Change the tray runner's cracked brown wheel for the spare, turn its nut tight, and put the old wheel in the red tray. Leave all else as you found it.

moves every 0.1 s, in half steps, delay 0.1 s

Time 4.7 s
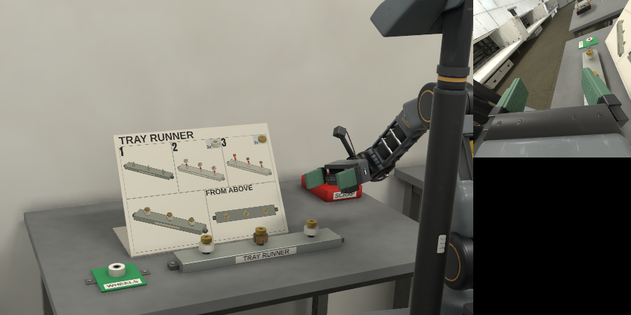C516 R553617611423507437440526576094e610564577

hold
B505500500
B517500500
B530500500
B532500500
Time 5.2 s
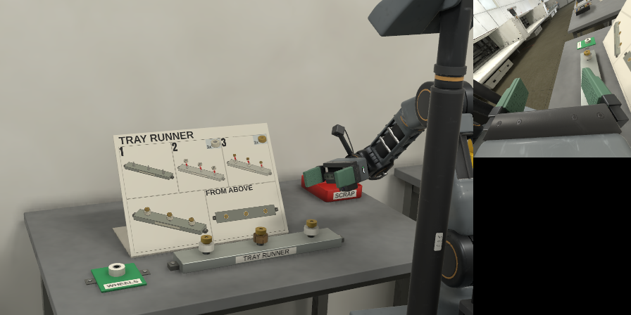C516 R551617617423507437440526576094e608564584

B523500500
hold
hold
hold
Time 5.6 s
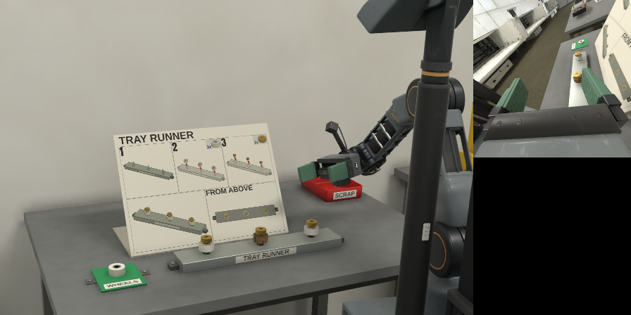C516 R550617623423507437440526576094e607564589

hold
hold
hold
R498500501503500497500
R496502501508502491500
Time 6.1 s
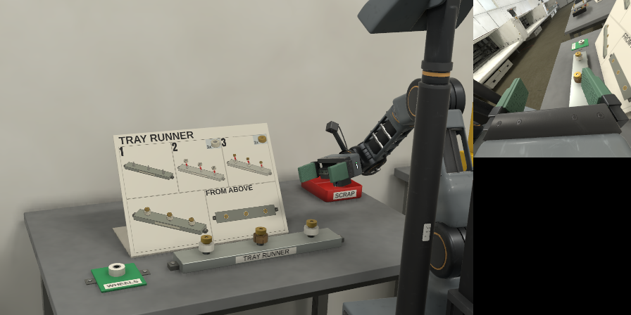C516 R550617623423507437440526576094e607564589

R494502500514504485500
R491504499520506477500
R487506500527508468500
R483506499532510462500
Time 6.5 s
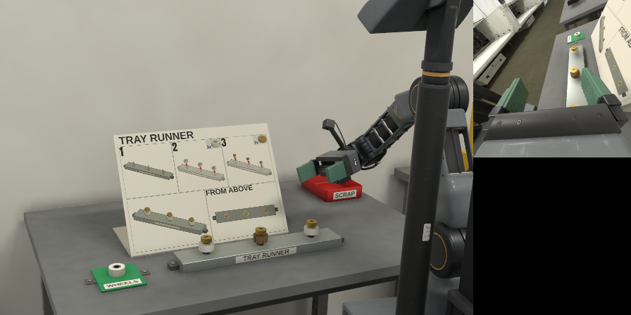C516 R548618623423525441446525581094e608560582

R477506499533514460500
R470508497531520459500
R461508496531524459500
R456510493528526457500
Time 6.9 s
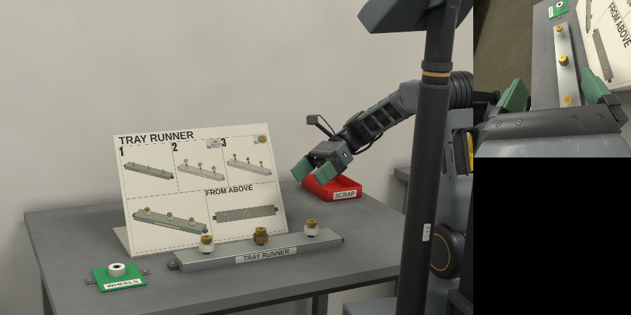C516 R542620623430559460463519591094e609557570

R451514491526528456500
R446518488525530454466
R446524484520528451500
R448528481516526451500
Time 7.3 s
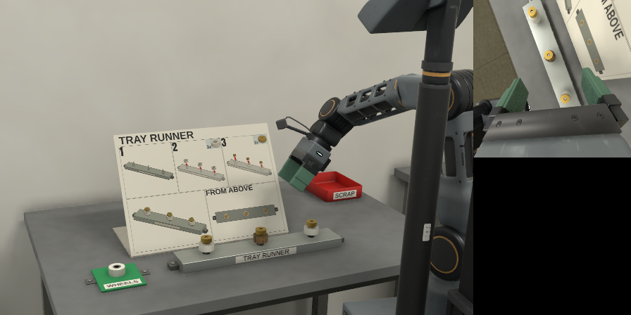C516 R531623620449585486487509599094e607556565

R448534477513522450500
R452534474511516448500
R459532478507508456500
R469528481505502465500
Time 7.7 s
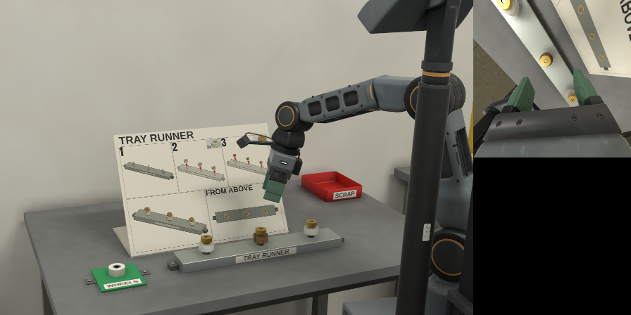C516 R521630615483599499503502600060e594560570

R479520486502498474500
R486512490499496484500
R494506496
R499502498499500498500
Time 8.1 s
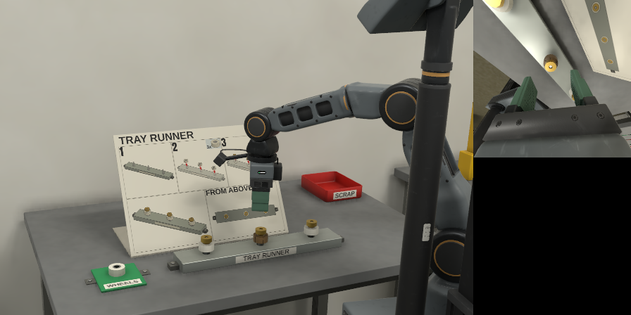C516 R516634612500600500502500600060e587563572

hold
R500500500
hold
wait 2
R502508499500500500480
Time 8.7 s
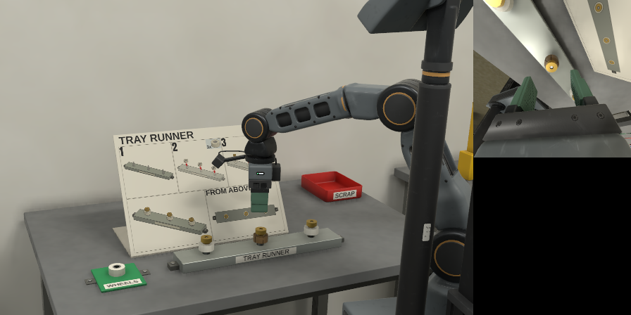C516 R516634612500600500502500600060e587563572

R504518499
R506534498
R506544498
R504548499
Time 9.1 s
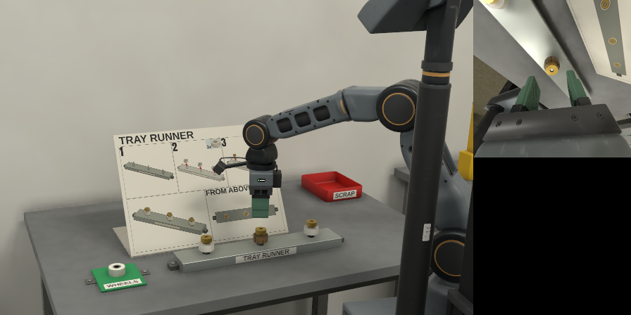C516 R517641612500600500502500600040e586563572

R503548497
R503542497
R502530499
R500518500
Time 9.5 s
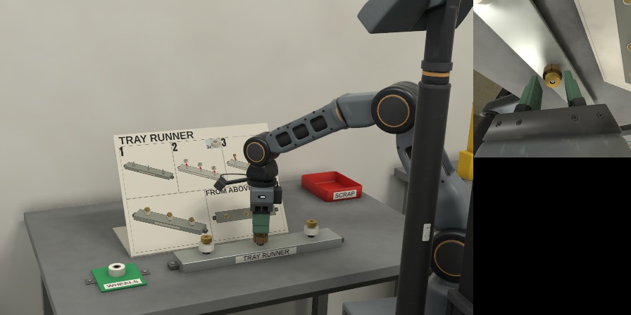C516 R518650612500600500502500600040e584565573

R500510500501500502475
R500506500
hold
hold
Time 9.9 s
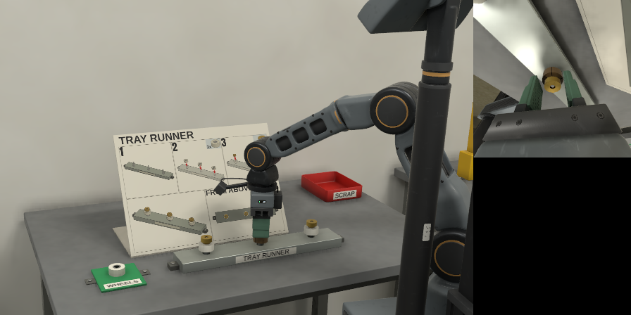C516 R517651612499600500502500600030e584565573

hold
hold
R502500499500494500500
R500500500500468500500
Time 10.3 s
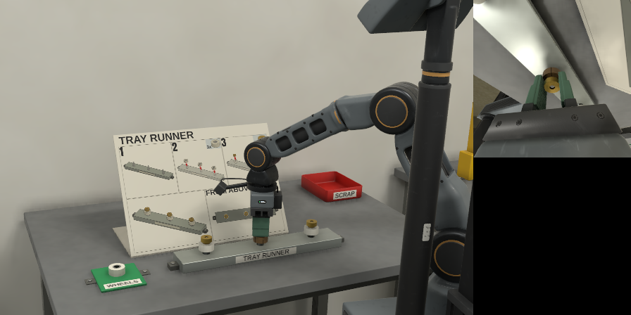C516 R517651612499600500500500600024e584565573

R500498500499436498500
R500498500500404500500
R500498500500386500500
R500498500500382500500
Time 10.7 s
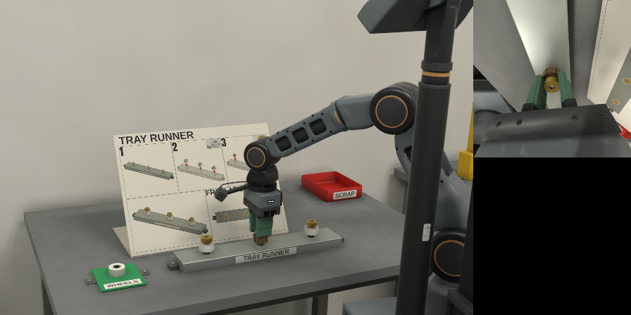C516 R518651612500600500441500581024e584565573

R500498500500380500500
R500498500500378500500
R500498500500378500500
R500498500500378500500
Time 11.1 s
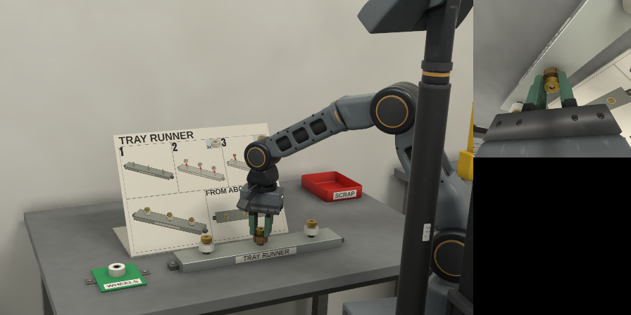C516 R518651612500600500400500505024e584565573

R498498501498380501500
R498498501499380498500
R498498501500378500500
R498498501500378500500
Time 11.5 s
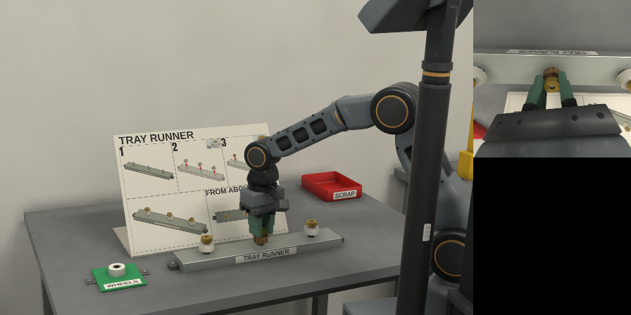C516 R518651612500600500433500425024e584565573

R498498501500378500500
R498498501500378500500
R498498501500380500500
R497498499500380500500
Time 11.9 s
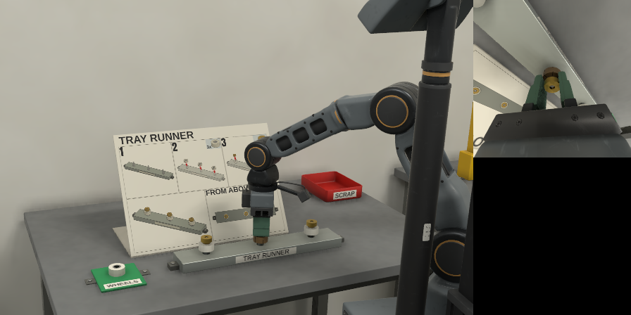C516 R518651612500600500516500401024e584565573

R497498499500378500500
R497498499499380498500
R497498499499380498500
R497498499500378500500
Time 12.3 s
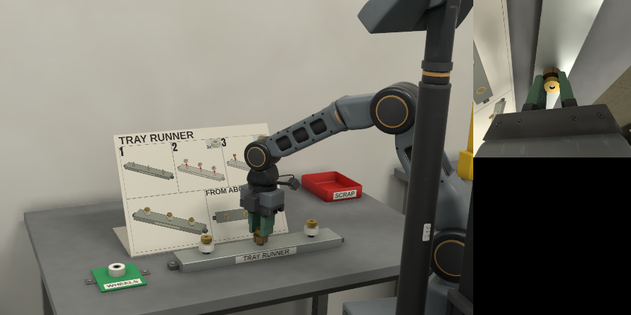C516 R518651612500600500587500451024e584565573

R497498499498380501500
R499498498497380499500
R499498498500382500500
R499498498500396500500
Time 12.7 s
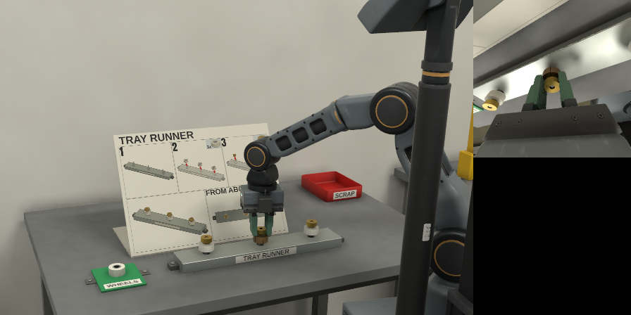C516 R518651612500600500593500537024e584565573

R499500498499418498510
R499500498500452500500
hold
hold
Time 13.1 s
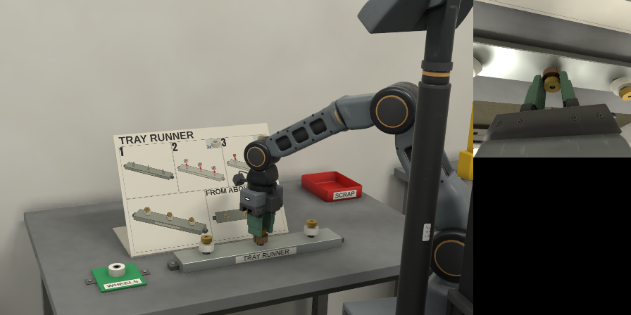C516 R517651612500600501572500570034e584565573

hold
hold
R500500500500532500500
R500500500500568500500
R502500499500596500500
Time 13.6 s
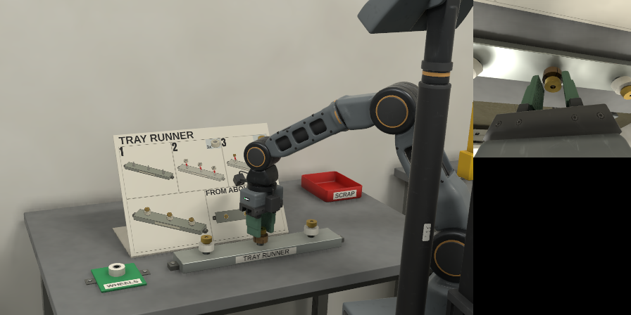C516 R517651612500600500582500557034e584565573

R502500499500612500500
R501498502500618500500
R501498502500620500500
R500500500500620500500
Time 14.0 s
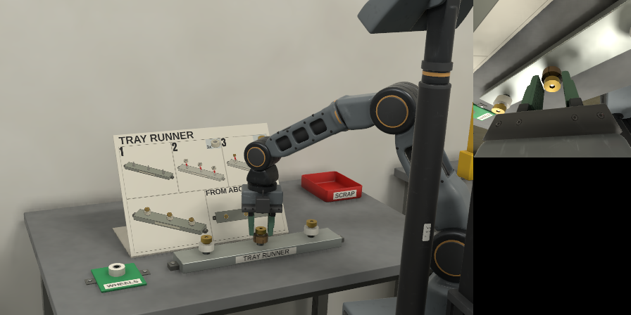C516 R518651612500600500598500479034e584565573

R499500498500620500500
R500500500500620500500
R500500500500620500500
R500500500500620500500
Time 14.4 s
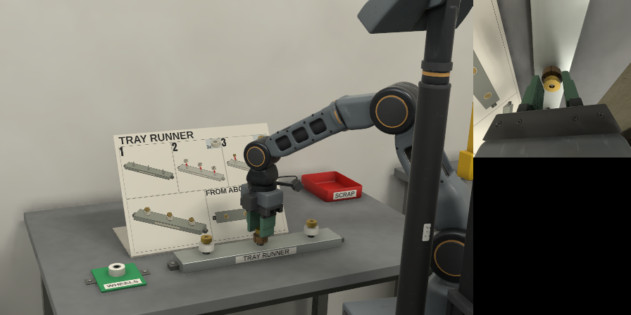C516 R518651612500600500545500410034e584565573

R500500500500620500500
R500500500500620500500
R500500500500620500500
R500500500500620500500
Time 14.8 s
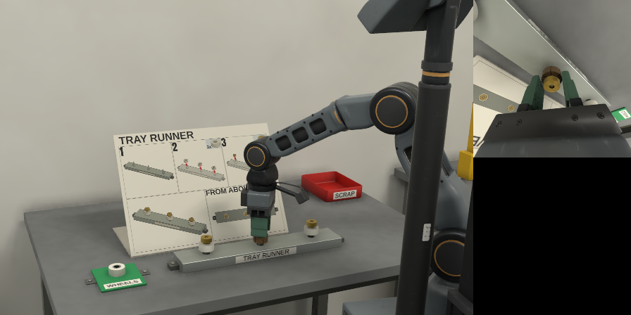C516 R518651612500600500459500409034e584565573

R500500500500620500500
R500500500500620500500
R500500500500620500500
R500500500500622500500
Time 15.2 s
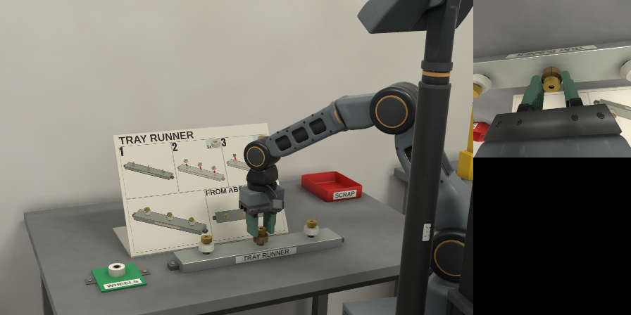C516 R517651612500600500403500475034e584565573

R500500500500622500500
R500500500502620499500
R502498499502620499500
R502498499500620500500
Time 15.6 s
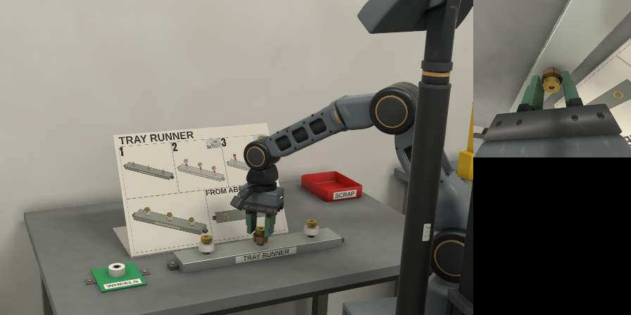C516 R517651612500600500420500560034e584565573

R500500500500618500500
R500500500500604500500
R500500500500582500481
R500500500501546502500
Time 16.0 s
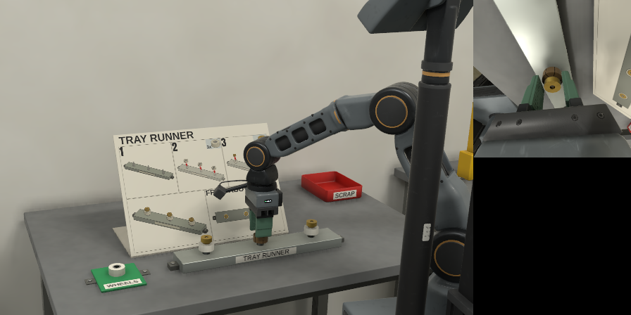C516 R518651611500600500488500599034e584565573

R500500500500518500500
hold
hold
R500500500500498500500
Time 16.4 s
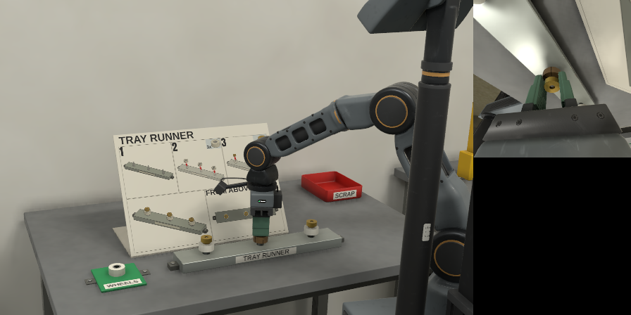C516 R518651612500600500503500600024e584565573

R500500500500492500500
R500500500500460500500
R500500500500424500500
R500500500500400500500
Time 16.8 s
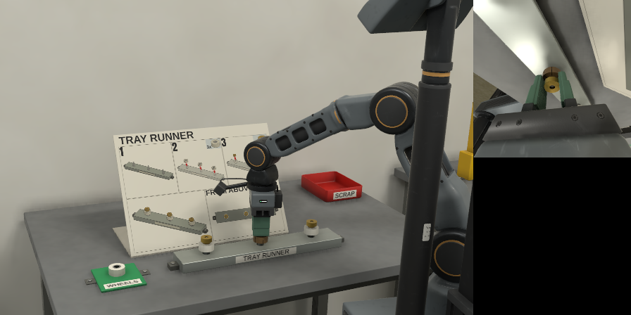C516 R518651612500600500482500598024e584565573

R500500500500386500500
R500500500500380500500
R500500500500380500500
R500500500500382500500
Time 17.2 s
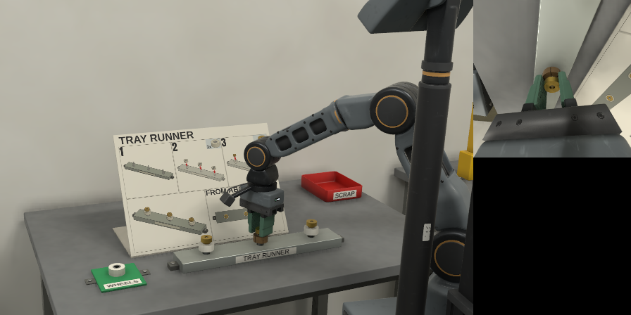C516 R518651612500600500415500553024e584565573

R500500500500378500500
R500500500500378500500
R500500500500378500500
R498500501500380500500
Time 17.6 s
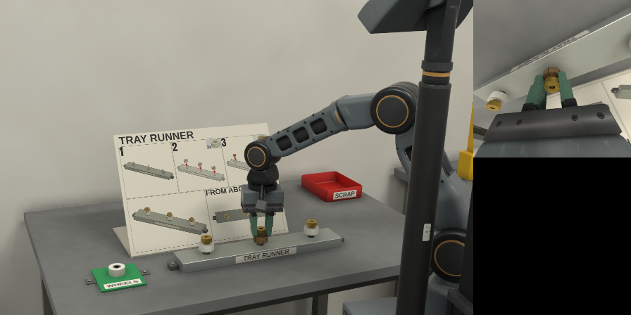C516 R518651612500600500406500467024e584565573

R498500501499378498500
R498500501499380498500
R498500501500380500500
R498500501500380500500
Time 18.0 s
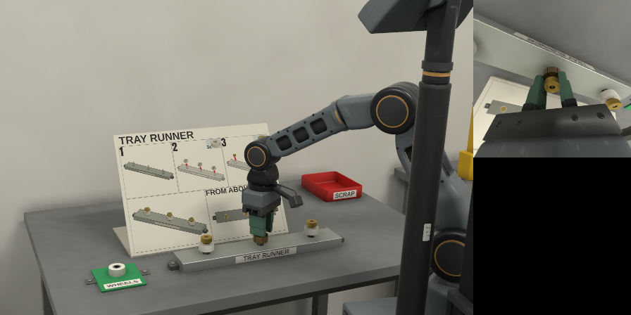C516 R518651612500600500467500406024e584565573

R497500499500380500500
R497500499500378500500
R497500499499380498500
R497500499499378498500
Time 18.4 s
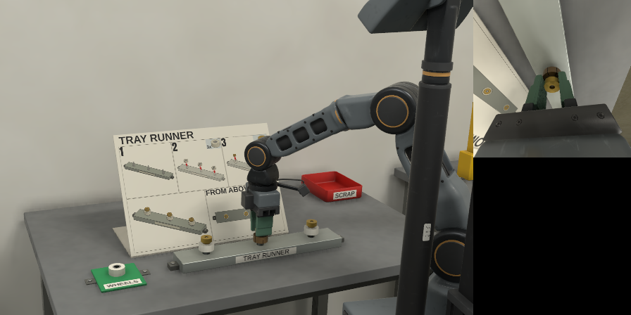C516 R518651612500600500553500415024e584565573

R497500499498382501500
R499500498498390501500
R499500498500406500510
R499500498500444500500
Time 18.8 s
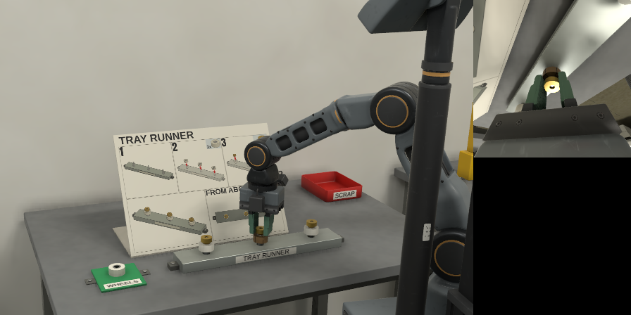C516 R518651612500600500598500482024e584565573

R499500498499480498500
hold
R499500498500500500500
hold
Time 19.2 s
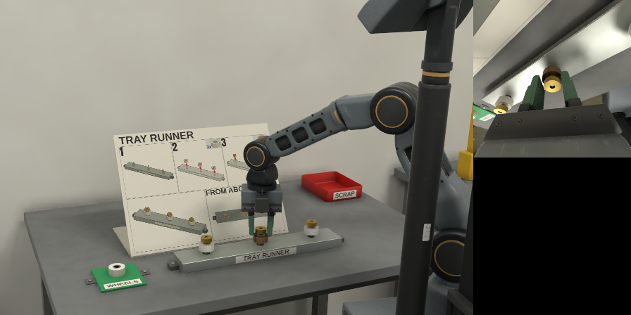C516 R517651611501600500600500498034e584565573

hold
hold
R501500502500538500500
R503500501500578500500
R502500499500604500500
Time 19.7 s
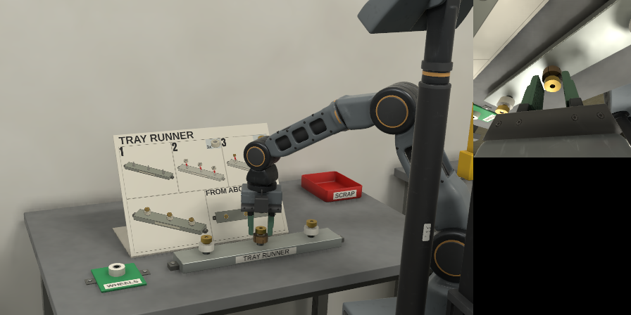C516 R518651612500600500598500480034e584565573

R502500499500614500500
R500500500500620500500
R500500500500620500500
R500500500500620500500
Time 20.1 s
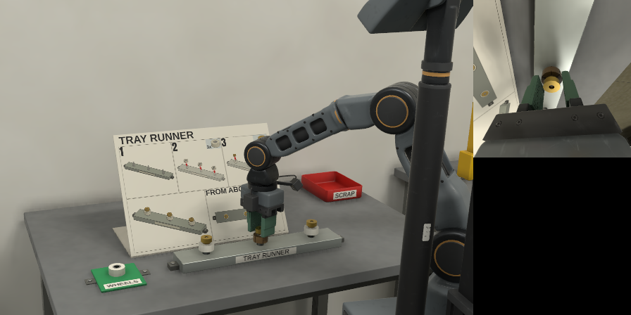C516 R518651612500600500549500413034e584565573

R502500499500620500500
R502500499500620500500
R499500498500622500500
R499500498500622500500
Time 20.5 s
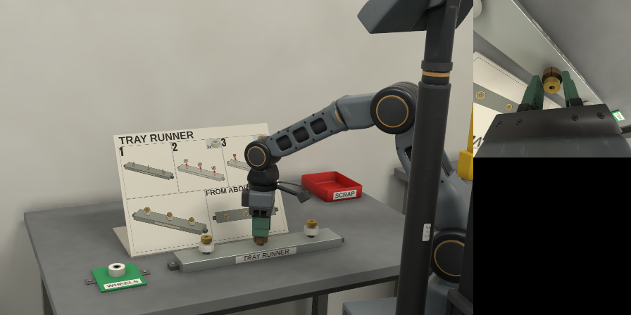C516 R518651611500600500463500407034e584565573

R500500500500620500500
R500500500502620499500
R500500500502620499500
R500500500500620500500
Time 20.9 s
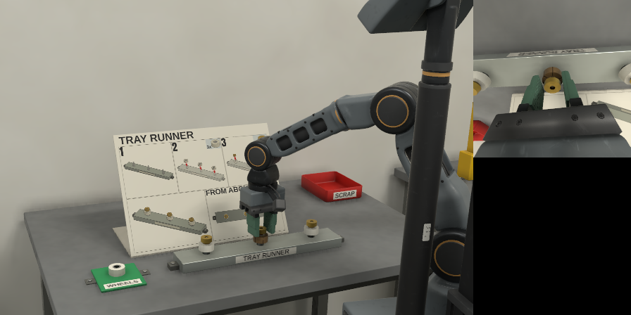C516 R518651611500600500405500470034e584565573

R500500500500620500500
R500500500500622500500
R500500500501622502500
R500500500501620502500
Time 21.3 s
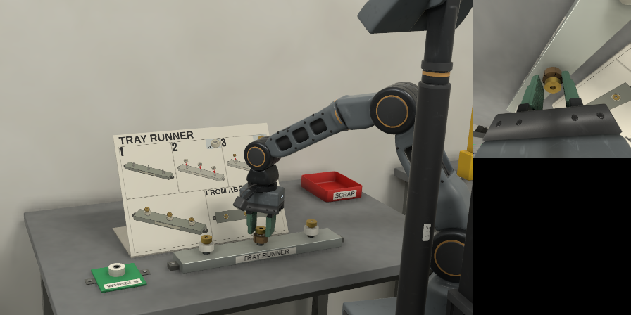C516 R518651611500600500417500556034e584564573

R500500500500618500500
R500500500500610500500
R500500500500594500481
R500500500500556500500
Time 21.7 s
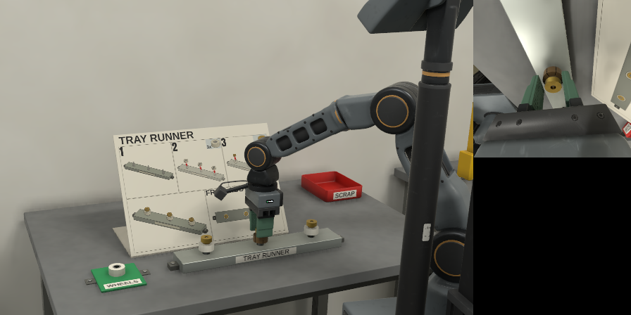C516 R518651611500600500485500599034e584564573

hold
R500500500500502500500
hold
hold
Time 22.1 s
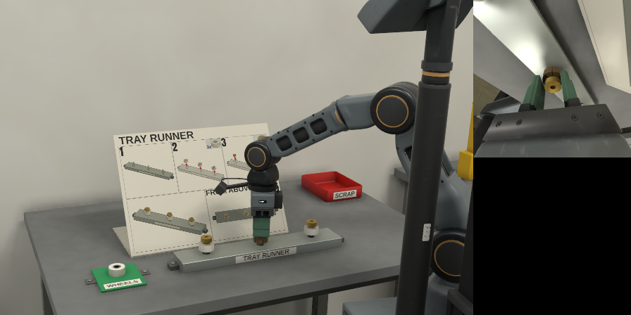C516 R518651612500600500502500600024e584565573

hold
hold
R501500497500494500500
R501500497500468500500
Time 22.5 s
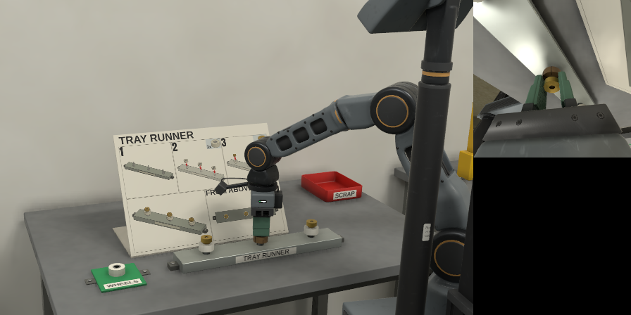C516 R518651612499600500500500600024e584565573

R501500497499436498500
R501500497499406498500
R501500497500388500500
R501500497500380500500
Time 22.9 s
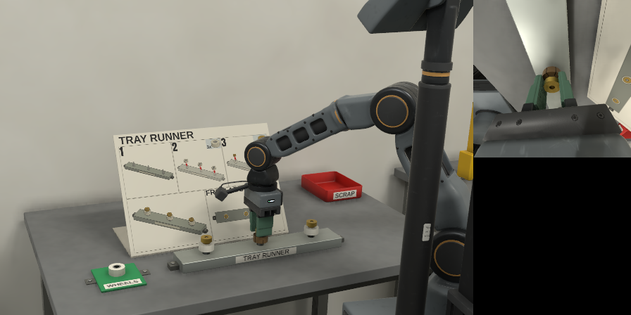C516 R518651612500600500443500582024e584565573

R501500497500376500500
R501500497500378500500
R501500497499376498500
R501500497499376498500
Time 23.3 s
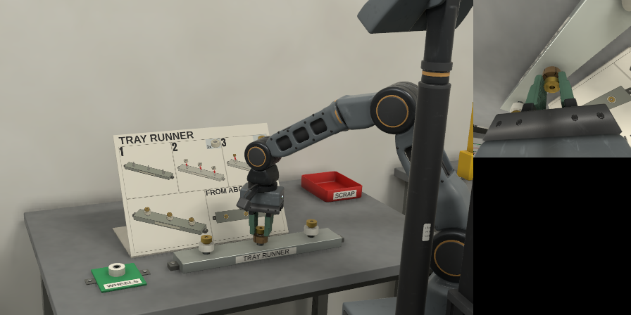C516 R518651612500600500400500506024e584565573

R501500497500376500500
R501500497499378498500
R501500497499378498500
R501500497499378498500
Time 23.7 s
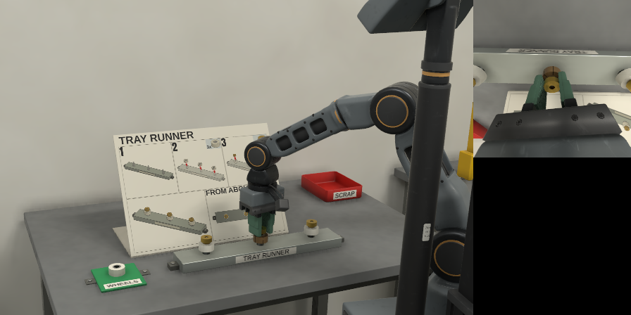C516 R518651612500600500433500426024e584565573

R501500497499378498500
R501500497499378498500
R501500497499378498500
R501500497499376498500
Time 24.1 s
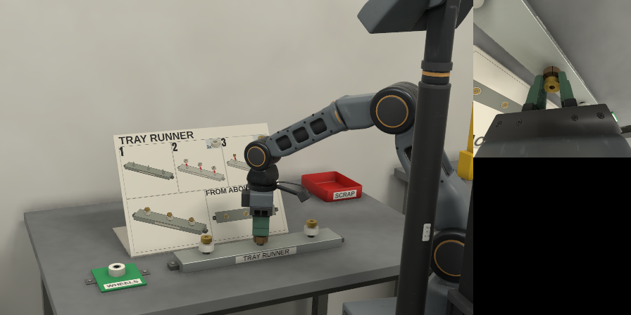C516 R518651612500600500515500401024e584565573

R501500497499376498500
R501500497499378498500
R501500497500376500500
R501500497500378500500
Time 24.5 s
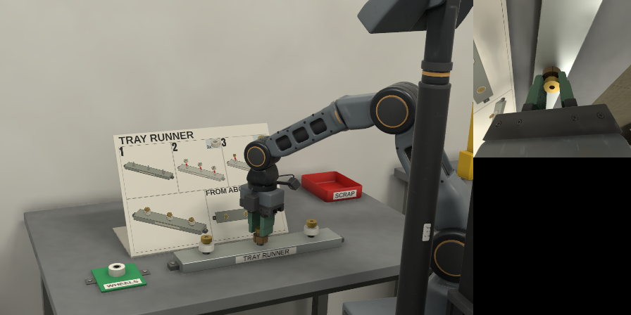C516 R518651612500600500587500450024e584565573

R501500497499378498500
R501500497499376498500
R501500497500380500500
R501500497499394498500
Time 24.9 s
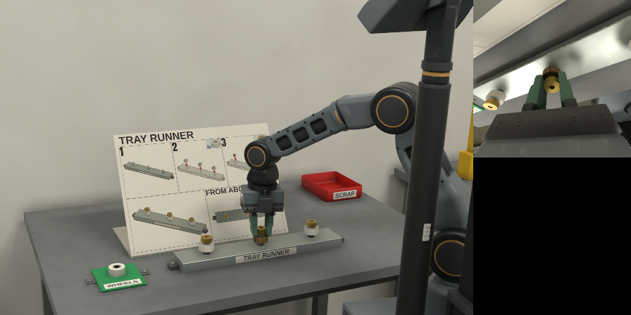C516 R518651612500600500593500536024e584564573

R501500497499416498510
R501500497500450500500
hold
hold
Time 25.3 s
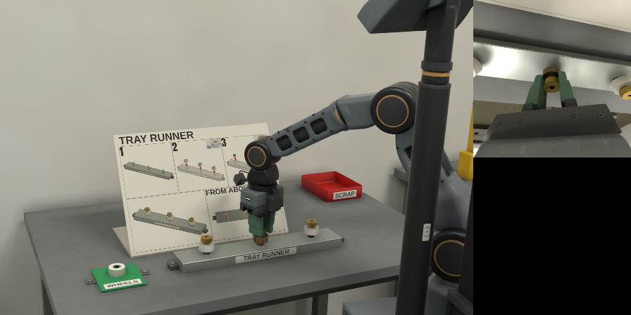C516 R518651612500600500572500569024e584564573

hold
hold
hold
hold
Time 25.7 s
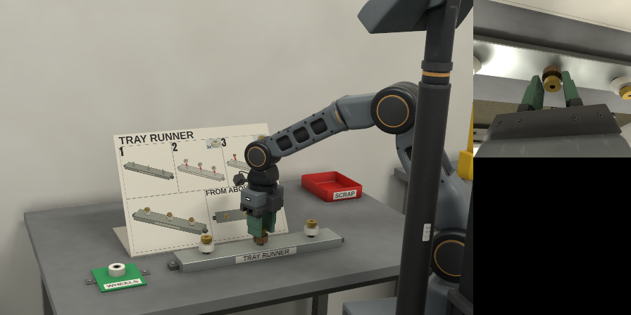C516 R518651611500600500572500569034e584564573

hold
hold
R500500500500532500500
R500500500500568500500
R500500500500594500500
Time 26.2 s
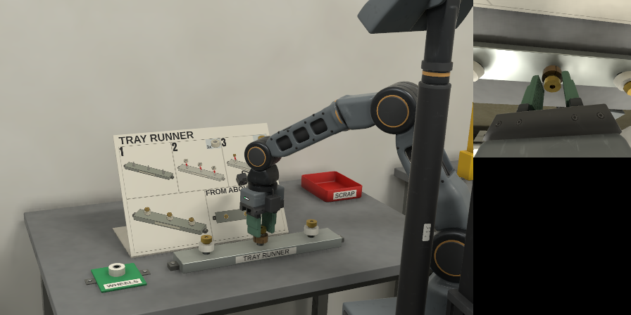C516 R518651611500600500586500550034e584564573

R501500502500610500500
R501500502500620500500
R500500500500622500500
R500498500500622500500
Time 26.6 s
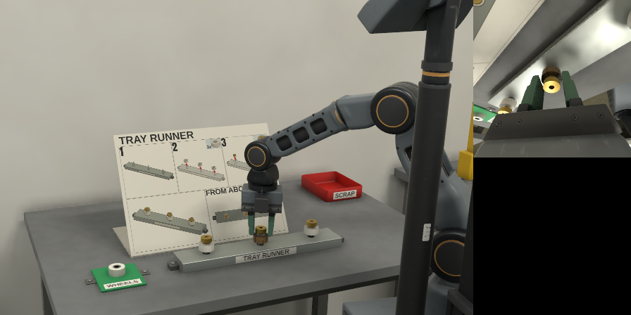C516 R518651611500600500595500468034e584565573

R500498500500620500500
R500500500500622500500
R500500500500620500500
R500500500500622500500
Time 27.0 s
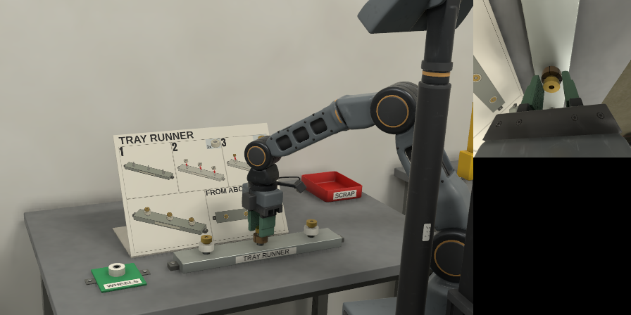C516 R518651611500600500534500406034e584565573

R500500500500620500500
R500500500500620500500
R500500500500620500500
R500500500500620500500
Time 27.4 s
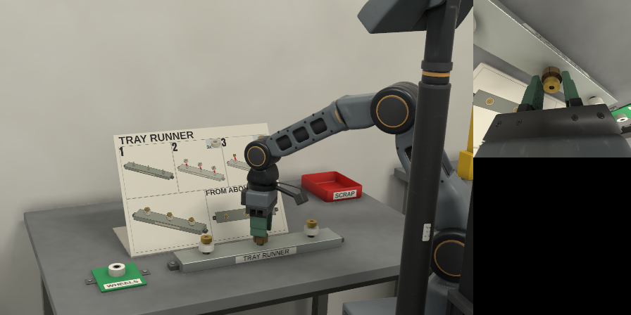C516 R518651611500600500448500414034e584565573

R500500500500620500500
R500500500500620500500
R502500499500620500500
R502500499500620500500
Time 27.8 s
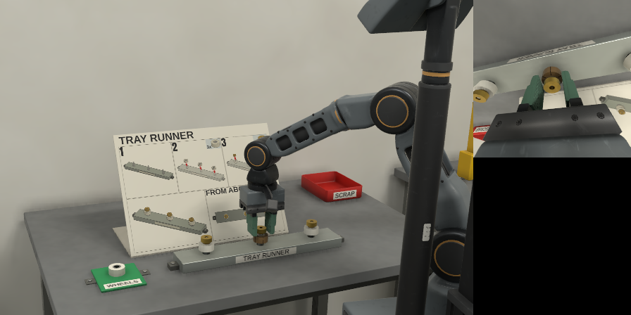C516 R518651611500600500401500487034e584565573

R500500500500620500500
R500500500500620500500
R500500500500620500500
R500500500500620500500
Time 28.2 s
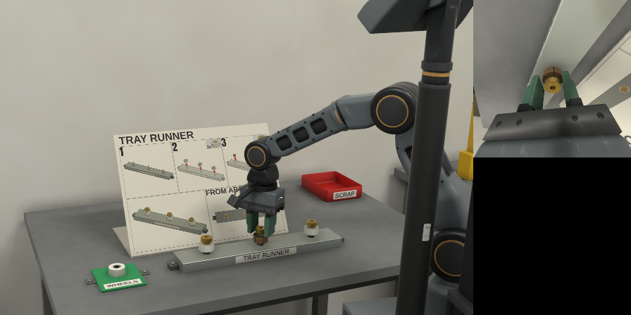C516 R518651611500600500427500568034e584565573

R500500500502620499500
R500500500502604499500
R500498500500582500481
R500498500500546500500
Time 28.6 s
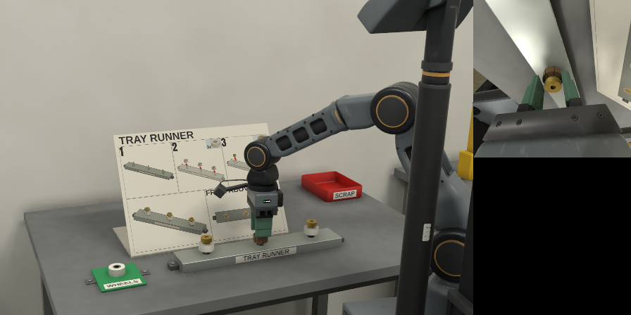C516 R518651611500600500495500600034e584565573

R500500500500516500500
hold
hold
hold
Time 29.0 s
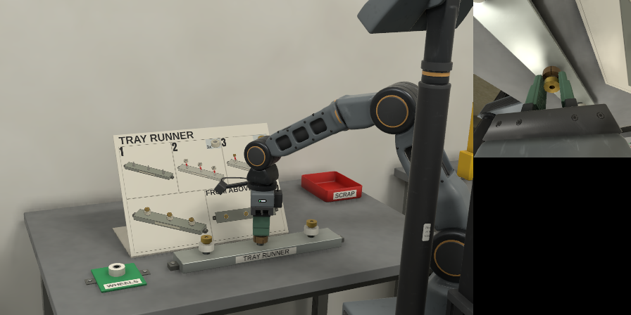C516 R518651612500600500502500600024e584565573

R501500497500494500500
R501500497500468500500
R501500497500436500500
R501500497500406500500
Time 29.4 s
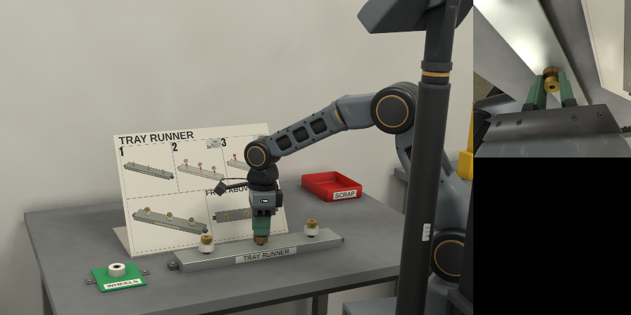C516 R518651612500600500479500598024e584564573

R501500497500386500500
R501500497498380501500
R501500497498378501500
R501500497500378500500
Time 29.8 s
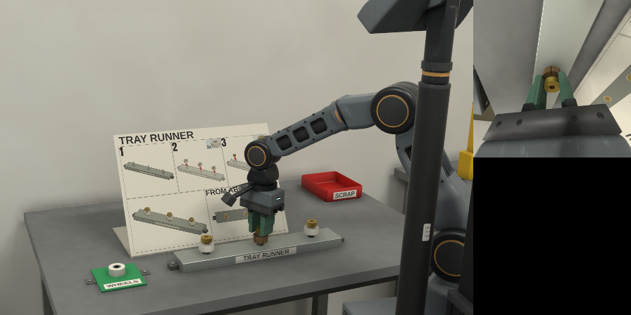C516 R518651612499600500412499548024e584564573

R501500497499378498500
R501500497499376498500
R501500497499378498500
R501500497499378498500
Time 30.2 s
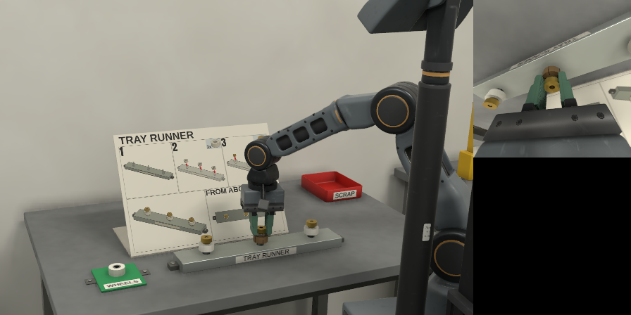C516 R518650612499600500407500463024e584564573

R501500497499376498500
R501500497499376498500
R501500497499378498500
R501500497499378498500
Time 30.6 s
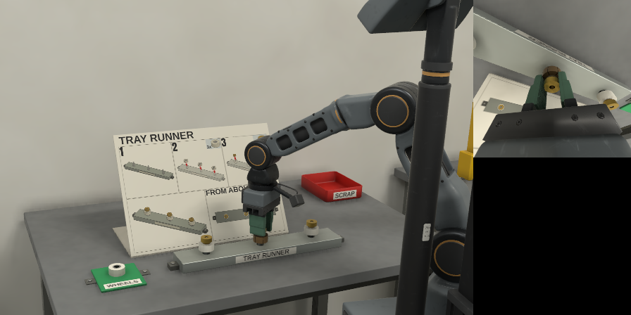C516 R518650612500600500472500404024e584564573

R501500497499378498500
R501500497499378498500
R501500497499378498500
R501500497500378500500
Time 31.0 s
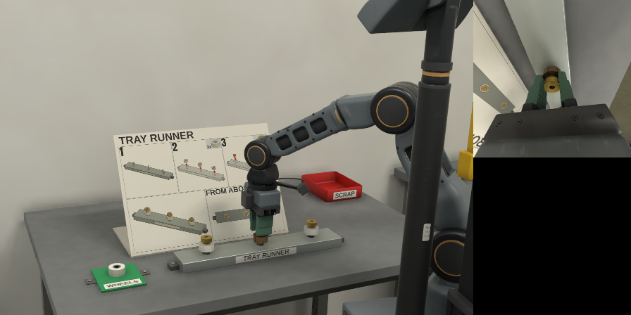C516 R518650612500600500556500417024e584565573

R501500497500376500500
R501500497499376498500
R501500497500376500500
R501500497500378500500
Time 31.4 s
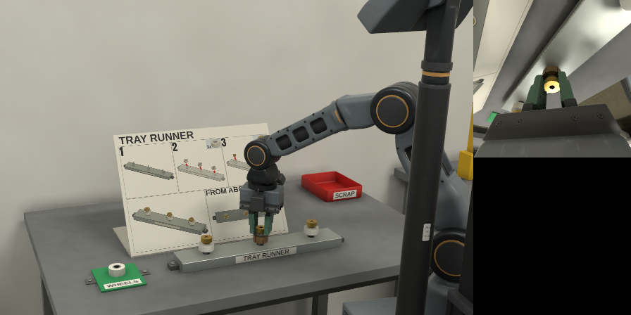C516 R518650612500600500600500493024e584564573

R501500497499380498500
R501500497500394500500
R501500497500414500510
R501500497499450498500
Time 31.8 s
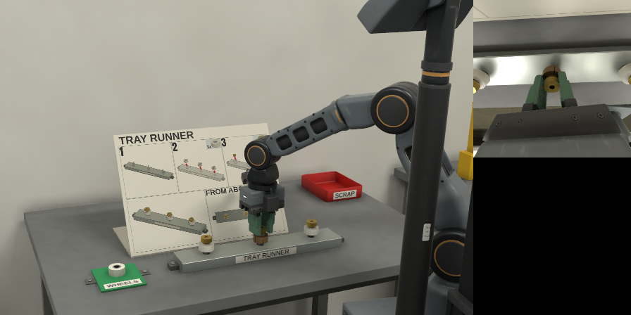C516 R518650612500600500577500563024e584564573

hold
R501500497500496500500
hold
hold
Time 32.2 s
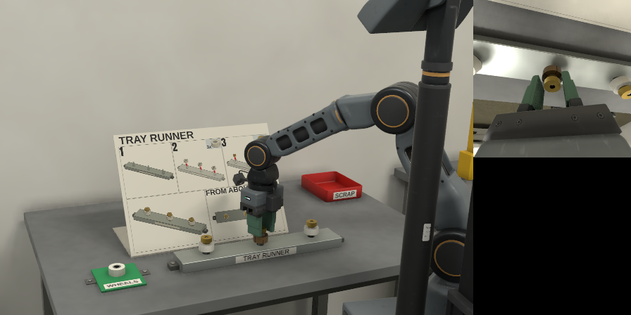C516 R518650611500600500572500569034e584564573

hold
hold
R501500502500538500500
R501500502500578500500
R500500500500602500500
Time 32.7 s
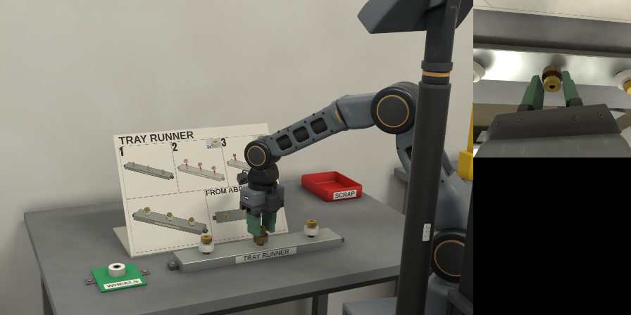C516 R518650612500600500588500547034e584564573

R500500500500614500500
R500500500500620500500
R500500500500620500500
R500500500500620500500
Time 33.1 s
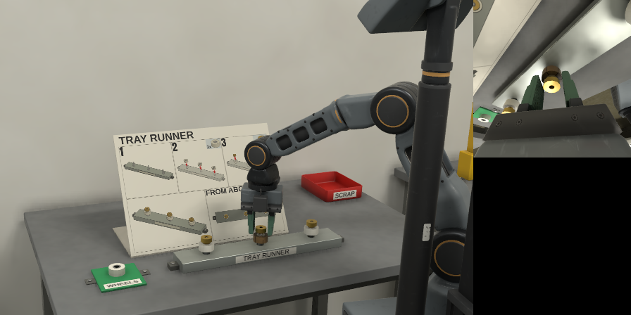C516 R518650612500600500593500464034e584564573

R500500500500622500500
R500500500500622500500
R500500500500620500500
R500500500500622500500
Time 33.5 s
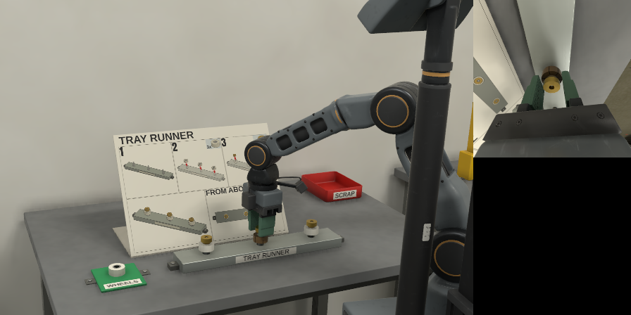C516 R518650612500600500530500404034e584564573

R500500500500620500500
R500500500500620500500
R500500500500620500500
R502498499500622500500
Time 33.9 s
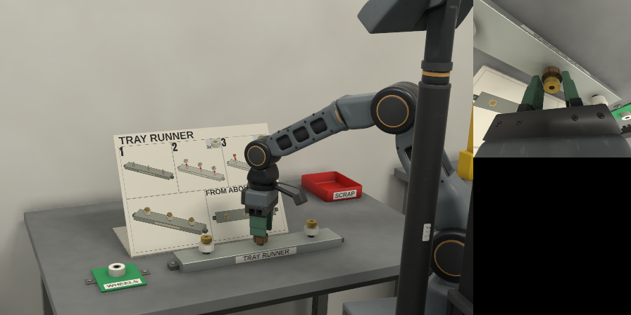C516 R518650612500600500444500417034e584564573

R502498499500620500500
R500500500500620500500
R500500500500620500500
R500500500500620500500
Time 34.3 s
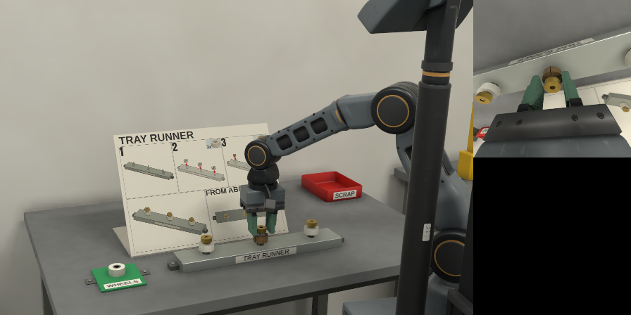C516 R518650611500600500400500491034e584564573

R500500500500620500500
R500500500500610500500
R500500500500592500481
R500500500500556500500
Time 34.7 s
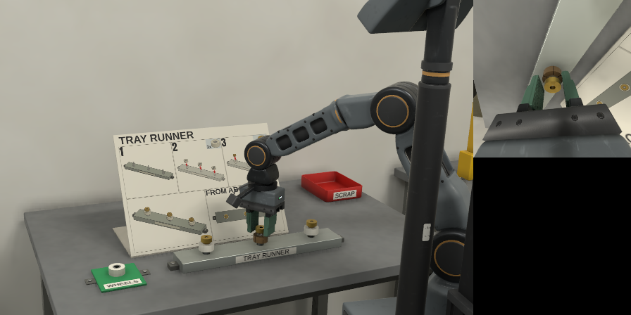C516 R518650611500600500424500566034e584564573

hold
hold
hold
hold
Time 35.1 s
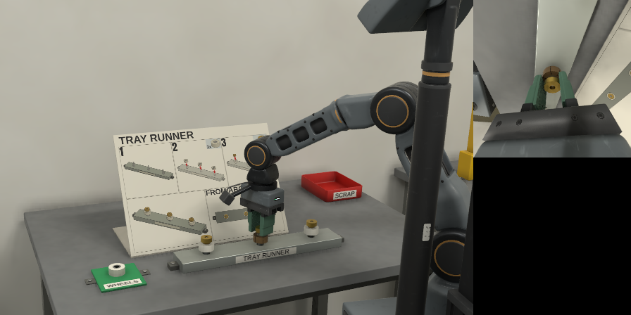C516 R518650612500600500431500572024e584565573

R502500499500494500500
R502500499500462500500
R502498499500424500500
R502498499500398500500
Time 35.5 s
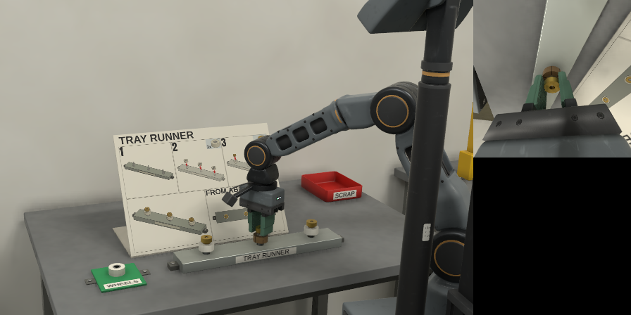C516 R518650612500600500414500550024e584564573

R502498499500384500500
R502498499500380500500
R502498499500378500500
R502498499500380500500
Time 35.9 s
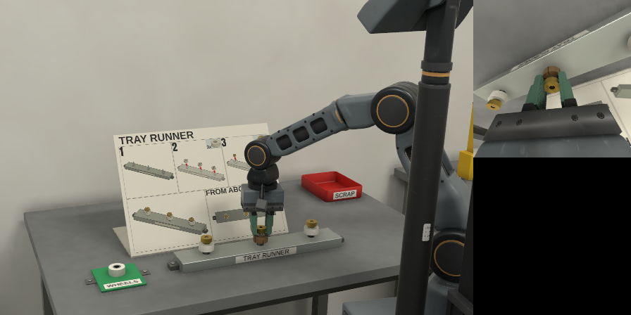C516 R518650612500600500406500466024e584564573

R502496499500380500500
R500496500499380498500
R500496500499378498500
R499496498500378500500
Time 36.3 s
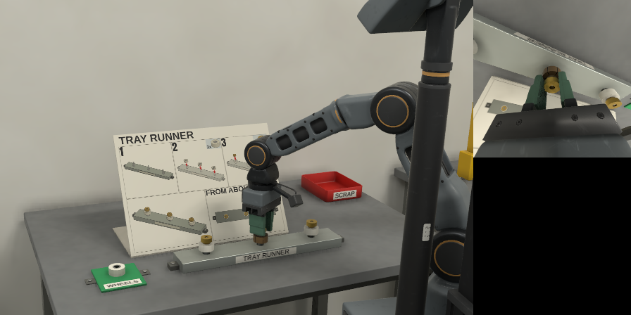C516 R518650612500600500467500405024e584564573

R499496498500380500500
R499496498500380500500
R499494498500378500500
R501494497499378498500
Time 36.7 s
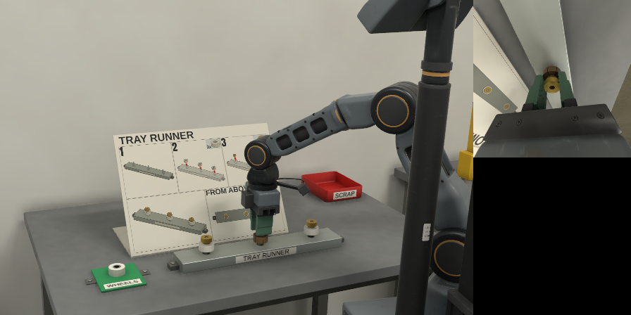C516 R518650612500600500553500415024e584564573

R501494497499380498500
R501494497499380498500
R501494497497380499500
R501494497497378499500
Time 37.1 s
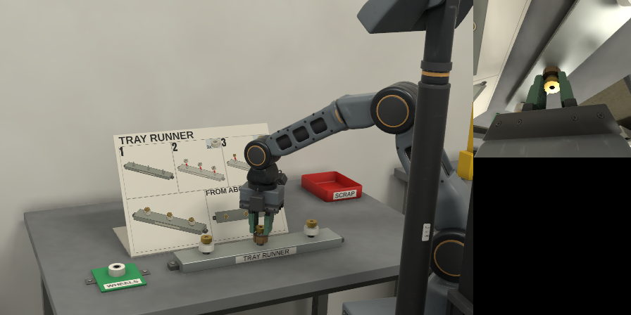C516 R518650612500600500599500488024e584564573

R501492497500382500500
R501494497500390500500
R501498497500408500500
R501500497499444498500
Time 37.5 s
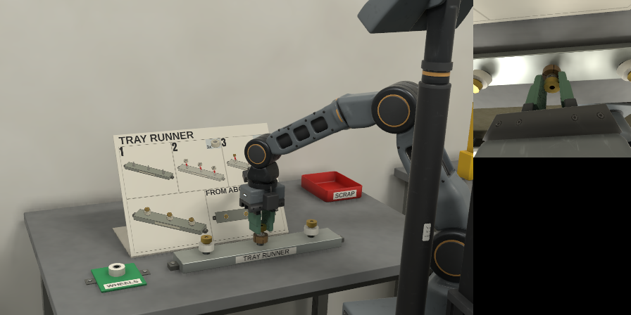C516 R518649612500600501578500563024e585564573

hold
hold
R501500497498500501500
hold
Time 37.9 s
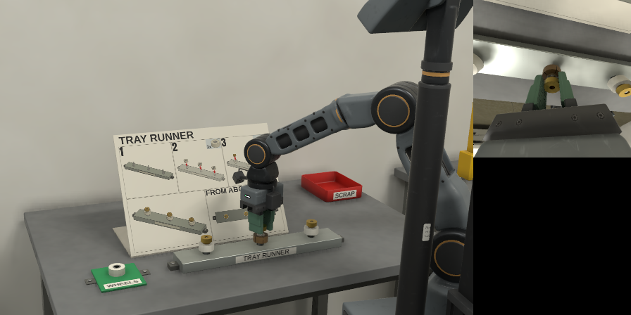C516 R518649612500600501572500570024e584564573

hold
R502496499
R502492499
R499486498
R495484497500500500500
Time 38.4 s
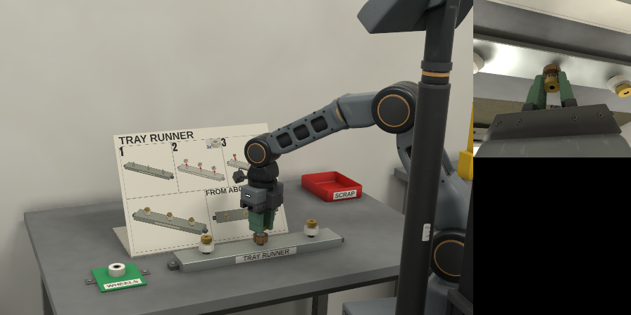C516 R518648612500600500572500570024e585564573

R482482491500498500500
R468484485500494500500
R451492478500490500500
R441504475500488500500
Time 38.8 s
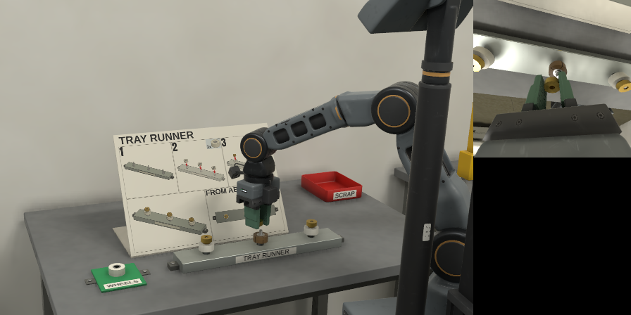C516 R513645609500600500569500572024e582565572

R446518475500490500500
R460532481500494500500
R477542488501496502500
R490548495
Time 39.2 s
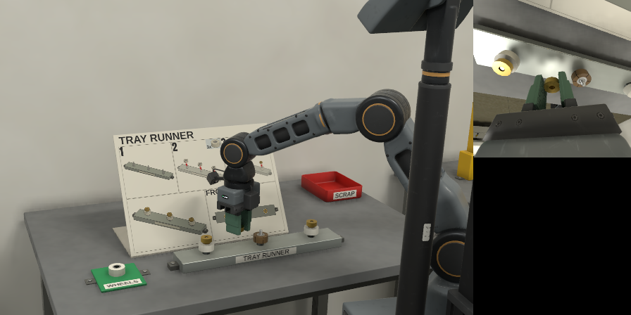C516 R503650605501600500565499576024e574570573

R497540499
R500530500
R500516500
R500510500500500500514
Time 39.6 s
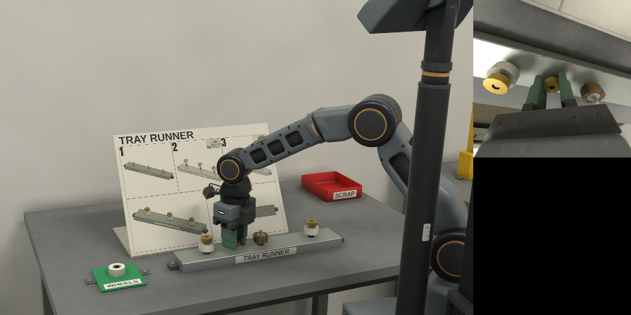C516 R502657604500600500564500577024e572572574

hold
hold
hold
hold
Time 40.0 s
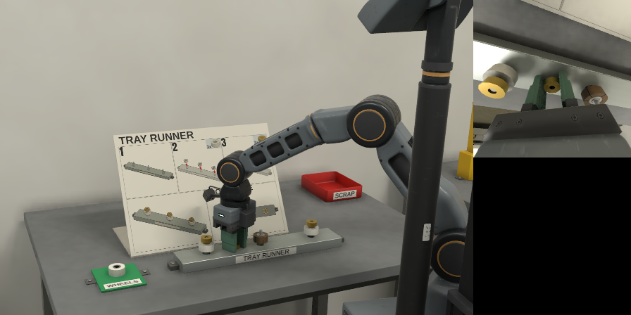C516 R502658604500600500564500577034e572572574

hold
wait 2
R502492499
R502482499500500500518
R501468502
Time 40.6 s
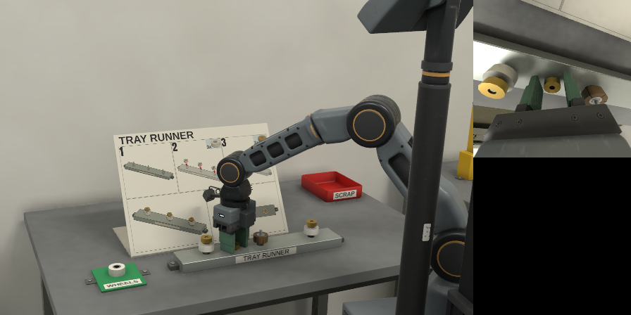C516 R502657604500600500564500577038e573571573

R501456502503500501500
R506452504509504510500
R513456508518506515500
R519468515527510525500
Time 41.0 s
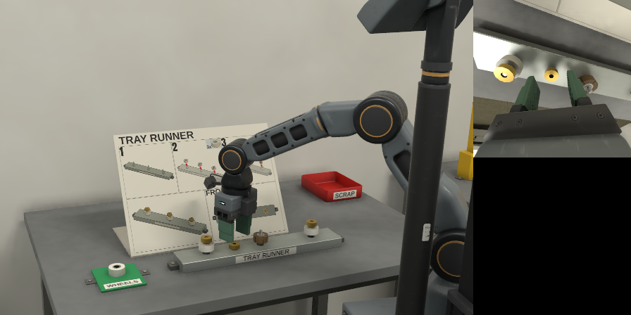C516 R503648605495600505566499575056e579567571

R525480517535512531500
R529486518539514536500
R528488520541514537500
R527490519538512534500
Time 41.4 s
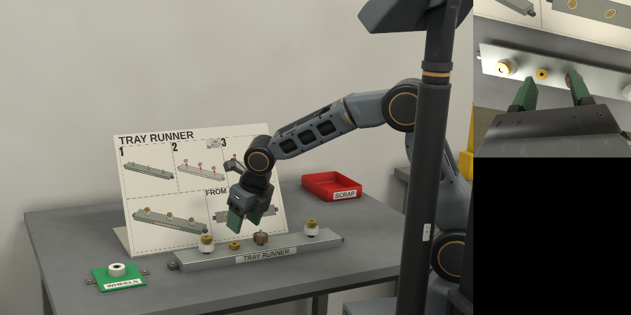C516 R508644609474591532573497568056e592559564

R523490513533510529500
R521490512529510526500
R521492514528510527500
R521492512527510525500
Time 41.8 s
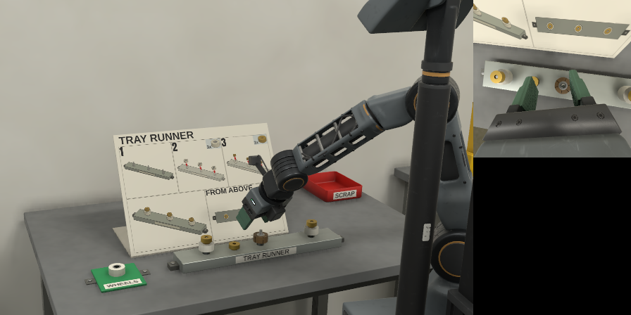C516 R513642612460573555579497562056e599557561

R516492510521508520500
R508492506515504514500
R504496505509502508500
hold
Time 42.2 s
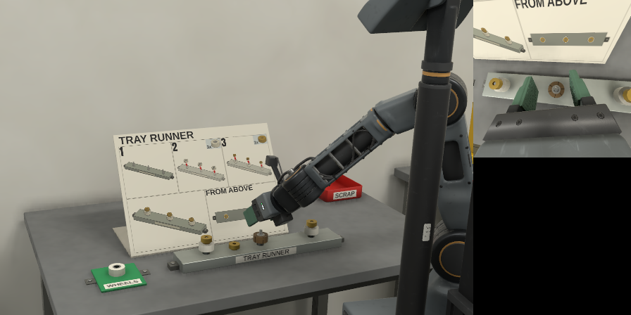C516 R516641614454560566582499558056e601557560

hold
R500500500
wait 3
R500508500498500501494
R501518502
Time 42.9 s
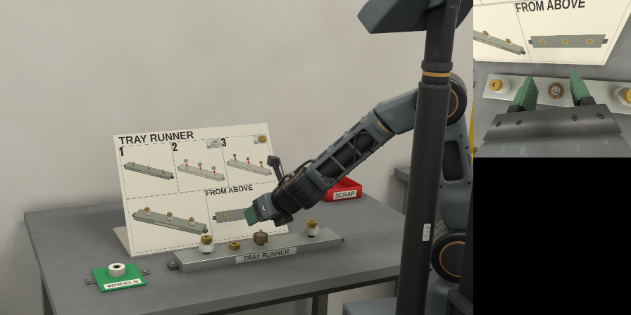C516 R516641614454559566582500558056e600557560

R501528502
R499536503
R498538501
R500534500
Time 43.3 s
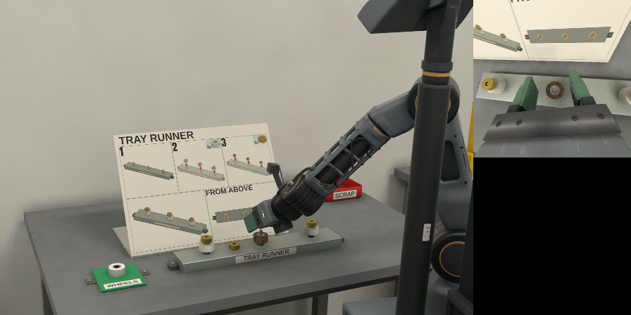C516 R516647614454559566582500558056e595558562

R502524499
R500514500
R500506500
hold
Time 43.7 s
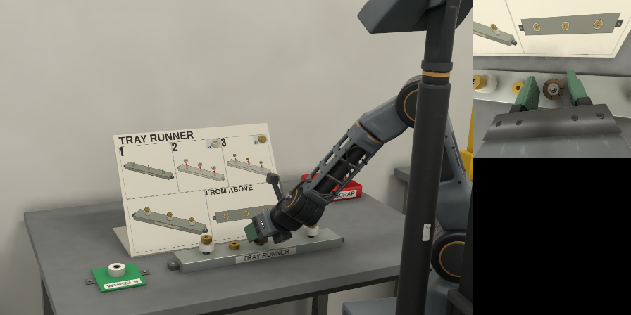C516 R516652614454559566582500558050e592559563

hold
R500500500500500500476
hold
hold
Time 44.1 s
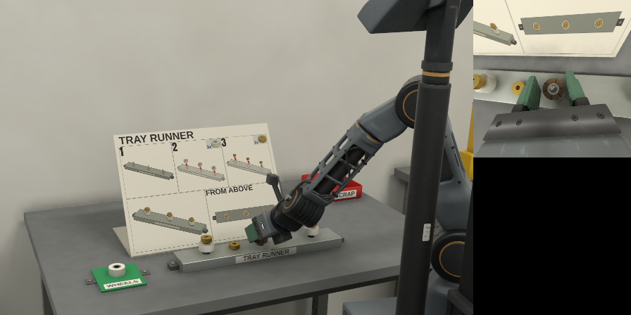C516 R516652614454559566582500558036e592559563

hold
hold
hold
R500500500500500500490
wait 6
R500496500
R500490500
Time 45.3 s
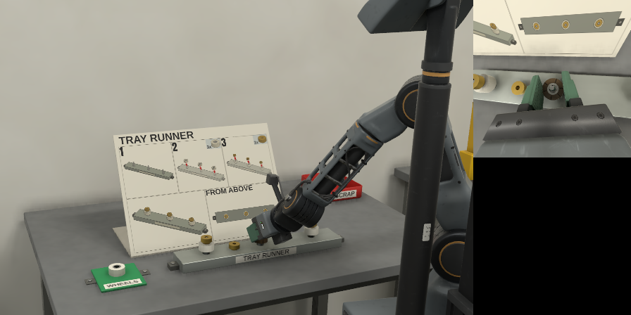C516 R516652614454559566582500558034e592559563

R500482500
R500476500
R500470500
R501464502
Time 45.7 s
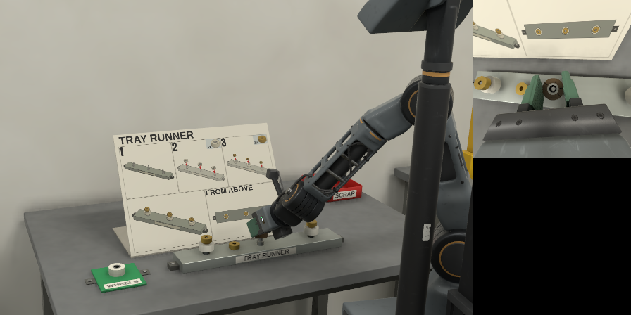C516 R516647614454559566582500558034e596558561

R506464506500502500500
R514466517500506500500
R532474534500512500500
R548480552500518500500
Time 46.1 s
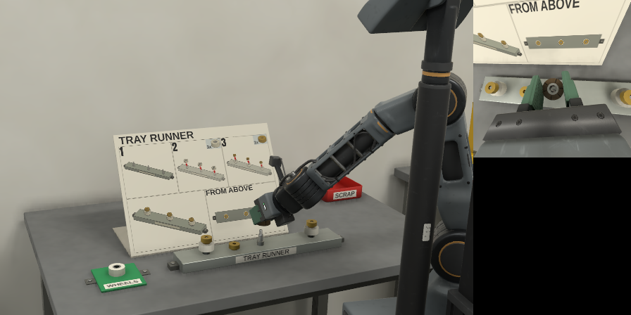C516 R519640618456559568584500554034e602556560

R570486572500524500500
R583490587502528499500
R589492593502532499500
R588494591500532500500
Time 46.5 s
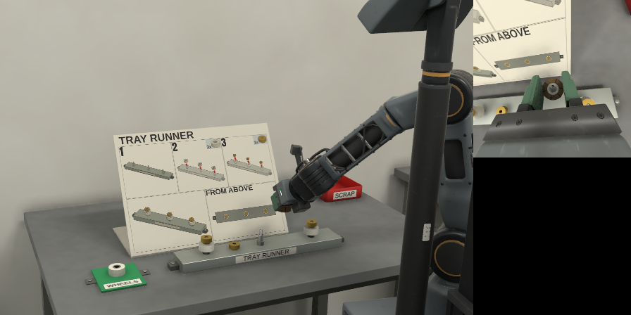C516 R536638635470559575593500537034e606556561

R591494592500532500500
R592494594502532499500
R587496594500532500500
R581496596499528498500
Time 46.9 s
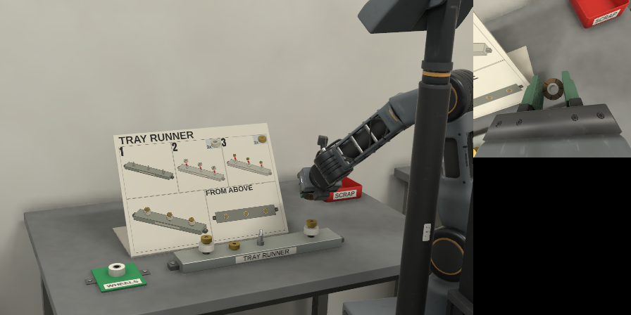C516 R555636655488559580599501515034e607556565

R569498604497524499500
R554500609494518500500
R537504614491512499500
R529506621489506499500
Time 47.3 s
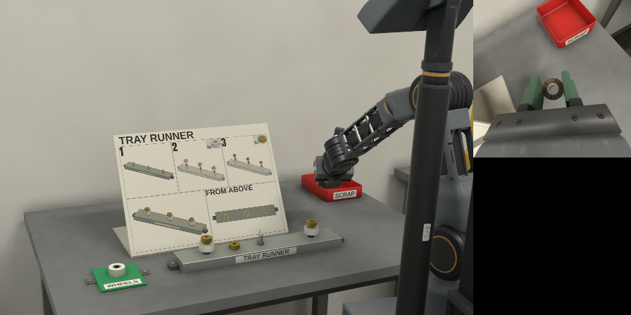C516 R567636678499563578600500501034e603559577

R521506624487504500500
R519506624487502500500
R519506624489502499500
R519506624490502501500
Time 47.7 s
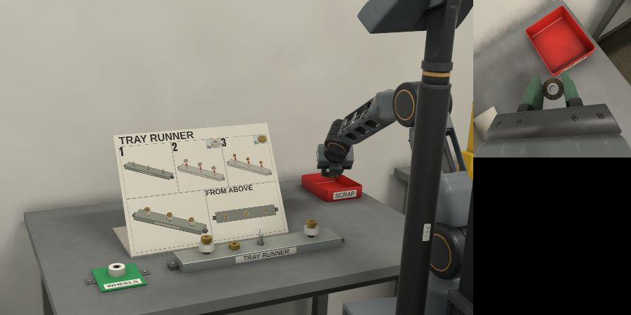C516 R572638704501570571600500498034e600569596

R519508622490502501500
R517512617489502499500
R511518599491502499500
R506522578494500500500
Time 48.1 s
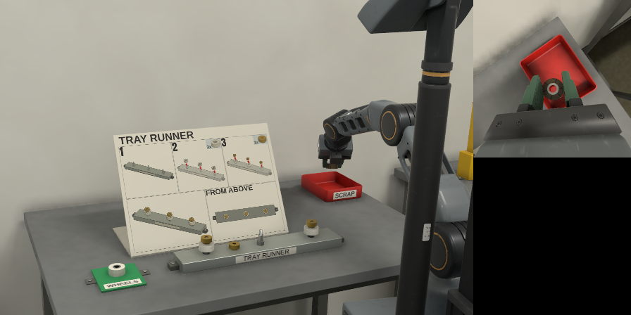C516 R576640728503576565600500497034e598588615

R504520551498500501500
R500516527
R499508511
hold
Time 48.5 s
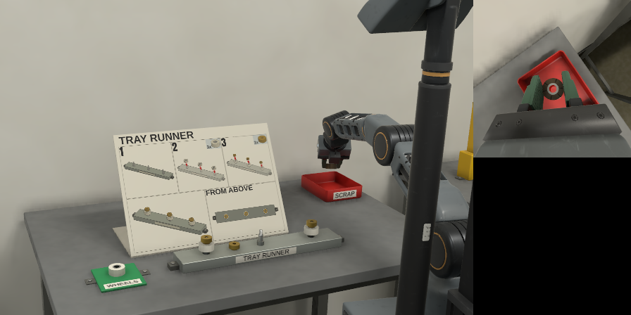C516 R576643735502576564600500497034e598598622

hold
hold
R501506502502500499500
R501516504504500501500
R502530506508500499500
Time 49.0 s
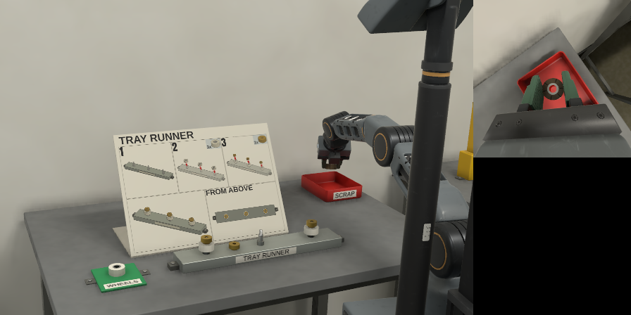C516 R576644736502576565600500497034e598598622

R504540505510500499500
R503546503508500499500
R503548503506500500500
R501542502
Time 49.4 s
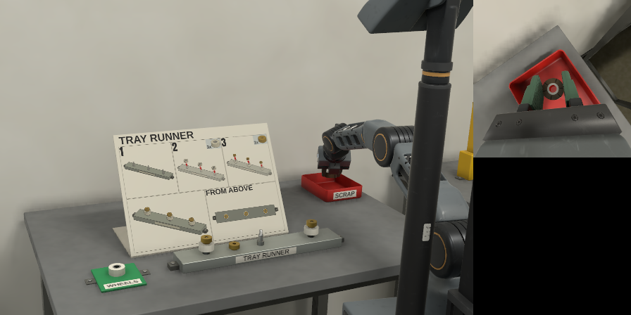C516 R577653737503572570600500496034e598599622

R500530500
R499516498
R500510500500502500512
hold
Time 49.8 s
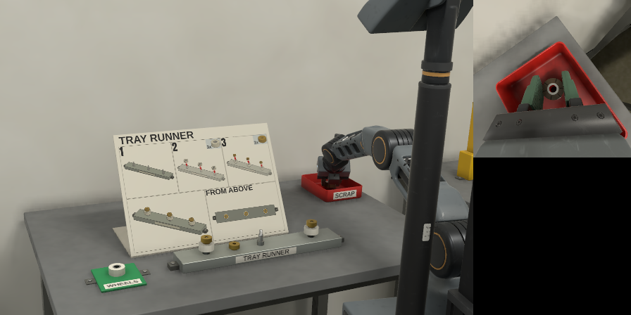C516 R577659737503571570600500496034e597601623

hold
hold
hold
hold
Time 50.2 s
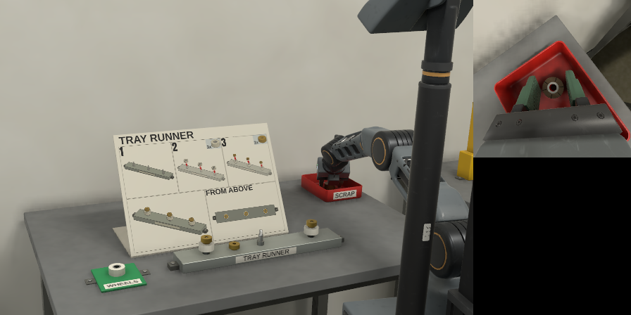C516 R577659737503571570600500496046e597601623

R500492500
R500480500
R502462499
R500450494500498500500
R495444478
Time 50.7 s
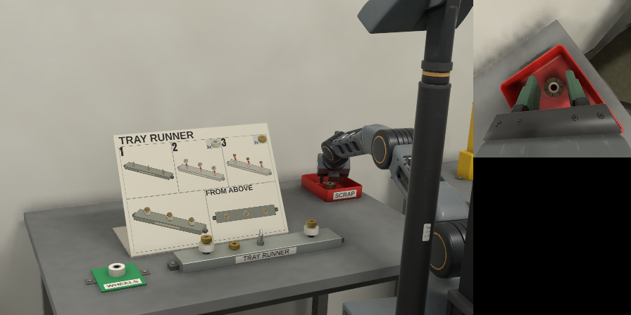C516 R577654737503571570600500496046e598598622

R489448459503496501500
R480460431503492501500
R474476406503490501500
R469486386504488501500
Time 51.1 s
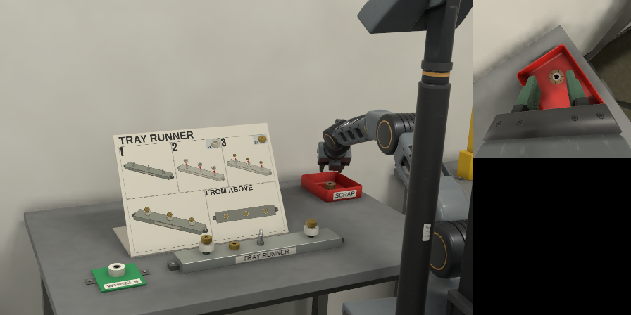C516 R574644726500570572600500500046e598582611

R468492376504488501500
R467494372502488499500
R465496373502488499500
R465496373503486501500
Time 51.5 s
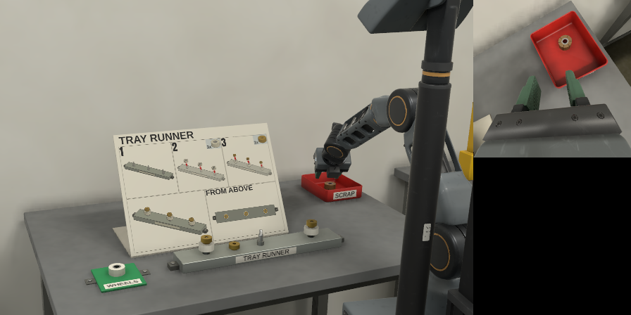C516 R567642699493567574600500509046e600566592

R465496373503486501500
R466496374504488501500
R466496374504488501500
R465496373503486501500
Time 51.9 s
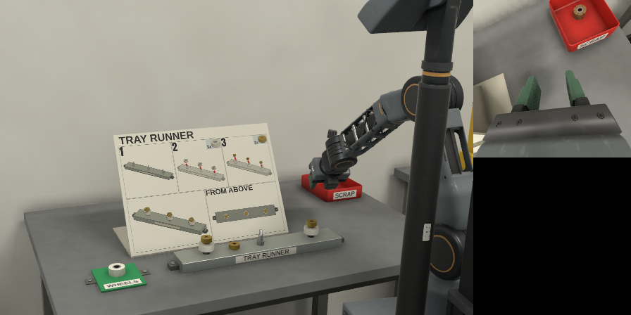C516 R560640672486564575598500518046e604558574

R465496373503486501500
R465496373504488501500
R464496375504488501528
R452496385503486501500
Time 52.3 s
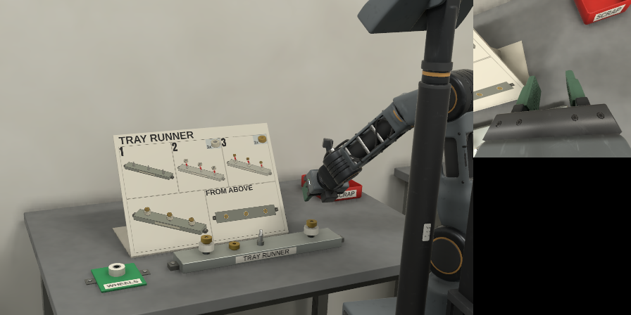C516 R552639645478562575596500528046e612555559

R438496398502484499500
R416498416502482499500
R398502430500480500500
R383504443500478500500
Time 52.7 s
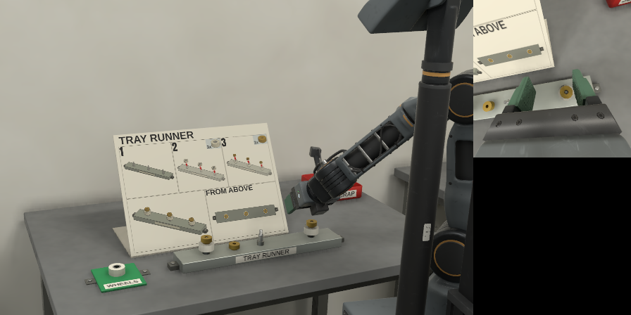C516 R538639624469560573592500539074e610555558

R374502448501476502500
R371502451501476502500
R371502451500478500500
R368504450500478500500
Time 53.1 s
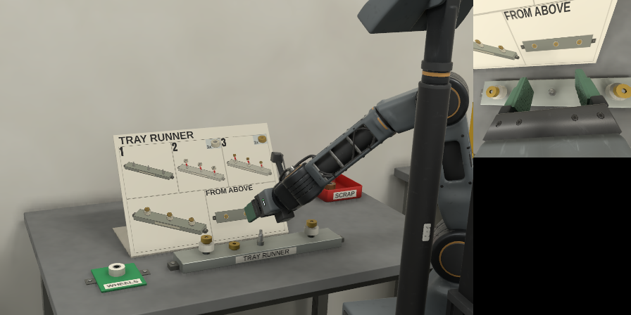C516 R512639613458560568585500553074e595558560

R368504450501476502500
R371502451501476502500
R373502451501476502500
R370502450501476502500
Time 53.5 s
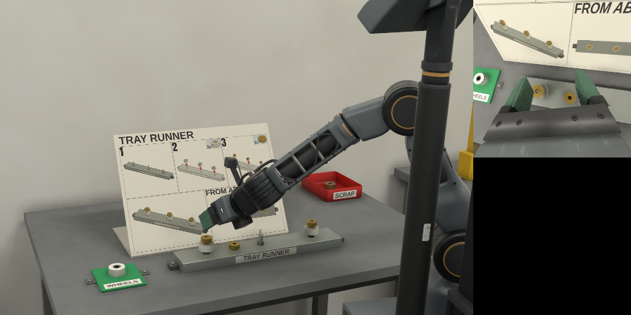C516 R485640603447560560575500566074e579565560

R370502450501476502500
R370502450501476502500
R375504450500478500500
R383512452500480500500
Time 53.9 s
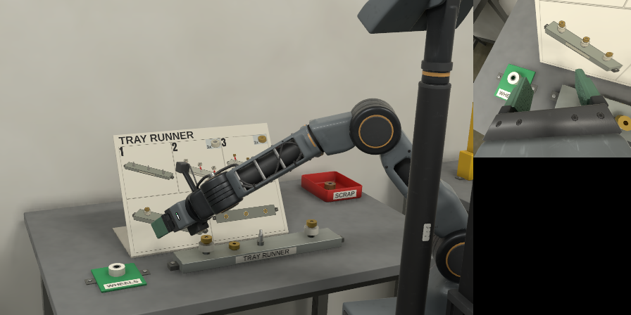C516 R458640592438560551563499578074e563576559

R394520450501482502500
R416528456501488502500
R439532461499492503500
R464528472
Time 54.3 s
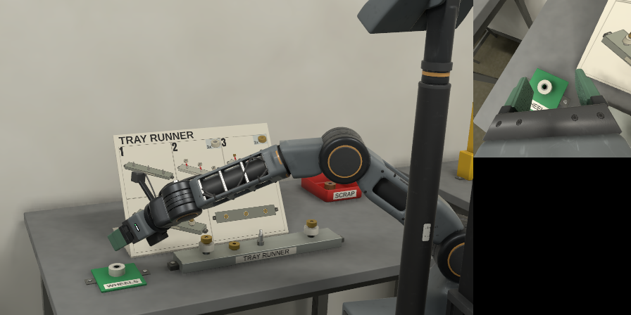C516 R438645582433560544554499584074e551590556

R480520483
R491510492
hold
hold
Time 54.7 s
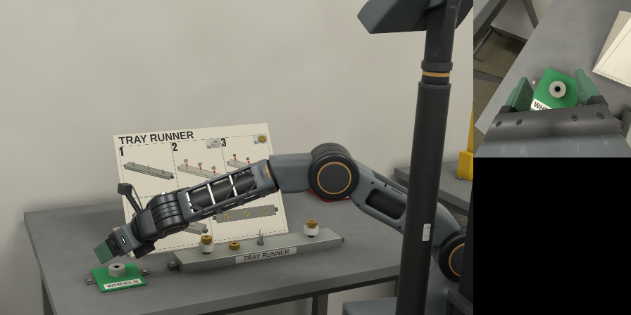C516 R434649579432559543554500584074e549594556

hold
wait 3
R501506502
R502514506500500500476
R501526508
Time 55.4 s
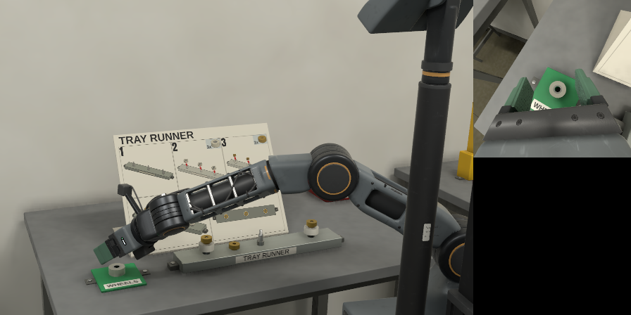C516 R434650580432559543553500585074e549594556

R500532506
R499534504
R501530502
R501522502
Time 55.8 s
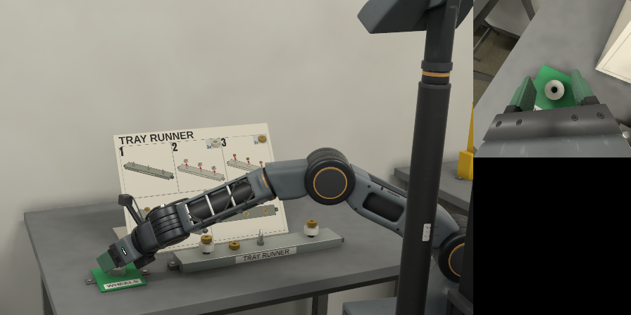C516 R434657581432559543553500585053e547597556

R500514500
hold
hold
hold
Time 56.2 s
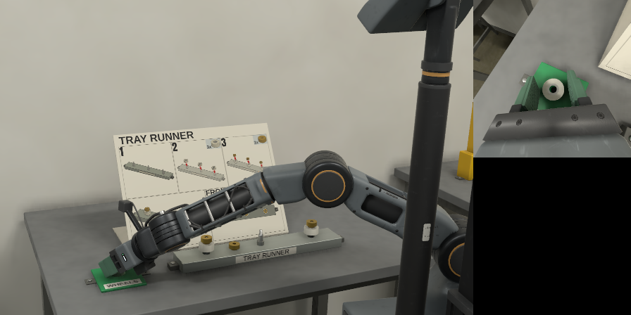C516 R434659581432559543553500585050e547598556

R502500499502500499476
hold
R500500500500500500500
hold
hold
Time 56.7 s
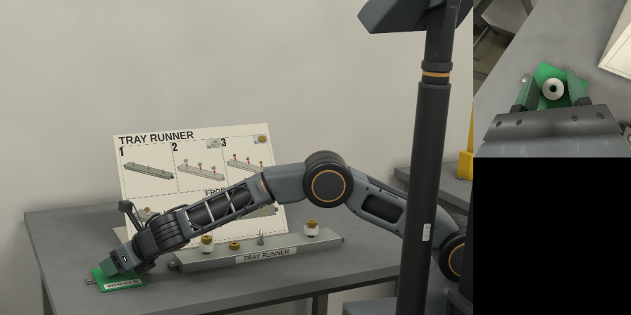C516 R434659581432559543553500585046e547598556

hold
hold
hold
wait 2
R500492500
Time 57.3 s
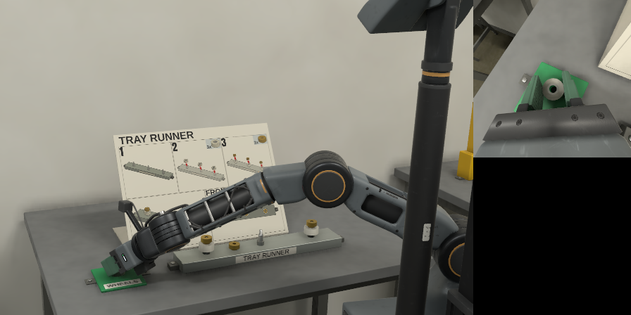C516 R434659581432559543553500585035e547598556

R503484501
R505466503
R509448503
R522432510500502500500
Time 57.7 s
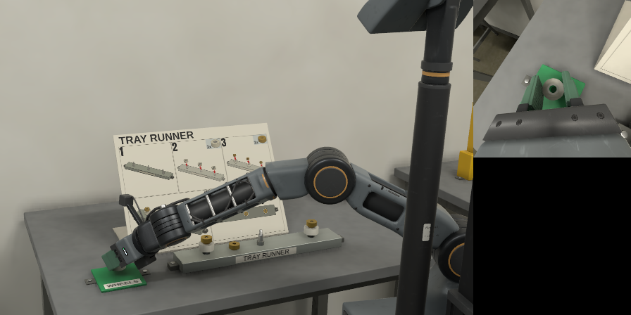C516 R435652581432559543553500585035e549594556

R539428517500504500500
R563438526501506502500
R583452534501508502500
R602468543501512502500
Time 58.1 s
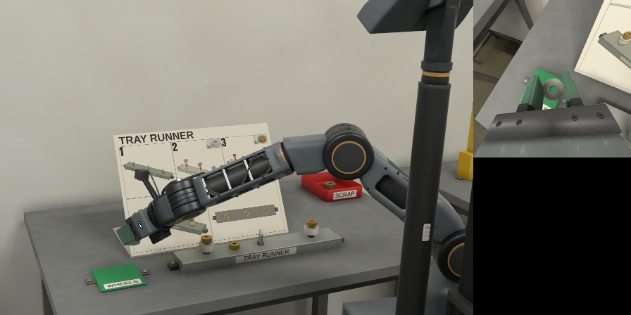C516 R448639586433558546557500583035e560579558

R612482548500514500500
R619490550502516499500
R619494550502518499500
R622500551500520500500
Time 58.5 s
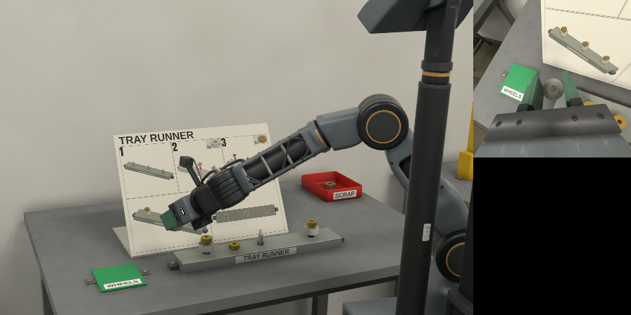C516 R472636596438557554565500576035e577566560

R622504551499520498500
R622508551499522498500
R619510550497524499500
R607514545497522497500
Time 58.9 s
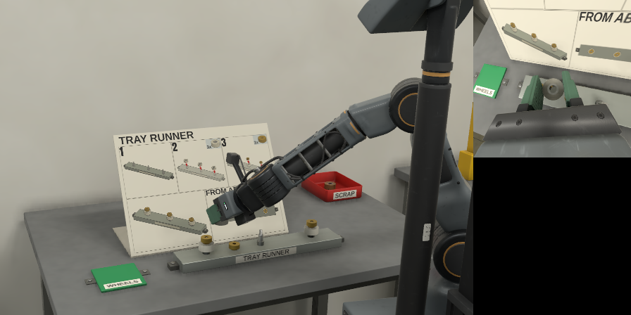C516 R498637607447558562576500565035e592559560

R595518541499518496500
R573522531499512498500
R553522521
R529518512
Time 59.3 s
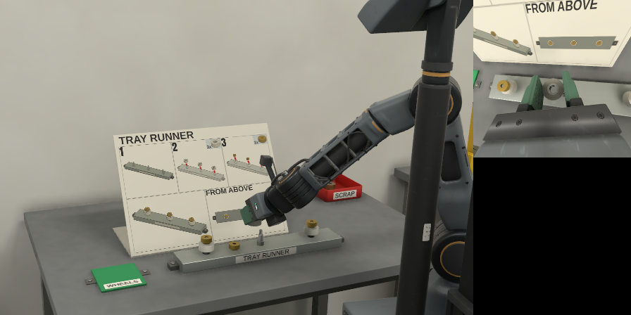C516 R514641613453559566581500558035e599557560

R514512506500502500500
hold
R503502501
hold
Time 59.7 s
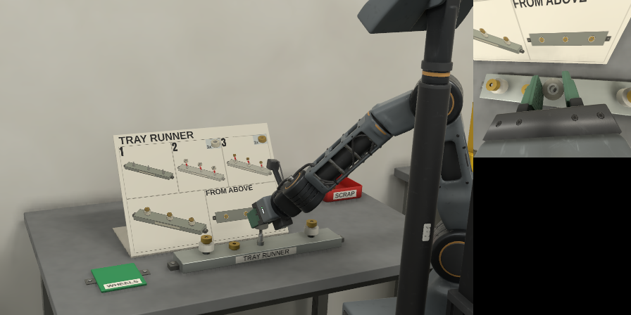C516 R516643614454559566582500558035e599557561

hold
R500502500
R500504500
R500508500
R500512500
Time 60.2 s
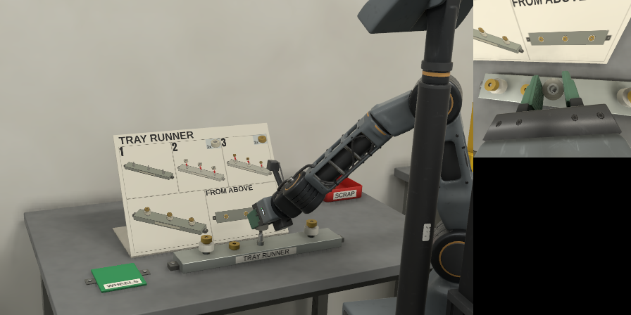C516 R516644614454559566582500558035e598557561

R500516500
R500518500
R500518500
R500516500
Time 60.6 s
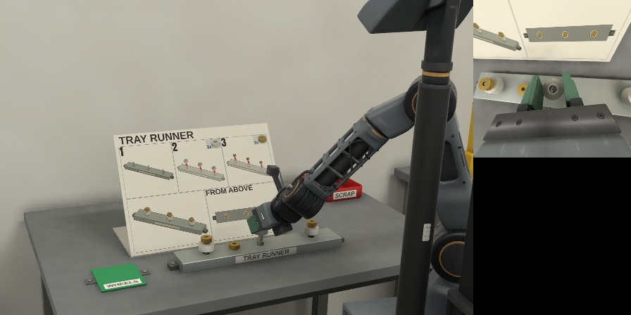C516 R516648614453559566582500558035e596558562

R500510500
R500506500
hold
hold
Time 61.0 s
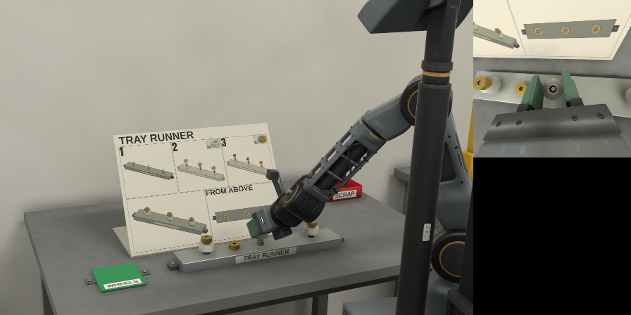C516 R516649614454559566582500558035e594558562

hold
R500502500
R500506500
R500510500
R500512500
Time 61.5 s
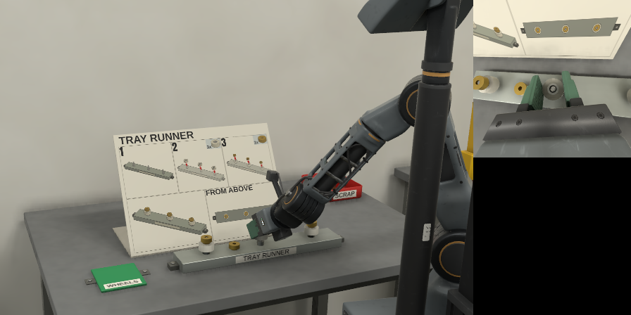C516 R516650614454559566582500558035e593559562

R500510500
R500506500500500500511
R500504500
hold
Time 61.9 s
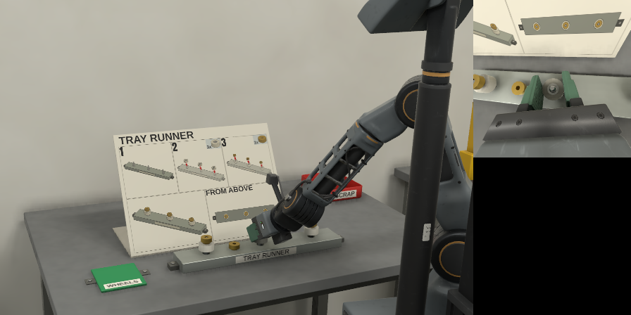C516 R516652614454559566582500558035e592559563

hold
hold
hold
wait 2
R500492500
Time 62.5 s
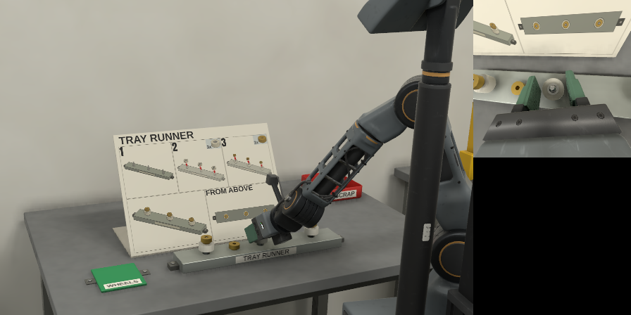C516 R516652614454559566582500558046e592559563

R500484500
R500472500499500498500
R497464499497500497500
R494464496491498490500
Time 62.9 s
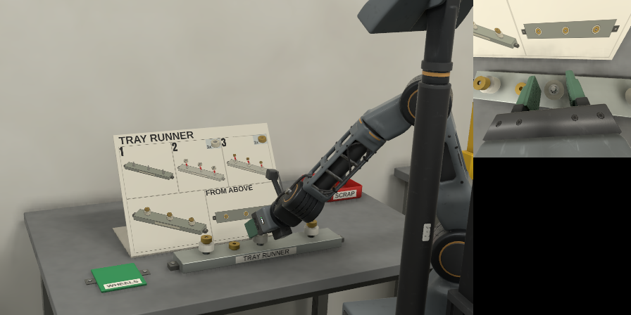C516 R516647614454560565582500558046e596558562

R487470494482494485500
R482482491477492480500
R480494490476490476500
R479502486472490473500
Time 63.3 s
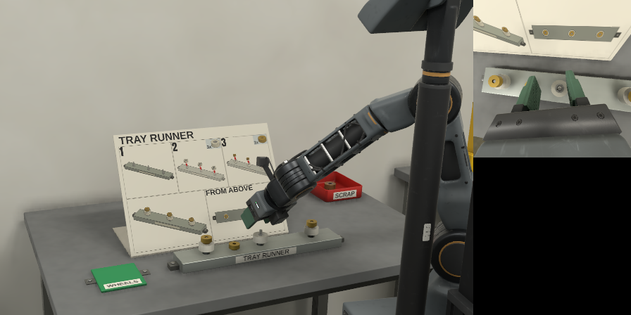C516 R513643612461575553579497562046e598557561

R478506484467490471500
R475506483464488467500
R472506480461486464500
R471506476459484463500
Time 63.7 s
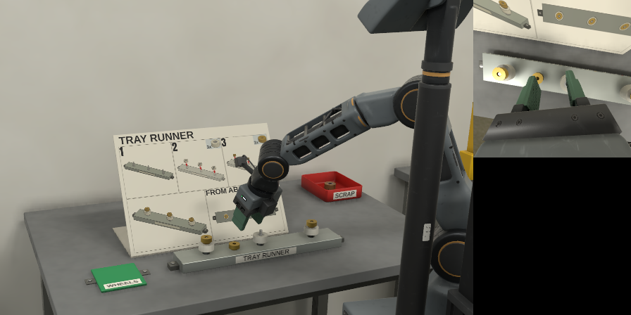C516 R507644609477593529572496569046e589561565

R474512477460486467500
R480518483465488471500
R486524488474490477500
R489528493485494486500
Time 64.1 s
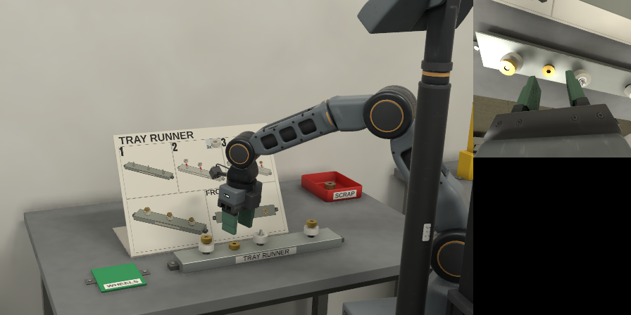C516 R502647605497600503565499576046e577568571

R494526496494498494500
R499520498
R502512499
hold
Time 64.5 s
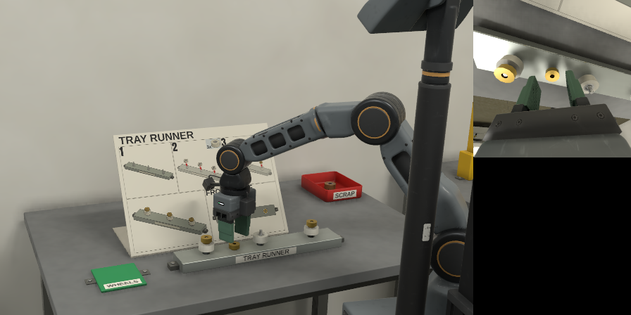C516 R502651604500600500564500577046e574570573

hold
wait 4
R500504500500500500494
R500508500
R500514500
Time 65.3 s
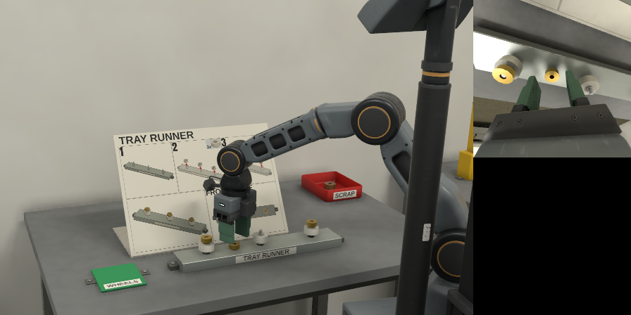C516 R502652604500600500564500577046e574570573

R500518500
R502522499
R502520499
R500516500
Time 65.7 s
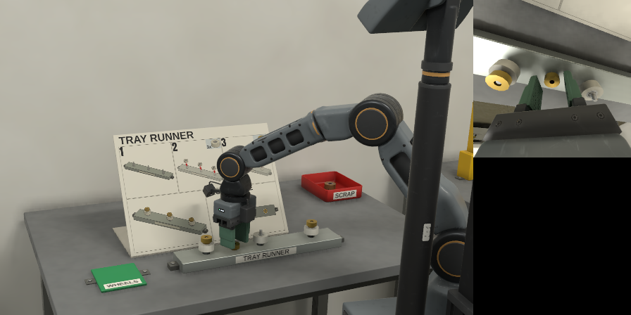C516 R502656604500600500564500577040e573571573

R500510500
hold
hold
R500500500500500500475
hold
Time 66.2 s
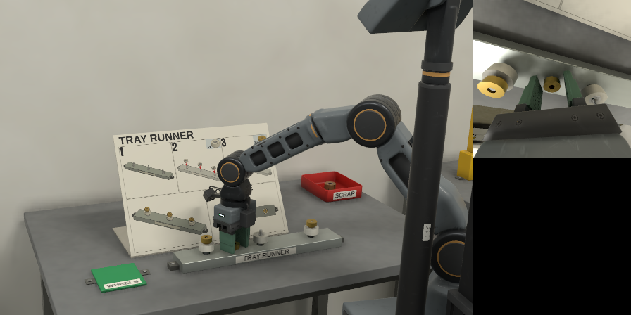C516 R502658604500600500564500577040e572572573

hold
hold
hold
hold
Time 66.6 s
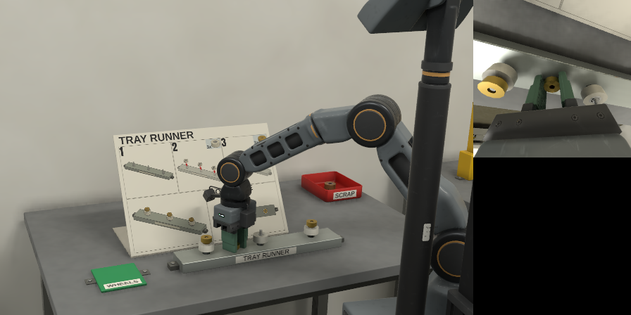C516 R502658604500600500564500577024e572572573

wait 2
R500492500
R500480500
R502464499
R505452503
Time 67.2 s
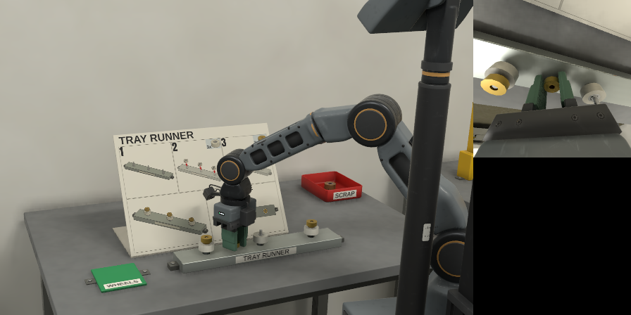C516 R502655604500600500564500577024e573571573

R515450508500502500500
R530456514497504499500
R547472523497506499500
R557486528500506500500
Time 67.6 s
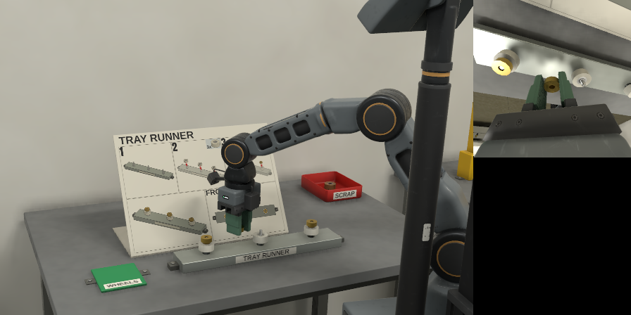C516 R507646606500600500566500575024e580567572

R554500525500506500500
R542506520500506500500
R525510513
R513508506
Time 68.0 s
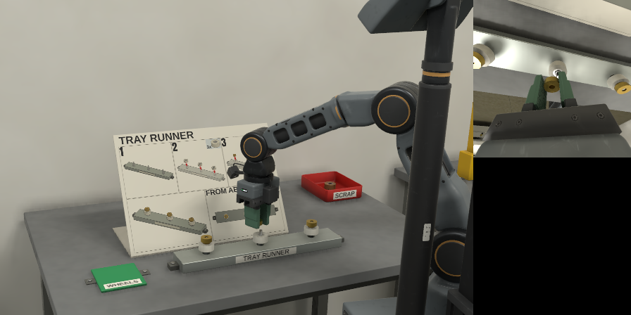C516 R517646611500600499569501572024e585564572

hold
hold
hold
R500502500
R500504500
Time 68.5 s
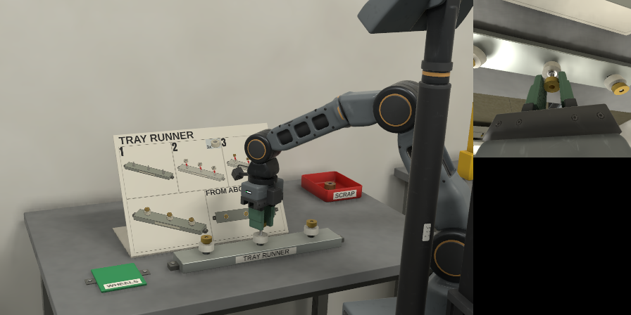C516 R518647611500600500569500572024e585564573

R500508500
R500512500
R500512500
R500512500
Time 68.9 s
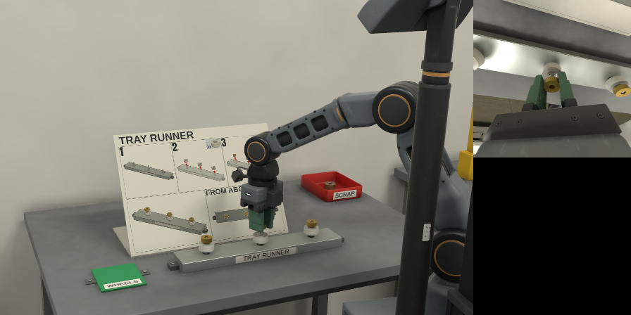C516 R518649611500600500569500572024e584564573

R500508500
R500506500
hold
hold
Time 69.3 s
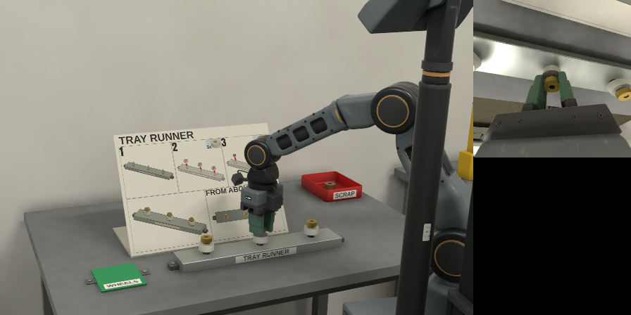C516 R518650612500600500569500572024e584564573

R500502500500526500500
R500502500500556500500
R500502500500586500500
R500502500500608500500
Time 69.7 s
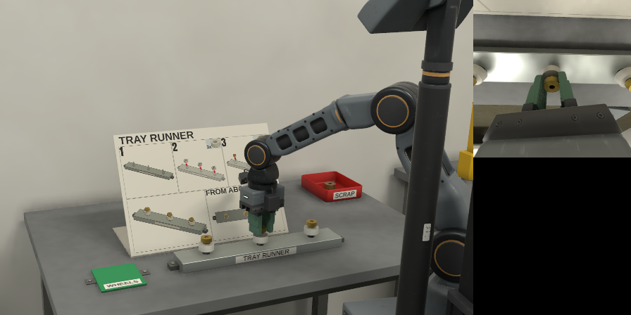C516 R518650612500600500591500542024e584564573

R500502500500618500500
R500502500500620500500
R500502500500620500500
R500502500500622500500
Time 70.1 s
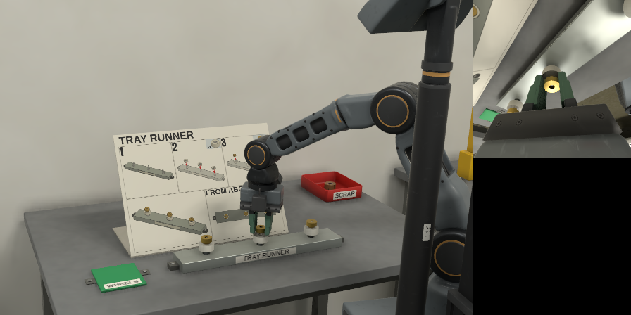C516 R518650612500600500590500457024e584564573

R502502499500622500500
R502502499500622500500
R502502499499620498500
R502502499499620498500
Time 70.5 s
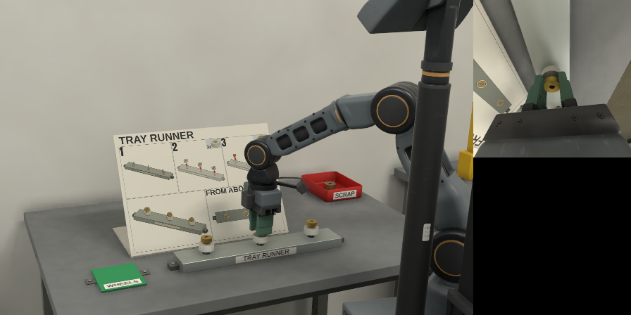C516 R518650612499600500523500403024e584564573

R502502499500622500500
R501502497500620500500
R501502497499620498500
R501502497500622500500
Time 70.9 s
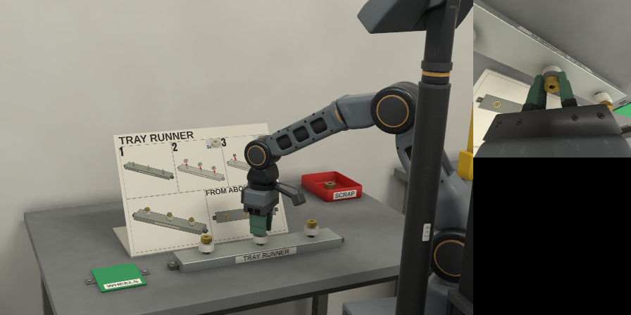C516 R518650612500600500439500421024e584564573

R501502497500622500500
R501502497500622500500
R501502497500620500500
R501502497500620500500
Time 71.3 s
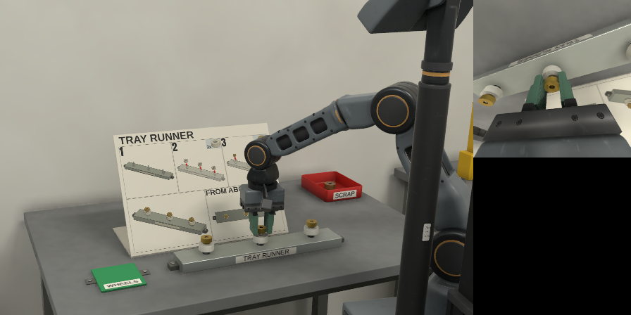C516 R518650612500600500400500499024e584564573

R501502497500620500500
R499502498500622500500
R499502498500622500500
R499502498500622500500
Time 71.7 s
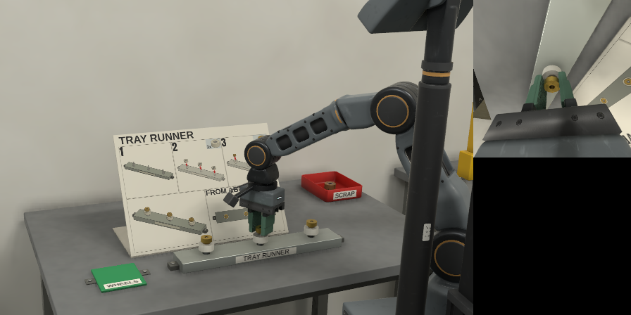C516 R518650612500600500436500577024e584565573

R499502498500620500500
R499502498500616500500
R499502498500596500500
R499502498500572500510
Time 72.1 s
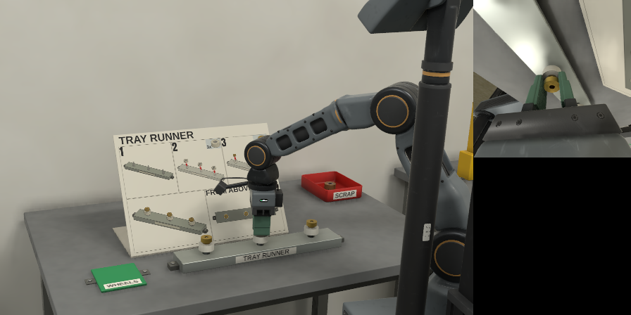C516 R518650612500600500513500599024e584565573

R499502498500540500500
hold
hold
hold
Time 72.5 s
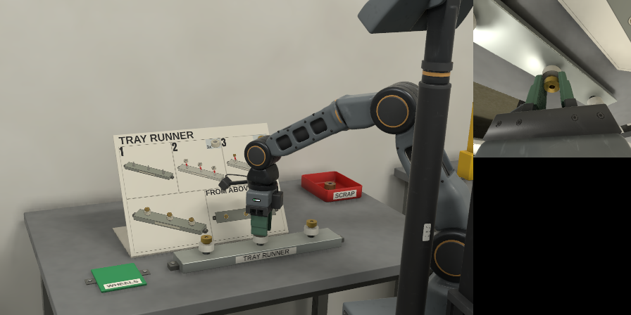C516 R518651611500600500530500595030e584565573

R500500500
hold
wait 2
R500500500500468500500
R500500500500432500500
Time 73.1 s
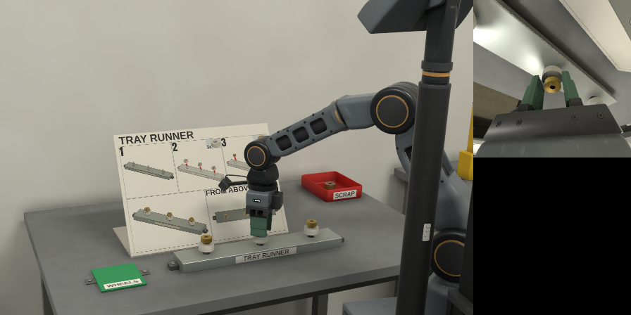C516 R518651611500600500528500596034e584565573

R500500500500404500500
R500500500500390500500
R500500500500382500500
R500500500500380500500
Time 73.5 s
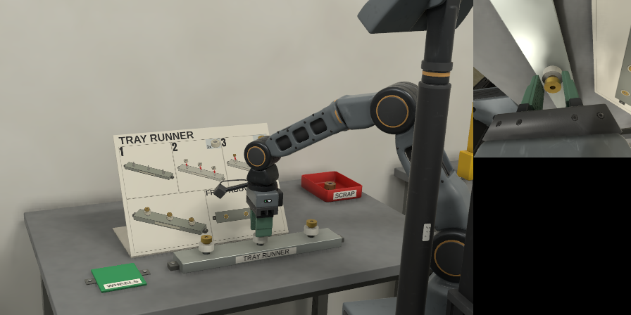C516 R518651611500600500457500590034e584565573

R500498500500378500500
R500498500500378500500
R500500500499378498500
R501500502499380498500
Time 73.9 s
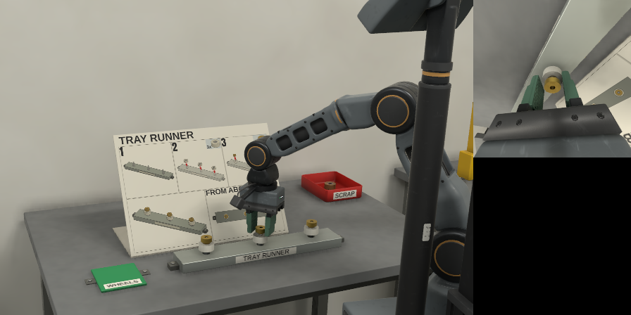C516 R518650611500600501402500522034e584564573

R501500502498380501500
R500500500498380501500
R500500500500380500500
R500500500500380500500
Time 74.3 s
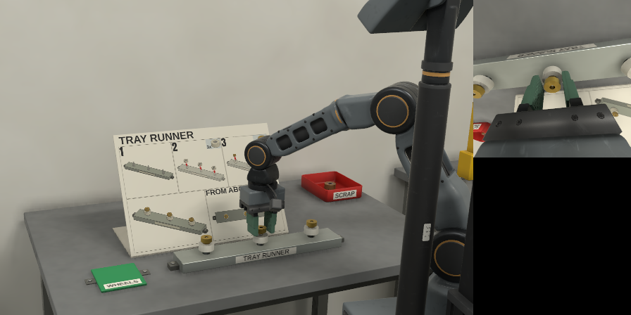C516 R518650612500600500422500438034e584565573

R500500500500380500500
R500500500500380500500
R500500500500380500500
R502500499500380500500
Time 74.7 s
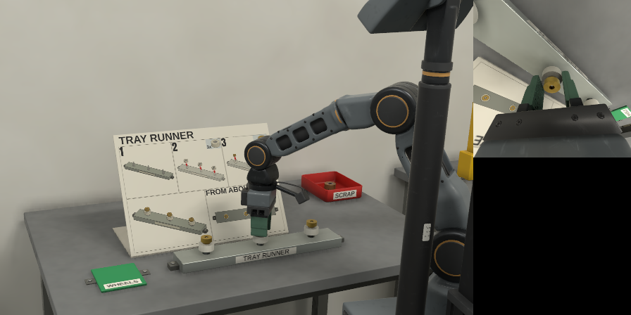C516 R518650612500600500499500400034e584565573

R500500500500380500500
R500500500500378500500
R500500500500380500500
R500500500500380500500
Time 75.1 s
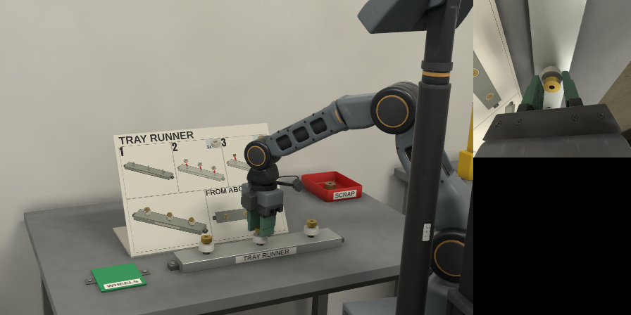C516 R518651612500600500578500437034e584565573

R500498500500380500500
R500500500500380500500
R500500500500396500500
R500500500500418500481
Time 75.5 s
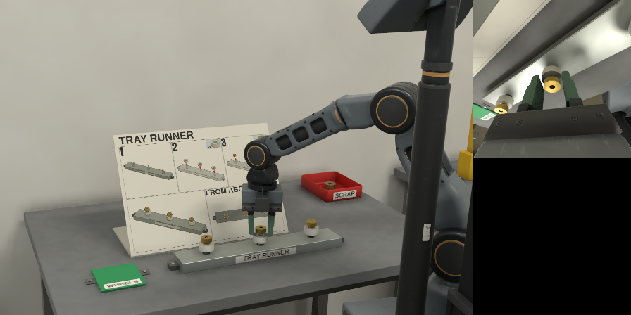C516 R518650612500600500598500519034e584565573

R500500500500452500500
hold
hold
hold
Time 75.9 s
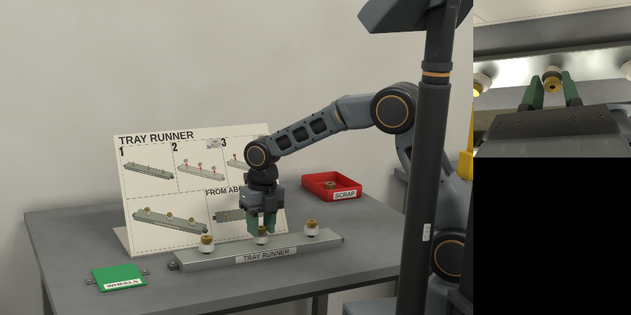C516 R518650612500600500589500547030e584565573

hold
hold
hold
R500498500500506500500
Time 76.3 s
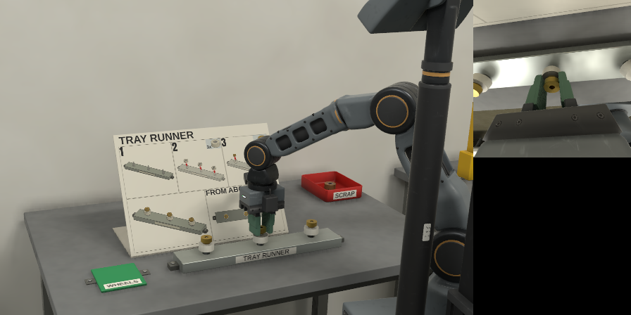C516 R518651612500600500589500546024e584565573

R500500500500532500500
R500500500500564500500
R500500500500592500500
R500500500500610500500
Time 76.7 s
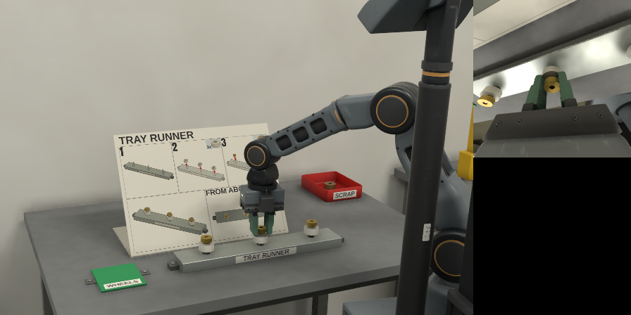C516 R518651612500600500600500506024e584565573

R500500500500620500500
R500500500500622500500
R500500500500620500500
R500500500500620500500
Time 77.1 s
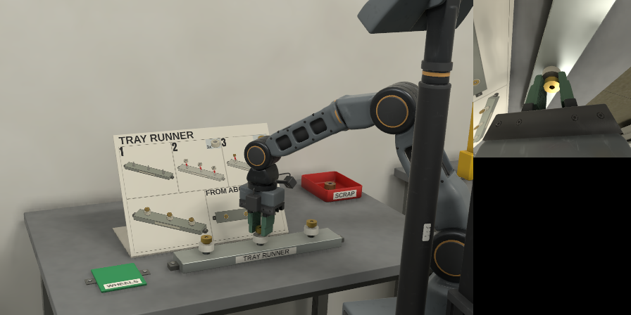C516 R518651612500600500567500426024e584565573

R500500500500620500500
R502500499500622500500
R502500499500620500500
R502500499500622500500
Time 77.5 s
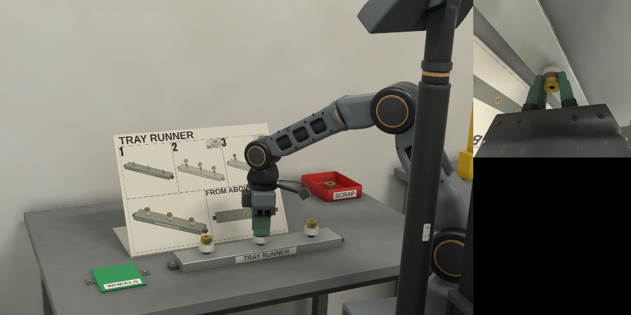C516 R518651612499600500485500401024e584565573

R501500497500620500500
R501500497499620498500
R501500497499622498500
R501500497500622500500
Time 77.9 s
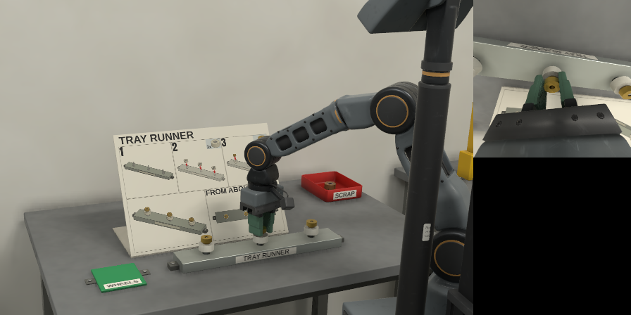C516 R518651612500600500413500450024e584565573

R501500497500620500500
R501500497500620500500
R501500497500620500500
R499500498499620498500
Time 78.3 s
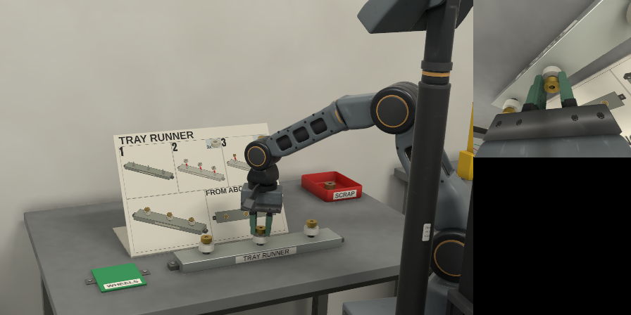C516 R518651612499600500407499536024e584564573

R499500498499622498500
R499500498500620500500
R499500498500620500500
R499500498500618500500
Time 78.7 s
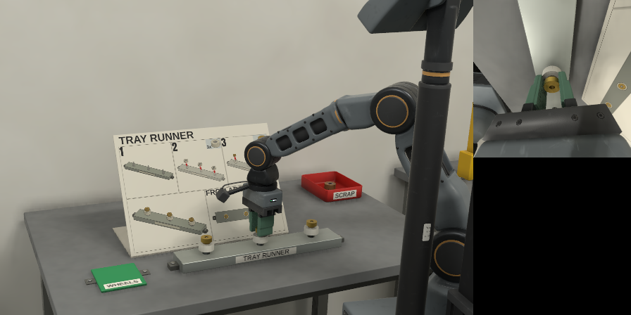C516 R518651612500600500470500595024e584565573

R499500498500604500500
R499500498500582500510
R499500498500548500500
hold
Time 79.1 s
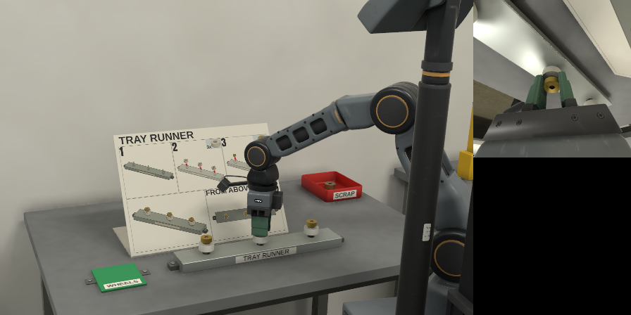C516 R518651612500600500529500596026e584565573

hold
hold
hold
R501500502500462500500
R501500502500422500500
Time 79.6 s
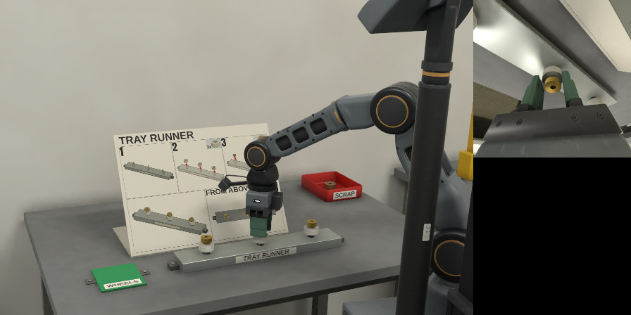C516 R518651611500600500527500596034e584565573

R500500500500396500500
R500500500500386500500
R500500500500382500500
R500500500500380500500
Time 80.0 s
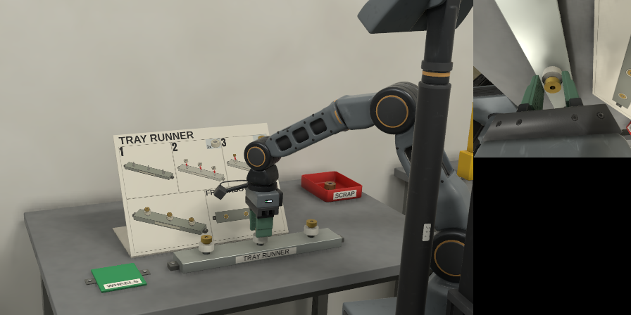C516 R518651612500600500452500588034e584565573

R500500500500378500500
R500500500500380500500
R502498499500380500500
R502498499499380498500
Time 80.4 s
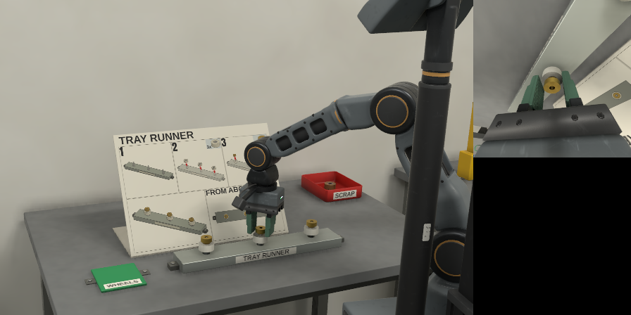C516 R518651612500600500401500517034e584564573

R500500500499380498500
R498500501500378500500
R500500500498380501500
R502500499500380500500
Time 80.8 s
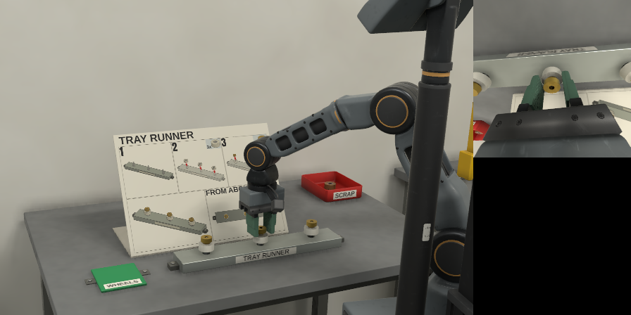C516 R518651611500600500425500434034e584565573

R500500500500378500500
R500500500500378500500
R501500502500380500500
R500500500500380500500
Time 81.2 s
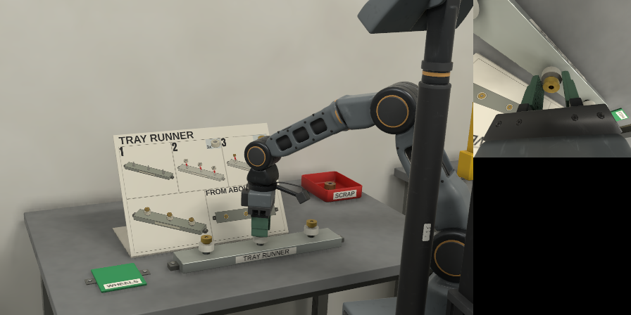C516 R518651612500600500504500400034e584565573

R500500500500378500500
R500500500500380500500
R500500500500392500500
R500498500500408500481
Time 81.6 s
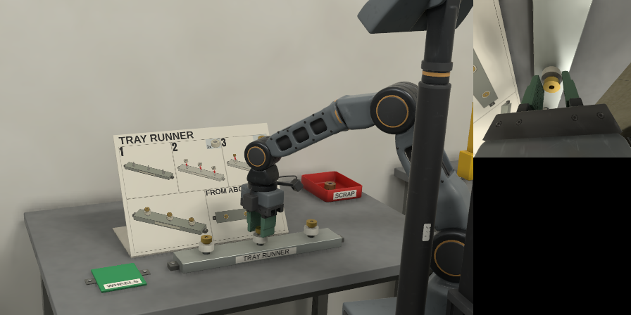C516 R518651612500600500580500440034e584565573

R500500500500444500500
hold
hold
hold
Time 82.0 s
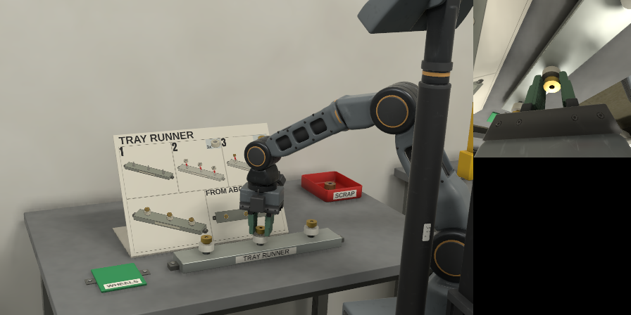C516 R518651612500600500595500470024e584565573

hold
R500500500500506500500
R500500500500538500500
R500500500500574500500
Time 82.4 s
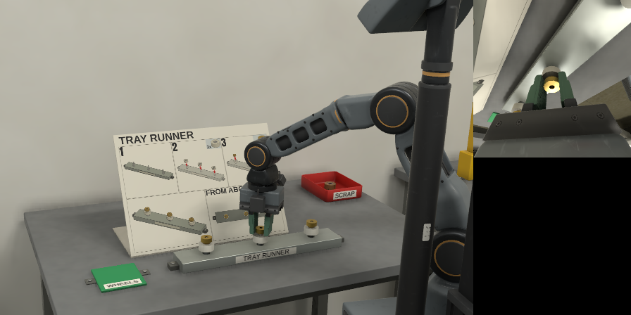C516 R518651612500600500594500465024e584565573

R500500500500600500500
R502500499500616500500
R502500499500620500500
R502500499500620500500
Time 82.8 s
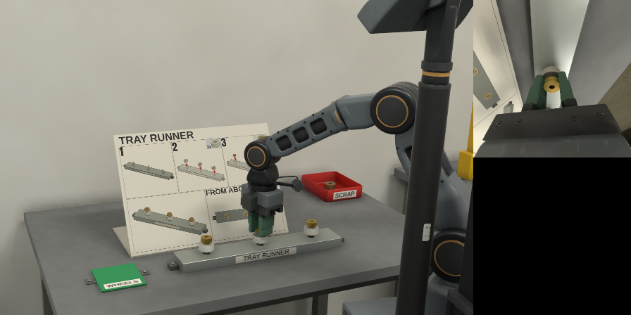C516 R518651612500600500544500410024e584565573

R502500499500620500500
R502500499500620500500
R502500499500620500500
R501500497500622500500
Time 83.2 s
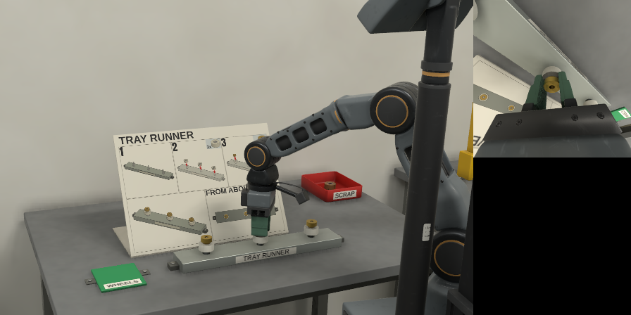C516 R518651612499600500458500409024e584565573

R501500497500622500500
R501500497500620500500
R501500497500620500500
R501500497500622500500
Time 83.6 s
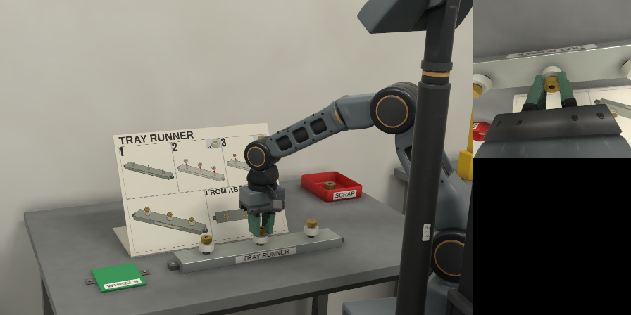C516 R518651612500600500403500476024e584565573

R501500497500622500500
R501500497500620500500
R499500498500620500500
R499500498500620500500
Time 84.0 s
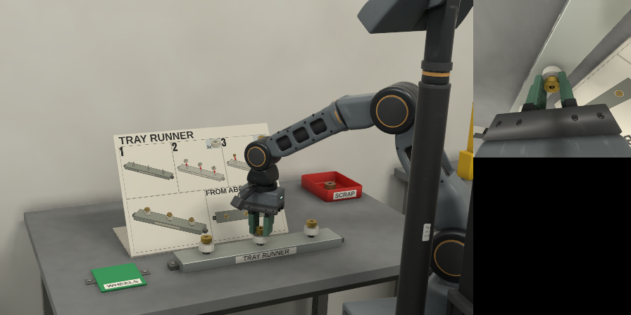C516 R518651612500600500421500561024e584565573

R499500498500620500500
R499500498500618500500
R499500498500610500500
R499500498500594500510
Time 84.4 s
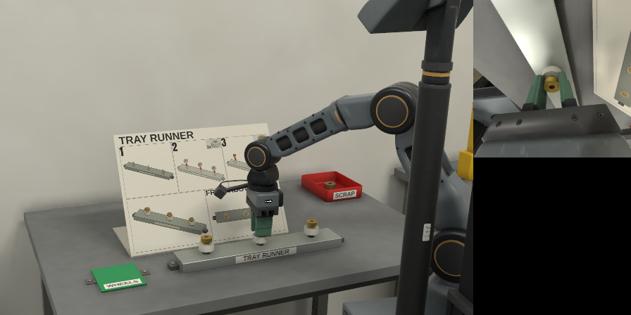C516 R518651612500600500496500600024e584565573

R499500498500556500500
hold
hold
hold
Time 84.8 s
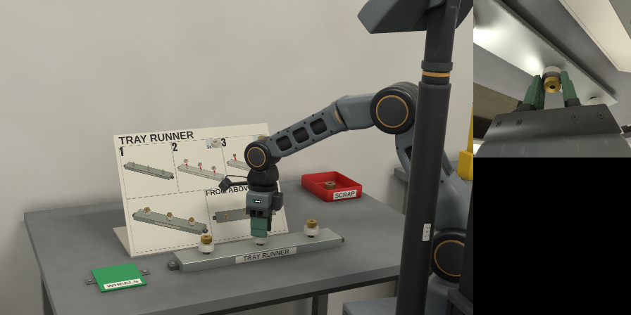C516 R518651611500600500530500595034e584565573

hold
R500500500500462500500
R500500500500422500500
R500500500500396500500
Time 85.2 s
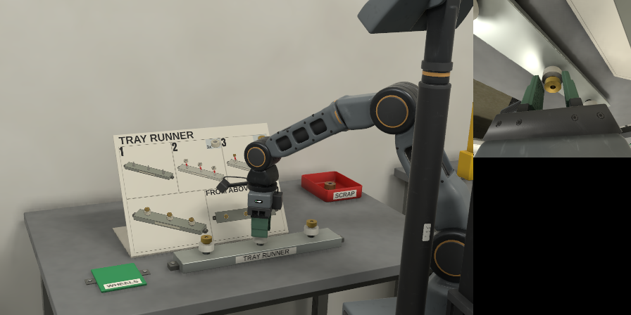C516 R518651611500600500503500600034e584565573

R501500502500386500500
R501500502500382500500
R500500500500380500500
R500500500500380500500
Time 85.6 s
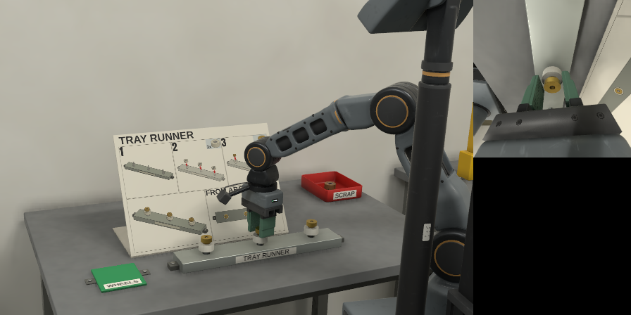C516 R518651612500600500426500567034e584565573

R500498500500378500500
R500498500499378498500
R500500500499380498500
R500502500500378500500
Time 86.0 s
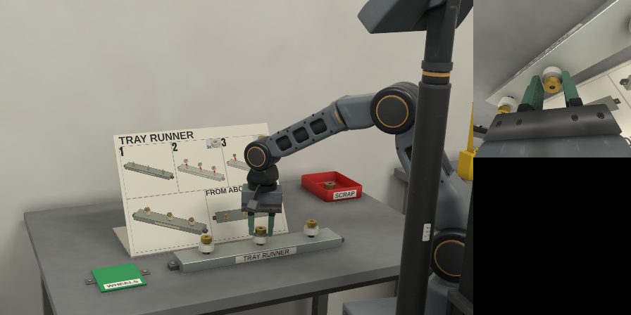C516 R518651612500600500401500483034e584565573

R500500500498380501500
R500498500500380500500
R500500500500380500500
R502500499500380500500
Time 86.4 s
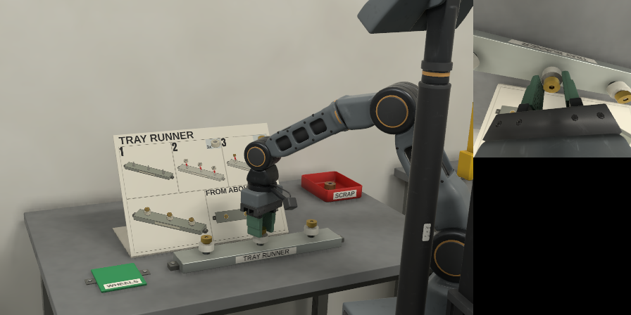C516 R518651611500600500451500413034e584565573

R500500500500378500500
R500500500500378500500
R500500500499380498500
R500500500499380498500
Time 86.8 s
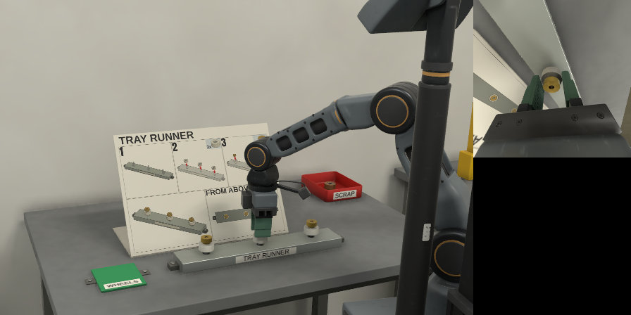C516 R518651611500600500537500407034e584565573

R500500500500382500500
R500500500500390500500
R500498500500406500481
R500500500500444500500
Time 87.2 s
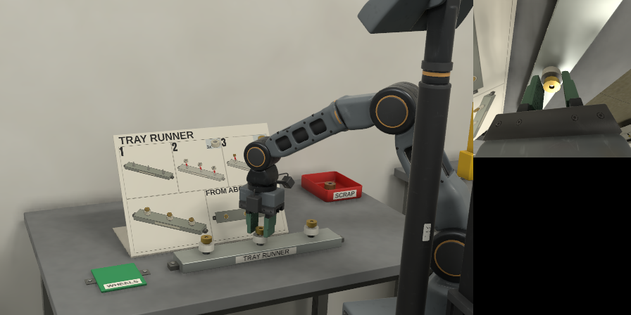C516 R518651611500600500592500462034e584565573

hold
hold
hold
hold
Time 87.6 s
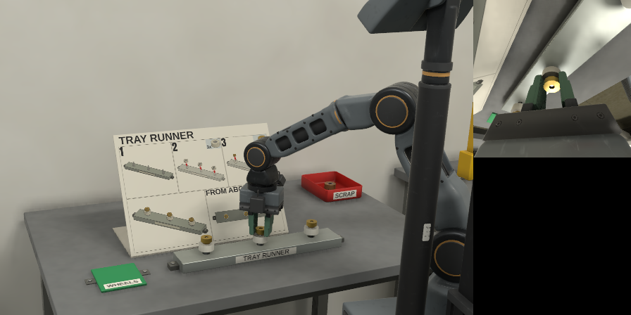C516 R518651611500600500595500470024e584565573

R500498500500506500500
R500500500500538500500
R500500500500574500500
R500500500500600500500
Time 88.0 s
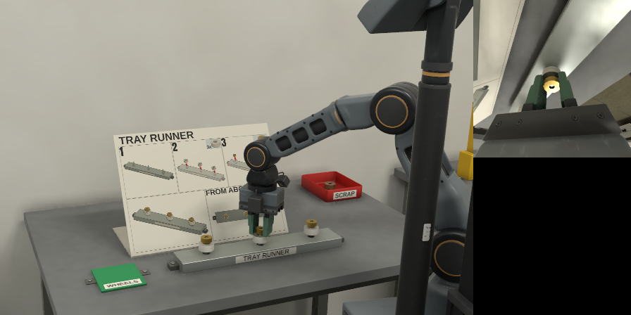C516 R518651611500600500583500445024e584565573

R502500499500614500500
R502500499500622500500
R502500499500622500500
R502500499500620500500
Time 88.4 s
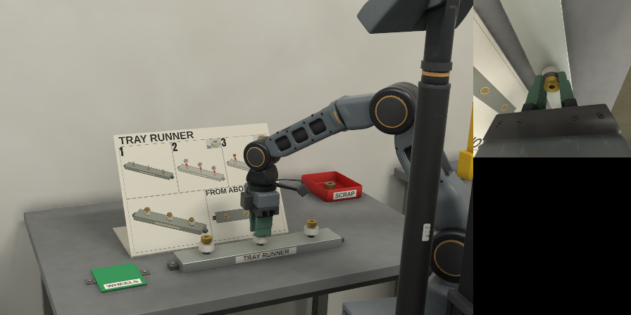C516 R517651612500600500512500401024e584565573

R502500499500620500500
R502500499502620499500
R502500499502620499500
R501500497500620500500
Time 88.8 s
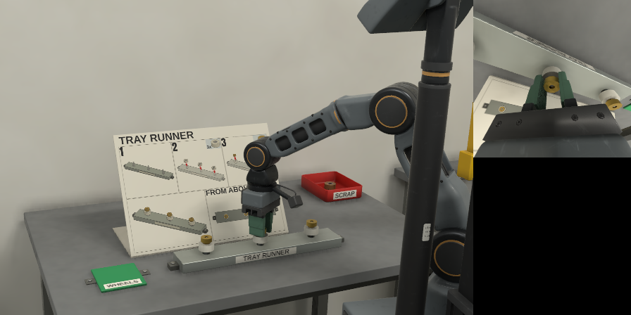C516 R518651612500600500430500428024e584565574

R501500497500620500500
R501500497502622499500
R501500497502622499500
R501500497500622500500
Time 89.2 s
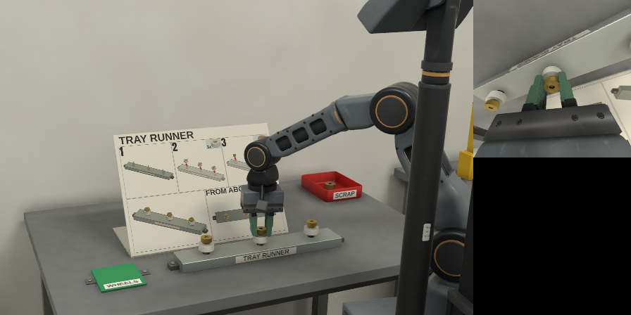C516 R518651612500600500400500509024e584565573

R501500497500622500500
R499500498500620500500
R499500498500622500500
R499500498500620500500
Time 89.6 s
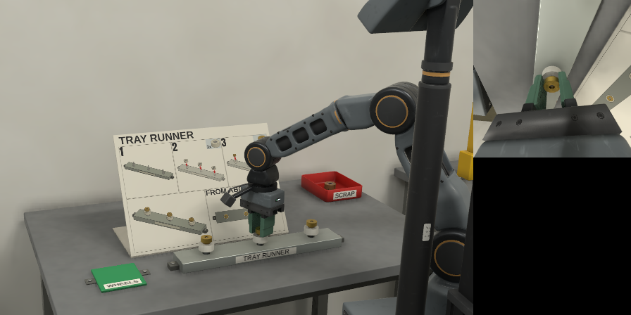C516 R518651612500600500446500584024e584565573

R499500498500618500500
R499500498500610500500
R499500498500592500510
R497500499500556500500
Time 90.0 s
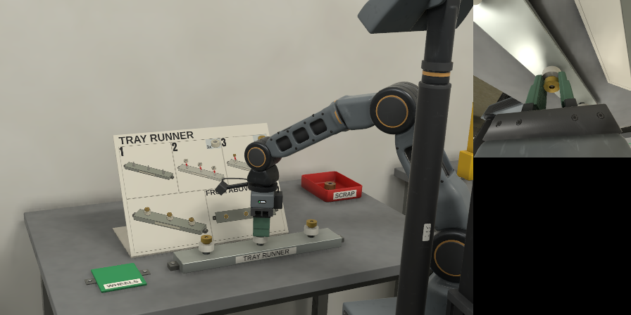C516 R518651612500600500521500598024e584565573

hold
hold
hold
hold
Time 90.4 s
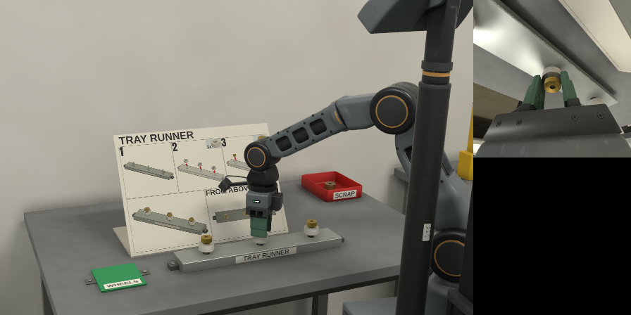C516 R518651611500600500530500595034e584565573

hold
hold
R502500499500468500500
R502500499500432500500
R500500500500404500500
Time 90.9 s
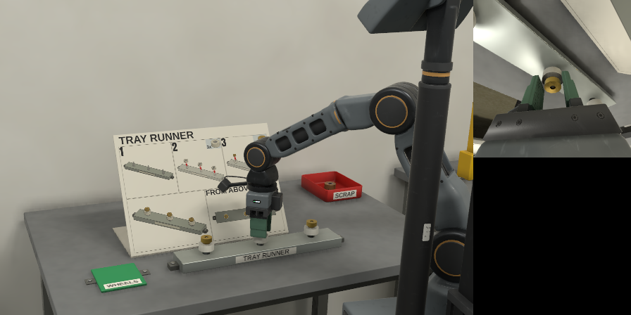C516 R518651611500600500514500599034e584565573

R500500500500388500500
R500500500500382500500
R501500502500380500500
R501500502500380500500
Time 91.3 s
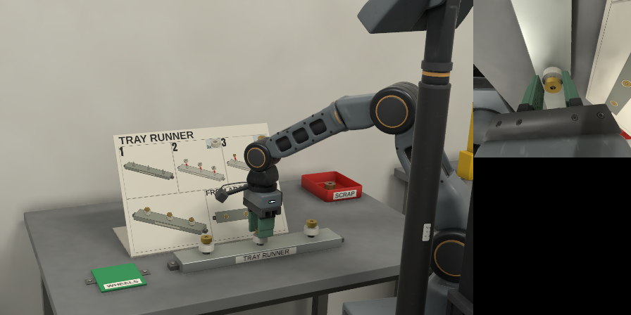C516 R518651611500600500437500578034e584565573

R500500500500380500500
R500498500500380500500
R500498500499380498500
R500500500499380498500
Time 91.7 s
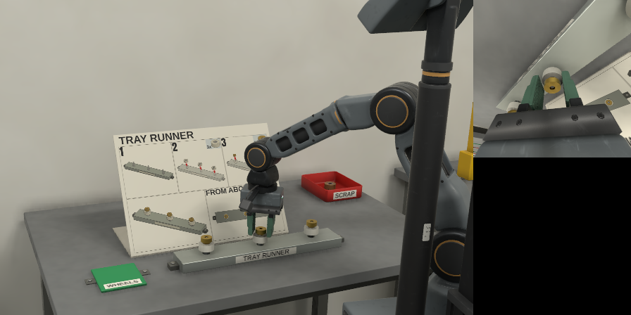C516 R518651612500600500400500500034e584565573

R500500500498380501500
R500500500498380501500
R500500500500380500500
R500500500500378500500
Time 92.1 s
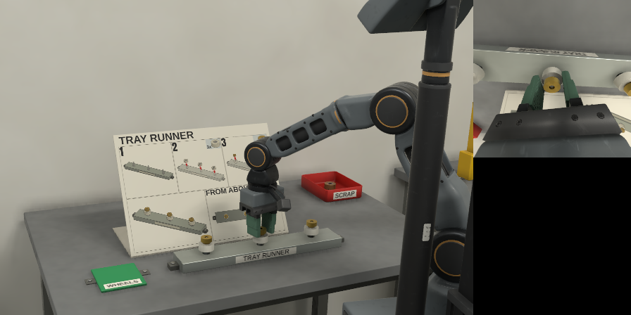C516 R518651612500600500437500422034e584565573

R500500500500380500500
R500500500500378500500
R500500500500378500500
R502500499500380500500
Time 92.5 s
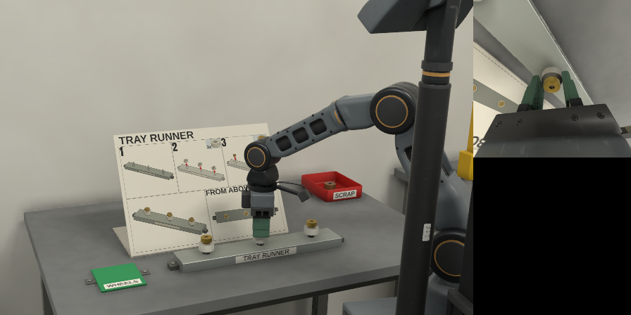C516 R518651611500600500522500402034e584565573

R502500499500380500500
R500500500500380500500
R500500500500380500500
R500500500500378500500
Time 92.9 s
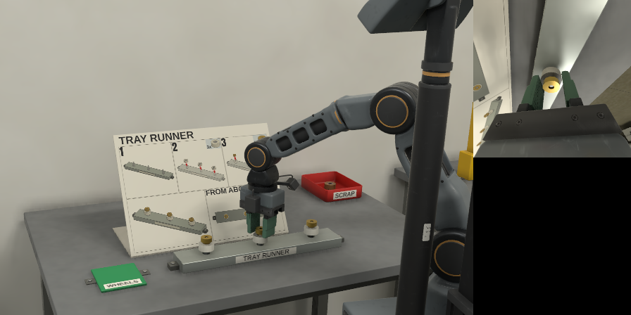C516 R518651611500600500590500456034e584565573

R500498500500382500500
R500498500500398500500
R500500500500420500481
R500500500500452500500
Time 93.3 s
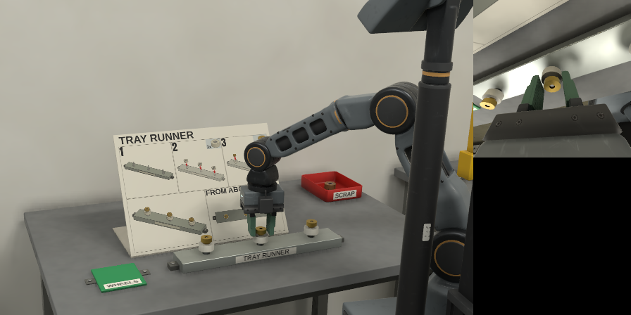C516 R518651611500600500594500533034e584565573

hold
R501500502500498500500
hold
R500500500
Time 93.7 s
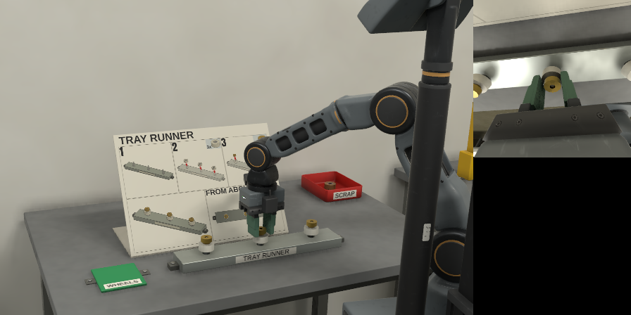C516 R518651612500600500589500546025e584565573

hold
hold
R500500500500506500500
R500500500500534500500
R500500500500566500500
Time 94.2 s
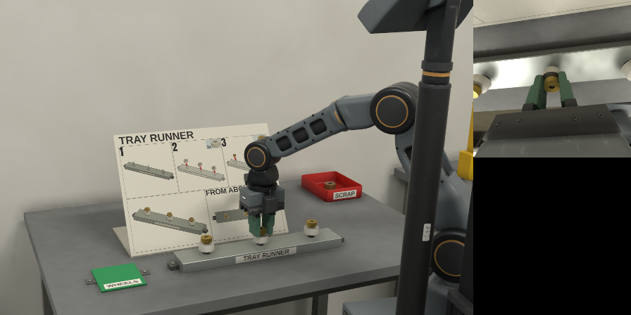C516 R518651612500600500591500542024e584565573

R500500500500594500500
R500500500500612500500
R500500500500620500500
R500500500500620500500
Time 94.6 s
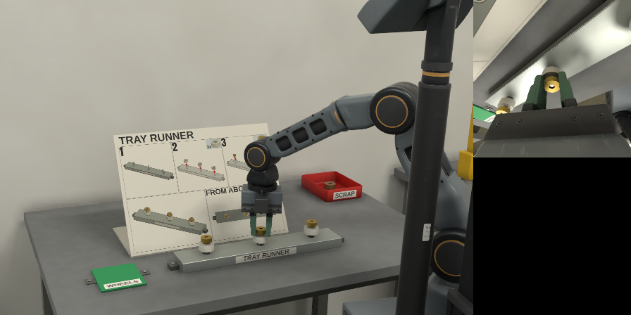C516 R518651612500600500596500472024e584565573

R500500500500622500500
R502500499500620500500
R502500499500620500500
R502500499500622500500
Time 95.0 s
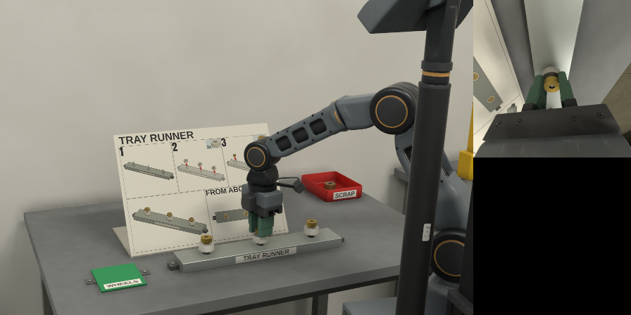C516 R518651612500600500539500408024e584565573

R502500499500622500500
R502500499500622500500
R502500499502620499500
R501502497502620499500
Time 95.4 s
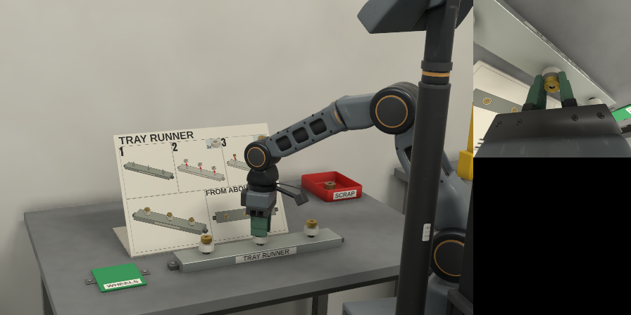C516 R518651612499600500451500413024e584565573

R501502497500620500500
R501502497500620500500
R501502497500622500500
R501502497500620500500
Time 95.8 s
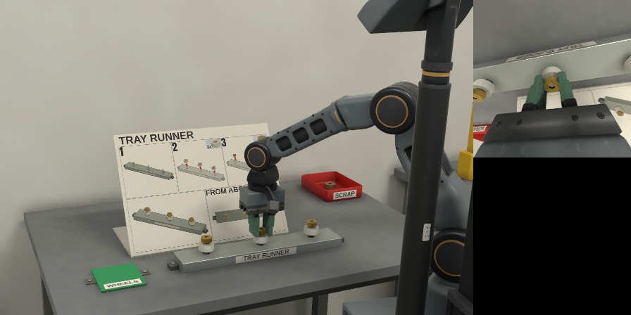C516 R518651612500600500401500483024e584565573

R501502497500620500500
R501502497500614500500
R499502498500588500500
R499502498500562500500
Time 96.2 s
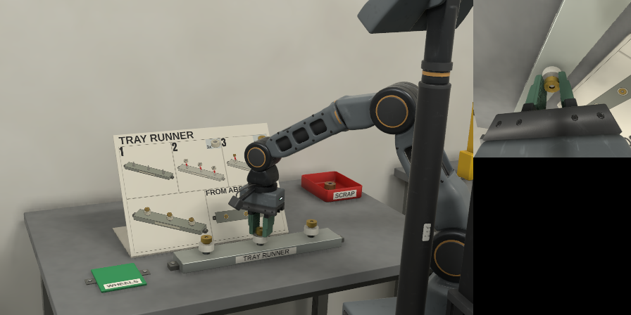C516 R518651612500600500422500562024e584565573

R499502498500546500500
R499502498500538500500
R502502499500526500500
R502502499
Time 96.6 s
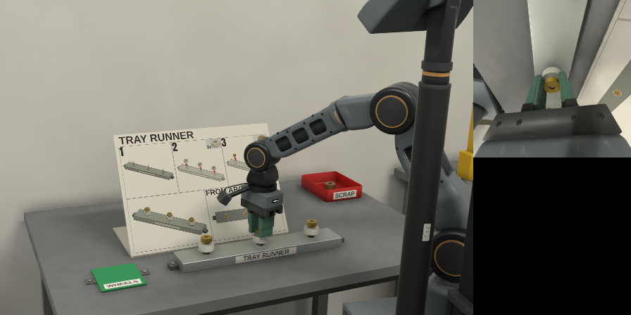C516 R518651612500600500444499583025e584565573

hold
hold
R502502499500504500515
hold
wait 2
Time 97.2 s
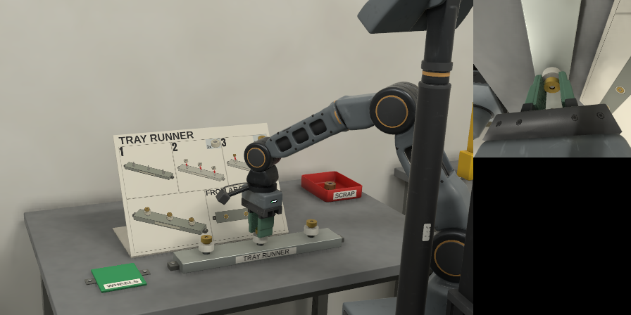C516 R518651612500600501446499584026e584565573

hold
R500498500
R500496500
R500490500
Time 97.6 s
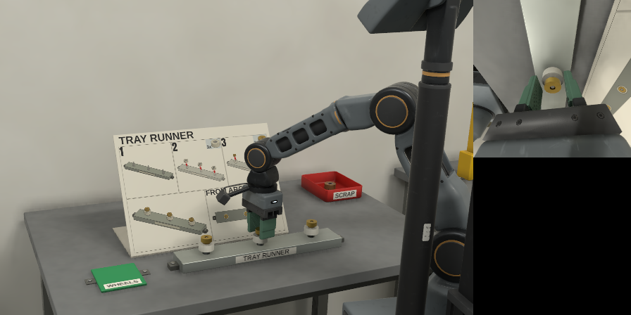C516 R518651612500600500447500585040e584565573

R500482500498500501530
R500470500497502503500
R501460497495504510500
R503456495492506520500
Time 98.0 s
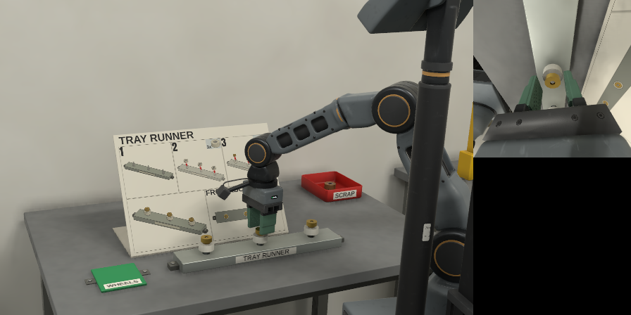C516 R518647611498600499448500585040e587563572

R506460492486510530500
R507466489483512539500
R506468487479514547500
R506468487478516549500
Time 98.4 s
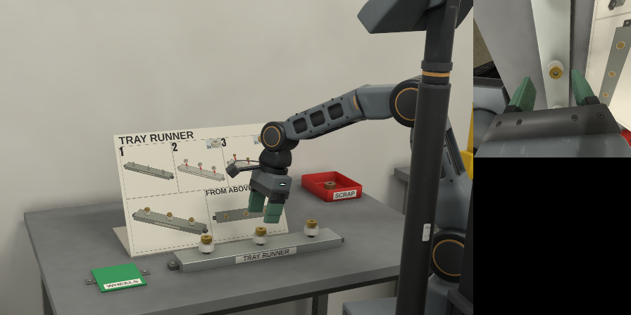C516 R519638609473596490454497589070e598559569

R507468489478516549500
R507468489478516549500
R507468489479516547500
R508470491482514542500
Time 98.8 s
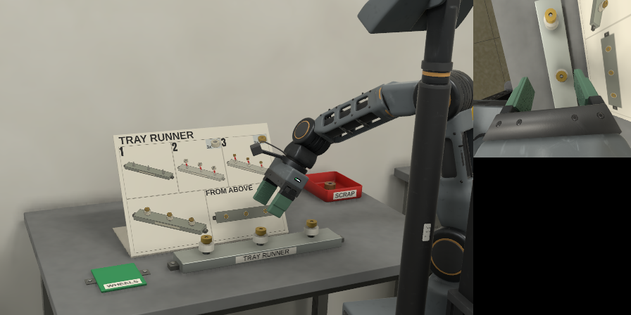C516 R520632607440577481467497594070e607556564

R504476494485510532500
R503484497490508522500
R501492497494504513500
hold
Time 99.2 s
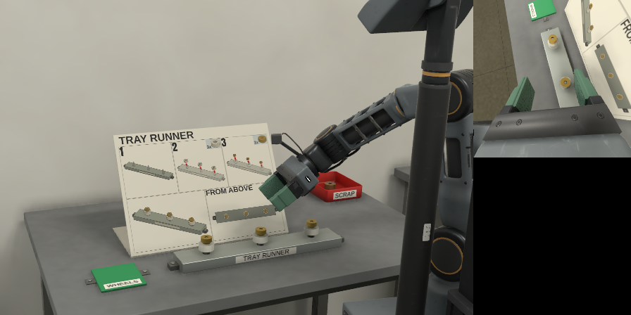C516 R521627606423561480474499597070e610555562

hold
R500500500500500500500
hold
hold
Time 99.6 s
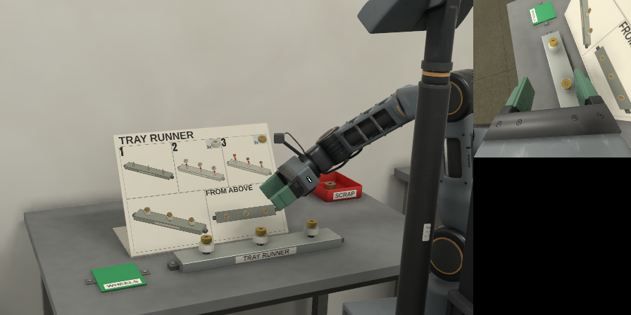C516 R521627606423560479474500597070e610555562

hold
hold
hold
hold
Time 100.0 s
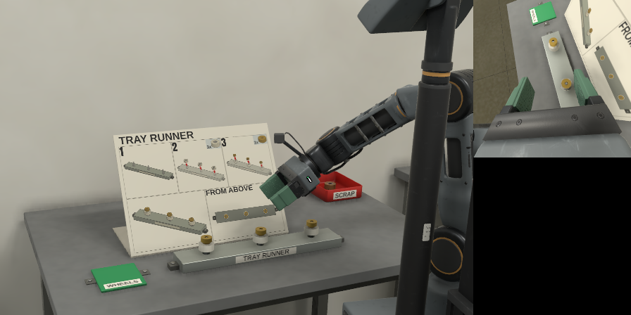C516 R521627606423560479474500597070e610555562

hold
hold
hold
hold
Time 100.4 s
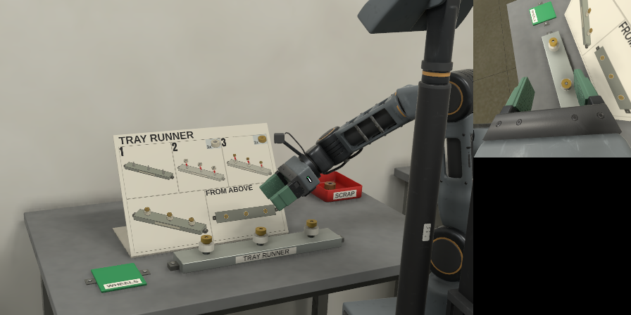C516 R521627606423560479474500597070e610555562

done
